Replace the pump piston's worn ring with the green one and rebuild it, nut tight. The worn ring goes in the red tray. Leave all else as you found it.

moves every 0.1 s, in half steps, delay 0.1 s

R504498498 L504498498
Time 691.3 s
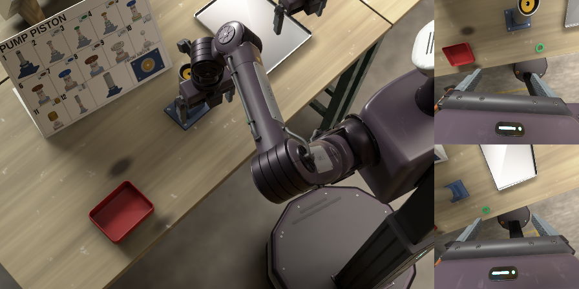C564 R562820489500600500587500550110e644737465 L506819425500600500587500550110e541746356

R504494498 L504494498
R502480499e496484500 L504480498e497482503
R504464498e494466502 L504464500e497464503
R504454500e496458502 L503452501e498454505
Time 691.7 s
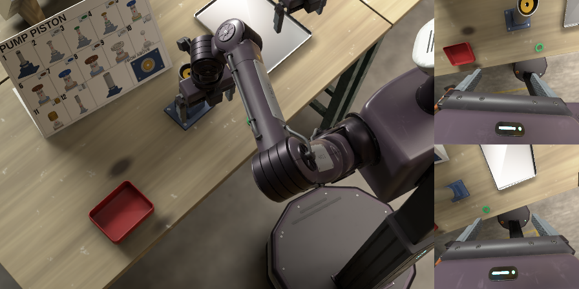C564 R562816489500600500587500549110e644736465 L506816425500600500587500550110e541745356

R504448500e497460497 L504446498e502454506
R504450498e497462497 L504452498e500458504
R504460498e496462500 L502460499e497460503
R502462499e494462502 L502462499e497460503
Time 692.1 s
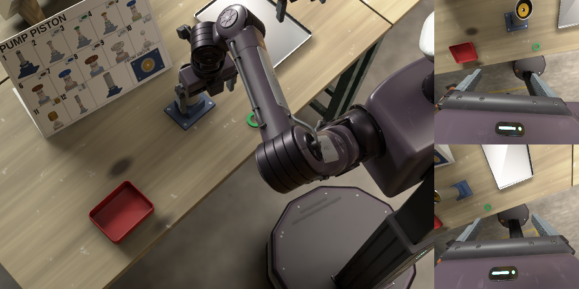C564 R562805489500600500587500550110e644724465 L506805425500600500587500550110e542733357

R502464499e494462502 L504464498e494460502
R504476498e493468505 L504474498e491468499
hold
hold
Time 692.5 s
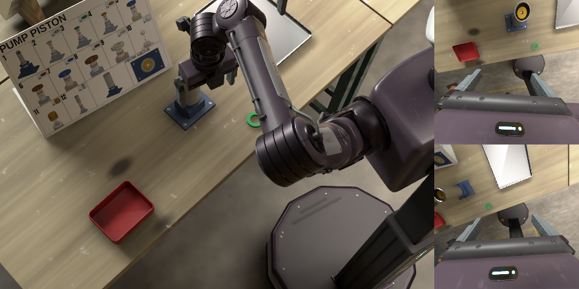C564 R562800489500600500587500550110e644717465 L506799424500600500587500550110e541726356

hold
hold
hold
B501498498
B504488487
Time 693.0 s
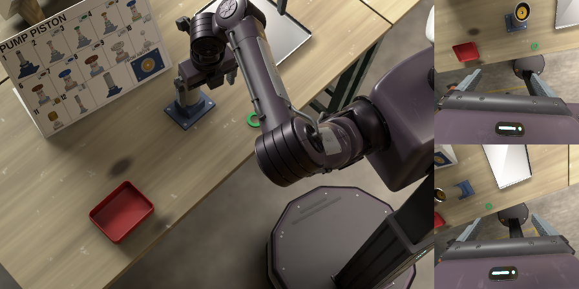C564 R562800489500600500587500549110e644718466 L506799425500600500587500550110e541726357

B508474472
B512463460
B513460458
B510467466
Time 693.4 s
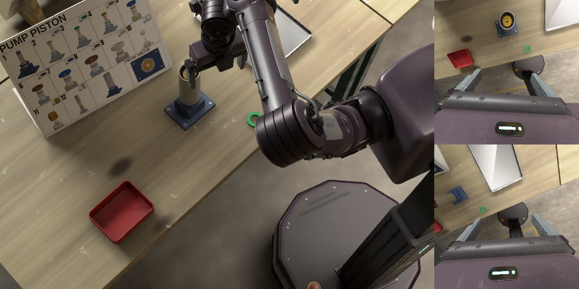C564 R579800504500600500591500541110e662717475 L517800445501600500591499542110e547726378

B505483482
hold
hold
hold
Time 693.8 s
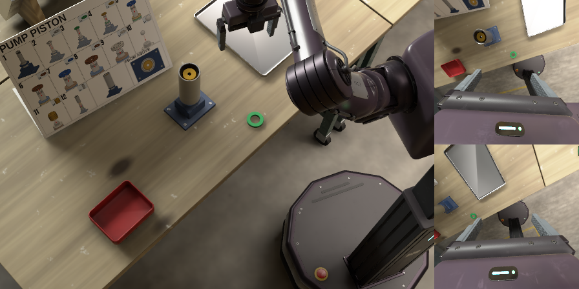C564 R592800514499600499593501536110e667717477 L527799458499600499593501537110e550727383

hold
hold
hold
hold
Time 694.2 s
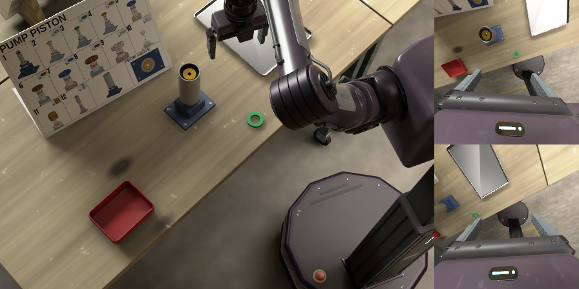C564 R589800512500600500593500537110e667717477 L524799456500600500593500537110e549726384

hold
hold
L493486499500504500500
R505500502 L490476506501510502495
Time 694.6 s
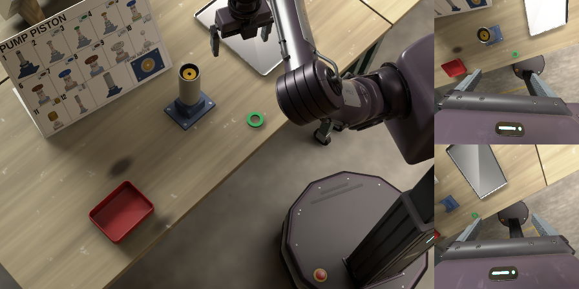C564 R588800511500600500593500537110e666718477 L524799455500600500593500537110e549727383

L471490512501520502500
L447512514500528500491
L436532514500532500500
L434546513500534500487
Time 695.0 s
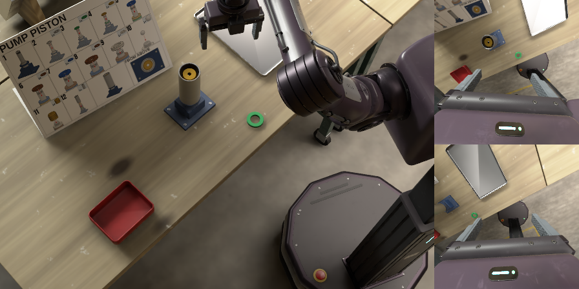C564 R589800512500600500593500537110e666717477 L517798458500600500597500524110e549724388

L439554510501534502500e460518534
L450558510501534502496e453528526
L458562509501534502500
L464568508501536502496e458530524
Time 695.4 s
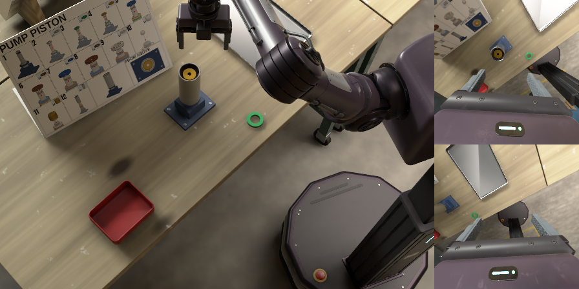C564 R588800511500600500593500537110e667717477 L501812462501600500600499494093e539729397

L471572508501536502500e459534522
L479574507501532502500e465530521
L488566503501528502500
R504498498 L497550499501522502500
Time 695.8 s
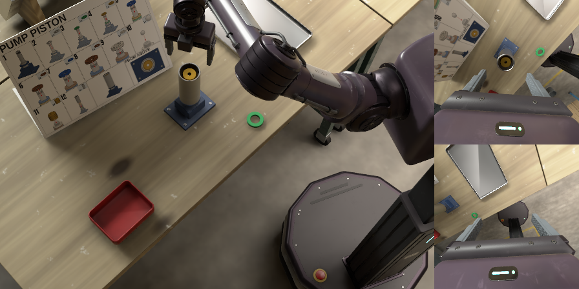C564 R588800512500600500593500537110e667717477 L495828464500600500595500468089e532735401

L502526499501512502500
L504506498500504500497
L504496498500500500497
L504496498500500500497
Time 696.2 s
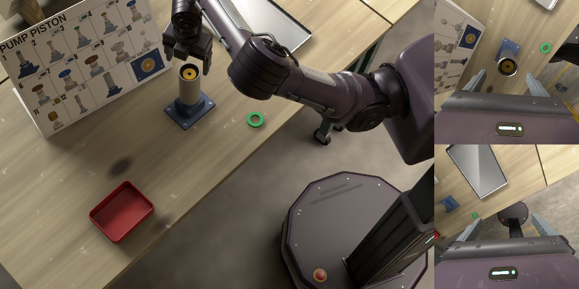C564 R589800512500600500593500537110e667717477 L494834464500600500592500461089e531737401

L504498498500500500497
hold
hold
hold
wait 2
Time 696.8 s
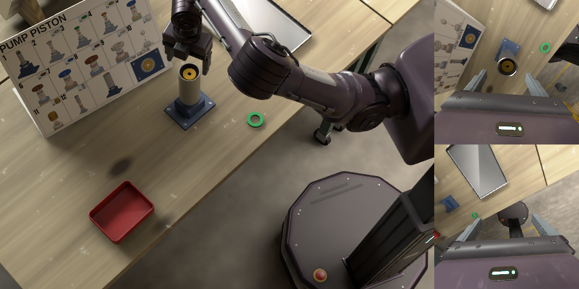C564 R589800512500600500593500537110e667717477 L494834464500600500592500461086e531737401

L506496500
hold
L504496498
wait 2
L504516498503500501493
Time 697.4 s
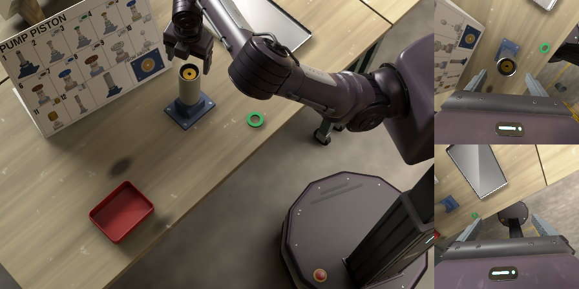C564 R589800512500600500593500537110e667717477 L495833464500600500592500461086e531736401

L506538500503500501489
L506556500500500500500
L504564498
L502556499
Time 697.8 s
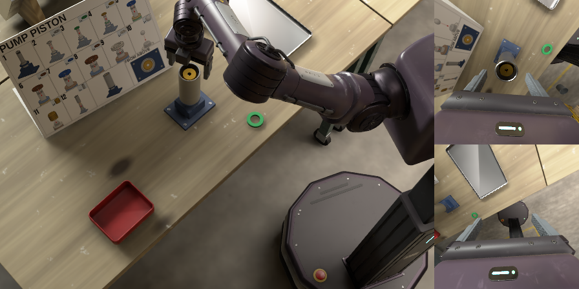C564 R589800511500600500593500537110e667717477 L495841464500600501592500461079e528740401

L502542499
L504528498
L504518498
L504508498
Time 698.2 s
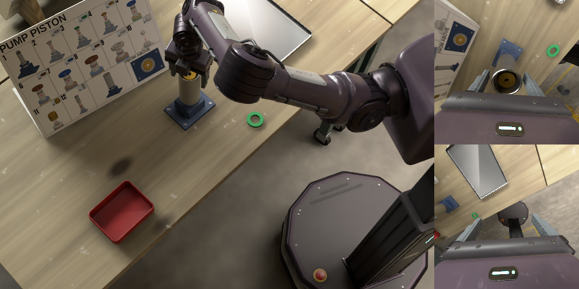C564 R589800512500600500593500537110e667717477 L495852464500600500592500461075e524745403

hold
hold
L504498498500500500465
hold
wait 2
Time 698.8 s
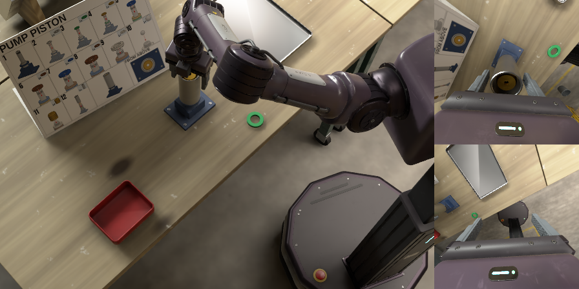C564 R589800512500600500593500537110e667717477 L495853464500600500592500461075e524746404

hold
hold
hold
hold
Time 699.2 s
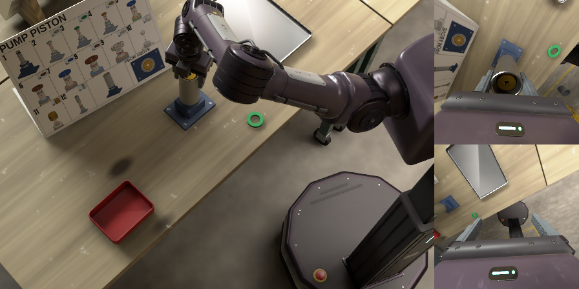C564 R589800512500600500593500537110e667717477 L495853464500600500592500461057e524746404

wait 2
L504474498
L504452498e514476498
L502434499e521468498
L504426498e523470497
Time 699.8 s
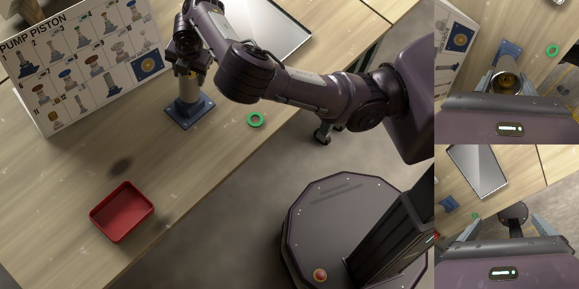C564 R588800512500600500593500537110e667717477 L495849464500600500592500461057e525743403

L504426498e521472498
L504428498e522474500
L504432498e522474501
L502432499
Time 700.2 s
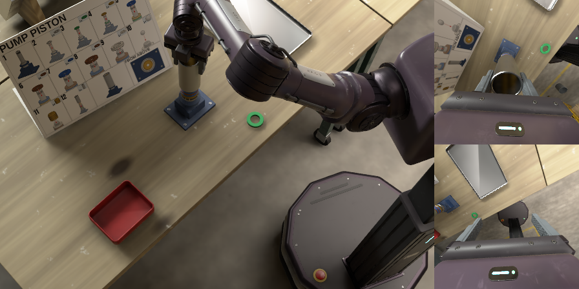C564 R589800512500600500593500537110e667717477 L495832464500600500592500461057e532735400

L505430502501506502500e511486500
L513434505500512500500e507490501
L530454520500518500500e510488513
L546480537501524502500e507488523
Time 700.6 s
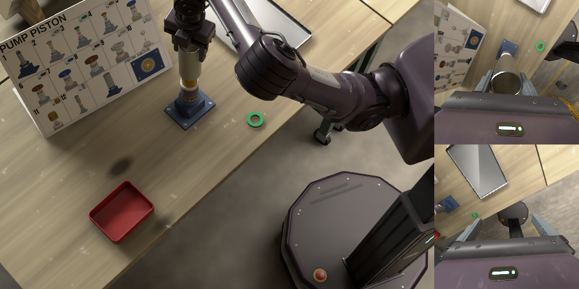C564 R588800512500600500593500537110e667717477 L497819465500600500589500455057e535732400

L559514547500530500500e487506527
L562540550500534500500e472522531
L556558546500534500500
L549566538502534499500
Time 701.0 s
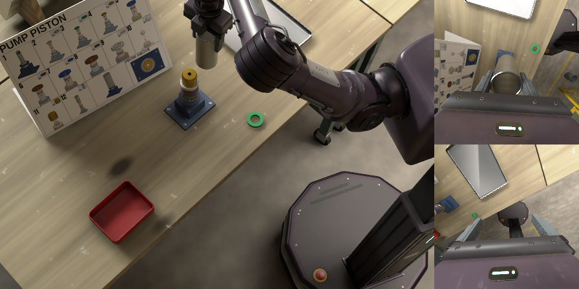C564 R589800512500600500593500537110e667717477 L508823474500600500578500438057e532734404

L542572532502534499500
L538576528500536500500
L533580523500536500500
L526584520500534500500
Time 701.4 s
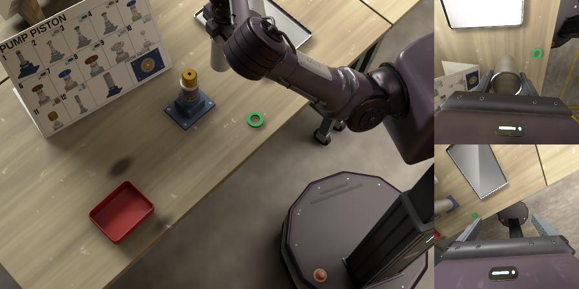C564 R588800512500600500593500537110e667717477 L517840482500600500559500419057e528738413

L519586514500534500500
L512586508501534502500e481540547
L507570501503524501500e478546531
L504552498502514499500e483536522
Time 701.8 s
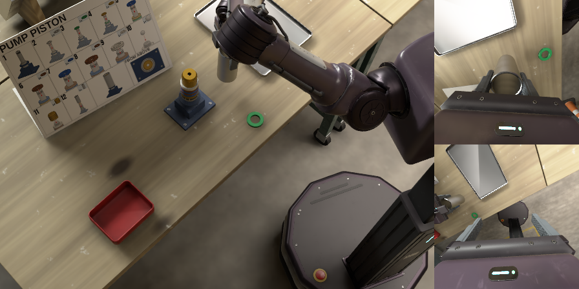C564 R589800512500600500593500537110e667717477 L521861486500600500535500406057e525745425

L501532497
L502518499
L504504498
hold
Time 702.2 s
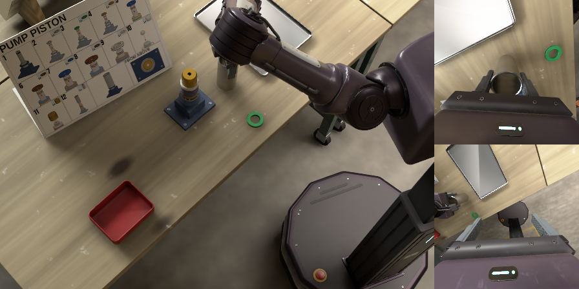C564 R588800512500600500593500537110e667717477 L521870486500600501529501404057e522750428

hold
hold
L501498497500500500516
hold
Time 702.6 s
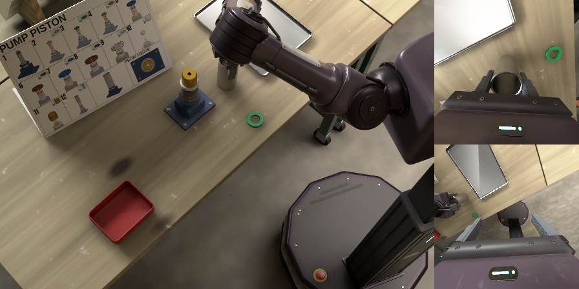C564 R589800512500600500593500537110e667717477 L521871486500600501529501404057e522751428

hold
hold
hold
hold
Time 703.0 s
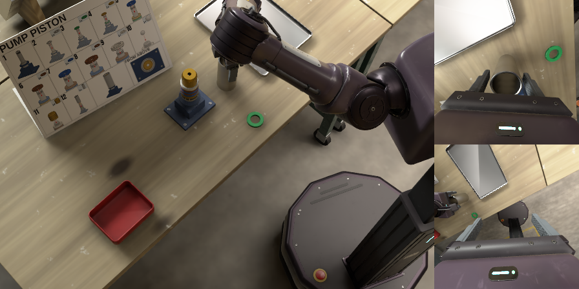C564 R589800512500600500593500537110e667717477 L521871486500600501529500404073e522751428

L504494498
L504476498
L504452498
L503434497500504500500
L500428496500510500496
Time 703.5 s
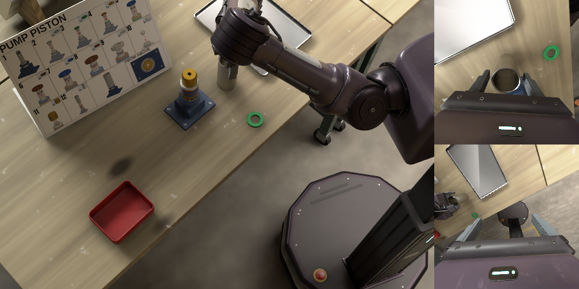C564 R588800512500600500593500537110e667717477 L521866486500600501529501404073e523748426

L494432490500520500500
L484440483498530501493
L475448476498534501500
L468454470500534500497
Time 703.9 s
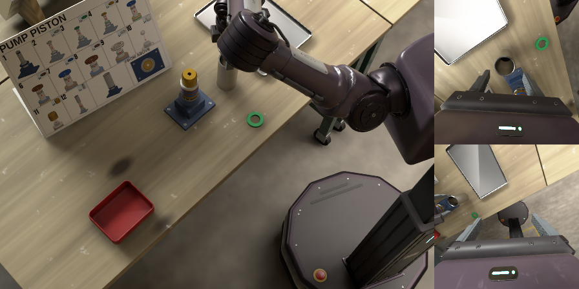C564 R589800512500600500593500537110e667717477 L519851484500600501514501401067e526741418

L463462464500532500500
L460470461501532502497
L459476459499534503500
L459478459498534501500
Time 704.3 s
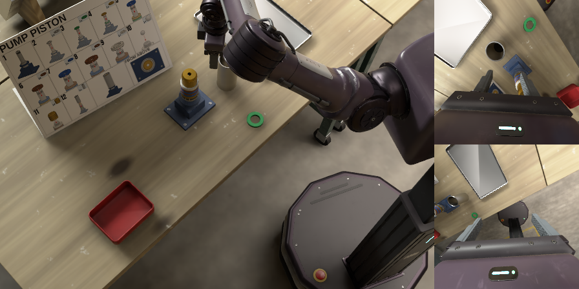C564 R589800512500600500593500537110e667717477 L510843476500600501489501401061e529738410

L457482460500534500500
L457490460500532500495
L462500462498530501500
L470504469499530503500
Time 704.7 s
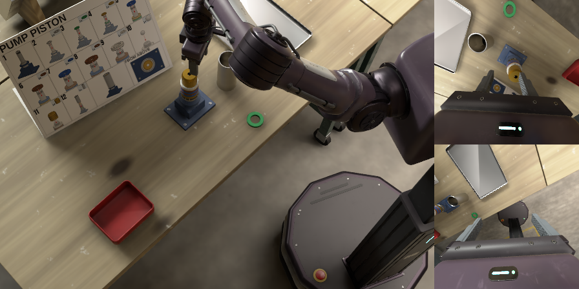C564 R589800512500600500593500537110e667717477 L500839468501600501463501407056e531735405

L484504483501556502500e497506497
L498500494500584500500e496506502
L504498498500594500500e495506504
L504496500501590502500
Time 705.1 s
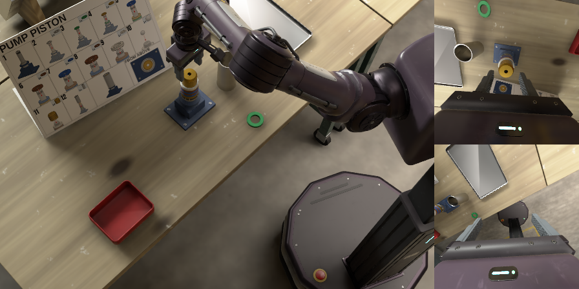C564 R589800512500600500593500537110e667717477 L495841464500600501427501431056e531735404

L504498498501556502500
L503498497498518501500
hold
L502498499500500500500
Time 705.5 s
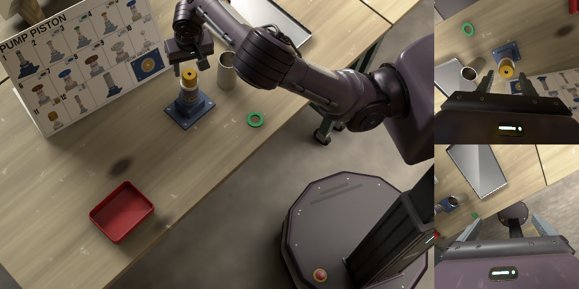C564 R589800512500600500593500537110e667717477 L495840464500600500405500468056e532734405

hold
L504502498
L504516498
L504534500
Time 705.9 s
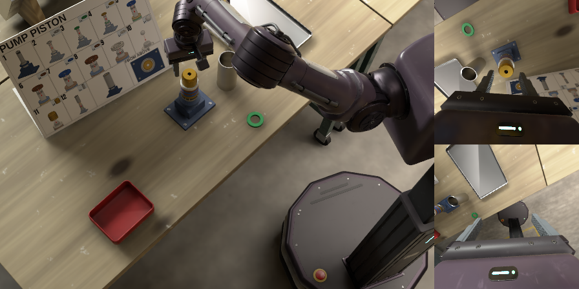C564 R589800512500600500593500537110e667717477 L495841464500600500405500468056e531735406

L504540500
L502538499
L502530499
L504518498
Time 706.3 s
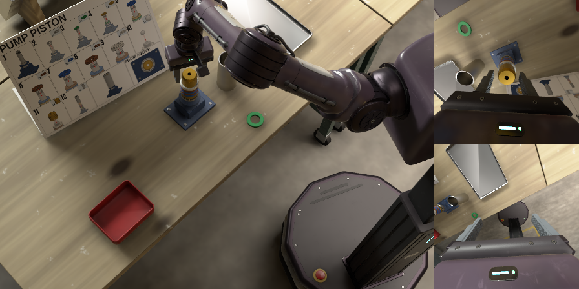C564 R588800512500600500593500537110e667717477 L495850464500600500405500468056e528739408

L504506498
L504500498
hold
L504498498500500500471
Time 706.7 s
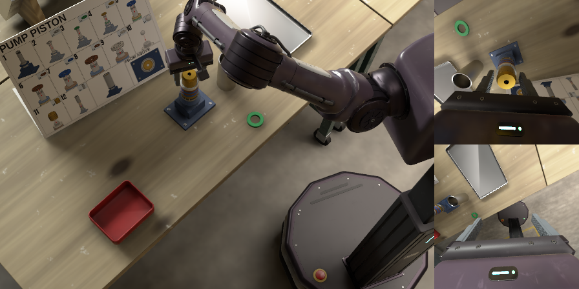C564 R589800512500600500593500537110e667717477 L495852464500600500405500468056e527740408

hold
hold
hold
hold
hold
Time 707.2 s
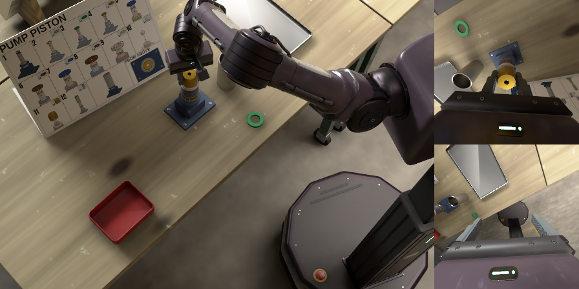C564 R589800512500600500593500537110e667717477 L495852464500600500405500468040e527740408

hold
hold
L504496498500458500500
L504496498500416500500
L502496499502402499500
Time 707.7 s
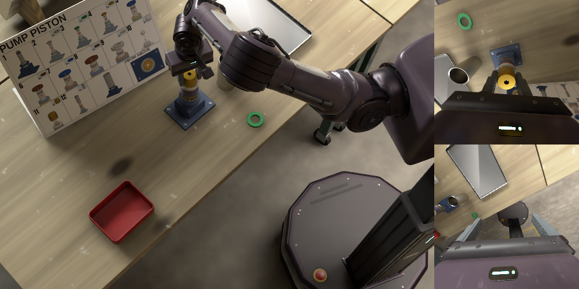C564 R589800512500600500593500537110e667717477 L495852464500600500415500448039e527741407

L502496499502400499500
L502496499502400499500
L502496499502400499500
L502496499502400499500
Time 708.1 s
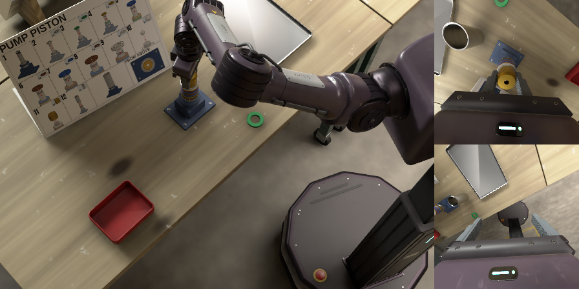C564 R589800512500600500593500537110e667717477 L495852464500600500484500401039e522749401

L502496499502400499500
L501496497502402499500
L503496497502402499500
L503496497502400499500
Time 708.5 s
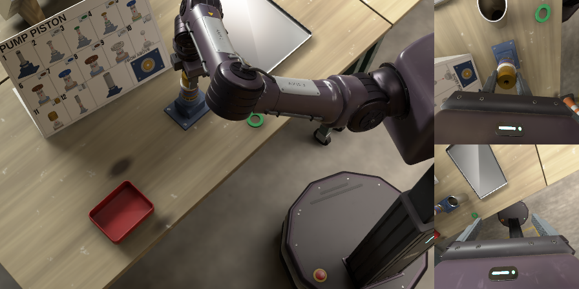C564 R589800512500600500593500537110e667717477 L495852464500600500549500413039e520754399

L503496497502400499500
L503498497500400500500e497504503
L503498497500400500500
L503498497500400500500e500498504
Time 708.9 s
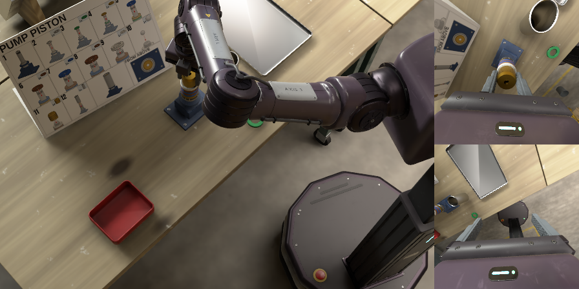C564 R589800512500600500593500537110e667717477 L495852464500600500596500472039e519758397

L503498497500400500500e500494506
L503498497500402500500e499500503
L503498497500402500500e500496504
L503498497500400500500
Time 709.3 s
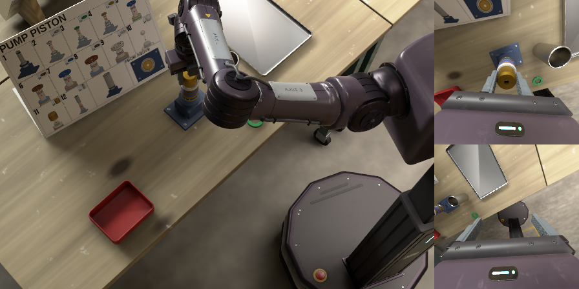C564 R589800512500600500593500537110e667717477 L495852464500600500589500546039e519758397

L503498497500408500500
L503498497500442500500
hold
hold
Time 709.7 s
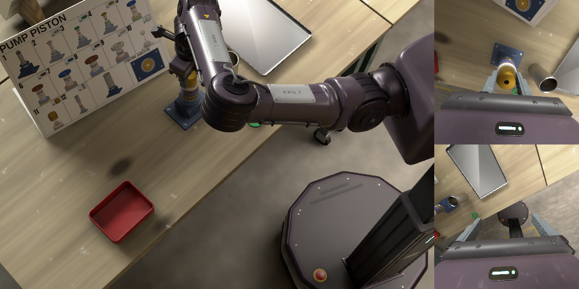C564 R589800512500600500593500537110e667717477 L495852464500600500552500585039e518760397

hold
L503498497502500499510
hold
hold
hold
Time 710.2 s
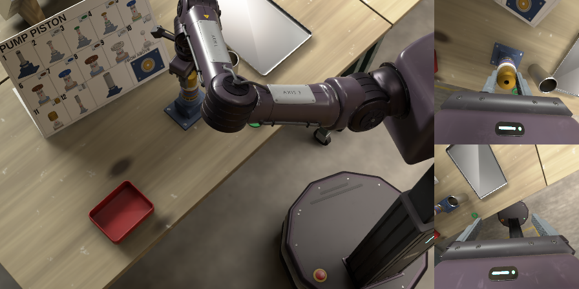C564 R589800512500600500593500537110e667717477 L495852464500600500552500585046e518761396

hold
hold
L504496500500526500500
L504498500500570500500e506474515
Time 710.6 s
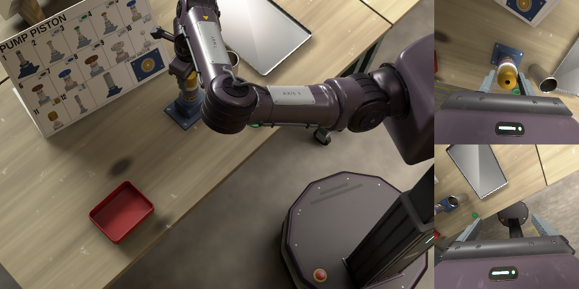C564 R589800512500600500593500537110e667717477 L495852464500600501554499584049e518760396

L504498498501598502500
L503496497501606502500
L503496497499608503500
L503498497499608503500
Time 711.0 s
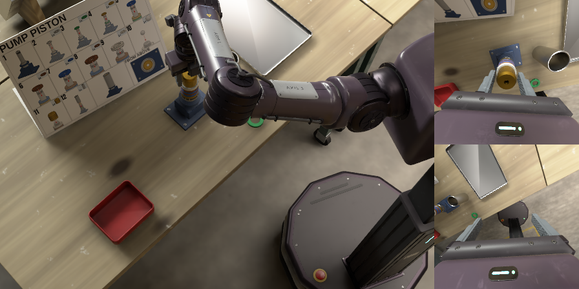C564 R589800512500600500593500537110e667717477 L495852464500600501597500525049e520754399

L504498498500608500500
L504498498500608500500e512468523
L502498499500608500500
L504496498500608500500
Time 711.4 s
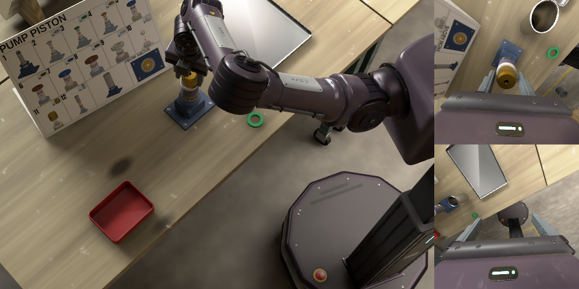C564 R589800512500600500593500537110e667717477 L495852464500600500589500454049e522749401

L504496498501608502500
L502498499501608502500e517470525
L502498499501608502500
L504498498500608500500
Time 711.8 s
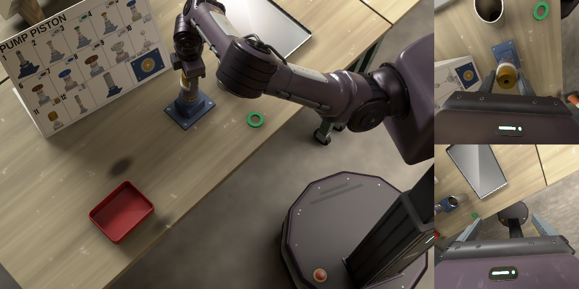C564 R589800512500600500593500537110e667717477 L495852464500600500515500401049e527740407

L504498498500608500500
L503498497500608500500e506490515
L501496497501608502500e496504502
L502496499501606502500e495508498
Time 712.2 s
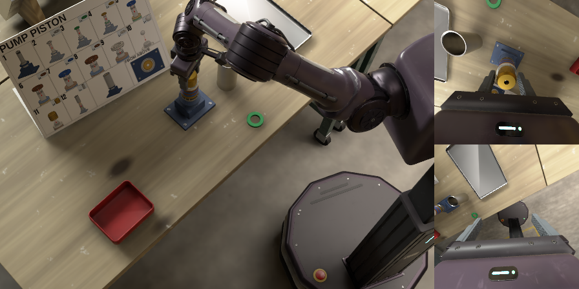C564 R589800512500600500593500537110e667717477 L495852464500600500445500417049e529737410

L504498498500606500500e499502507
L504498498500608500500e499500507
L502498499500608500500e495504504
L502498499500608500500e494506502
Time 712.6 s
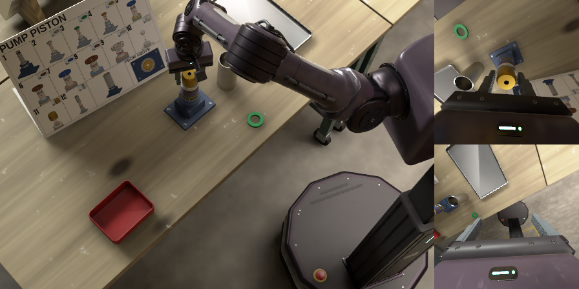C564 R589800512500600500593500537110e667717477 L495852464500600500401500484049e529737410

L504498498500610500500e498502505
L504498498501608502500e500500504
L504498498501608502500e503496512
L502496499500608500500
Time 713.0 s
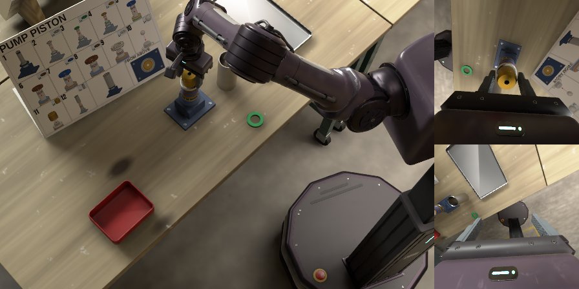C564 R589800512500600500593500537110e667717477 L495852464500600500422500563049e529737409

L504498498500584500500
L504498498500538500500
L504498498500508500500
hold
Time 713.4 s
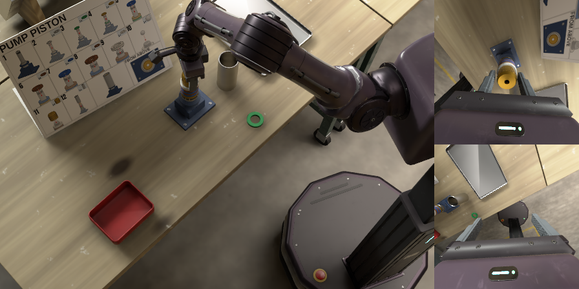C564 R589800512500600500593500537110e667717477 L495852464500600500470500595049e531734413

L501498497500500500478
hold
hold
hold
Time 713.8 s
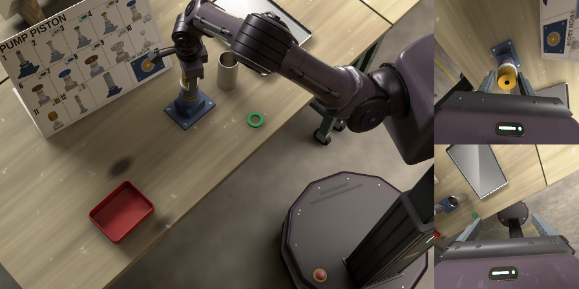C564 R589800512500600500593500537110e667717477 L495852464500600500471500596049e531734413

hold
hold
hold
hold
L504498498500474500500
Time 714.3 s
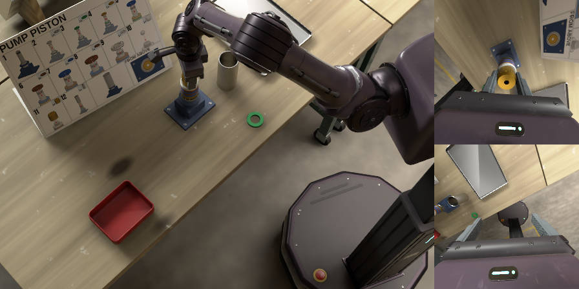C564 R589800512500600500593500537110e667717477 L495852464500600500471500596039e531734413

L504498498500430500500
L504498498500402500500
L504498498500392500500
L504498498500392500500
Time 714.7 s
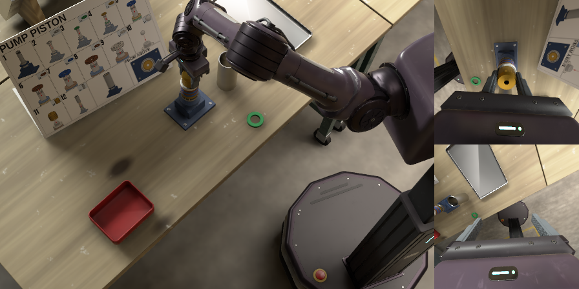C564 R589800512500600500593500537110e667717477 L495852464500600500424500565039e528739408

L504498498500392500500
L504498498502392499500
L504498498502392499500
L504498498502392499500
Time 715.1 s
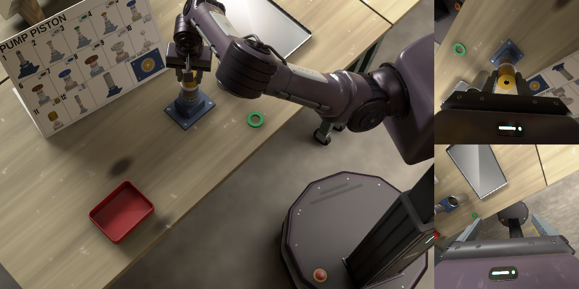C564 R589800512500600500593500537110e667717477 L495852464500600500401500487039e524746403

L502498499502392499500
L502498499502392499500
L502498499502392499500
L502498499502392499500
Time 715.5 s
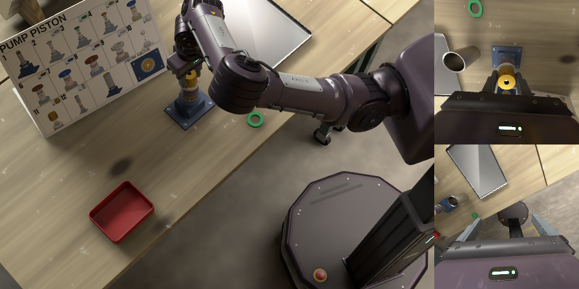C564 R589800512500600500593500537110e667717477 L495852464500600500442500418039e521752399

L502498499502390499500
L502498499502392499500
L501498497502392499500e496512500
L501498497502392499500e498504501
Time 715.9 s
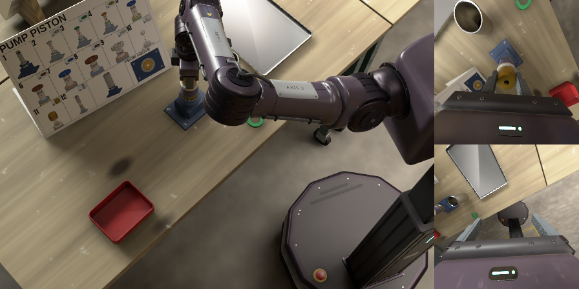C564 R589800512500600500593500537110e667717477 L495852464500600500522500402039e519757398

L501498497502392499500e501498502
L501498497500392500500
L503498497500390500500e499502503
L503498497500390500500e500496504
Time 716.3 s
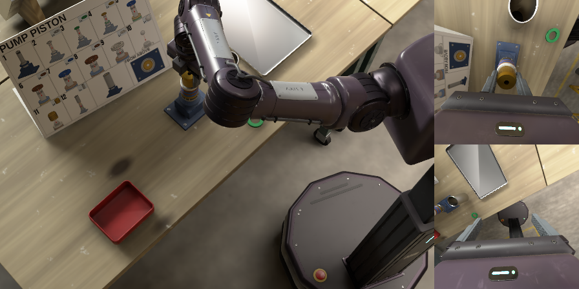C564 R589800512500600500593500537110e667718477 L495852464500600500587500451039e519758397

L503498497500392500500e500496504
L503498497500392500500e500496506
L503498497500392500500e500496506
L503498497500392500500e500496504
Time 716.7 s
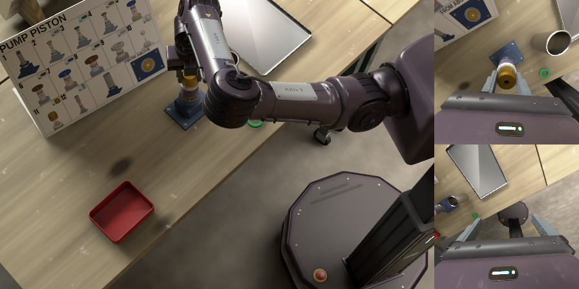C564 R589800512500600500593500537110e667717477 L495852464500600500597500522039e519758397

L503498497500392500500
L503498497500418500500
L503498497500462500500
hold
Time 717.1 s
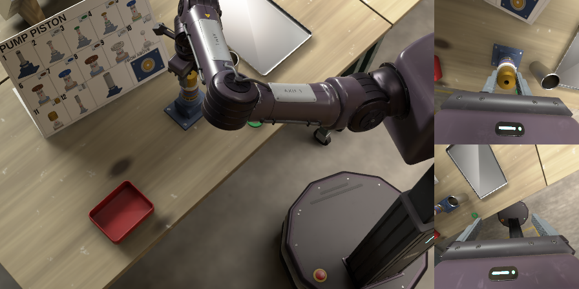C564 R589800512500600500593500537110e667717477 L495852464500600500553500585039e518760397

hold
L503498497502500499510
hold
L503498497500500500500
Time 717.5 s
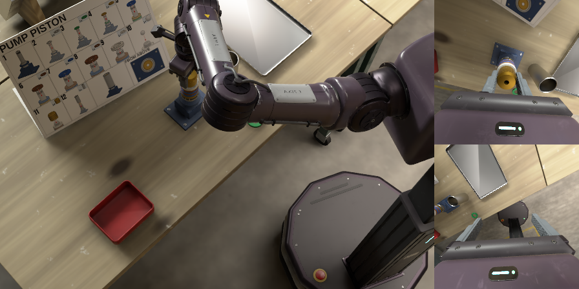C564 R589800512500600500593500537110e667717477 L495852464500600500552500585039e518760396

hold
hold
hold
hold
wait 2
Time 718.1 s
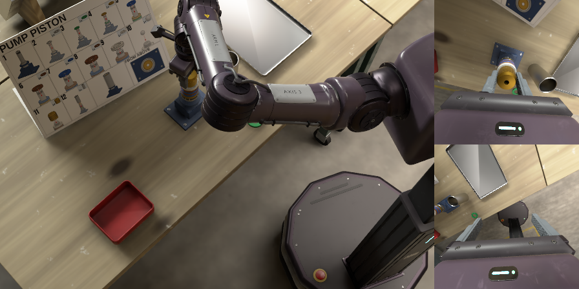C564 R589800512500600500593500537110e667717477 L495852464500600500552500585049e518760397

hold
L504496500500508500500
L504496498500546500500
L504498498500588500500
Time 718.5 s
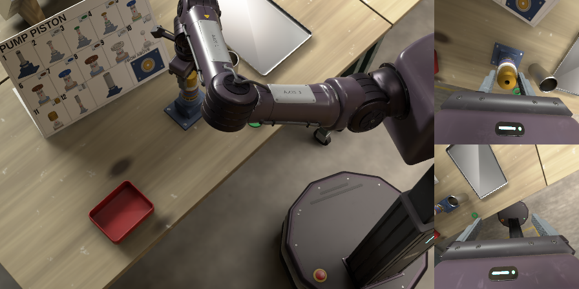C564 R589800512500600500593500537110e667717477 L495852464500600500558500581049e518759397

L504498498501604502500e509470516
L503498497501608502500
L503496497500608500500
L504498498500608500500
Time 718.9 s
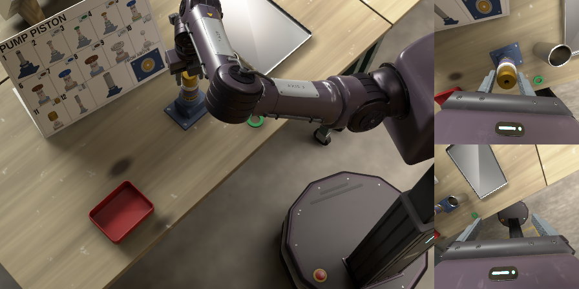C564 R589800512500600500593500537110e667717477 L495852464500600501599500515049e521752399

L504498498500608500500
L504498498501608502500e515466524
L504498498501608502500
L502496499501608502500
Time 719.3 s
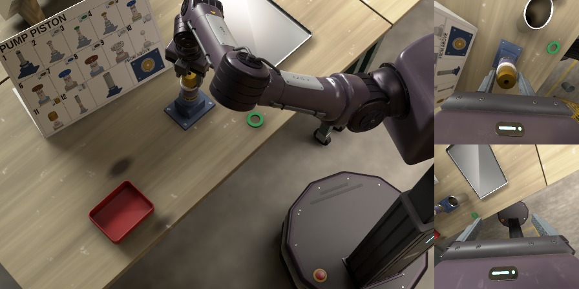C564 R589800512500600500593500537110e667717477 L495852464500600500577500436049e524745403

L504496498500608500500
L503498497500608500500
L501498497501608502500
L502498499501608502500
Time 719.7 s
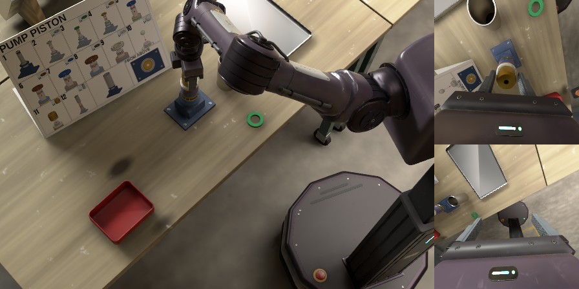C564 R589800512500600500593500537110e667717477 L495852464500600500505500400049e528739408

L504498498501606502500e509488520
L504498498501608502500e499500507
L502496499500608500500e494506500
L501496497500608500500e499502507
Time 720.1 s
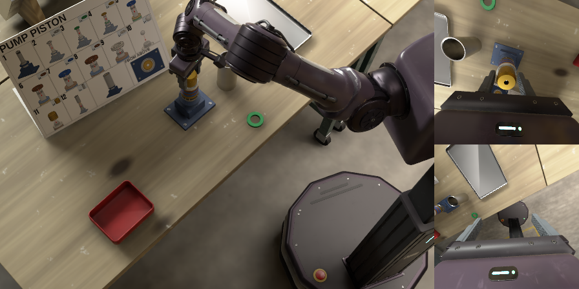C564 R589800512500600500593500537110e667717477 L495852464500600501437500423049e529737409

L502498499500608500500e500502506
L504498500501608502500e497504503
L504498498501608502500e497504503
L504498498500608500500e498502505
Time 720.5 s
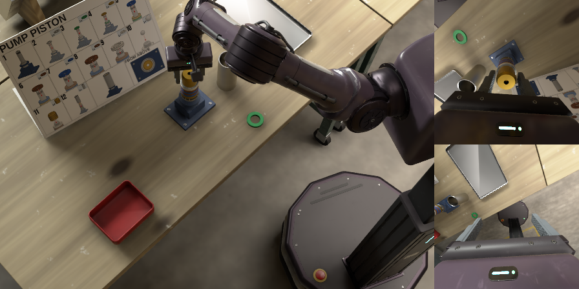C564 R589800512500600500593500537110e667717477 L495852464500600501400500505049e529737409

L504498498500608500500e496504506
L502498499501608502500e498502505
L502498499501608502500e499502507
L503496497498600501500
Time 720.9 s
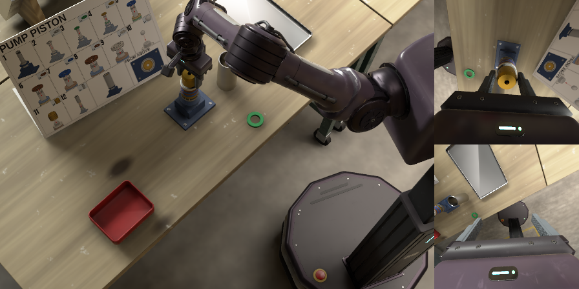C564 R589800512500600500593500537110e667717477 L495852464500600501437499578049e529737409

L503496497498562501500
hold
hold
L502498499502500499478
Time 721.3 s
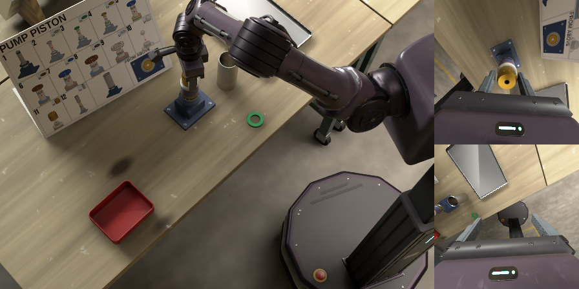C564 R589800512500600500593500537110e667717477 L495852464500600500470500596049e531735411

hold
L504498498
hold
hold
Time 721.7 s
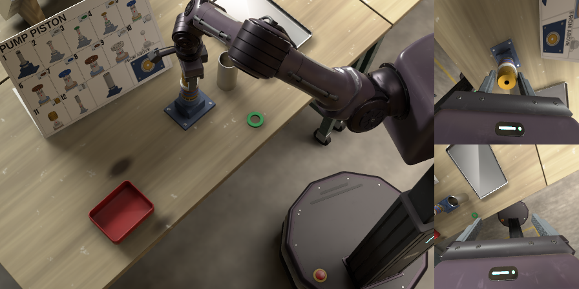C564 R588800512500600500593500537110e667717477 L495852464500600501471499596039e530736411

hold
L504498498500492500500
L504498498500454500500
L504498498500412500500
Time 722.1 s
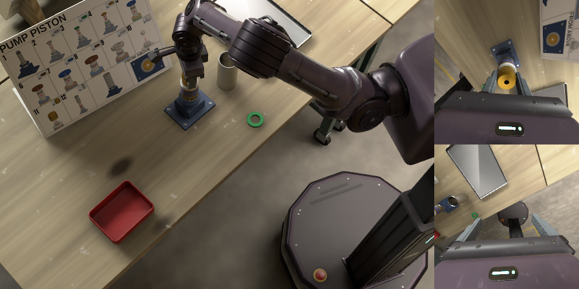C564 R589800512500600500593500537110e667717477 L495852464500600501463500593039e530737410

L504498498500394500500
L504498498500392500500
L504498498500392500500
L504498498502392499500
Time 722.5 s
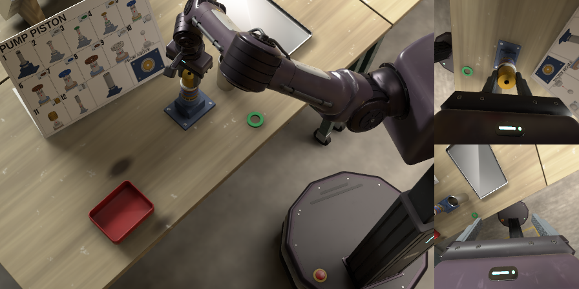C564 R588800512500600500593500537110e667717477 L495852464500600500412500548039e526741406

L504498498502392499500
L504498498500392500500
L504498498500392500500
L502498499502392499500
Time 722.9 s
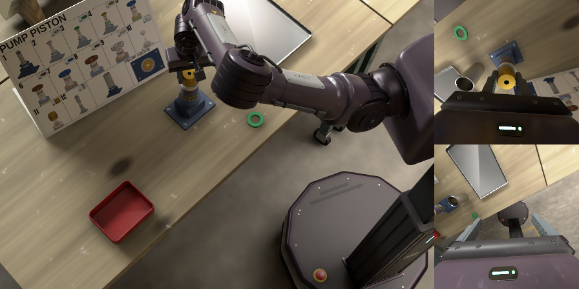C564 R589800512500600500593500537110e667717477 L495852464500600500410500457039e522750401

L502498499502392499500
L502498499502392499500
L502498499502392499500
L504498498501390497500e493518499
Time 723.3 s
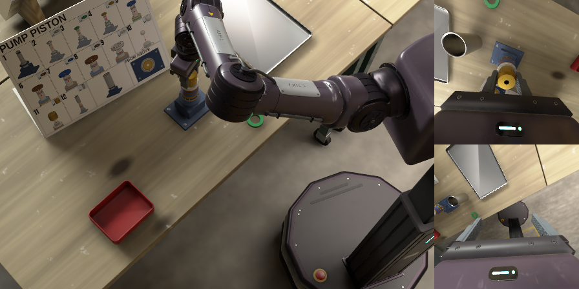C564 R589800512500600500593500537110e667717477 L495852464499600500471500404039e519756398

L503498497501392497500e496508502
L503498497502392499500
L501498497500392500500e499502503
L503498497500392500500e500494506
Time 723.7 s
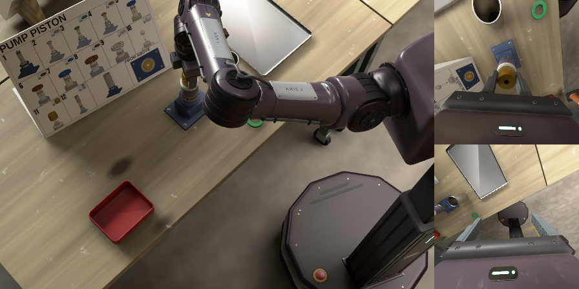C564 R589800512500600500593500537110e667717477 L495851464500600500542500409039e519758397

L504498498500392500500e500494506
L504498498500392500500e500498504
L504498498500392500500e500496506
L504498498500390500500e500498504
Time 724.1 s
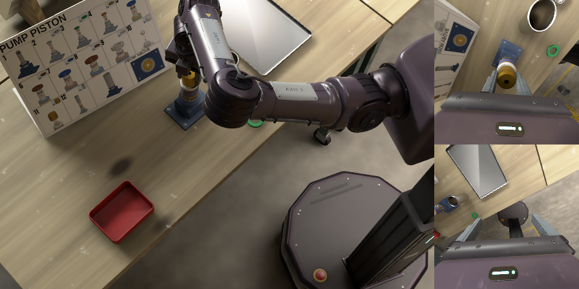C564 R589800512500600500593500537110e667717477 L495851464500600500598500480038e519757397

L504498498500392500500e500496506
L503498497500392500500
L503498497500392500500e498500505
L503498497500400500500
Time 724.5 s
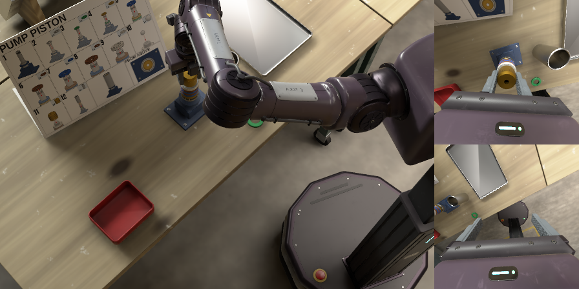C564 R589800512500600500593500537110e667717477 L495851464500600500580500560038e519758397

L502498499500438500500e498502505
L502498499500478500500
hold
hold
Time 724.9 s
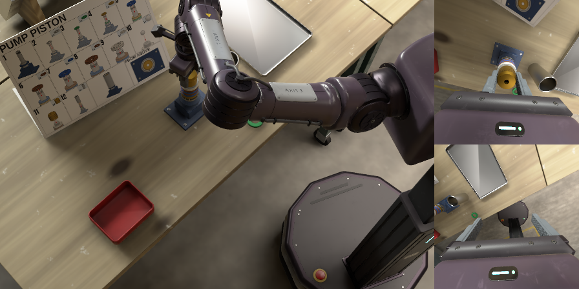C564 R589800511500600500593500537110e667717477 L495851464500600500552500585038e519758397

L503498497500500500511
hold
hold
hold
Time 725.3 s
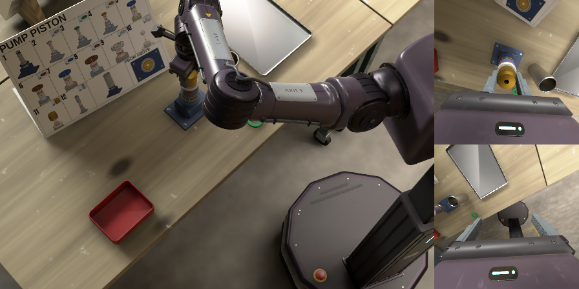C564 R589800512500600500593500537110e667717477 L495851464500600500552500586044e519758397

hold
L504498498
L504498498500508500500
L502498499500548500500
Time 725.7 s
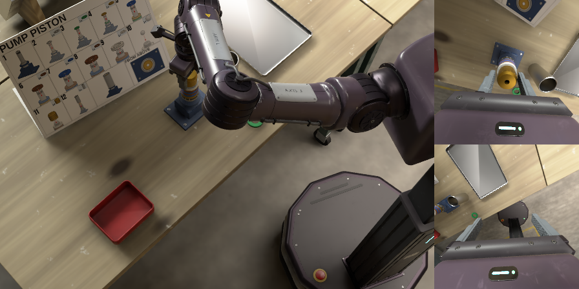C564 R589800512500600500593500537110e667717477 L495851464500600500554500584049e519758397

L502496499500588500500
L504496498500604500500e509470516
L506498498501608502500
L504498498501608502500
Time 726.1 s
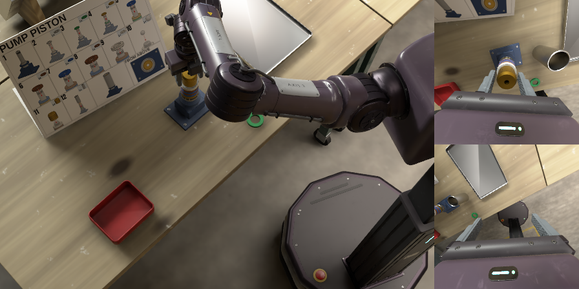C564 R589800512500600500593500537110e667717477 L495851464500600500594500535049e520754399

L503498497500608500500e513468521
L503498497500608500500
L502496499500608500500
L502496499501608502500
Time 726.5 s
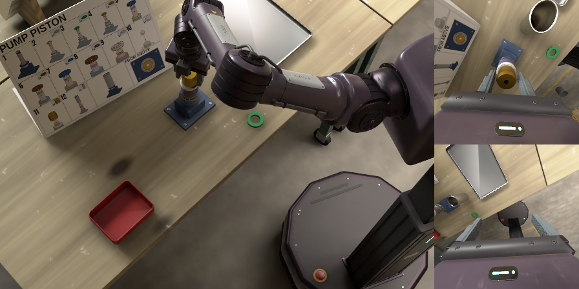C564 R589800512500600500593500537110e667717477 L495851464500600500589500454049e523747402

L504498498501608502500
L504498498501608502500e517468530
L503498497500608500500
L504496498500608500500
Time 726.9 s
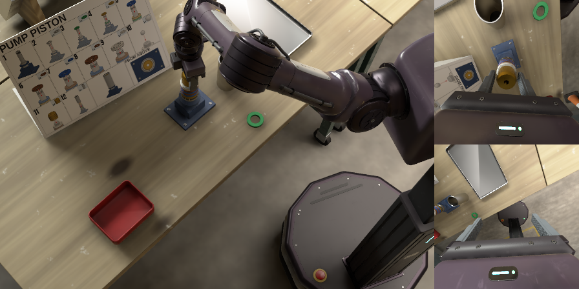C564 R589800512500600500593500537110e667717477 L495851464500600500525500403049e527740406

L502498499501606502500e506492515
L502498499501608502500e496506502
L503498497500608500500e497504503
L502496499500608500500e500500506
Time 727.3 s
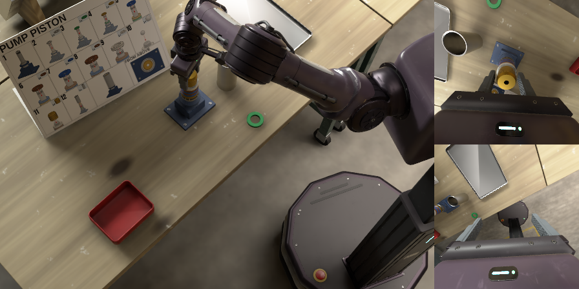C564 R589800512500600500593500537110e667717477 L495851464500600500437500422049e529737409

L502498499501608502500e497504503
L504498498501608502500e494506500
L504498498500608500500e499500507
L502498499500608500500e499500509
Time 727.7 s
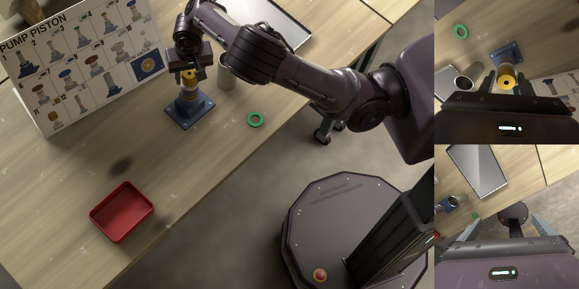C564 R589800512500600500593500537110e667717477 L495851464500600501401500484049e529737409

L502498499500608500500e497504503
L504496498500608500500e497504503
L504496498501608502500e497502503
L504498498501608502500
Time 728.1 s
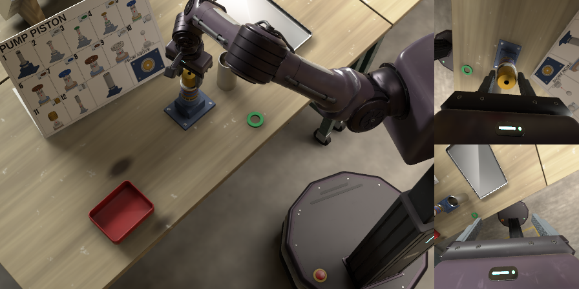C564 R589800512500600500593500537110e667717477 L495851464500600500422500563049e529737409

L504498498500600500500
L504498498498562501500
L504498498500522500500
hold
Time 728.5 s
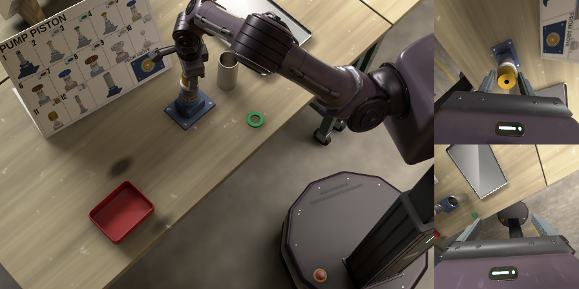C564 R589800512500600500593500537110e667717477 L495851464500600500471500596049e531734413

L501498497500498500478
hold
hold
hold
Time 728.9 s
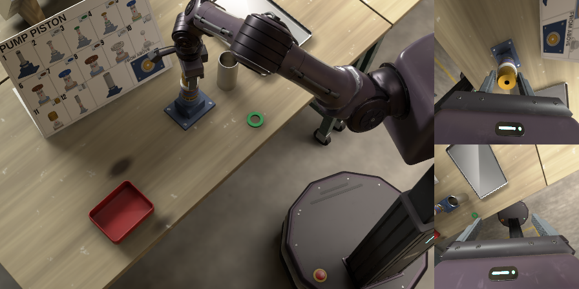C564 R588800511500600500593500537110e667717477 L495851464500600500470500595040e531734413

hold
hold
L504498498500492500500
L504496498500454500500
L504496498500412500500
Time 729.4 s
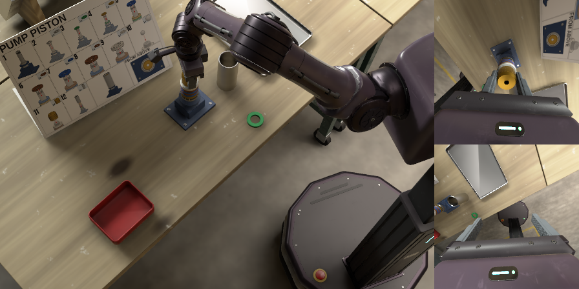C564 R589800512500600500593500537110e667717477 L495851464500600500463500593039e530735411

L504496498500396500500
L504496498500394500500
L504496498500392500500
L504496498500392500500
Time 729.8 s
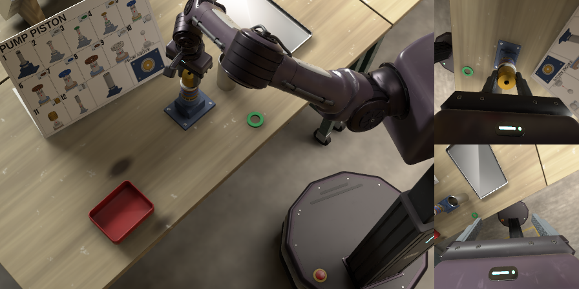C564 R588800512500600500593500537110e667717477 L495851464500600500408500539039e526741405

L504496498500390500500
L504496498502390499500
L502496499502392499500
L502496499502392499500
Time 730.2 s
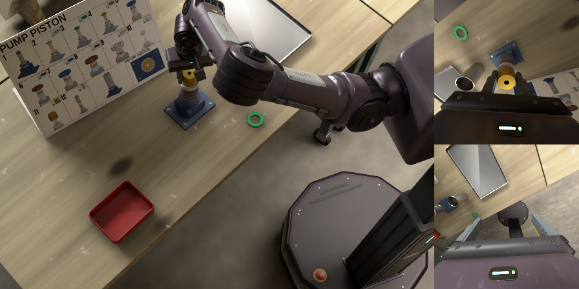C564 R589800512500600500593500537110e667717477 L495851464500600500410500457039e522748401

L502496499502392499500
L502496499502392499500
L502496499502392499500
L502496499502392499500
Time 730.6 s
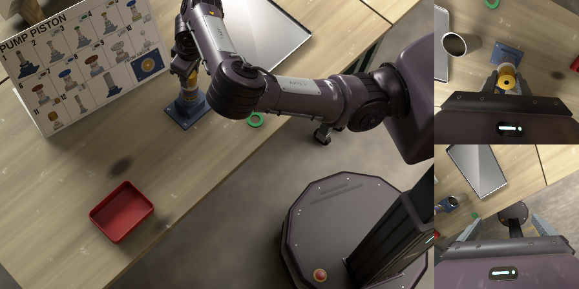C564 R589800512500600500593500537110e667717477 L495851464500600500471500404039e520755398

L502496499502392499500e495516498
L501496497502392499500e498506501
L501496497502392499500e499500503
L501496497502392499500e499500503
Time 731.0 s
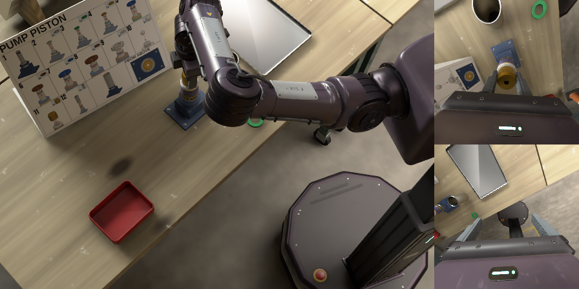C564 R589800512500600500593500537110e667717477 L495851464500600500551500414039e519757398

L501496497502392499500e500498504
L503496497502392499500e500500504
L503496497500390500500e500498504
L503496497500392500500e500500504
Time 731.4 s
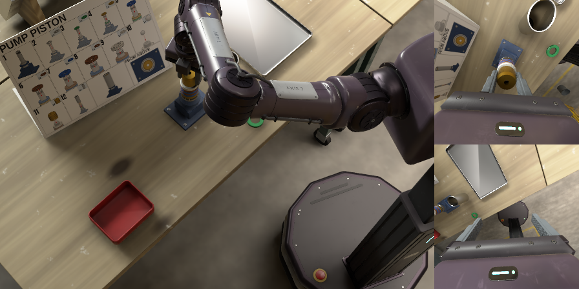C564 R589800512500600500593500537110e667717477 L495851464500600500595500470039e519757398

L503496497500392500500e498504501
L503496497500392500500e500498504
L503496497500392500500e500496504
L503496497500400500500e501492508
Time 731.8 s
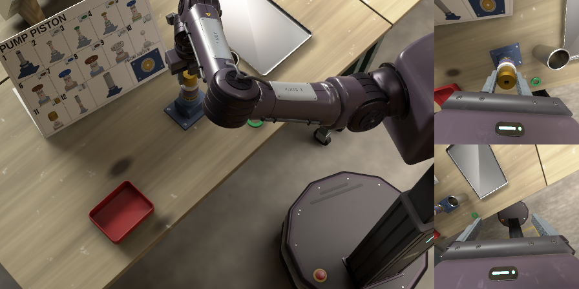C564 R589800512500600500593500537110e667717477 L495851464500600500586500551039e519757397

L503496497500438500500
L503498497500478500500
hold
hold
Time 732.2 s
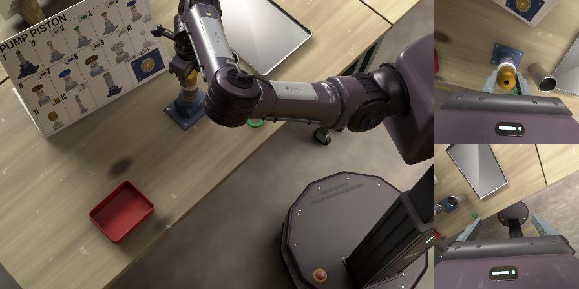C564 R589800512500600500593500537110e667717477 L495851464500600500552500585039e519757398

L503498497500500500510
hold
hold
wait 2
L504496498
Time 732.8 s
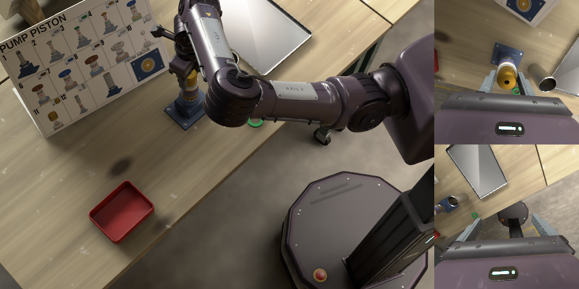C564 R589800512500600500593500537110e667717477 L495851464500600500552500585049e519757398

L504496498500508500500
L504498498500546500500
L504498498501588502500e508474514
L504498498501606502500
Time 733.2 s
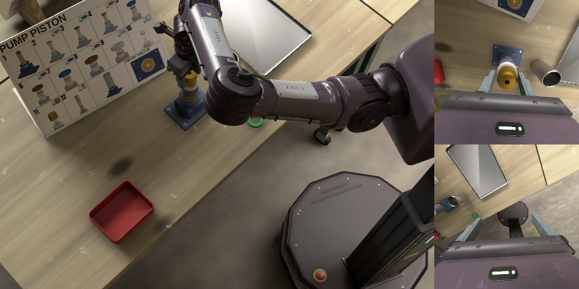C564 R589800512500600500593500537110e667717477 L495851464500600500578500562049e520754398

L504496498500608500500
L504498498500608500500
L504498498500608500500e514468522
L503498497500608500500
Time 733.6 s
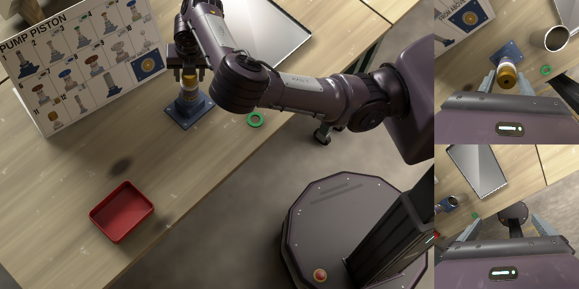C564 R589800512500600500593500537110e667717477 L495851464500600500599500484049e523747402

L501496497501608502500
L504496498501608502500
L504496498501608502500e516470528
L504498498500608500500
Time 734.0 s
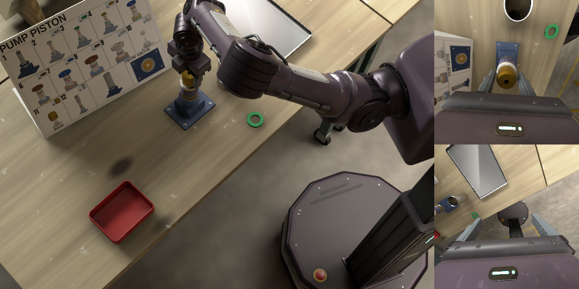C564 R589800512500600500593500537110e667717477 L495851464500600500563500422049e526743405

L502498499500608500500
L502498499501608502500e507490517
L504498498501608502500e500500506
L504498498500608500500e498502505
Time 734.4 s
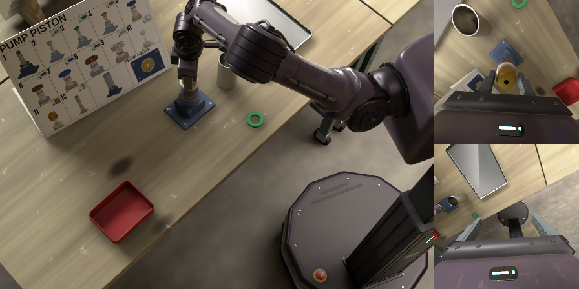C564 R589800512500600500593500537110e667717477 L495851464500600500474500404049e529737409

L501496497500608500500e497502503
L502496499501608502500e496506500
L504498498501608502500e500502504
L504498498500608500500e499500509
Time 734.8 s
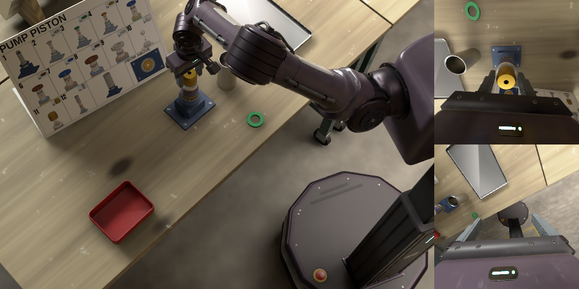C564 R589800512500600500593500537110e667717477 L495851464500600500411500455049e529737409

L504498498500608500500e495504504
L502498499500608500500e494506500
L502498499500608500500e499502507
L504498498500608500500e500500506
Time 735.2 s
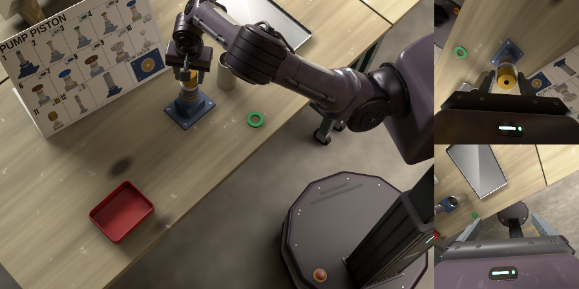C564 R589800512500600500593500537110e667717477 L495851464500600500407500536049e529737409

L504498498501608502500e497504503
L504496498501608502500e499500507
L504498498500600500500
L504498498500562500500
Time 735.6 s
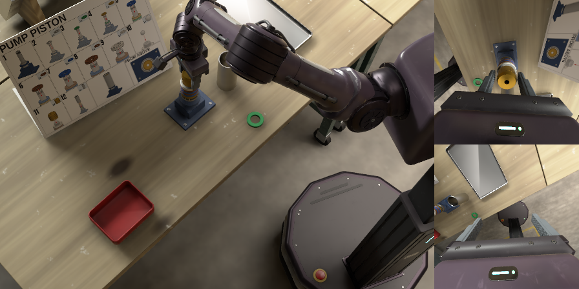C564 R589800512500600500593500537110e667717477 L495851464500600501461499592049e530736410

L502498499500522500500
hold
L503498497500500500478
hold
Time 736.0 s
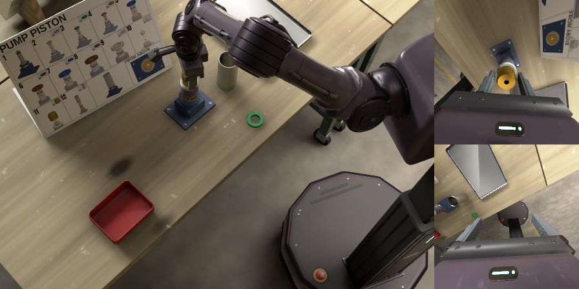C564 R589800512500600500593500537110e667717477 L495851464500600501471500596049e531735411

hold
hold
hold
hold
L504498498500492500500
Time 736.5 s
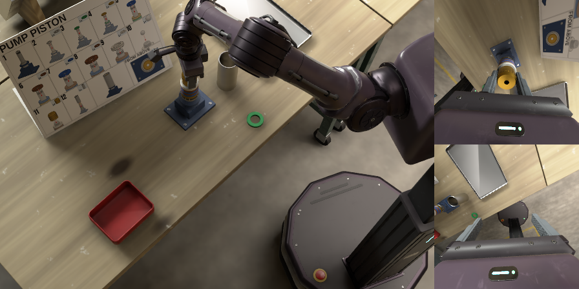C564 R589800512500600500593500537110e667717477 L495851464500600501471500596039e531735411

L504498498500452500500
L504496498500412500500
L504496498500396500500
L504496498500392500500
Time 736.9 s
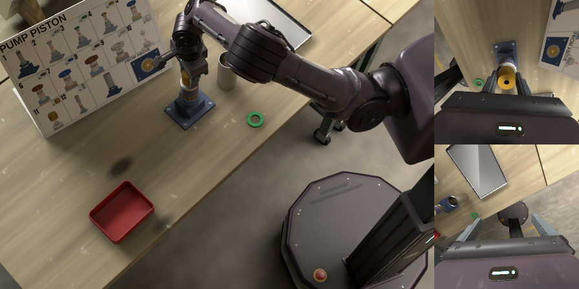C564 R589800512500600500593500537110e667717477 L495851464500600501439500579039e529738408

L504496498500392500500
L504496498500392500500
L504496498500390500500
L504496498500392500500
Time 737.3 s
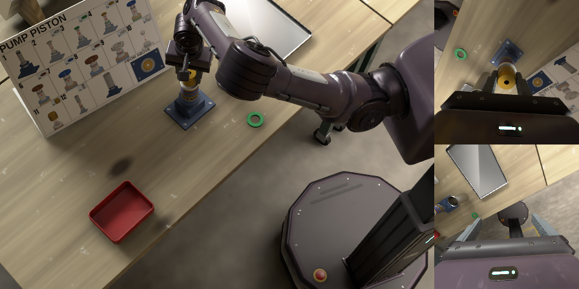C564 R589800512500600500593500537110e667717477 L495851464500600500400500498039e524746402

L504496498502392499500
L504494498502392499500
L502494499502392499500
L502494499502392499500
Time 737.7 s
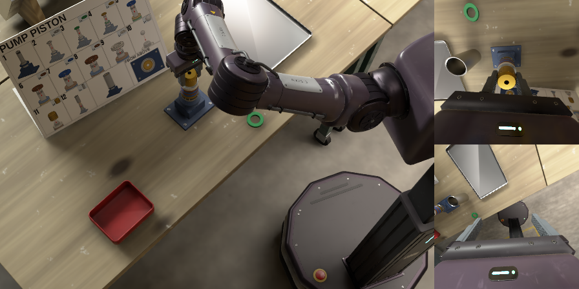C564 R589800512500600500593500537110e667717477 L495851464500600500434500424039e521752399

L502494499502392499500
L502494499502390499500e495516498
L502494499502392499500e498504501
L501494497502392499500
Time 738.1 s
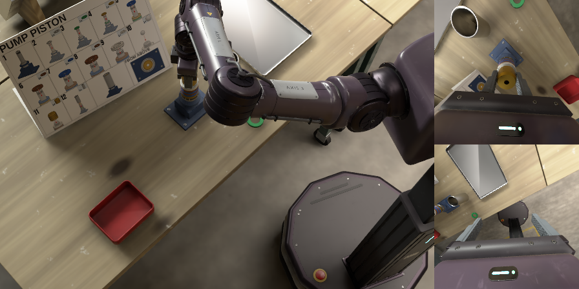C564 R589800512500600500593500537110e667717477 L495851464500600500512500401039e519756398

L501494497502392499500e499500503
L501494497502392499500e502494506
L503492497500392500500e502492506
L503492497500392500500e500498504
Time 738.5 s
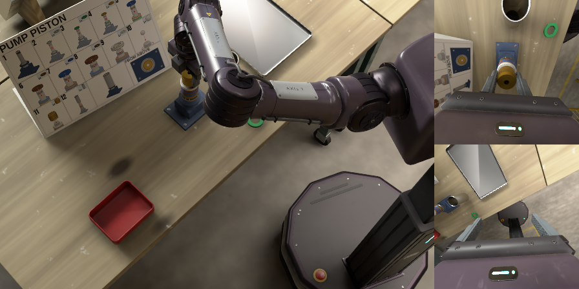C564 R589800512500600500593500537110e667717477 L495851464500600500575500434039e519757397

L503492497500392500500e500494506
L503492497500392500500e500496506
L503492497500390500500e501494508
L503492497500390500500e500496506
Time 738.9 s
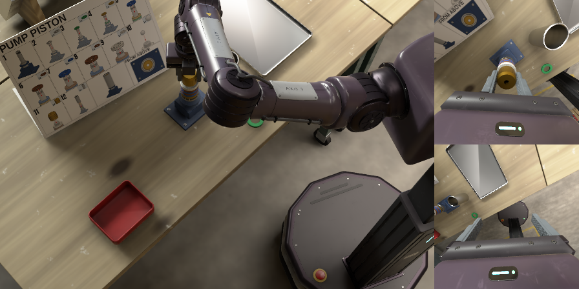C564 R589800512500600500593500537110e667717477 L495851464500600500598500522039e519757397

L503492497500392500500e500494506
L503492497500400500500e498500505
L503492497502438499500e497504503
Le499502503
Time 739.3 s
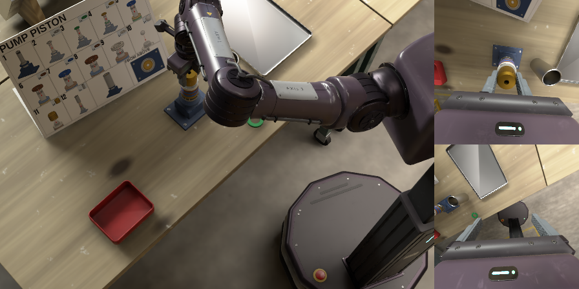C564 R589800512500600500593500537110e667717477 L495850464500600500555500583039e519757397

L504496498500496500500
L504496498
hold
L504492498
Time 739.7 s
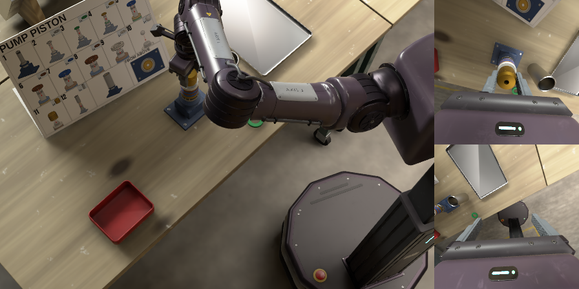C564 R588800512500600500593500537110e667717477 L495850464500600500552500586039e519757397

L503474497e507480506
L502456495e515464505
L501454487e516468497
L497464471e518472490
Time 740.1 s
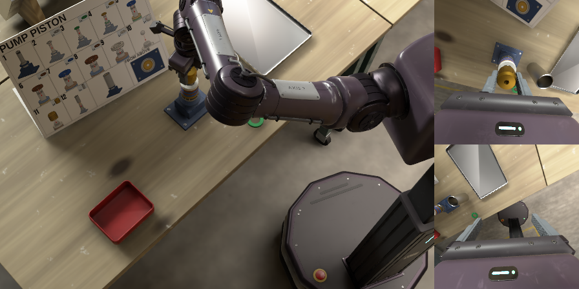C564 R588800512500600500593500537110e667717477 L495845464500600501552500586039e521753397

L486492445e518480475
L476520423e512498462
L476542417e507512460
L477554419e507514469
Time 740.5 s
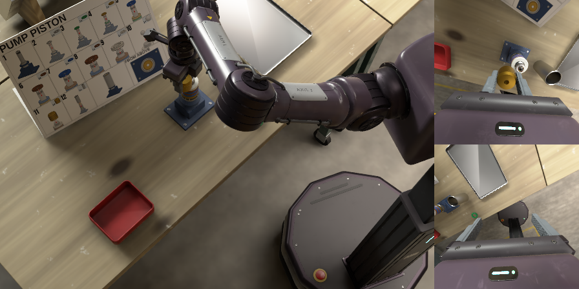C564 R589800512500600500593500537110e667717477 L490845451500600501552499585039e525750387

L480564426e502514480
L481570434e495518489
L484578442e488526497
L485584450e483536501
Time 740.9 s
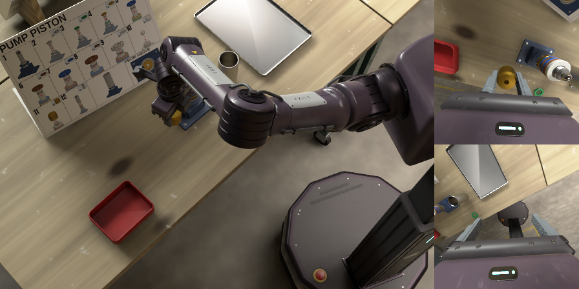C564 R589800511500600500593500537110e667717477 L485859437500600501552499585039e526752384

L491590463e477546507
L495590474
L498574486
L502554495
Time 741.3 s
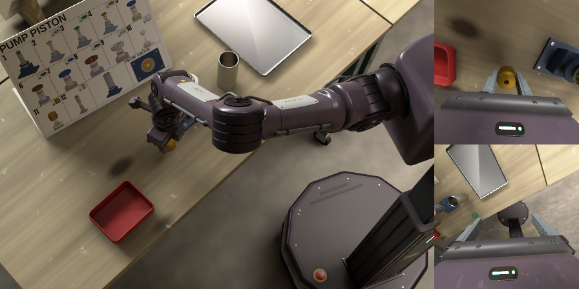C564 R588800512500600500593500537110e667717477 L482879428500600500552499585039e521761385

L506534498
L504520500
hold
hold
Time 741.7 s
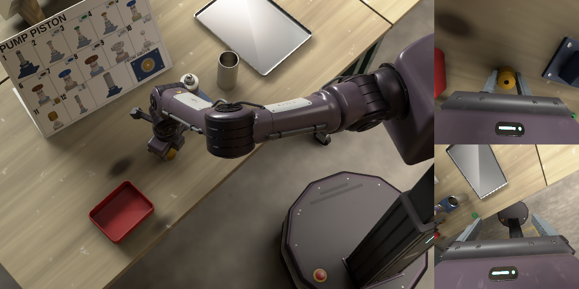C564 R589800512500600500593500537110e667717477 L482889428500600500552500586039e519768386

L501498497
hold
L504500498500500500515
hold
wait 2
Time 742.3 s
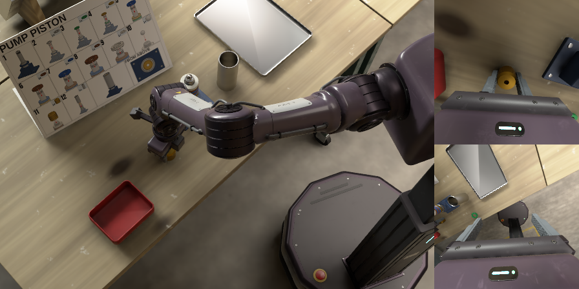C564 R589800512500600500593500537110e667717477 L482889428500600500552500586040e519768386

hold
hold
L504492498
L502470499
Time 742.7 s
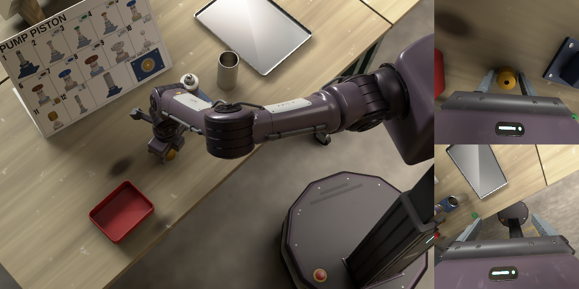C564 R589800512500600500593500537110e667717477 L482889428500600500552500586054e519768385

L502444499
L503420503
L507404506500500500503
L510396518
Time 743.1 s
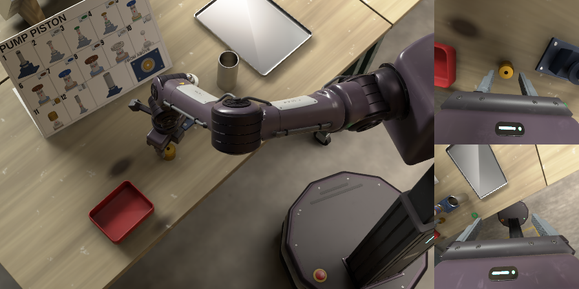C564 R589800512500600500593500537110e667717477 L482873429500600501552500586054e523757384

L513398531500502500505e520456502
L519406546
L525414559499500498506
L528422571
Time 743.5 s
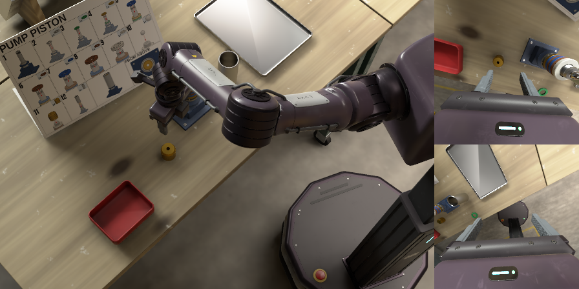C564 R589800512500600500593500537110e667717477 L486852439500600500552500585061e527749384

L529436579
L533452588e483494548
L533468588500500500503e484492559
L529490570e485498552
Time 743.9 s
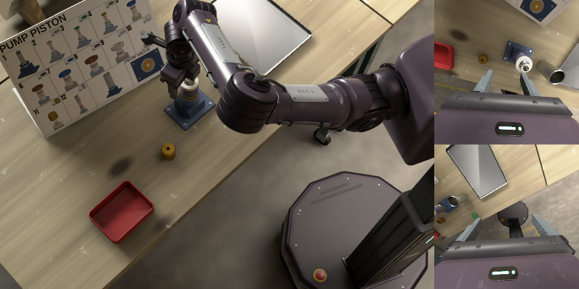C564 R589800512500600500593500537110e667717477 L493841457500600500552500585064e525747393

L520508548
L510510524
L504502505
hold
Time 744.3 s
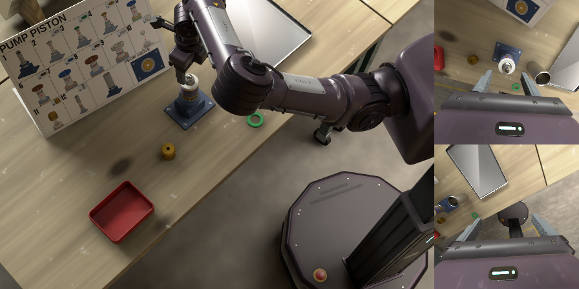C564 R589800512500600500593500537110e667717477 L495843464500600500552500585064e523748399

hold
L504520498
L504546498
L502566499
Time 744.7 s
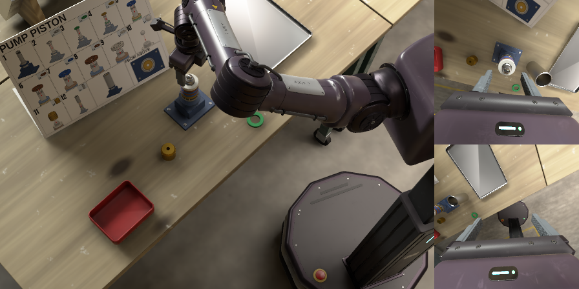C564 R589800511500600500593500537110e667717477 L495846464500600500552500585064e523749399

L502572499
L504568498
L504558498
L504538498
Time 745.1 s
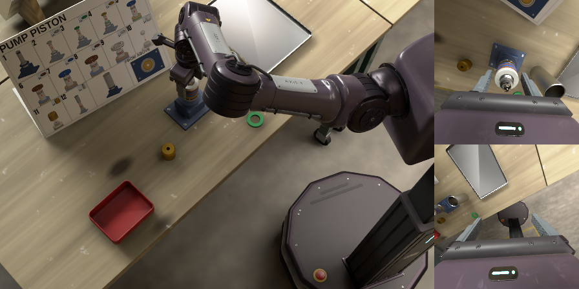C564 R588800512500600500593500537110e667717477 L495863464500600500552500585064e518757402

L504522498
L502508499
hold
hold
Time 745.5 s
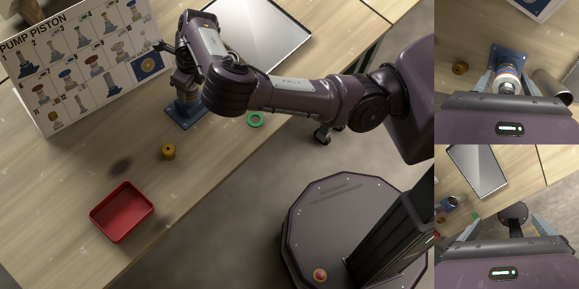C564 R589800512500600500593500537110e667717477 L495867464500600500552500585064e518758403

L504498498500500500470
hold
hold
hold
hold
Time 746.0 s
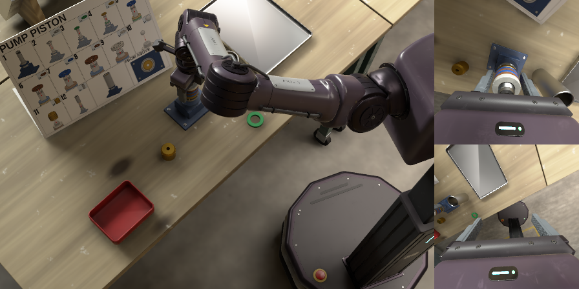C564 R589800512500600500593500537110e667717477 L495867464500600500552500585047e518758403

hold
hold
hold
L503476497
L503454497e508478494
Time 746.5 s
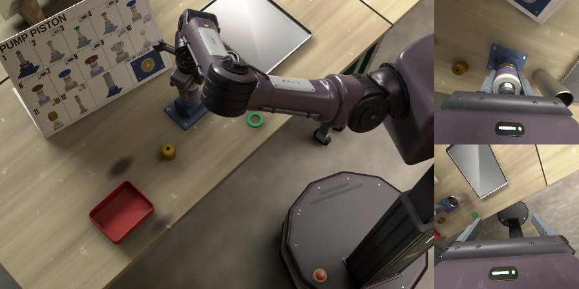C564 R589800512500600500593500537110e667717477 L495866464500600500552500585046e518758403

L504442498e512472493
L504438498e512474493
L504436498e513476495
L503438497500500500500e513474495
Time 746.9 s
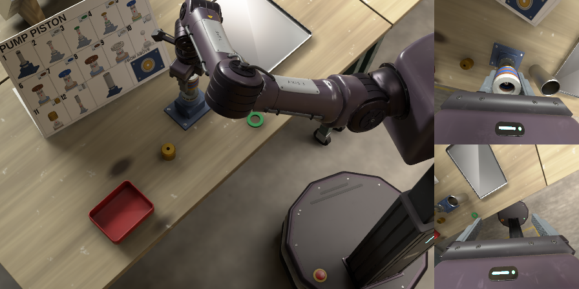C564 R589800512500600500593500537110e667717477 L495852464500600500552500585046e521752400

L503446497
L502454499
L502472499
L504488498
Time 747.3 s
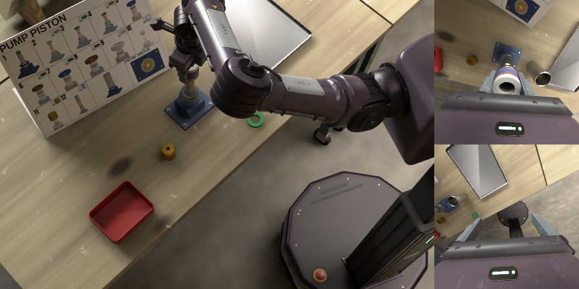C564 R589800512500600500593500537110e667717477 L495843464500600500552500585046e523748398

L504496498
hold
L503494497
L508484488
L518476475
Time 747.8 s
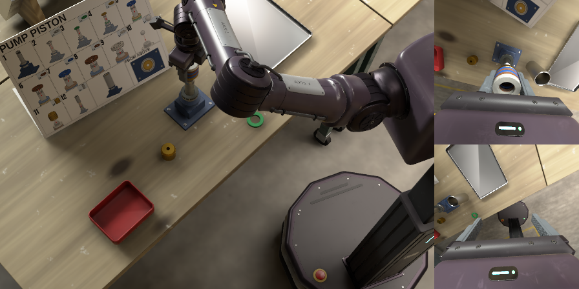C564 R588800512500600500593500537110e667717477 L495842464500600500552500585046e523748397

L530492453
L542518435e515512442
L544546429e519510447
L543562432e517506458
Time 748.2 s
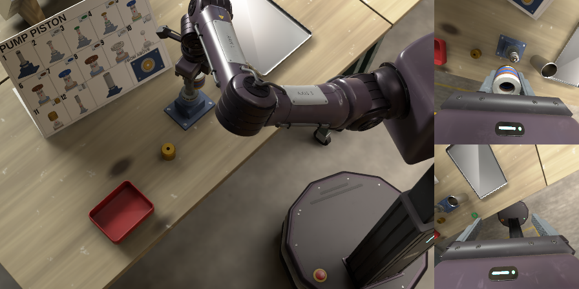C564 R589800511500600500593500537110e667717477 L502844453500600501552499585046e527749384

L538574441e510508472
L533582449e501510487
L528588458
L525592466
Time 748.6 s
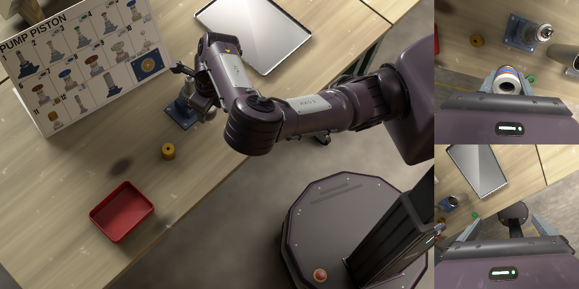C564 R589800512500600500593500537110e666717477 L509862440500600500552500585046e528752380

L520596474
L512592482
L507576491
L505556496
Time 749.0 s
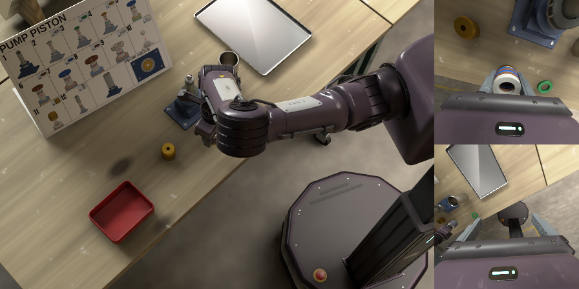C564 R589800512500600500593500537110e667717477 L512881435500600500552500585046e523759382

L503536497
L502520499
L504508498
hold
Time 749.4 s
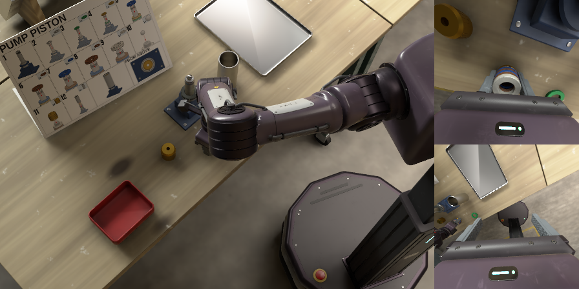C564 R589800512500600500593500537110e667717477 L512891435500600500552500585046e520766384

hold
L502500499500500500516
hold
hold
hold
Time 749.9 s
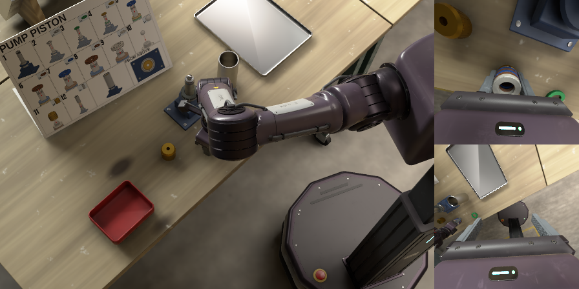C564 R589800512500600500593500537110e666717477 L512891435500600500552500585051e520767384

hold
hold
L504494498
L504474498
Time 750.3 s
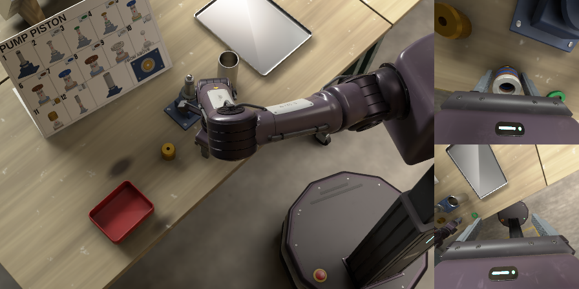C564 R589800512500600500593500537110e666717477 L512891435500600500552500585062e520767384

L502450499
L502430499
L503418501
L497410508
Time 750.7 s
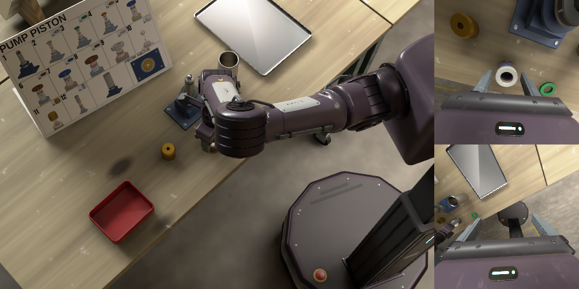C564 R589800512500600500593500537110e667717477 L512877435500600500552500585062e525756381

L491404519
L483408531e515474500
L475414543
L469422554
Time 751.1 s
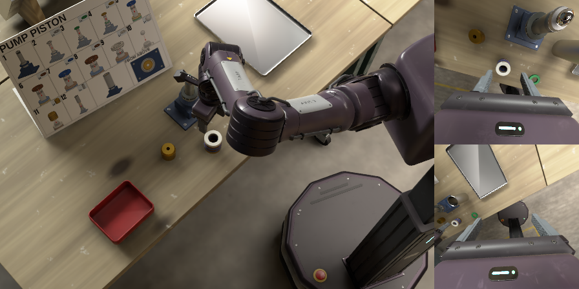C564 R589800511500600500593500537110e666717477 L509859440500600500552500585062e529750379

L464430563
L460442569e468512553
L460454571e471502566
L467476561
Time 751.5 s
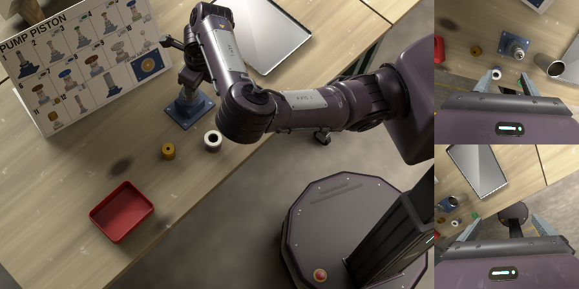C564 R588800512500600500593500537110e666717477 L500844455500600500552500585062e525751386

L476502547
L487532525
L496556506
L502570499
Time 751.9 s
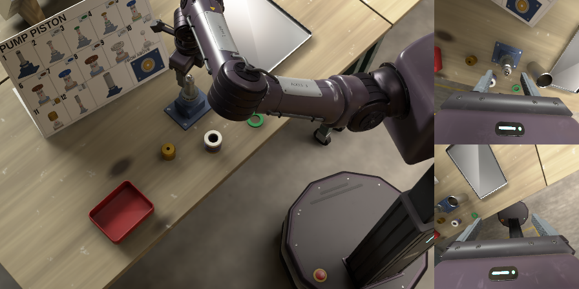C564 R589800512500600500593500537110e667717477 L495848464500600500552500585062e521752398

L504576498
L504566498
L502550499
L502534499
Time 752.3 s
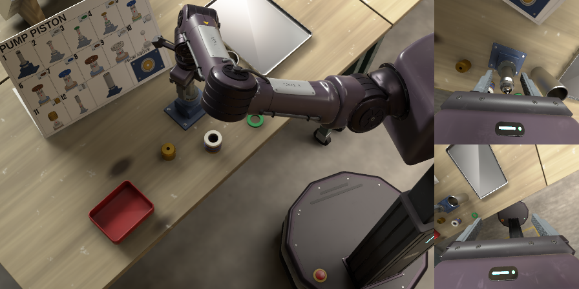C564 R588800512500600500593500537110e667717477 L495865464500600500552500585062e517759402

L504522498
L504508498
hold
hold
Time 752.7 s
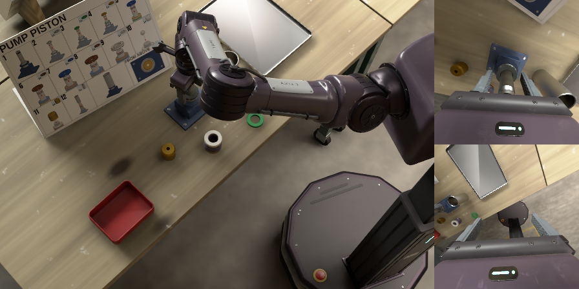C564 R589800512500600500593500537110e667717477 L495868464500600500552500585062e517761402

L503498497500500500478
hold
hold
hold
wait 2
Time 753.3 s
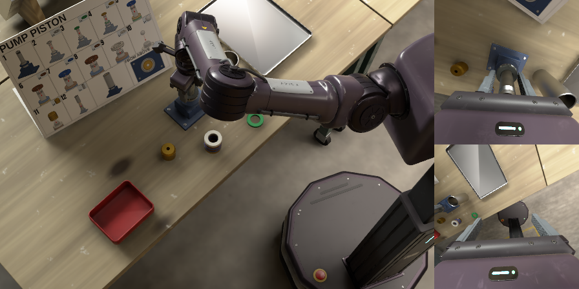C564 R589800512500600500593500537110e667717477 L495868464500600500552500585046e517761402

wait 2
L504496498501500502493
L504496498501500502504
L504498498500500500500
hold
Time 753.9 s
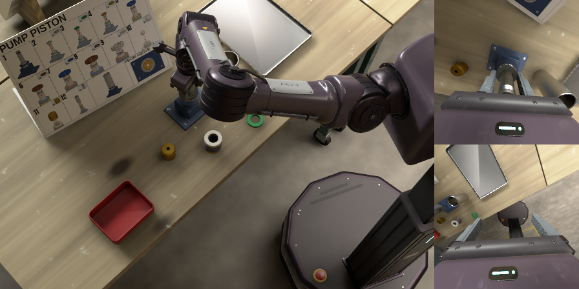C564 R589800512500600500593500537110e667717477 L495868464500600501552500585046e517761402

hold
hold
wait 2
L501474497
L501448497
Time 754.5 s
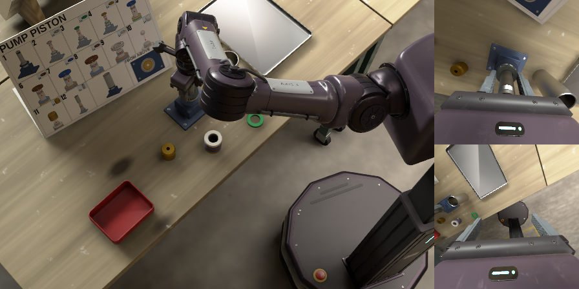C564 R589800512500600500593500537110e667717477 L495868464500600500552500585046e517760401

L504434498
L504432498e513468495
L503432497
L503432497
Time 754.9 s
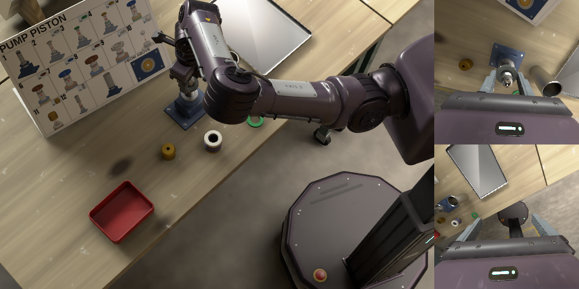C564 R589800512500600500593500537110e667717477 L495854464500600501552499585046e520754398

L501432491
L495434478e519470488
L481448449e527462478
L467466421e528470464
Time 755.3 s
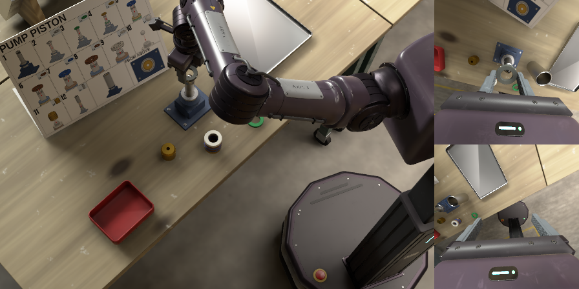C564 R589800512500600500593500537110e667717477 L494841462500600501552499585046e523750395

L459486407e523488458
L456504401e519496462
L454514400e515498470
L457522403e512500477
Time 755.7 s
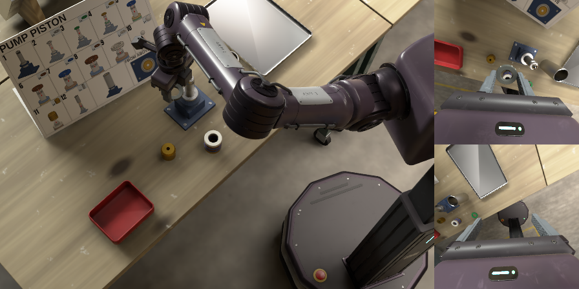C564 R589800511500600500593500537110e667717477 L485837443500600501552499585046e529746385

L458528405
L459530407
L459534407
L459540409
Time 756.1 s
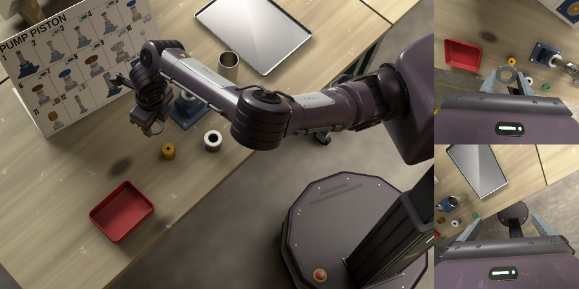C564 R589800512500600500593500537110e667717477 L474844422500600501552499585046e531746380

L461544412
L461548412
L462554416
L464558420
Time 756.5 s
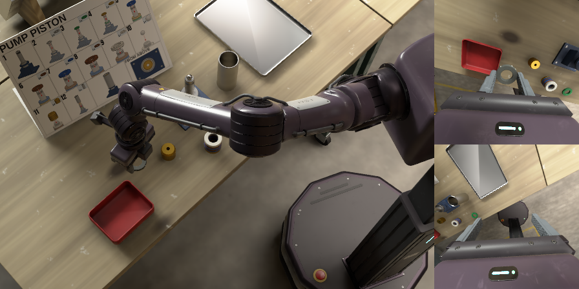C564 R589800512500600500593500537110e667717477 L464854402500600501552499585046e529751378

L468568424
L473574435
L482566458
L493552479
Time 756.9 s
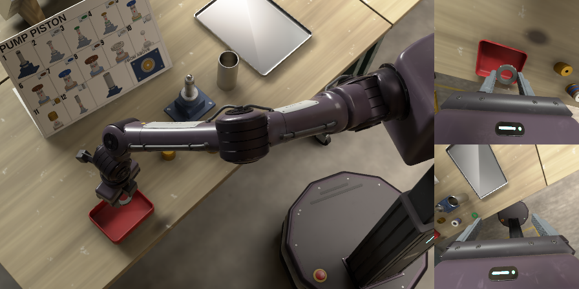C564 R589800512500600500593500537110e667717477 L456869386501600501552499585046e524761380

L500528494
L504506498
hold
hold
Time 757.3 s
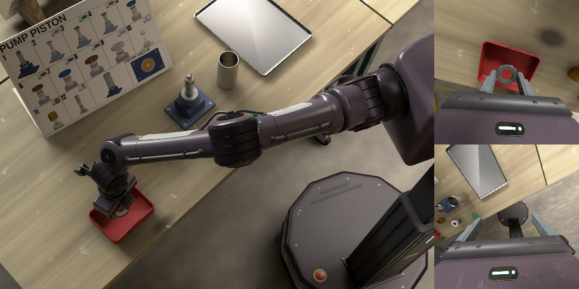C564 R589800512500600500593500537110e667717477 L454877383500600500552500585046e522766380

hold
hold
hold
L503500501
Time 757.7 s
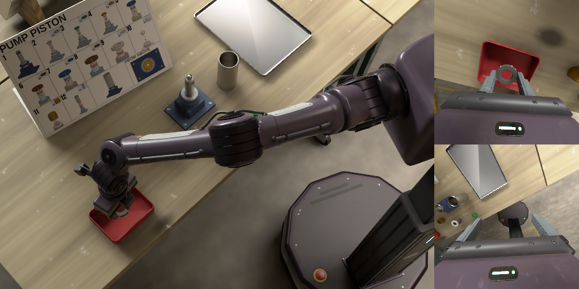C564 R589800512500600500593500537110e667717477 L454877383500600500552500585046e522766380

hold
hold
hold
L504518500
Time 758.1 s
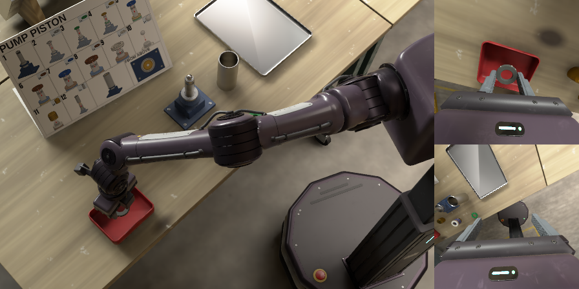C564 R589800512500600500593500537110e667717477 L454877384500600500552500585046e522767380

L505540502
L503546501
L502540499
L504530498
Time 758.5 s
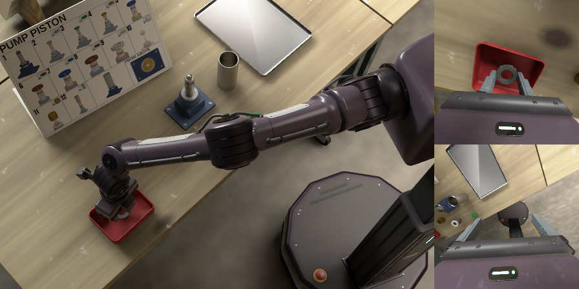C564 R588800512500600500593500537110e667717477 L454887384500600500552499585046e520773382

L504518498
L504506500
L506500500
hold
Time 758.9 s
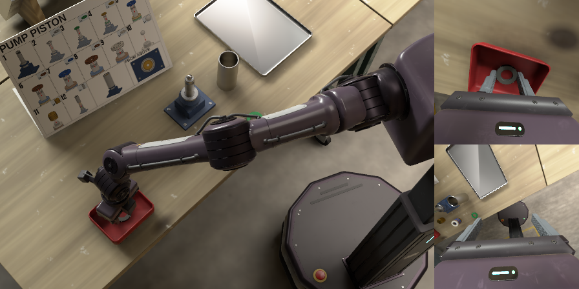C564 R589800512500600500593500537110e667717477 L454889384500600500552500585046e519775382

hold
L504500498500500500514
hold
hold
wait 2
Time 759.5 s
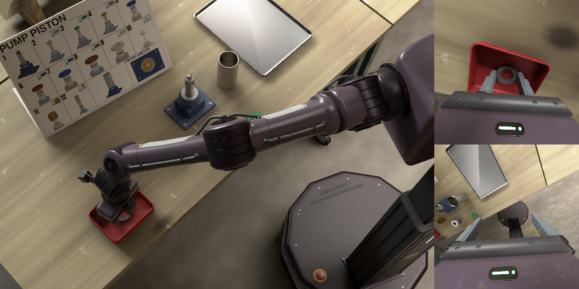C564 R589800512500600500593500537110e667717477 L454889384500600500552500585054e519775382

hold
L504494498
L504470498
L504444500
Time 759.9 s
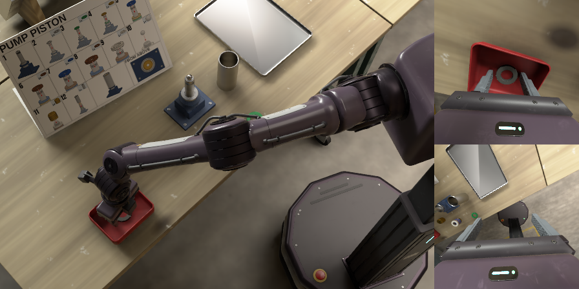C564 R588800512500600500593500537110e667717477 L454887384500600500552500585060e520773382

L512422508500502500500
L525412518500504500503
L547420534500506500500e529430488
L566438553e534434488
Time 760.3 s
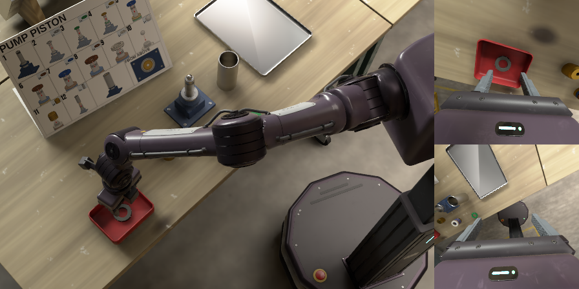C564 R589800512500600500593500537110e667717477 L458872387499600500554500584060e523763379

L577458563500504500500
L583474567500506500505
L583486569502506499500
L583494567501504497500
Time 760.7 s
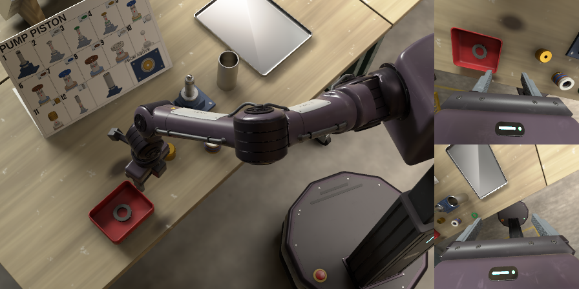C564 R589800512500600500593500537110e667717477 L475864401499600500557500582065e532750375

L583500569499504498500
L585504568500506500500
L583508569502506499500
L583510569502504499503
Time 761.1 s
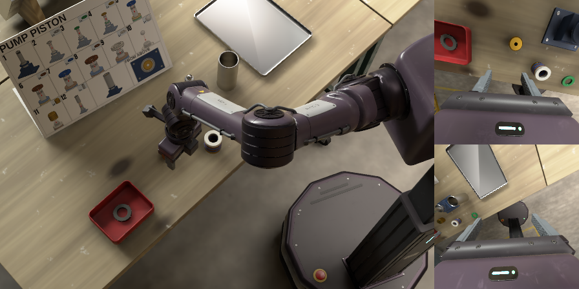C564 R589800512500600500593500537110e666717477 L496865418500600500561500579065e535748372

L583514569500504500500
L583518569500506500504
L583520567500506500500
L583522567500504500500
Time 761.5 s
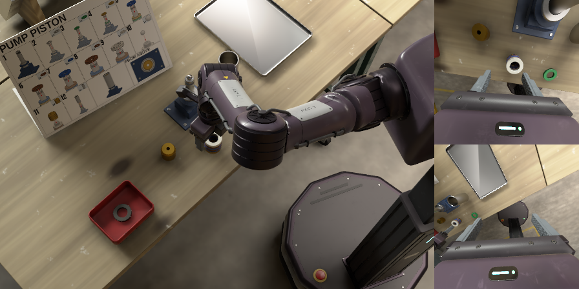C564 R589800512500600500593500537110e666717477 L512868431499600500563500577069e531752374

L583524567501504497500
L582526565502506499503
L580532566500506500500
L576534561500504500500
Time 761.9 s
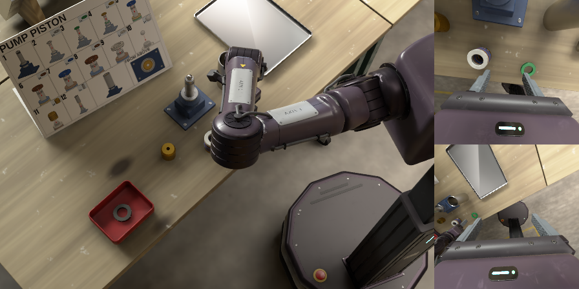C564 R589800512500600500593500537110e666717477 L532875448500600500567500574072e519774383

L560534549500504500500
L542530532
L521518515500502500500
hold
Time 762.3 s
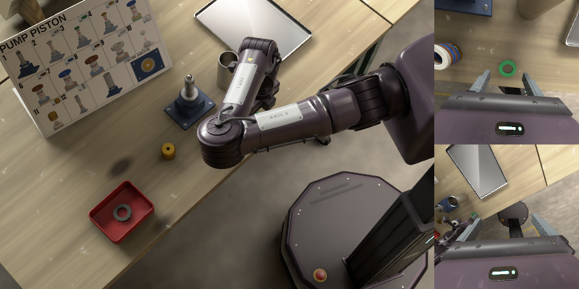C564 R589800512500600500593500537110e666717477 L542881456500600500568500573072e516790390

L504498498
L504498498
L502502499500500500492
L502514499
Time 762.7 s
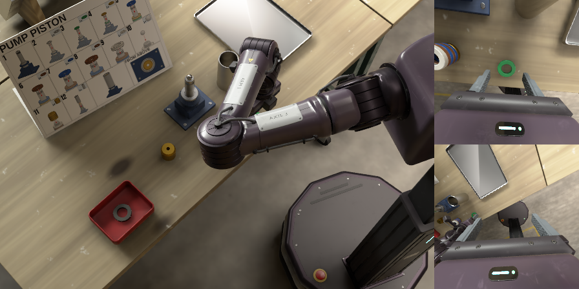C564 R589800512500600500593500537110e667717477 L542882456500600500568500573072e516792391

L502526499
L502530499
L502526499
L501520497
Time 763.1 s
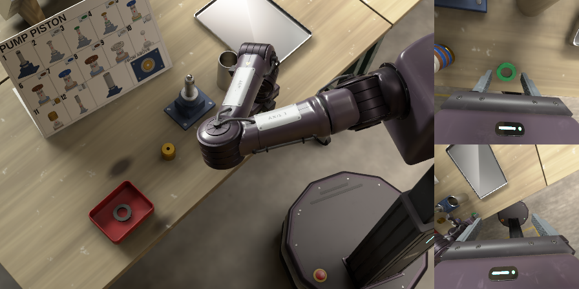C564 R589800512500600500593500537110e666717477 L542888456500600500569500573064e516794392

L504514498
L504508498
L502502499
hold
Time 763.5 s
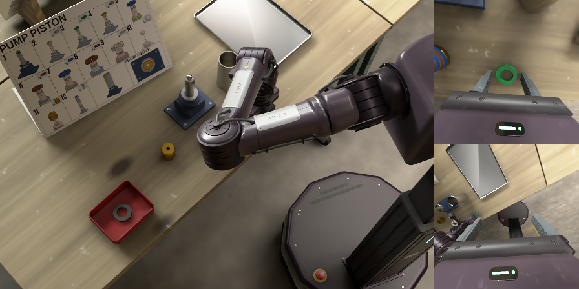C564 R589800512500600500593500537110e667717477 L542891456500600500569500573064e516796392

L502498499501500502476
hold
hold
hold
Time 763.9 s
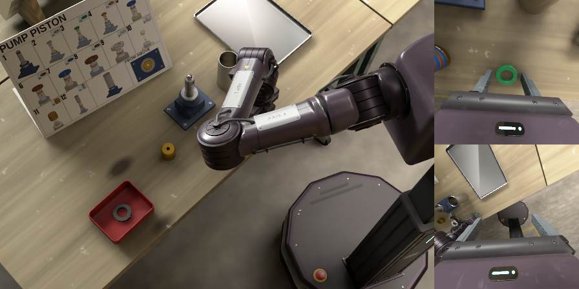C564 R589800512500600500593500537110e667717477 L542891456500600500569500573064e516796392

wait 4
L502498499500500500492
hold
hold
L502474499
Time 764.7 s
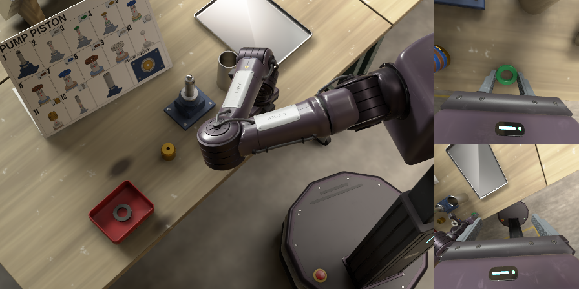C564 R589800512500600500593500537110e666717477 L542891456500600500569500573047e516796392

L500448500
L494426500
L488416498
L489436500
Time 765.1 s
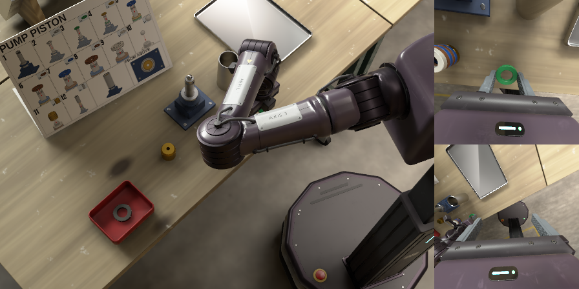C564 R589800512500600500593500537110e667717477 L541881456500600501569500573047e516791391

L492462501
L492474501
L491476499
L491476499
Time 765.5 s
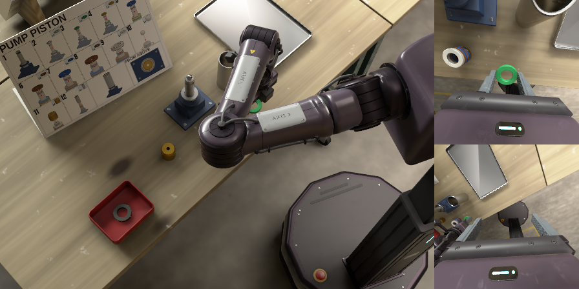C564 R589800512500600500593500537110e666717477 L538870456500600500569500573047e516786389

L492476501
L492476501
Re494504502 L486468502e501474497
L469454504e503446497
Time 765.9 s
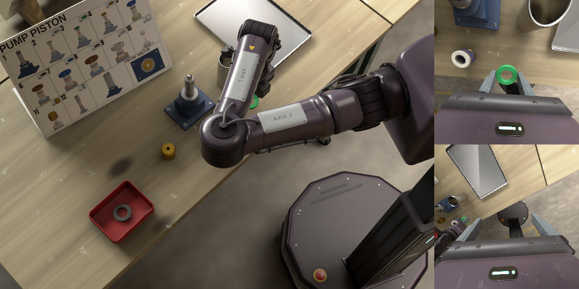C564 R589800512500600500593500537110e667717477 L535865457500600500569500573047e516784388

L455436506e508418499
L441430510500500500500e515404505
L433434511e523400508
L425442512e527400519
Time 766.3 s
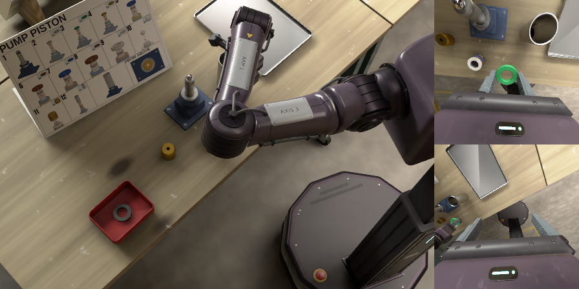C564 R589800512500600500593500537110e667718477 L524852459500600500568500573047e520762388

L417450513e525416529
L412464513e512450534
L412474513e502474536
L430492508
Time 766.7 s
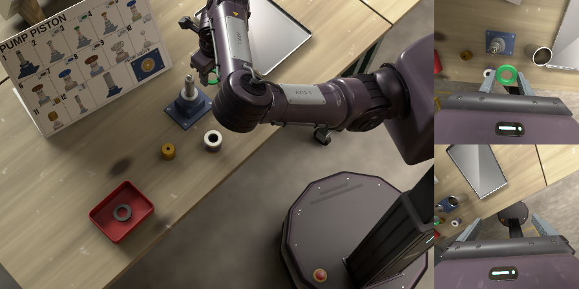C564 R589800512500600500593500537110e667718477 L505842463500600500568500573047e523749395

L452508505
L479510502
L497502499
hold
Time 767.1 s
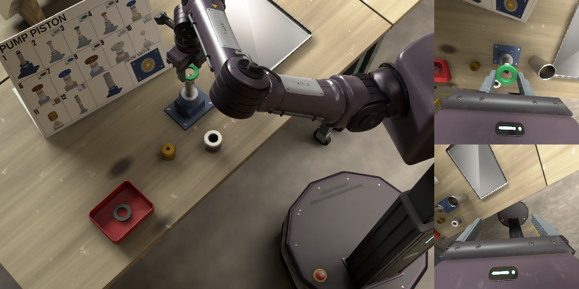C564 R588800512500600500593500537110e667718477 L495844464500600500568500573047e523749398

hold
hold
hold
L501520497
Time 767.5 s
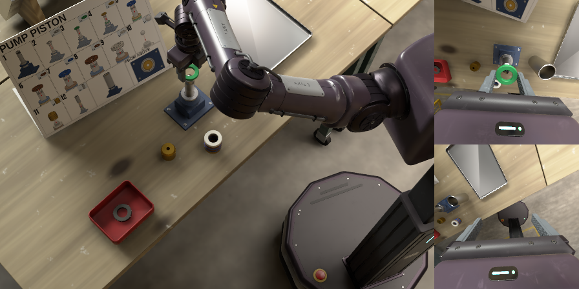C564 R589800512500600500593500537110e667718477 L495843464500600500568500573047e523749398

L502538499
L504540498
L504534498
L504540498
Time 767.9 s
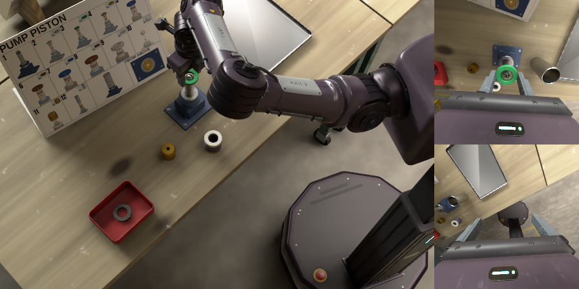C564 R589800512500600500593500537110e667718477 L495850464500600500568500573047e521752399

L504548498
L502554499
L501554497
L504542498
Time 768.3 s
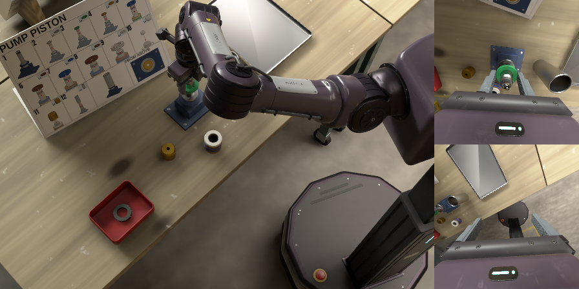C564 R589800512500600500593500537110e667717477 L495861464500600500568500573047e518757402

L504526498
hold
hold
hold
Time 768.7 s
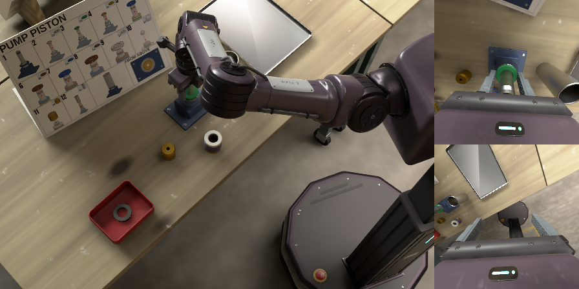C564 R589800512500600500593500537110e667717477 L495868464500600500568500573047e517760403

hold
hold
hold
L503498497
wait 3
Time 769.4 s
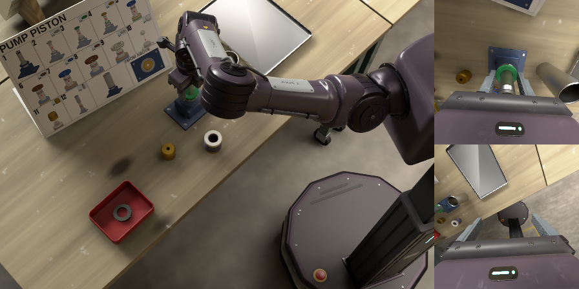C564 R589800512500600500593500537110e667718477 L495868464500600500568500573047e517760403

L503498497500500500515
hold
L502496499
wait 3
L503484497
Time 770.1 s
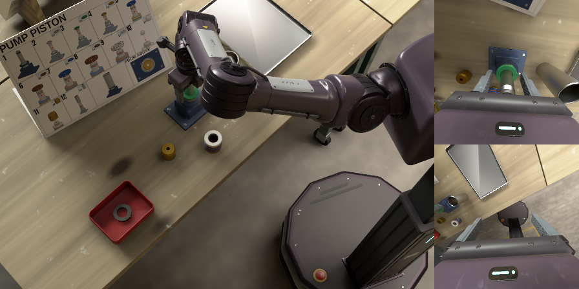C564 R589800512500600500593500537110e667718477 L495868464500600500568500573062e517760403

L503460497
L504436498e511472491
L504420498e517462493
L503416497
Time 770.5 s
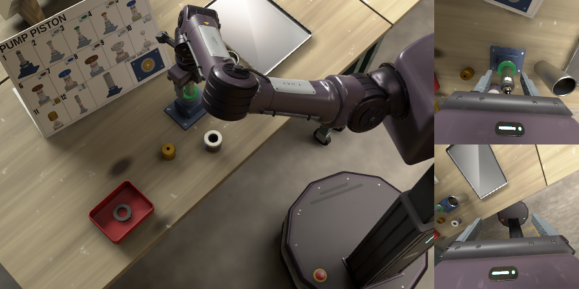C564 R588800512500600500593500537110e667717477 L495860464500600500568500573062e519757401

L505424496
L512446482500498500503
L525474461500494500500
L537504439500492500504e514510444
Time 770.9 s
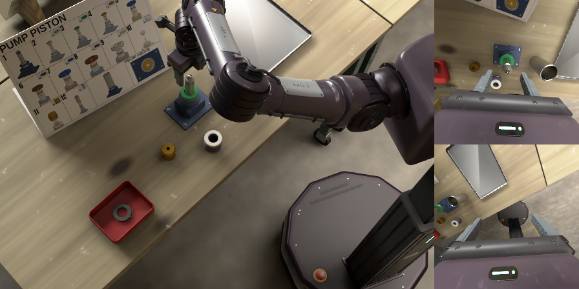C564 R589800512500600500593500537110e667717477 L496845462500600500568500574062e522751396

L544530425500490500500e521506441
L550548423500488500507e525500446
L548560428500488500500e524496459
L541572437500488500500e514500477
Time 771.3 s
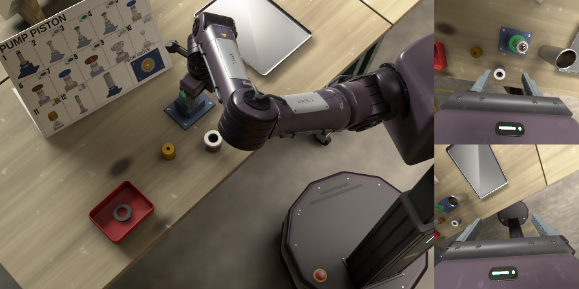C564 R589800511500600500593500537110e667717477 L505850447500600501562500579069e527751382

L534584447499488498500e499510492
L525580461500490500503
L515566479500492500500
L507540491500494500500
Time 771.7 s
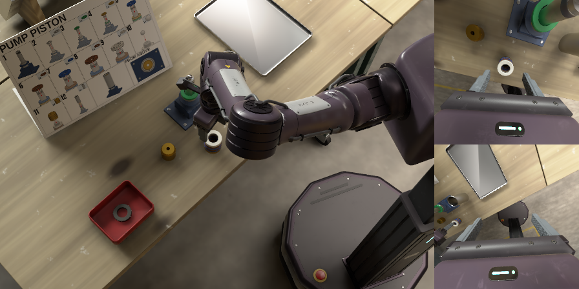C564 R589800512500600500593500537110e666717477 L512870435500600500554500584072e527754379

L505516496
hold
hold
hold
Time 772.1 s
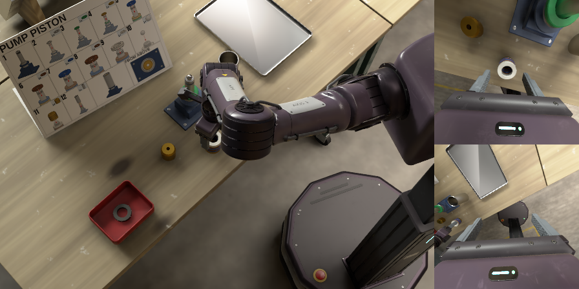C564 R589800512500600500593500537110e667717477 L512874435500600500552499585072e526755379

hold
L500498500
L500498500
L500498500
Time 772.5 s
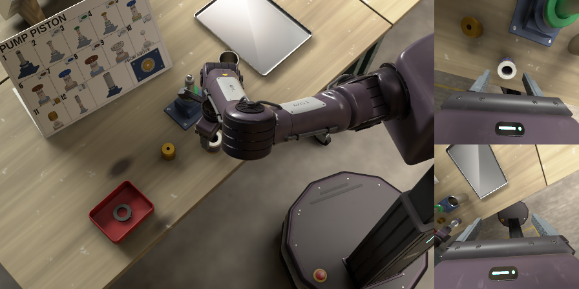C564 R589800512500600500593500537110e667717477 L512874435500600501552499585072e526755379

hold
hold
hold
L504524498500500500492
L504550498
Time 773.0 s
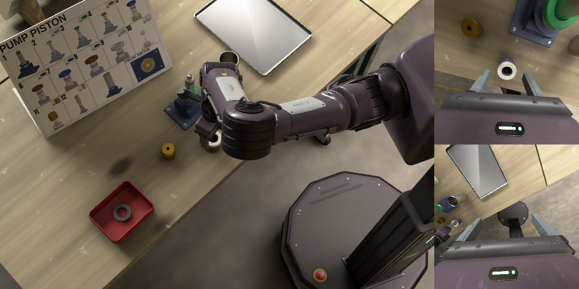C564 R589800512500600500593500537110e667717477 L512874435500600500552499585072e526755379

L503562501
L502562499
L504546498
L504526498
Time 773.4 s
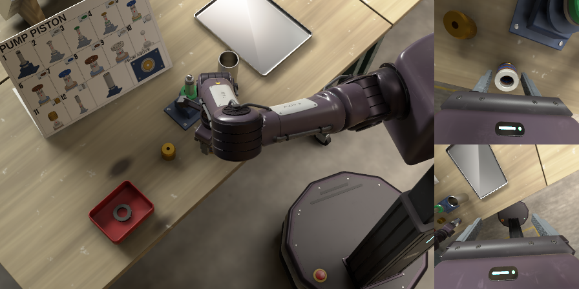C564 R588800512500600500593500537110e666717477 L512887435501600500552499585064e521764382

L502510499
hold
hold
L502498499498500501470
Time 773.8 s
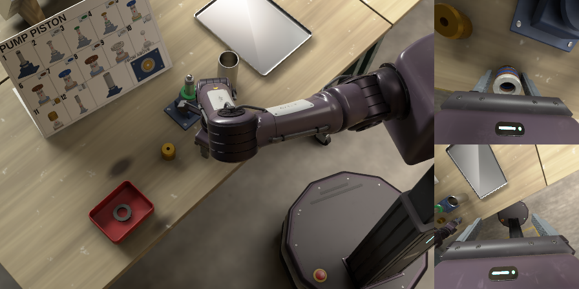C564 R589800512500600500593500537110e667717477 L512891435500600500552499585064e520767383

hold
hold
hold
hold
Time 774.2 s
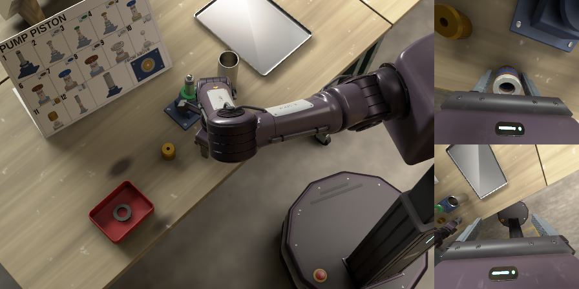C564 R589800512500600500593500537110e667717477 L512891435500600500552500585053e520768383

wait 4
L504498498
hold
hold
L504470498
L503440501
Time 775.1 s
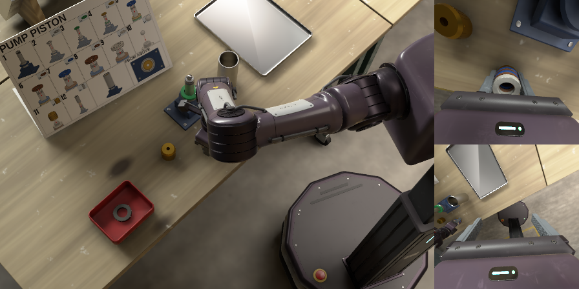C564 R589800512500600500593500537110e667717477 L512891435500600500552500585046e520768383

L500414504
L498398510
L493392518
L487394525
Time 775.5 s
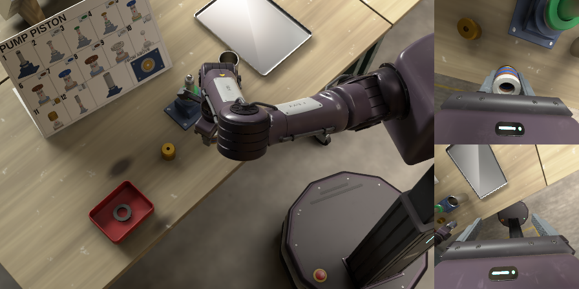C564 R589800512500600500593500537110e667717477 L511873436500600500552500585046e525757380

L478400535e510478502
L473406544
L469414556e484500529
L464424565e482484551
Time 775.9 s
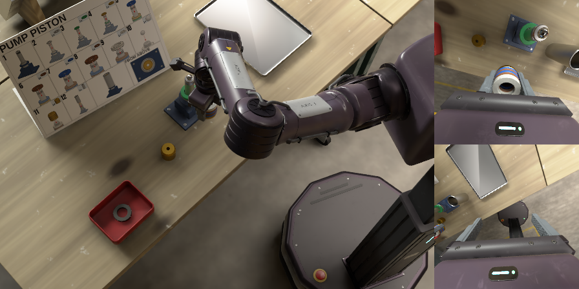C564 R589800512500600500593500537110e666718477 L507851444500600500552500585046e528751379

L459448572e478480572
L457472574e477488579
L469504556503500501500e480500561
L485524532
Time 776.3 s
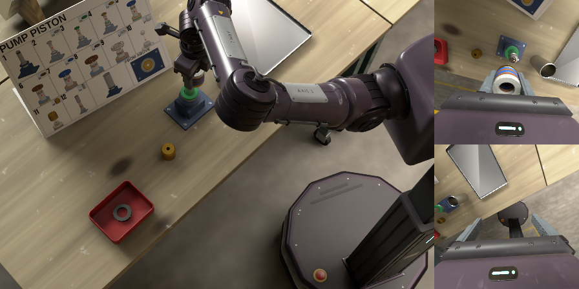C564 R589800512500600500593500537110e667717477 L497840461501600499552500585046e523748396

L496518510
hold
hold
hold
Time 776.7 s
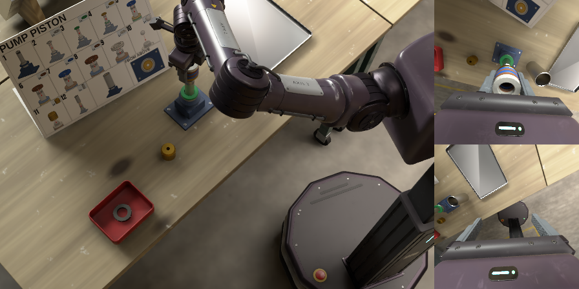C564 R589800511500600500593500537110e667717477 L495843464500600500552500585046e523749398

hold
hold
hold
hold
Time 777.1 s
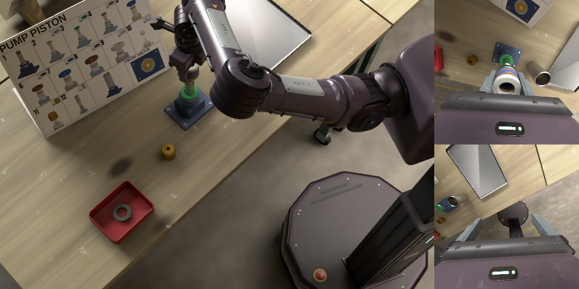C564 R589800512500600500593500537110e667717477 L495844464500600500552500585046e523749398

hold
hold
hold
L502518499
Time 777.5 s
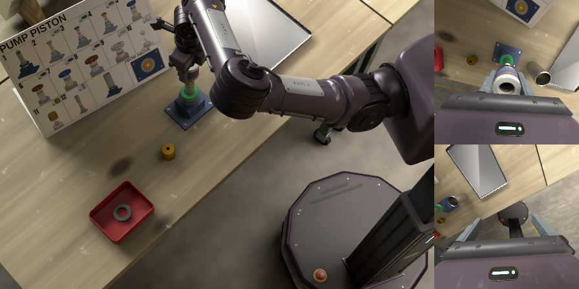C564 R589800512500600500593500537110e667717477 L495843464500600500552500585046e523749398

L502536499
L502538499
L502532499
L504536498
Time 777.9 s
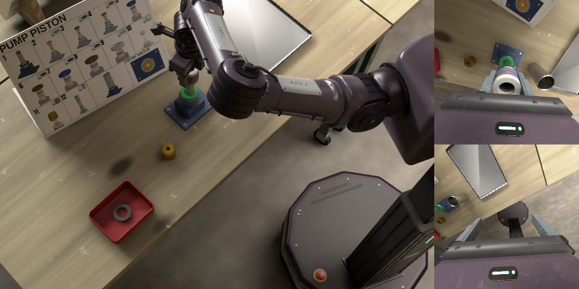C564 R588800512500600500593500537110e667717477 L495851464500600500552500585046e520753400

L504546498
L504550498
L503548497
L503538497
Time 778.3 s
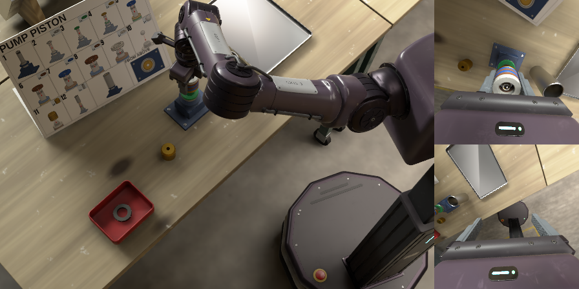C564 R589800512500600500593500537110e667717477 L495862464500600500552500585046e518758402

L502522499
L504508498
hold
hold
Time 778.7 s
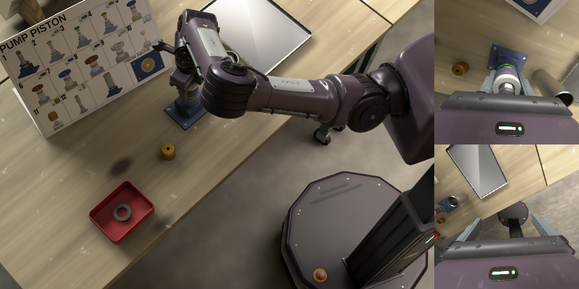C564 R589800512500600500593500537110e667717477 L495867464500600500552500585046e517759403

hold
L504500498500500500516
hold
hold
hold
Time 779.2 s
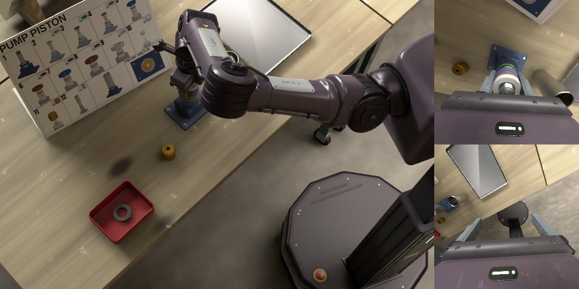C564 R589800512500600500593500537110e667717477 L495867464500600500552500585053e517759403

L501492497
L503472497
L504448498
L504428498e515466494
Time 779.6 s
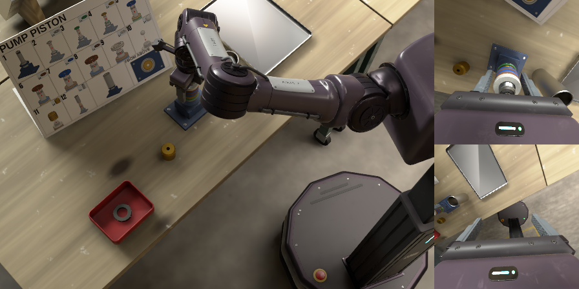C564 R588800512500600500593500537110e667717477 L495865464500600500552500585062e518758402

L503416497
L502414495
L499420487
L492442466
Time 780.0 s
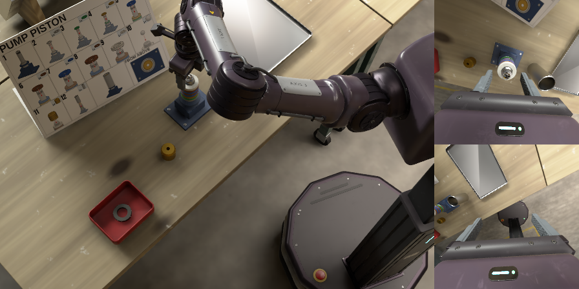C564 R589800512500600500593500537110e667717477 L495845464500600501552500585062e523750397

L484468442
L477502421
L474528411e514506457
L473548416e513504469
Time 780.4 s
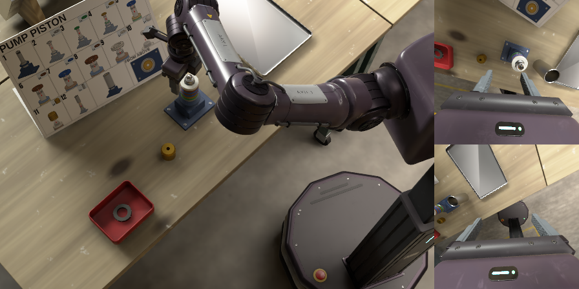C564 R589800512500600500593500537110e667717477 L491841452500600501552499585062e525750388

L476562423e506510478
L481574434e496518486
L484582442e489526494
L490588454e483532501
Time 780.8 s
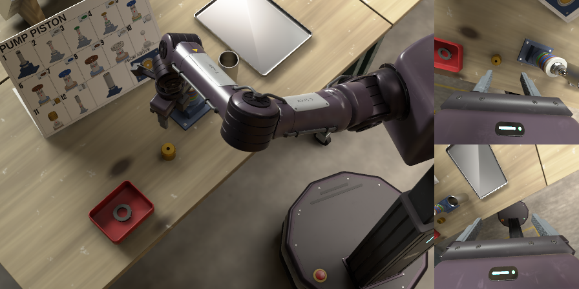C564 R589800512500600500593500537110e667717477 L484857434500600500552500585062e526753382

L492590466
L496576480
L501554491
L503526497
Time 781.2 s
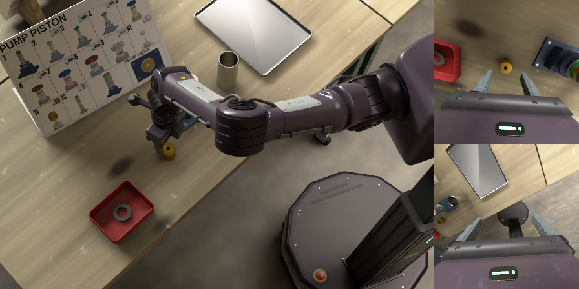C564 R588800512500600500593500537110e667717477 L482875428500600500552500585062e522761383

L504506498
hold
hold
L502516499500500500494
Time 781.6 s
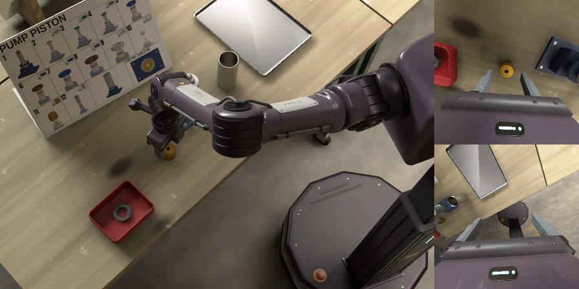C564 R589800512500600500593500537110e667717477 L482878428500600500552500585062e522761383

L502534499
L502542499
L501538497
L504528498
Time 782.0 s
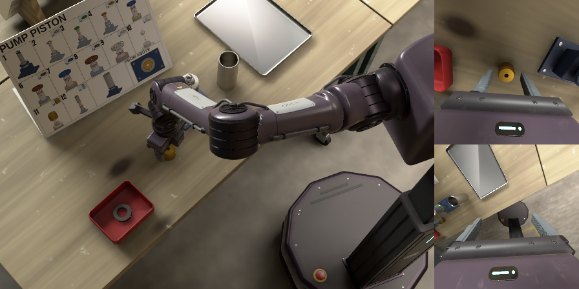C564 R589800512500600500593500537110e667717477 L482884428500600500552500585056e520766384

L504518498
L504508498
hold
hold
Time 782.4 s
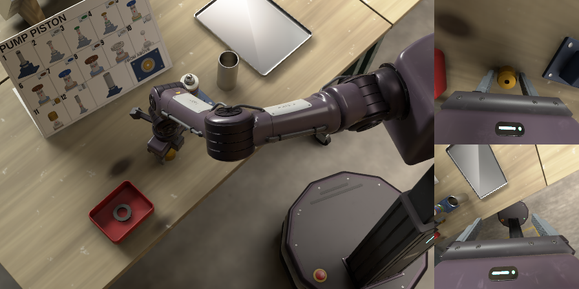C564 R589800512500600500593500537110e667717477 L482889428500600500552500585056e519769385

L502498499500500500471
hold
hold
hold
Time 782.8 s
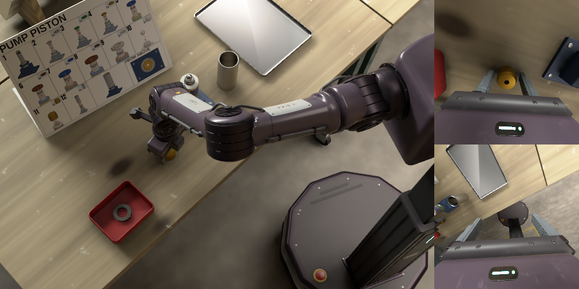C564 R589800512500600500593500537110e667717477 L482889428500600500552500585055e519770385

L504496498
hold
hold
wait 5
L504470500
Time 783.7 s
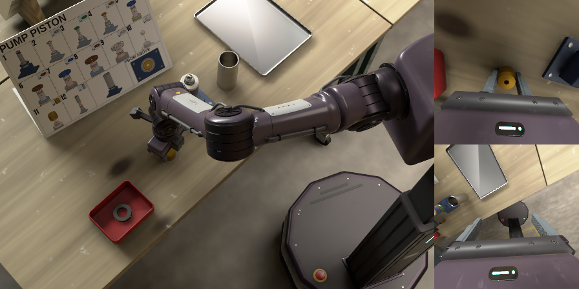C564 R589800512500600500593500537110e667717477 L482889428500600500552500585039e519769385

L503440503
L505414507
L510400513
L513396525
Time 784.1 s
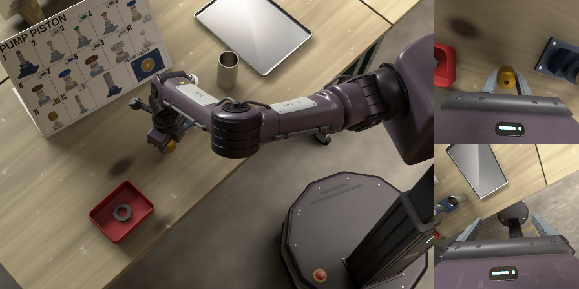C564 R589800512500600500593500537110e667717477 L483872430500600500552500585039e523759382

L516400537e514466503
L518408549
L522414558
L526422567e493490525
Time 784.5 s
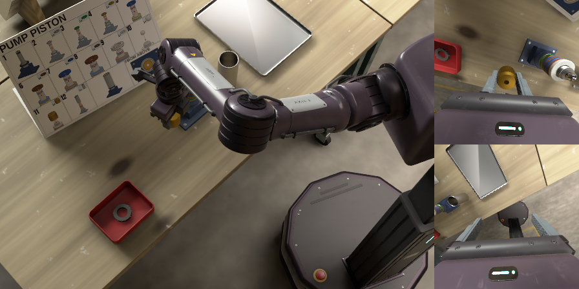C564 R589800512500600500593500537110e667718477 L486854438500600500552500585039e526754382

L529432575e493476544
L533446584e489476557
L534462586e486486560
L526488567e487496551
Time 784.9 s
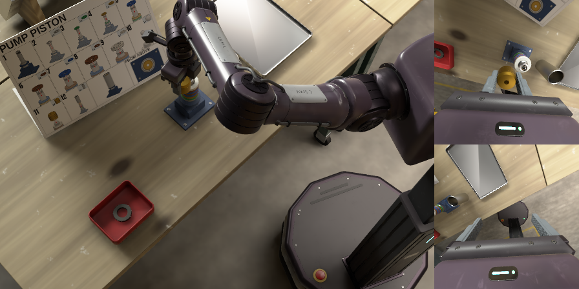C564 R589800512500600500593500537110e667717477 L492841456500600499552500585039e525749390

L519506544
L509506520
hold
L504496498
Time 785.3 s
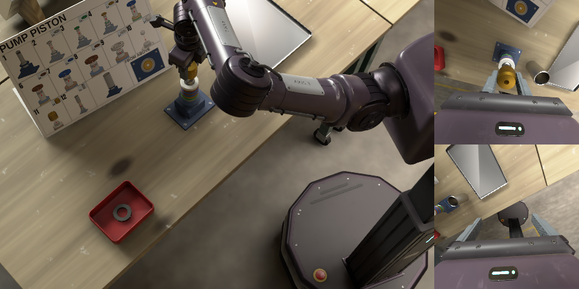C564 R588800512500600500593500537110e667717477 L495842464500600500552500585039e523749398

hold
L504498498
L504510498
L504524498
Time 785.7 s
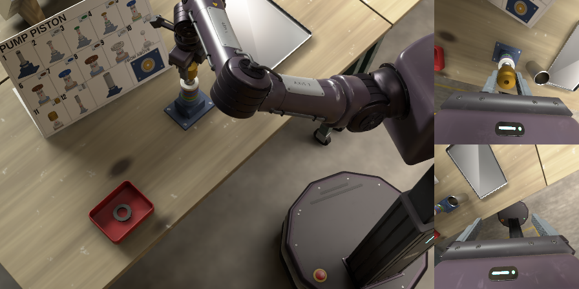C564 R589800512500600500593500537110e667717477 L495842464500600500552500585039e523749398

L503528497
L501524497
L504520498
L504516498
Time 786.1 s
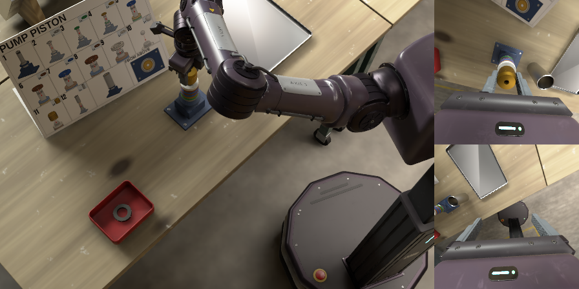C564 R588800512500600500593500537110e667717477 L495850464500600500552500585039e521752399

L504508498
hold
hold
L504498498501544502500
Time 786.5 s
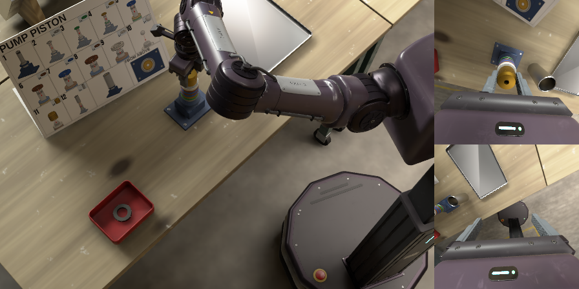C564 R589800512500600500593500537110e667717477 L495851464500600500552500585039e521752399

L504498498501586502500
L504498498500600500500e512470523
L504498498500600500500
L504498498500600500500
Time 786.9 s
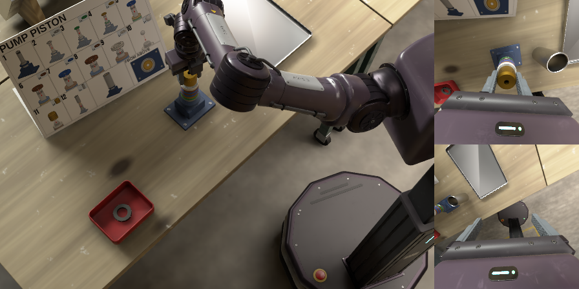C564 R589800512500600500593500537110e667717477 L495851464500600500592500539039e522748401

L504498498498600501500
L504498498498600501500e514472529
L504498498500602500500
L504498498501602502500
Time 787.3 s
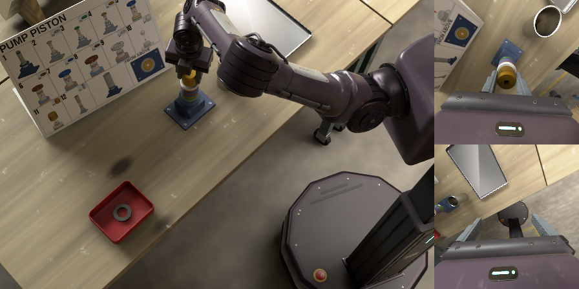C564 R589800512500600500593500537110e667718477 L495851464500600500593500464039e526742405

L504498498501600502500
L502498499500600500500e506488519
L502498499501600502500e500498511
L502498499501600502500e499500509
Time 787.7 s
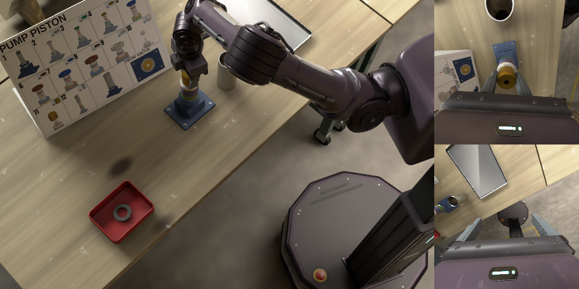C564 R589800512500600500593500537110e667717477 L495851464500600500532500405039e529737409

L502498499500600500500e498504505
L502498499500600500500e499502507
L502498499501600502500e499502507
L502498499501600502500e494506502
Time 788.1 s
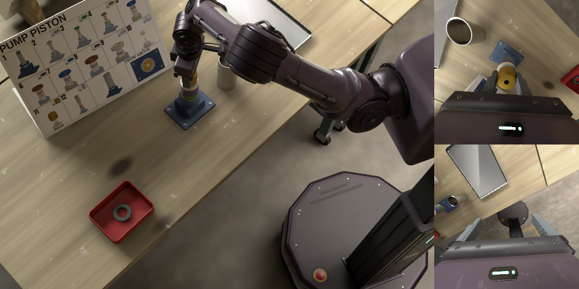C564 R589800512500600500593500537110e667717477 L495851464500600500456500410039e529737409

L502498499500600500500e496504506
L503498501500602500500e499502507
L503498501500600500500e498504505
L503498501500600500500e498504505
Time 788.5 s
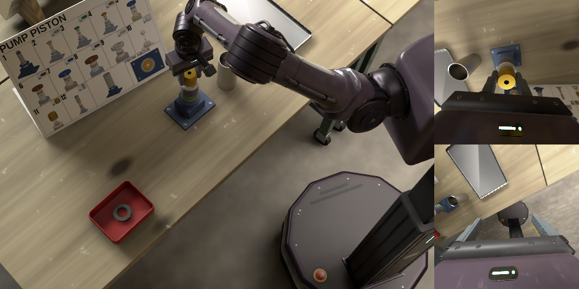C564 R589800511500600500593500537110e667718477 L495851464500600500406500466039e529737409

L503498501500602500500e497504503
L503498501500602500500e495504504
L503498501500600500500e499498507
L504498500500600500500e498500505
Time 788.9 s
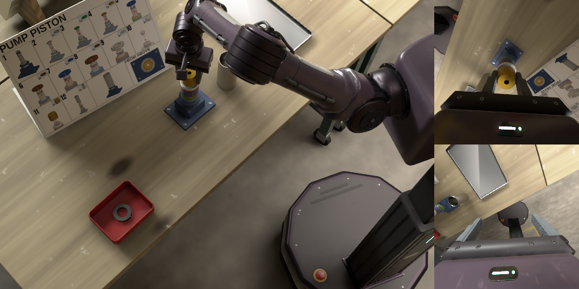C564 R589800512500600500593500537110e667718477 L495851464500600500406500534039e529738409

L502500499500594500500
L504498498500558500500
hold
hold
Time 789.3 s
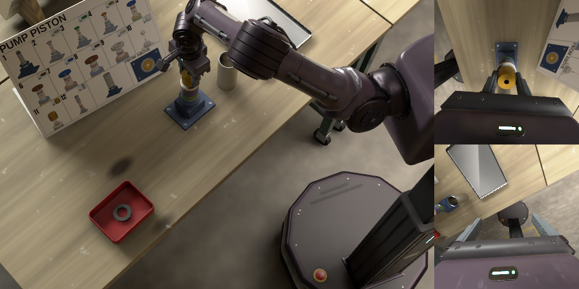C564 R589800512500600500593500537110e667717477 L495851464500600500437500578038e530736411

L504498498500500500500
L504500498500500500511
hold
hold
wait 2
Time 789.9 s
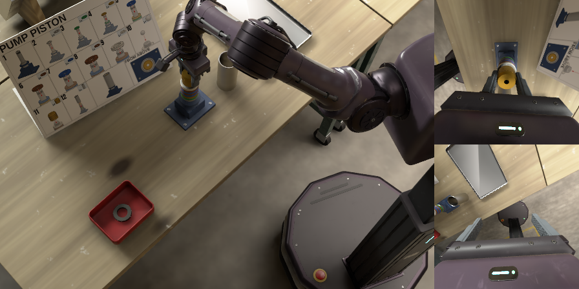C564 R589800512500600500593500537110e667717477 L495851464500600500437500578041e530736411

L502498499
L502496499500494500500
L504496498501456502500
L504496498501416502500
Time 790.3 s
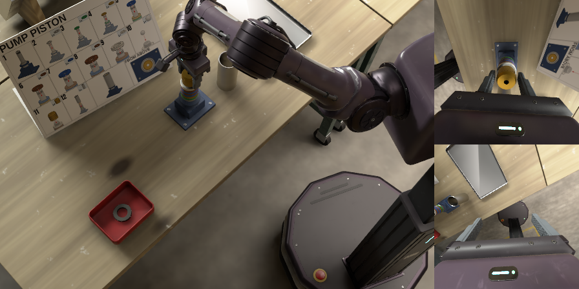C564 R589800512500600500593500537110e667717477 L495851464500600500432500573049e529737410

L502498499500400500500
L502498499500396500500
L504498498500396500500
L504496498501396502500
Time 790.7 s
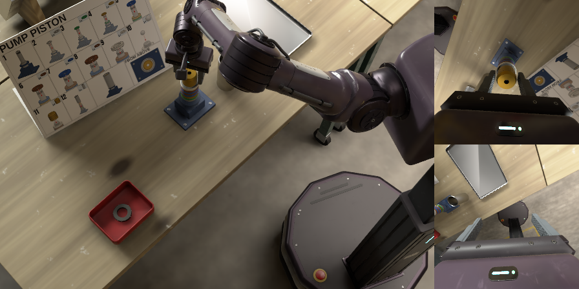C564 R589800512500600500593500537110e667717477 L495851464500600500401500515049e526741406

L503496497500398500500
L503496497500398500500
L502498499500396500500
L502498499500396500500
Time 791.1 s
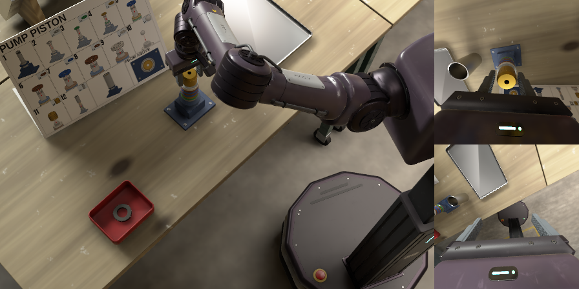C564 R589800512500600500593500537110e667717477 L495851464500600500420500440049e523748401

L504498498500396500500
L504496498501398502500
L504498498500398500500
L503498497500396500500e494512502
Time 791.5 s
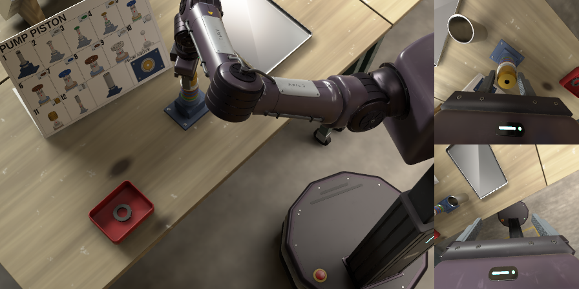C564 R589800512500600500593500537110e667717477 L495851464500600500488500401049e520755398

L503498497500396500500e498502505
L504498498500396500500
L504498498500396500500e499500507
L503498497500398500500e502492510
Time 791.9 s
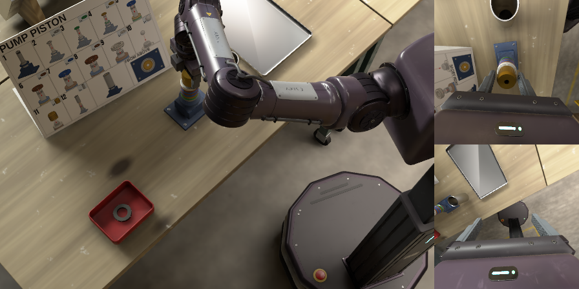C564 R589800512500600500593500537110e667717477 L495851464500600500570500429049e519757397

L504496498500398500500e501492508
L504498498500396500500
L504498498500396500500e499500507
L503498497500396500500e500496506
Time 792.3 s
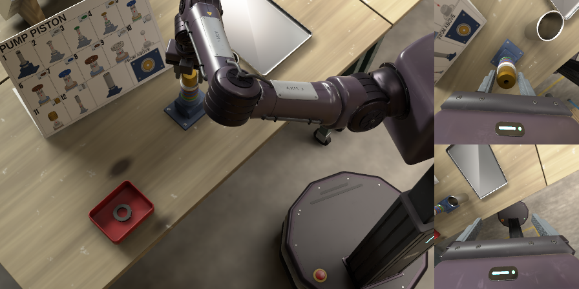C564 R589800512500600500593500537110e667717477 L495851464500600500600500491049e519757398

L503496497500396500500e502492506
L504498498502396499500
L504498498500398500500e494514500
L503498497500404500500
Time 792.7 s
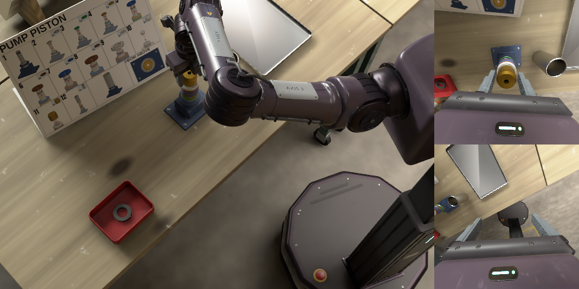C564 R589800512500600500593500537110e667717477 L495851464500600500576500565049e519757397

L504498498500440500500
hold
hold
L503498497500500500478
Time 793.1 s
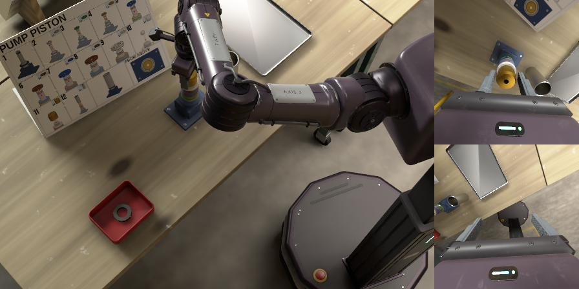C564 R588800512500600500593500537110e667717477 L495851464500600500539500592049e518760397

hold
hold
hold
hold
hold
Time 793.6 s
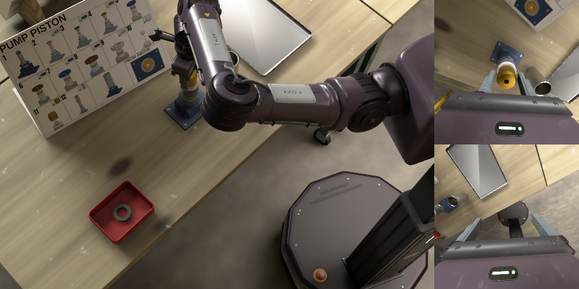C564 R589800512500600500593500537110e667717477 L495851464500600500539500592045e518760397

hold
hold
L504496498501508502500
L504496498501544502500
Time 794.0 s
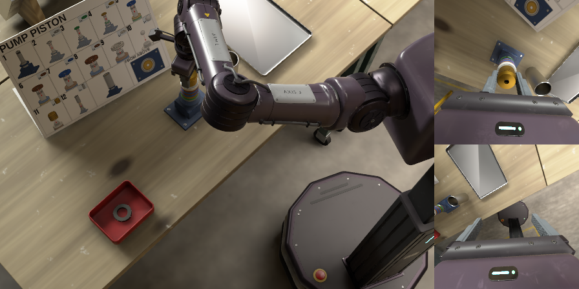C564 R589800512500600500593500537110e667717477 L495851464500600500539500592038e518760397

L504496498501584502500
L504496498501600502500
L504498498501604502500e510468518
L504498498500604500500
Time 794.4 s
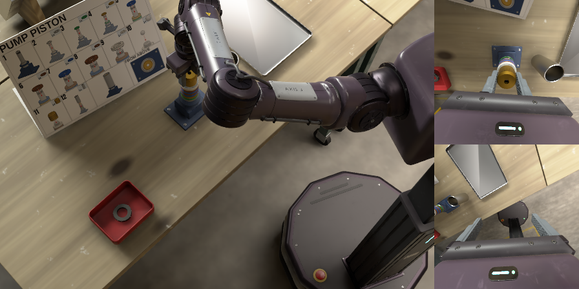C564 R589800512500600500593500537110e667717477 L495851464500600500580500560038e519757398

L504498500500604500500
L504498500500604500500
L504498498500604500500
L504498498500604500500
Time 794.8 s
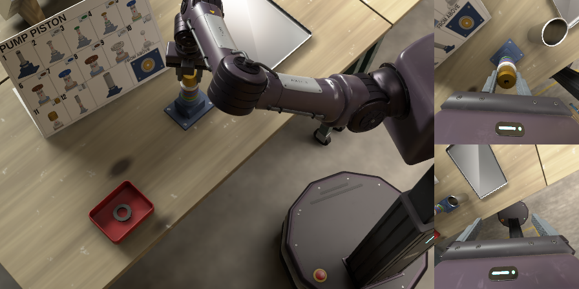C564 R589800511500600500593500537110e667717477 L495851464500600500596500474038e522748401

L504498498500602500500
L504498500500602500500e516470523
L504498500500604500500
L504498500500604500500
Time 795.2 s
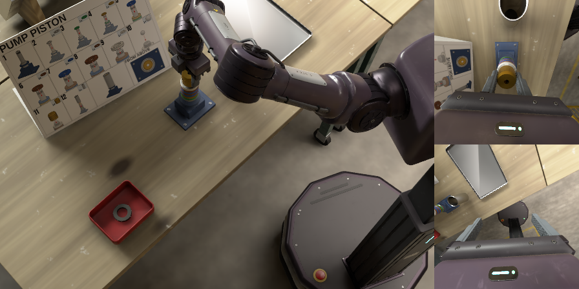C564 R589800511500600500593500537110e667718477 L495851464500600500549500413038e526742405

L504498498500604500500
L504498498500604500500
L504498498500604500500e507488517
L504498498500602500500e498502505
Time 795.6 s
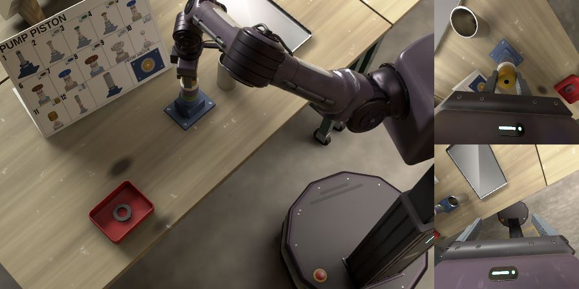C564 R589800512500600500593500537110e667718477 L495851464500600500480500402038e529738409

L504498498500602500500e498502505
L504498498500604500500e499502507
L504498498500604500500e498502505
L504498498500604500500e496502506
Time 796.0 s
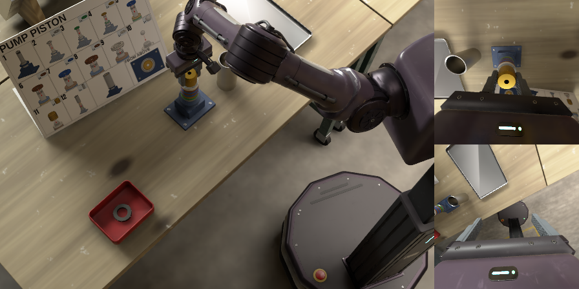C564 R589800512500600500593500537110e667718477 L495851464500600500411500454038e529737409

L504498498500604500500e496504506
L504498498500604500500e497504503
L504496498500604500500e498504505
L504496498500602500500e498502505
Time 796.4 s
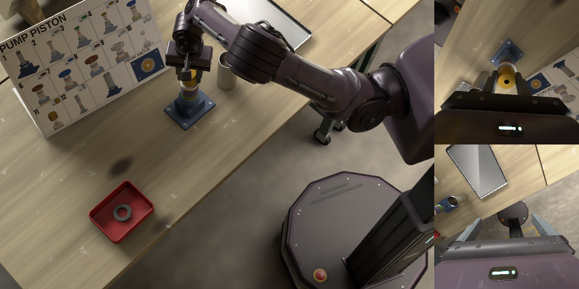C564 R589800512500600500593500537110e667717477 L495851464500600500405500532038e529737409

L504496498501596502500e499500507
L504496498501560502500
hold
hold
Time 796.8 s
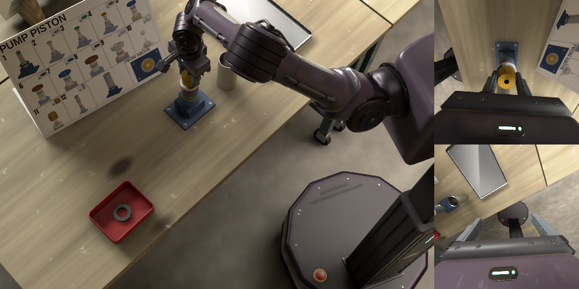C564 R588800512500600500593500537110e667717477 L495851464500600500437500578038e529737410

hold
L504496498500500500511
hold
hold
hold
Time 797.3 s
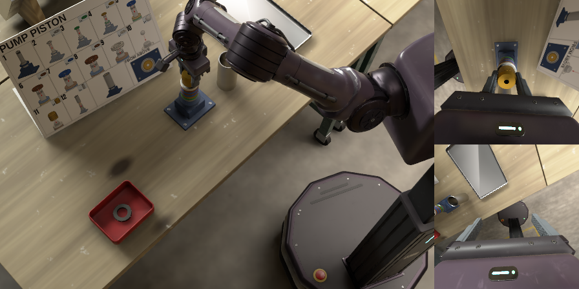C564 R589800512500600500593500537110e667717477 L495851464500600500437500578050e529737410

hold
hold
L502500499501476502500
L502498499501434502500
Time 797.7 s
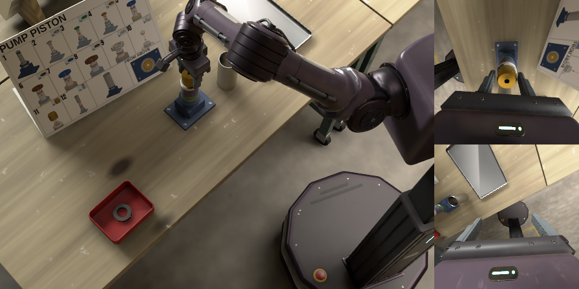C564 R589800512500600500593500537110e667717477 L495851464500600500435500576049e529737410

L504498498500406500500
L503498497500398500500
L502498499500396500500
L502498499500396500500
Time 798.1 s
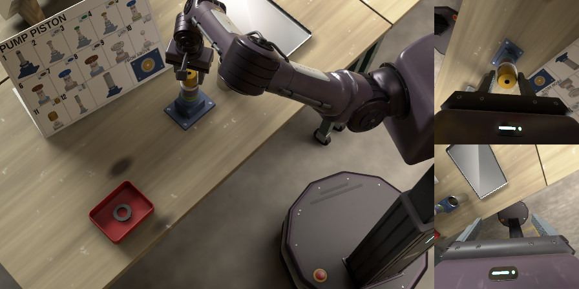C564 R589800512500600500593500537110e667717477 L495851464500600500401500515049e526741406

L504498498500398500500
L504498498500398500500
L504498498500396500500
L503498497500396500500
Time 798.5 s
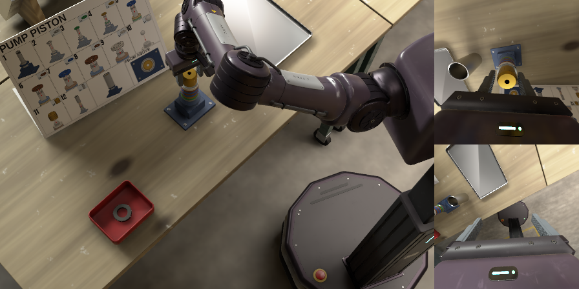C564 R589800512500600500593500537110e667717477 L495851464500600500420500440049e522748401

L504498498500398500500
L502498499500396500500
L503498497498396501500
L503498497498396501500
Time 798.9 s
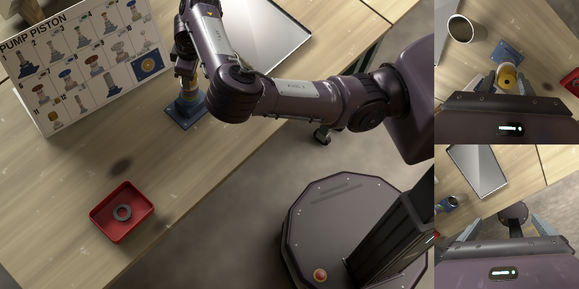C564 R589800512500600500593500537110e667717477 L495851464500600500498500400049e519756398

L504498498500396500500e497506503
L504498498500398500500e500494506
L504496498500398500500e500494506
L504496498501396502500
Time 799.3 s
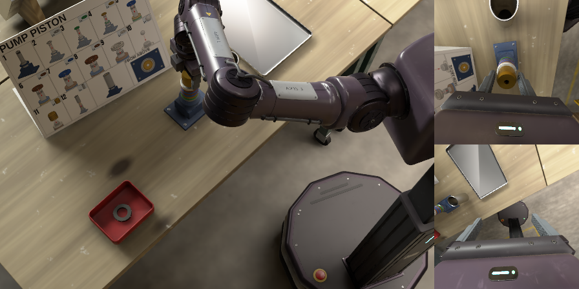C564 R589800512500600500593500537110e667717477 L495851464500600500562500422049e519757398

L504498498500396500500e500498506
L503498497500396500500
L503498497500396500500e501492508
L504498498500396500500
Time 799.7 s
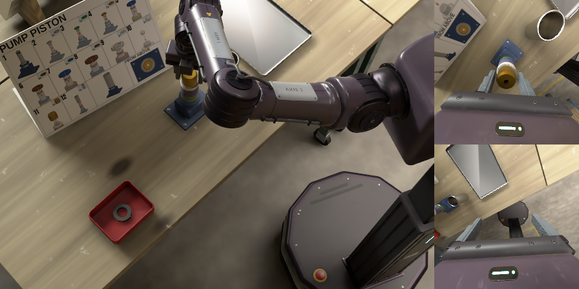C564 R589800512500600500593500537110e667717477 L495851464500600500600500501049e519757398

L504496498500398500500e500496506
L504498498500398500500e500500504
L501498497500396500500e498502505
L501498497500396500500e498500505
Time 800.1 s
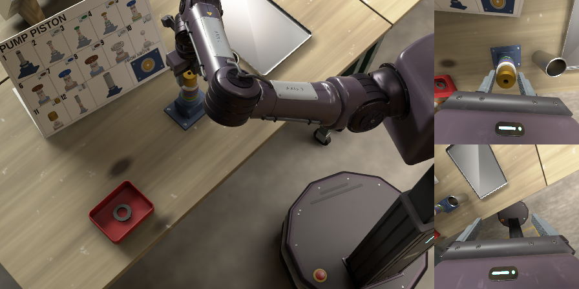C564 R589800512500600500593500537110e667717477 L495851464500600500569500572049e519757398

L503498497500420500500
L504498498501462502500
hold
hold
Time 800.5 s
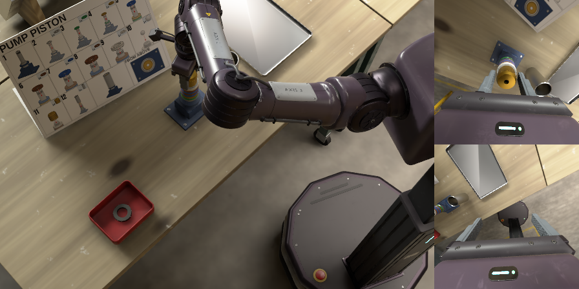C564 R589800512500600500593500537110e667717477 L495851464499600500538500592049e519758397

L504498498500502500478
hold
hold
hold
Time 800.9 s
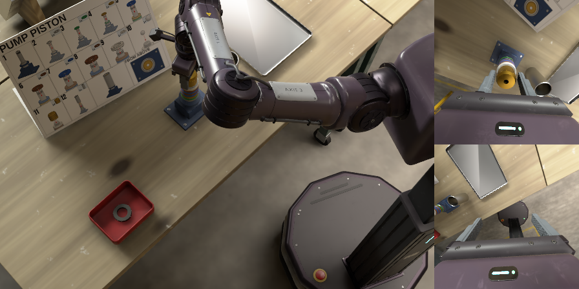C564 R589800512500600500593500537110e667717477 L495851464500600500539500592049e519758398

hold
hold
hold
hold
L504496498502524499500
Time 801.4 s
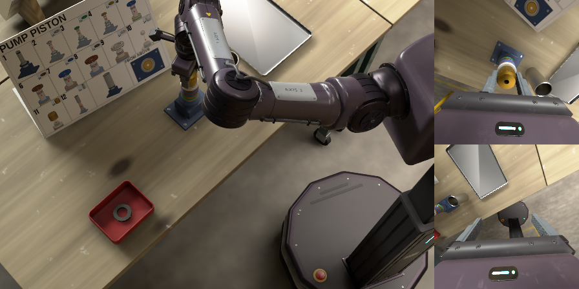C564 R589800512500600500593500537110e667717477 L495851464500600500539501592039e519758398

L504496498502566499500e506478510
L504496498500594500500
L504496498500602500500
L504496498500604500500
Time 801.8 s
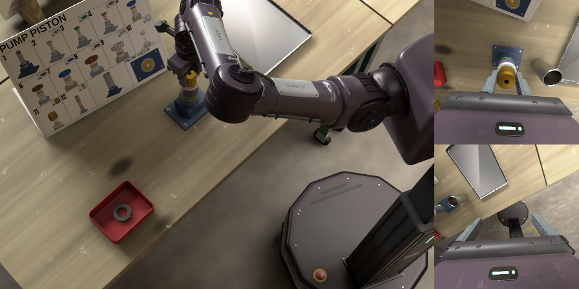C564 R589800512500600500593500537110e667717477 L495851464500600500574500567039e520754399

L504496498500604500500
L504496498500604500500
L504496498500604500500e515468524
L504496498500604500500
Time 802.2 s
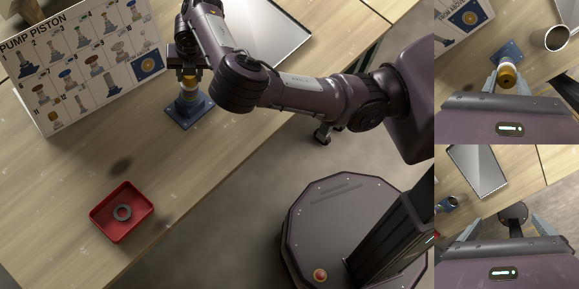C564 R589800512500600500593500537110e667717477 L495851464500600500600500494039e522749401

L504496498498602501500
L504496498498604501500
L504496498500604500500
L504496498500604500500e518472532
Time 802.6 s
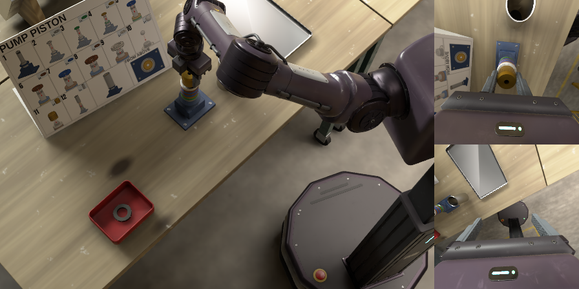C564 R589800512500600500593500537110e667717477 L495851464500600500557500418039e527740406

L504496498500604500500e513478527
L504496498500604500500e504494516
L504496498500602500500e498504505
L504496498500602500500e498504505
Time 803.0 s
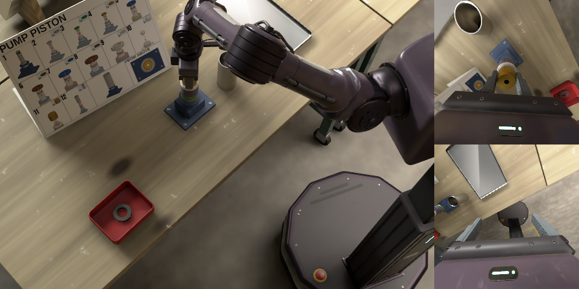C564 R589800512500600500593500537110e667718477 L495851464500600500481500402039e529738409

L504496498501604502500e499500509
L504496498501604502500e499502507
L504496498500604500500e495504504
L504496498500604500500e497502508
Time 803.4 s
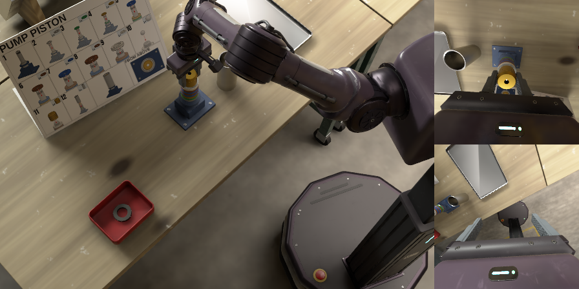C564 R589800512500600500593500537110e667717477 L495851464500600500416500445039e529737409

L504496498501604502500e497502508
L504496498501604502500e497504503
L504496498501604502500e499504507
L504496498501602502500e498504505
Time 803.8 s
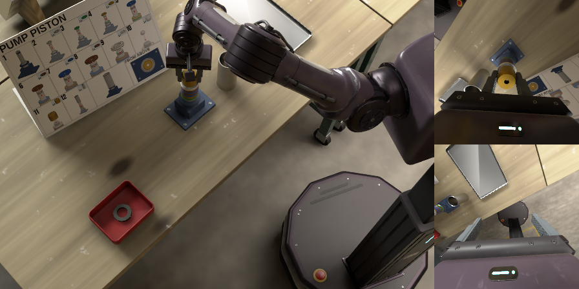C564 R588800512500600500593500537110e667717477 L495851464500600500401500513039e529737409

L504496498501604502500e495506504
L504496498501580502500e494508500
L504496498501538502500
hold
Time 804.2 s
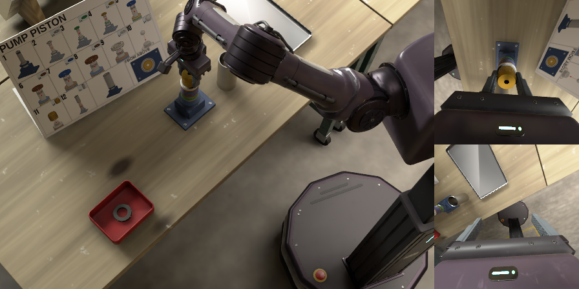C564 R588800512500600500593500537110e667717477 L495852464500600500436500577039e529738409

hold
L504496498501498502510
hold
hold
hold
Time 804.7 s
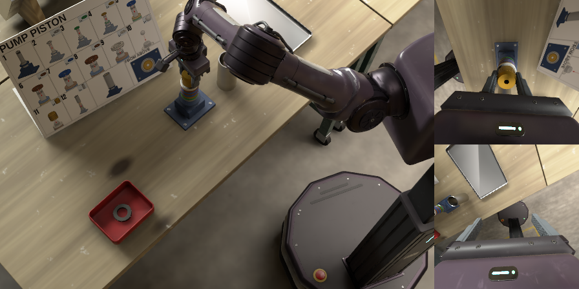C564 R589800512500600500593500537110e667717477 L495852464500600500437500578042e529738409

hold
hold
L502500499500494500500
L502500499500456500500
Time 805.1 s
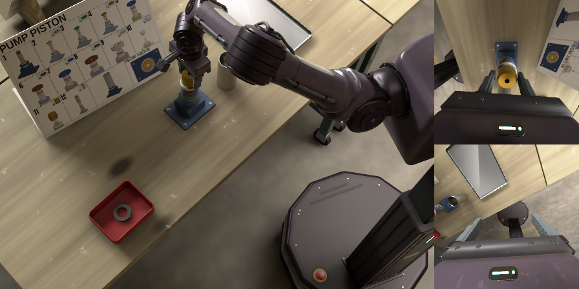C564 R589800512500600500593500537110e667717477 L495851464500600500436500577049e528738409

L502498499500416500500
L504496498500400500500
L504496498500396500500
L504498498500396500500
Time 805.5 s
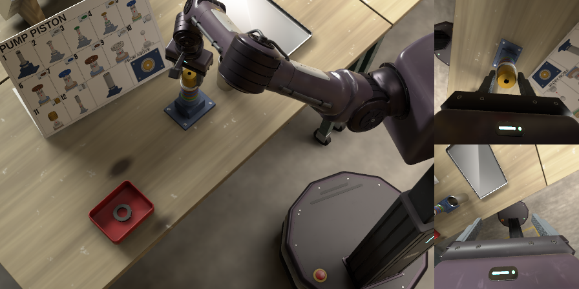C564 R589800512500600500593500537110e667717477 L495851464500600500406500535049e526742406

L504498498500396500500
L502498499501398502500
L502498499501398502500
L503498497500396500500
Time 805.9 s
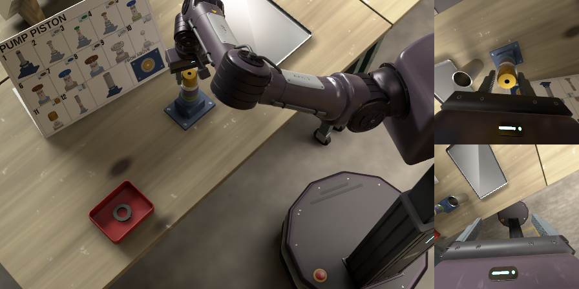C564 R589800512500600500593500537110e667717477 L495851464500600500414500448049e522750400

L503498497500396500500
L504498498500398500500
L504498498500396500500
L504498498500396500500e494514502
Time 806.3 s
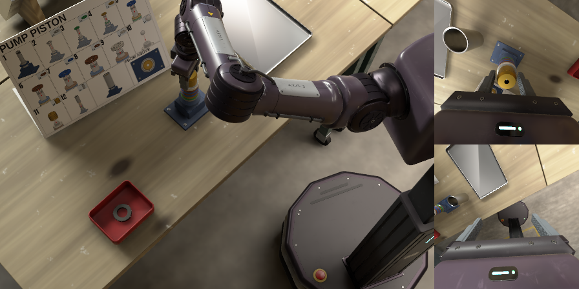C564 R589800512500600500593500537110e667717477 L495851464500600500468500405049e520755398

L503498497500398500500e498504505
L504498498500396500500
L504496498500396500500e499498507
L503498497500398500500e501492508
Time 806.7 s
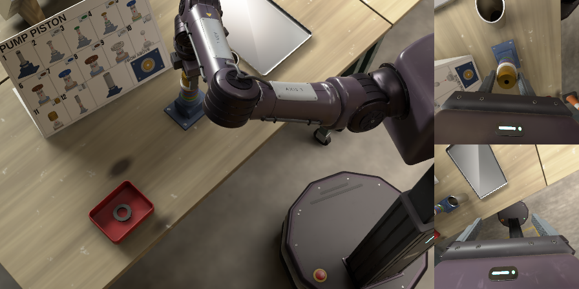C564 R589800512500600500593500537110e667717477 L495851464500600500555500416049e519758398

L503498497500396500500e501492508
L504498498500396500500
L502496499500396500500e499498507
L503498497500396500500e500498504
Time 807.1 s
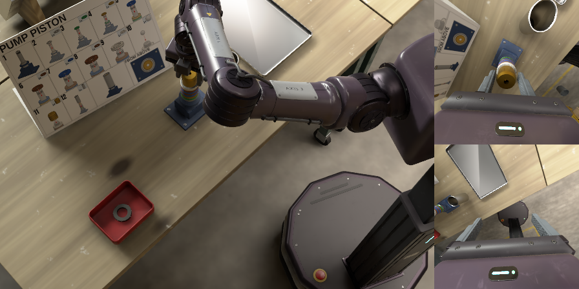C564 R589800512500600500593500537110e667717477 L495851464500600500596500471049e519758398

L503498497500396500500e500498504
L504498498500398500500e500500504
L504496498501396502500e500496506
L504498498501396502500e500496504
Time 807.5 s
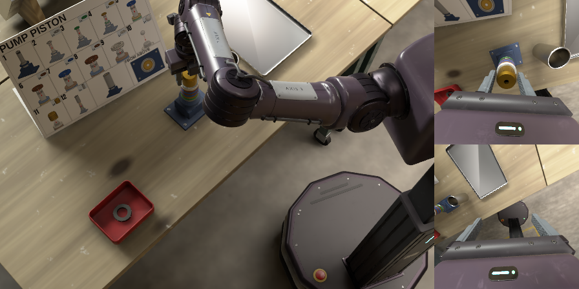C564 R589800512500600500593500537110e667718477 L495851464500600500582500557049e519757398

L502498499502404499500
L504498498502442499500
L503498497500480500500
hold
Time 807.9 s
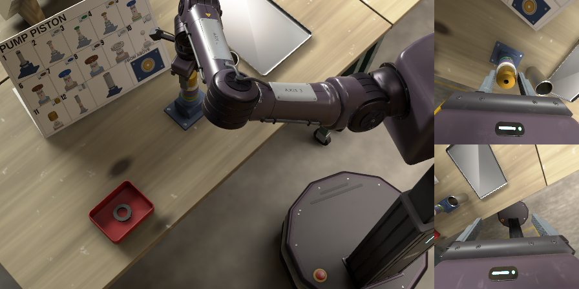C564 R589800512500600500593500537110e667717477 L495851464500600500540500592049e518759397

L504498498500500500478
hold
hold
hold
hold
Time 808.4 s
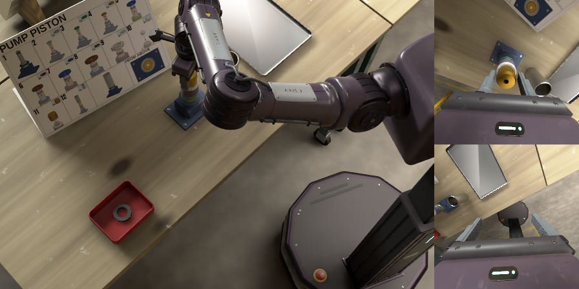C564 R589800512500600500593500537110e667717477 L495851464500600500538500592048e518759397

hold
L504496498500508500500
L504496498500546500500
L504496498500584500500
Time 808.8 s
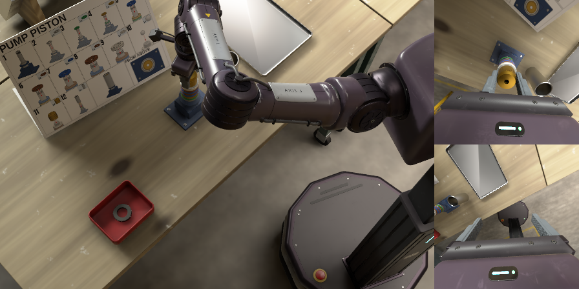C564 R589800512500600500593500537110e667717477 L495852464500600500541500591039e518758397

L504496498500600500500
L504496498500604500500e510468520
L504496498500604500500
L504496498500604500500
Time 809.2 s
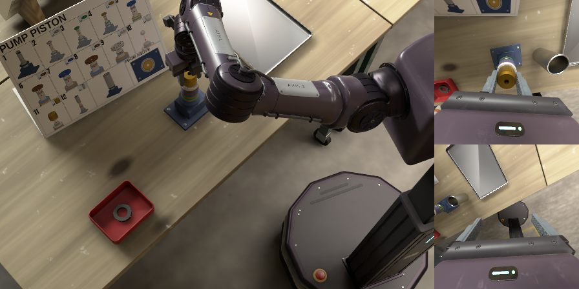C564 R589800512500600500593500537110e667717477 L495852464500600500594500533039e521752400

L504496498500604500500
L504496500500604500500e514470522
L504496500500602500500
L504496500500604500500
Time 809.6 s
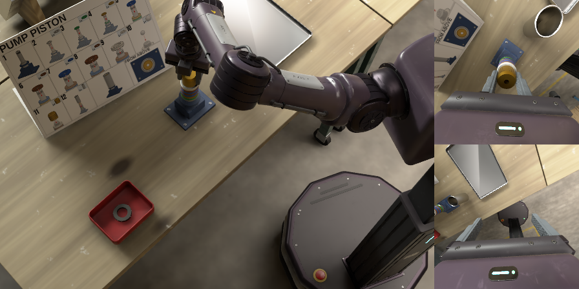C564 R588800511500600500593500537110e667718477 L495852464500600500589500455039e524745403

L504496498500604500500
L504498498501604502500e517470530
L504498498501604502500
L504496498501602502500
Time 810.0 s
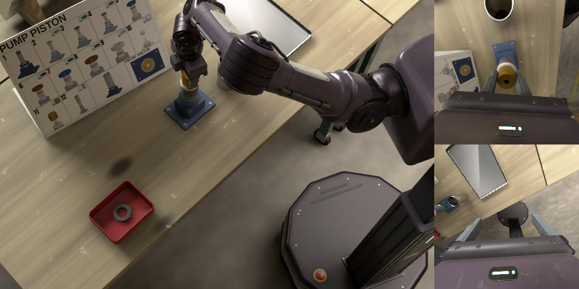C564 R589800512500600500593500537110e667718477 L495852464500600500539500408039e527740407

L504496498500602500500e504492514
L504496500500604500500e494506502
L504496498500604500500e498504505
L504496498500604500500e499502507
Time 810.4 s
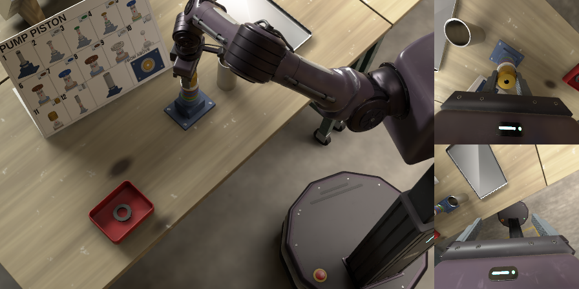C564 R588800512500600500593500537110e667717477 L495852464500600500452500412039e529737410

L504496498500602500500e494506502
L504496498500604500500e498502505
L504496498500604500500e499500507
L504496498500604500500e494506502
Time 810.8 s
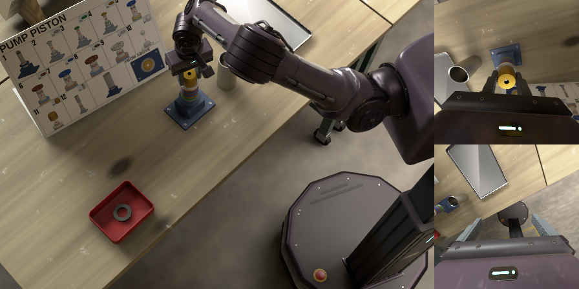C564 R589800512500600500593500537110e667717477 L495852464500600500407500463039e529737410

L504496498500604500500e498502505
L504496498500602500500e500500506
L504496498500602500500e496506502
L504496498500598500500
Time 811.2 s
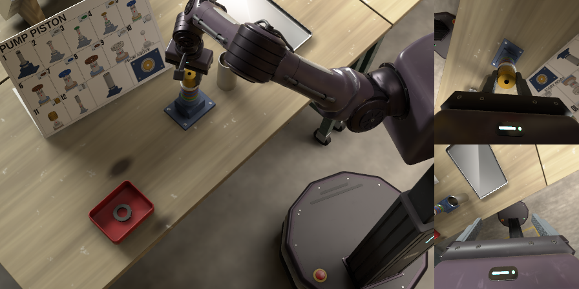C564 R589800512500600500593500537110e667718477 L495852464500600500413500550039e529738409

L504496498500560500500
L504496498500520500500
hold
hold
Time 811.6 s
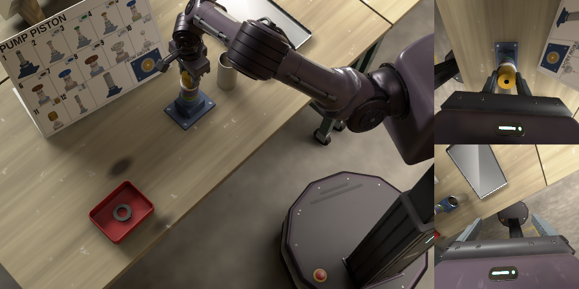C564 R589800512500600500593500537110e667718477 L495852464500600500437500578039e530736411

L504496498500500500510
hold
hold
hold
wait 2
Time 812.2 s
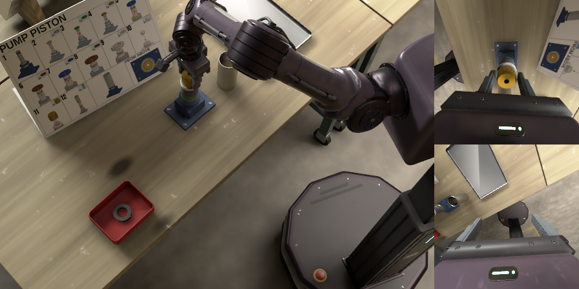C564 R589800512500600500593500537110e667717477 L495852464500600500437500578049e530736411

L502498499501492502500
L502500499501454502500
L504500498500416500500
L501498497500400500500
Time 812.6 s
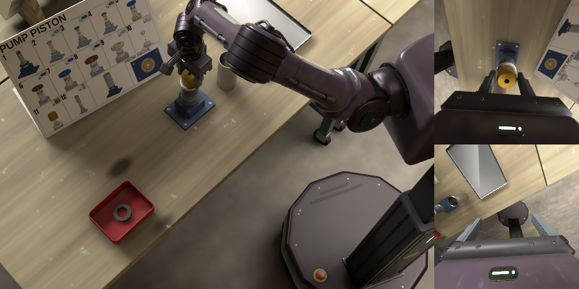C564 R589800512500600500593500537110e667718477 L495852464500600500420500560049e529737409

L501496497500398500500
L504496498500396500500
L504498500500396500500
L504498498500396500500
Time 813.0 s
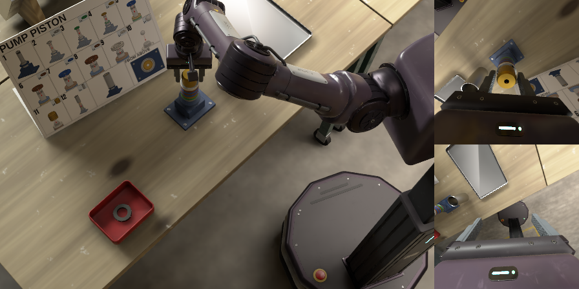C564 R589800512500600500593500537110e667718477 L495852464500600500403500475049e524745404

L503498497501398502500
L504498498501398502500
L504498498500396500500
L501498497500396500500
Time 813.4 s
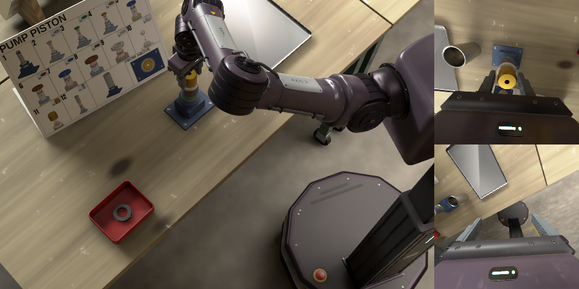C564 R589800512500600500593500537110e667718477 L495852464500600500450500413049e521752400

L504498498500398500500
L504498498500398500500
L503498497500396500500e494514500
L503498497500396500500e498502505
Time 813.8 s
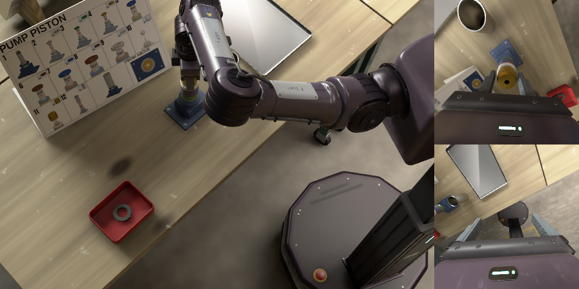C564 R589800512500600500593500537110e667717477 L495852464500600500527500404049e519757398

L504498498500396500500
L504498498500396500500e499498507
L502496499500396500500
L504496498500398500500e500496506
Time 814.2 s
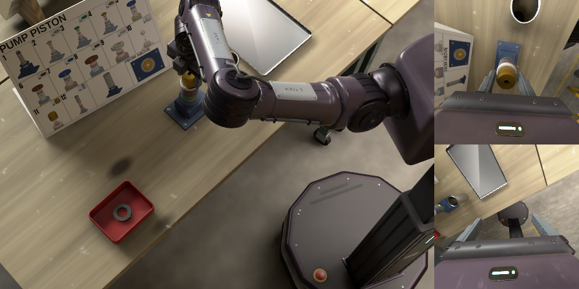C564 R589800512500600500593500537110e667717477 L495852464500600500588500453049e519758398

L503498497500398500500e500498504
L503498497500396500500e501492508
L504498498500396500500
L504498498500396500500e500500504
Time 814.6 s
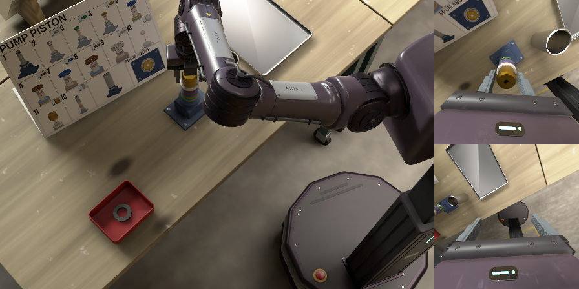C564 R589800512500600500593500537110e667717477 L495852464500600500598500520049e519757398

L503498497500396500500e500498504
L503496497500396500500
L504498498502404499500
L504500498500442500500
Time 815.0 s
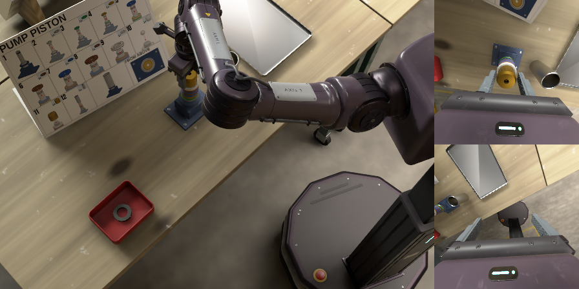C564 R589800512500600500593500537110e667717477 L495852464500600500547500589049e518760397

L502498499501480502500
L504496498
L506496498500500500478
hold
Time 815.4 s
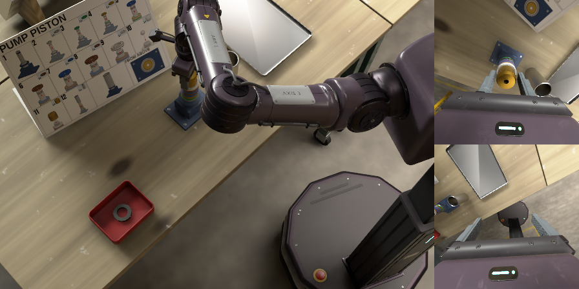C564 R589800512500600500593500537110e667717477 L495852464500600500538500592049e518761396

hold
hold
hold
hold
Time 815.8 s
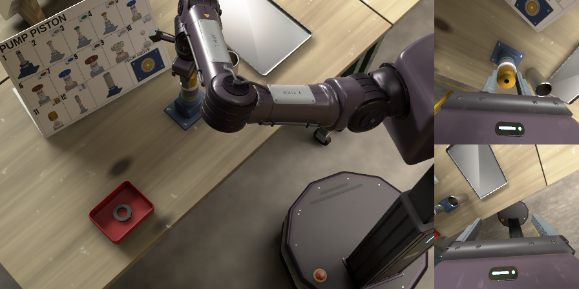C564 R589800512500600500593500537110e667717477 L495852464500600500538500592039e518761397

L504498498500508500500
L504498498500546500500
L504498498500584500500e507474512
L504498498500600500500
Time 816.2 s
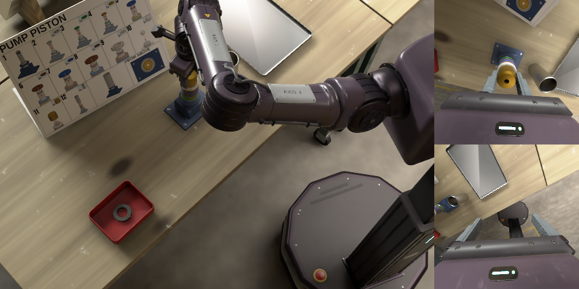C564 R589800512500600500593500537110e667717477 L495852464500600500560500580039e518760397

L504498498500604500500
L504498498500604500500
L504498500500604500500
L504498500500604500500
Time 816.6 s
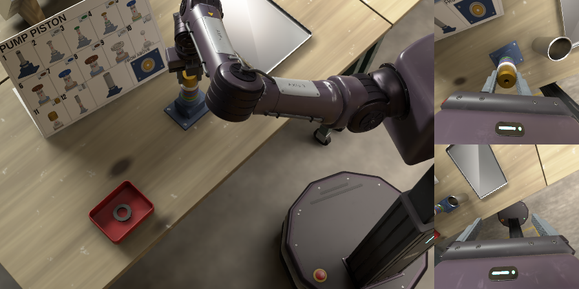C564 R589800512500600500593500537110e667718477 L495852464500600500599500514039e520754399

L504498500500604500500e512468523
L504498500500604500500
L504498500500604500500
L504498500500602500500
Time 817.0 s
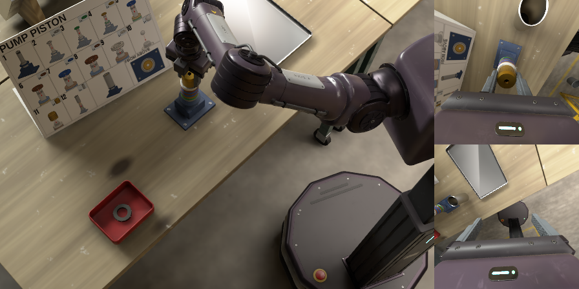C564 R589800512500600500593500537110e667717477 L495852464500600500579500438039e523747402

L504498500498604501500
L504498500499604503500e517470530
L504498500500604500500
L504498500500604500500
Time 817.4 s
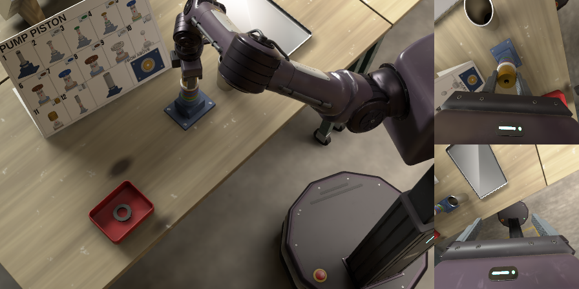C564 R589800512500600500593500537110e667718477 L495852464500600500501500400039e527739408

L504498498500604500500e507490517
L504498498500604500500e499500507
L504498498500604500500e498502505
L504498498500604500500e498502505
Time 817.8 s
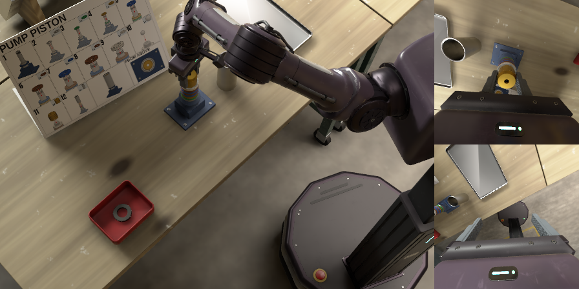C564 R589800512500600500593500537110e667717477 L495852464500600500429500430039e529738410

L504498498500600500500e496504506
L504498498500586500500e495504504
L504498498500570500500
L504498498500564500500e497504503
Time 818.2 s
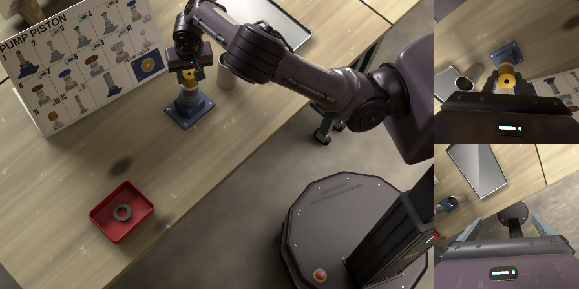C564 R589800512500600500593500537110e667717477 L495852464500600500401500483039e529738409

L504498498500562500500
L504498498500562500500e497504503
L504498498500562500500e494506502
L504498498500562500500
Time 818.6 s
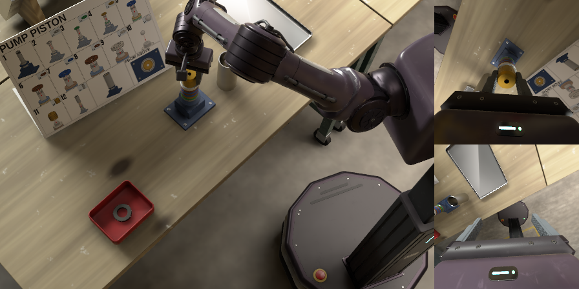C564 R589800512500600500593500537110e667717477 L495852464500600500407500536039e529738409

L504498498500564500500e497504503
L504498498500564500500
L504498498500560500500e499500507
L504498498500538500500
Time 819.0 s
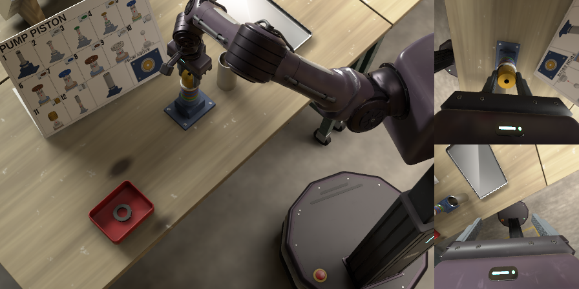C564 R589800512500600500593500537110e667717477 L495852464500600500432500574039e529737410

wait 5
L504500498
hold
hold
L504500498500504500515
hold
hold
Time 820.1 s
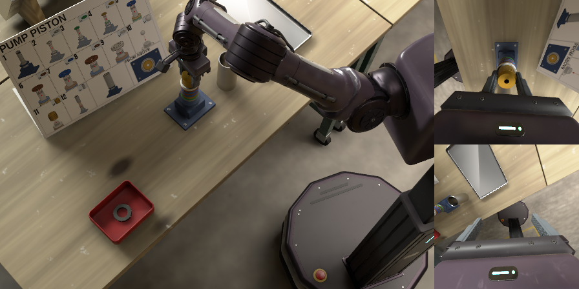C564 R589800512500600500593500537110e667717477 L495852464500600500436500576039e529737410

hold
hold
hold
L503484497
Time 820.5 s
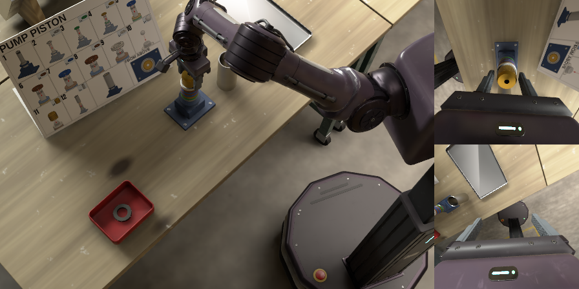C564 R589800512500600500593500537110e667717477 L495852464500600500437500577054e529737410

L503462497e508492488
L507450501e511490485
L511448506501500502503e509490490
L526462520500500500509e504494498
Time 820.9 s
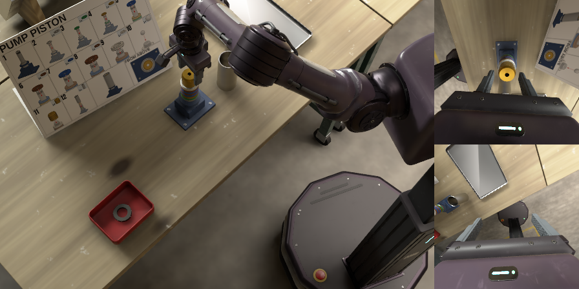C564 R589800511500600500593500537110e667717477 L496843465500600500437500578054e531735406

L549484538e491510510
L566506553498500501517e481520523
L571520559e482518540
L571534559500500500508
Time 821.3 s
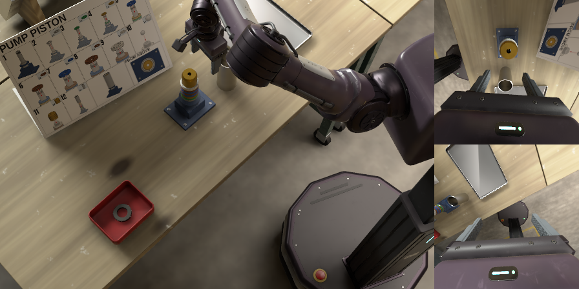C564 R589800512500600500593500537110e667718477 L507842474500600500437500578071e530737408

L570544557
L557546543502500499504e484526555
L535542526e484528539
L518530512
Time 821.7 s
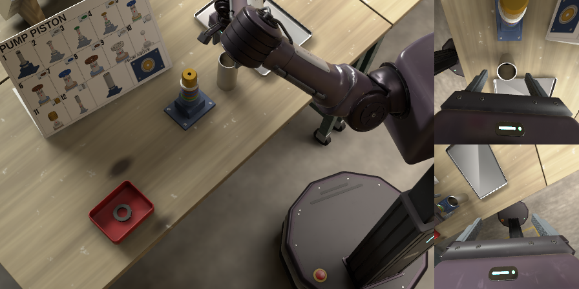C564 R589800512500600500593500537110e667717477 L521854485500600500437500578083e526742422

L508512503
hold
hold
hold
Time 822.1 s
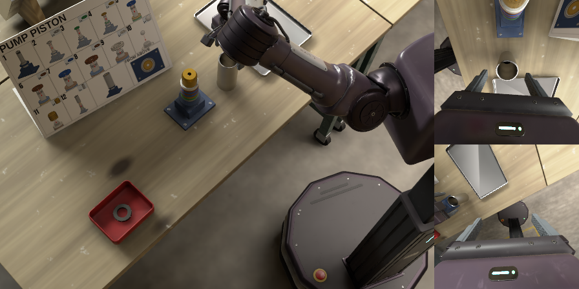C564 R589800511500600500593500537110e667717477 L522855486500600500437500578083e526743423

L502522499500500500492
L500546500
L499556498
L502554499
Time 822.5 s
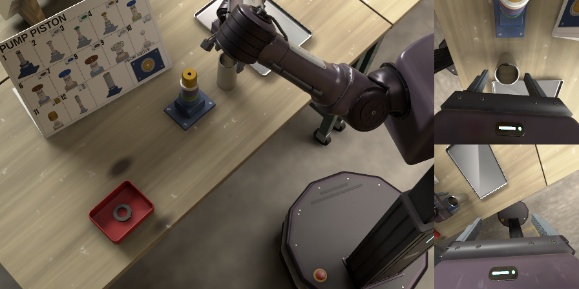C564 R589800512500600500593500537110e667717477 L521864486500600500437500578075e524746427

L504542498
L504524498
L504508498
hold
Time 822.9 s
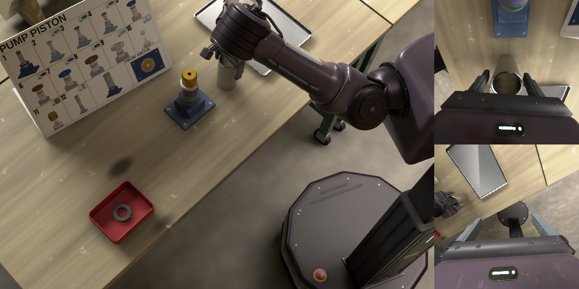C564 R589800512500600500593500537110e667717477 L521871486500600500437500578075e523749430

hold
L504498498500500500465
hold
hold
hold
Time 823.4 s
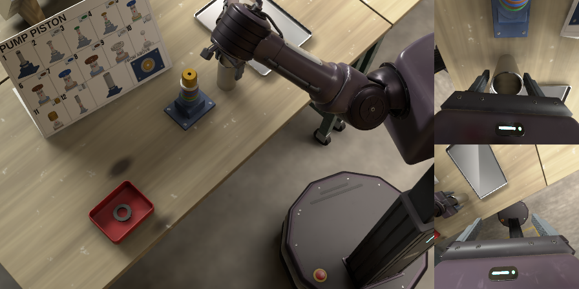C564 R589800512500600500593500537110e667717477 L521871486500600500437500578065e523749430

hold
hold
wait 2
L501474497501496502500
L501448497501488502500
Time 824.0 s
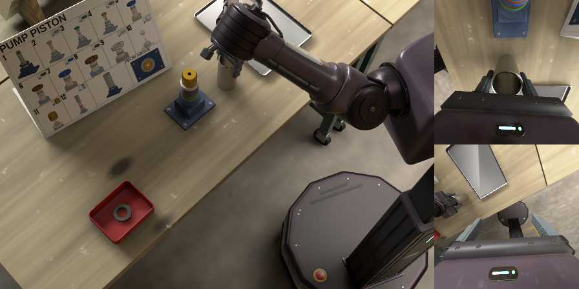C564 R589800512500600500593500537110e667717477 L521870486500600500437500577057e523749429

L499420498500478500500
L497402493500470500500
L494396490500468500500
L487400486500468500500
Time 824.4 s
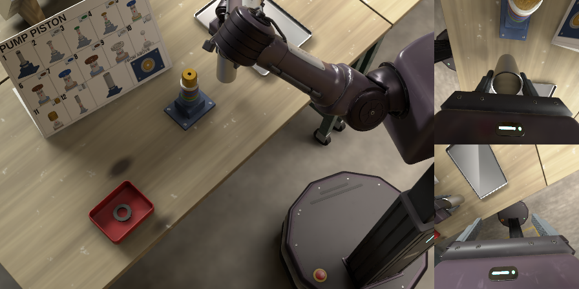C564 R589800512500600500593500537110e667717477 L520853485500600500424500564057e526742419

L479404481501466502500e512482456
L475406476501466502500
L468410470500466500500
L461416464500466500500
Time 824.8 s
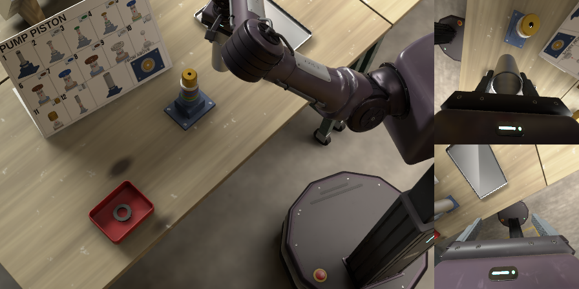C564 R589800512500600500593500537110e667717477 L516835481500600500411500546057e528739410

L454424458501466502500
L449434452501466502500
L446456449500468500500e517484484
L446478449498470501500e514486492
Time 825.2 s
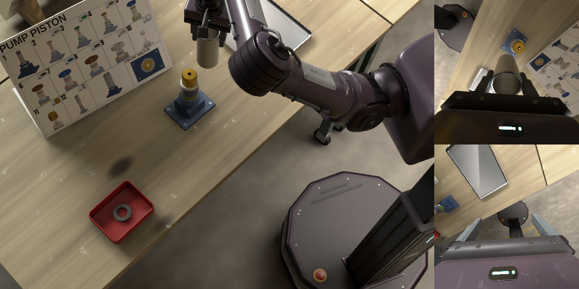C564 R589800512500600500593500537110e667717477 L504819471500600501402500518057e532735401

L460502462499476503500e498502496
L479518481501484502500e488512498
L494514492500492500500e490510502
Le496504506
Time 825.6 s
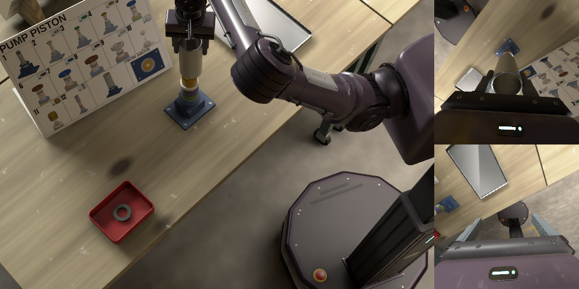C564 R588800512500600500593500537110e667717477 L496820465500600500400500503057e532736399

L506494498
hold
L504494498
hold
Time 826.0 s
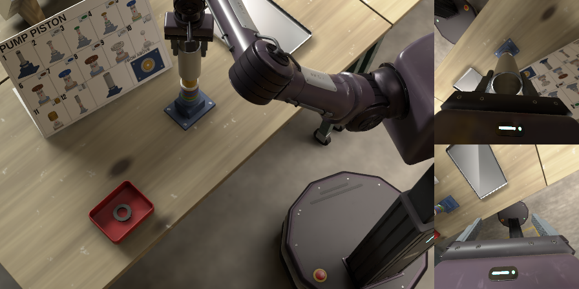C564 R589800512500600500593500537110e667717477 L496821464500600500400500502057e531736399

L504506498
L504528498
L504544498
L504546498
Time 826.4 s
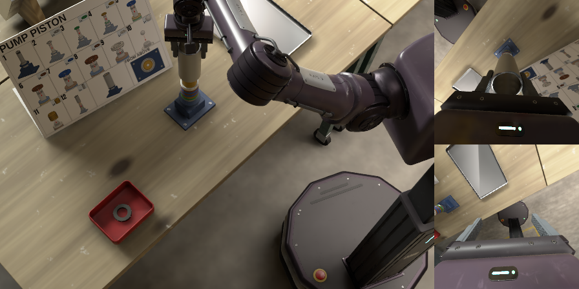C564 R589800512500600500593500537110e667717477 L495826465500600500400500502057e529739399

L504540498
L503532497
L506534498
L506546498
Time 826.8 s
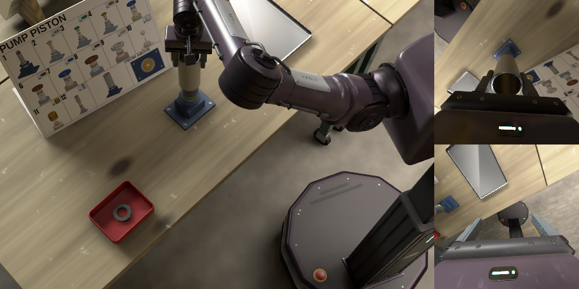C564 R588800512500600500593500537110e667717477 L495837465500600500400500502057e526743399

L504556498
L504556498
L503544497
L503528497
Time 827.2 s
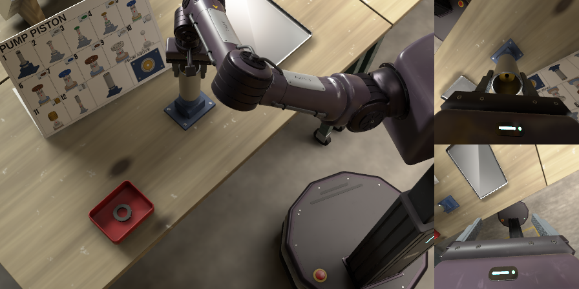C564 R588800512500600500593500537110e667717477 L495850465500600500400500502057e522749401

L504512498
hold
hold
hold
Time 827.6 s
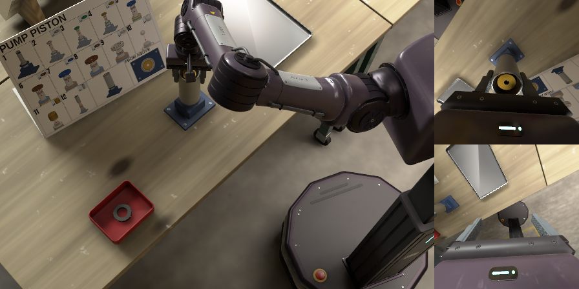C564 R589800511500600500593500537110e667717477 L495853465500600500400500502057e522750402

L504500498500500500516
hold
hold
hold
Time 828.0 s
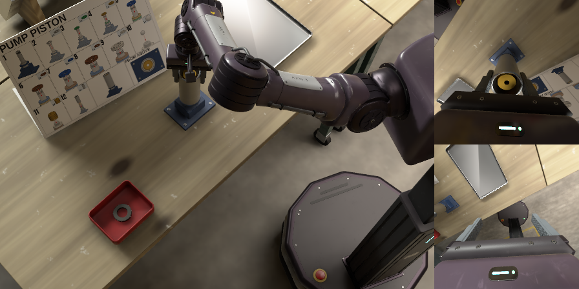C564 R589800511500600500593500537110e667717477 L495853465500600500400500502057e522750402

hold
hold
L503494497
L503474497
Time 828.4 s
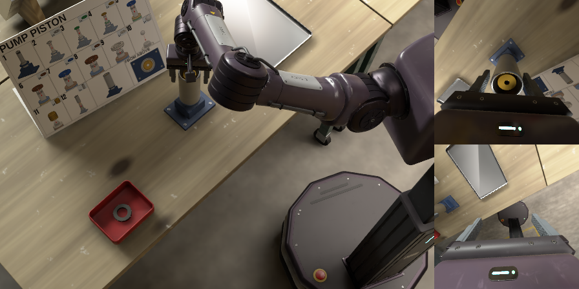C564 R589800512500600500593500537110e667718477 L495854465500600500400500502073e522750402

L503452497
L504438498
L509432496500500500506
L529438492
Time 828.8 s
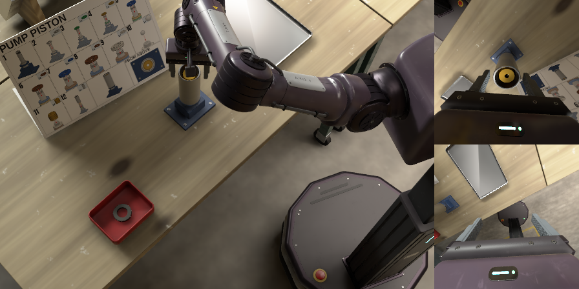C564 R589800512500600500593500537110e667717477 L495843464500600500400500502073e525744399

L552448485500500500513
L574460475
L583472471498500501517
L572482476e523484473
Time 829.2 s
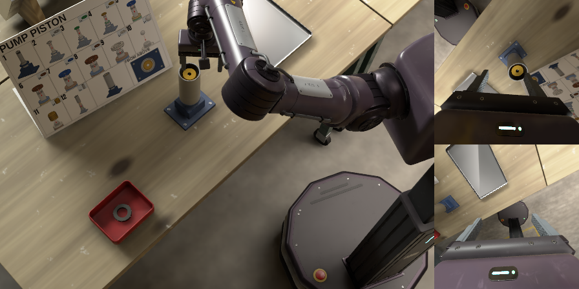C564 R589800512500600500593500537110e667717477 L505833461500600500400500502086e529742392

L553490482e524476485
L529494492e514484496
L510498498e503494503
hold
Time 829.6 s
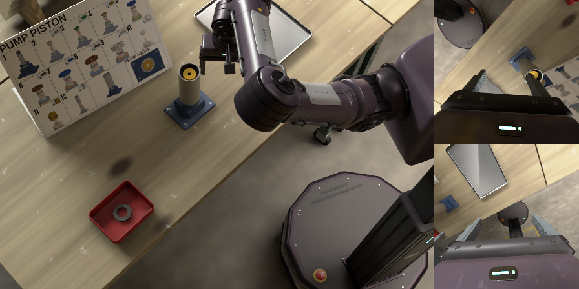C564 R589800512500600500593500537110e666718477 L517831457499600500400499502090e533739387

hold
hold
hold
hold
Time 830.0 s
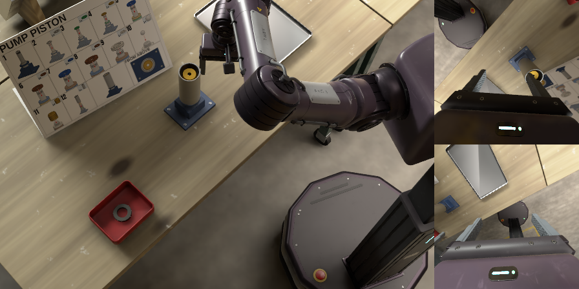C564 R589800512500600500593500537110e667718477 L517831457500600500400500502090e534738387

hold
hold
hold
hold
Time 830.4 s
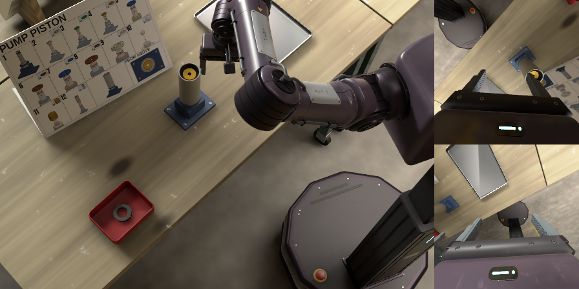C564 R589800512500600500593500537110e667718477 L517831457500600500400500502090e533738387

hold
hold
hold
hold
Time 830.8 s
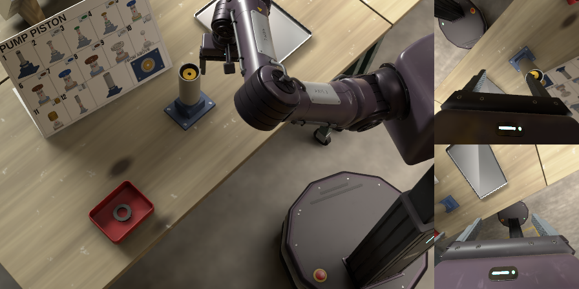C564 R589800512500600500593500537110e667718477 L517831457500600500400500502090e534738387

done
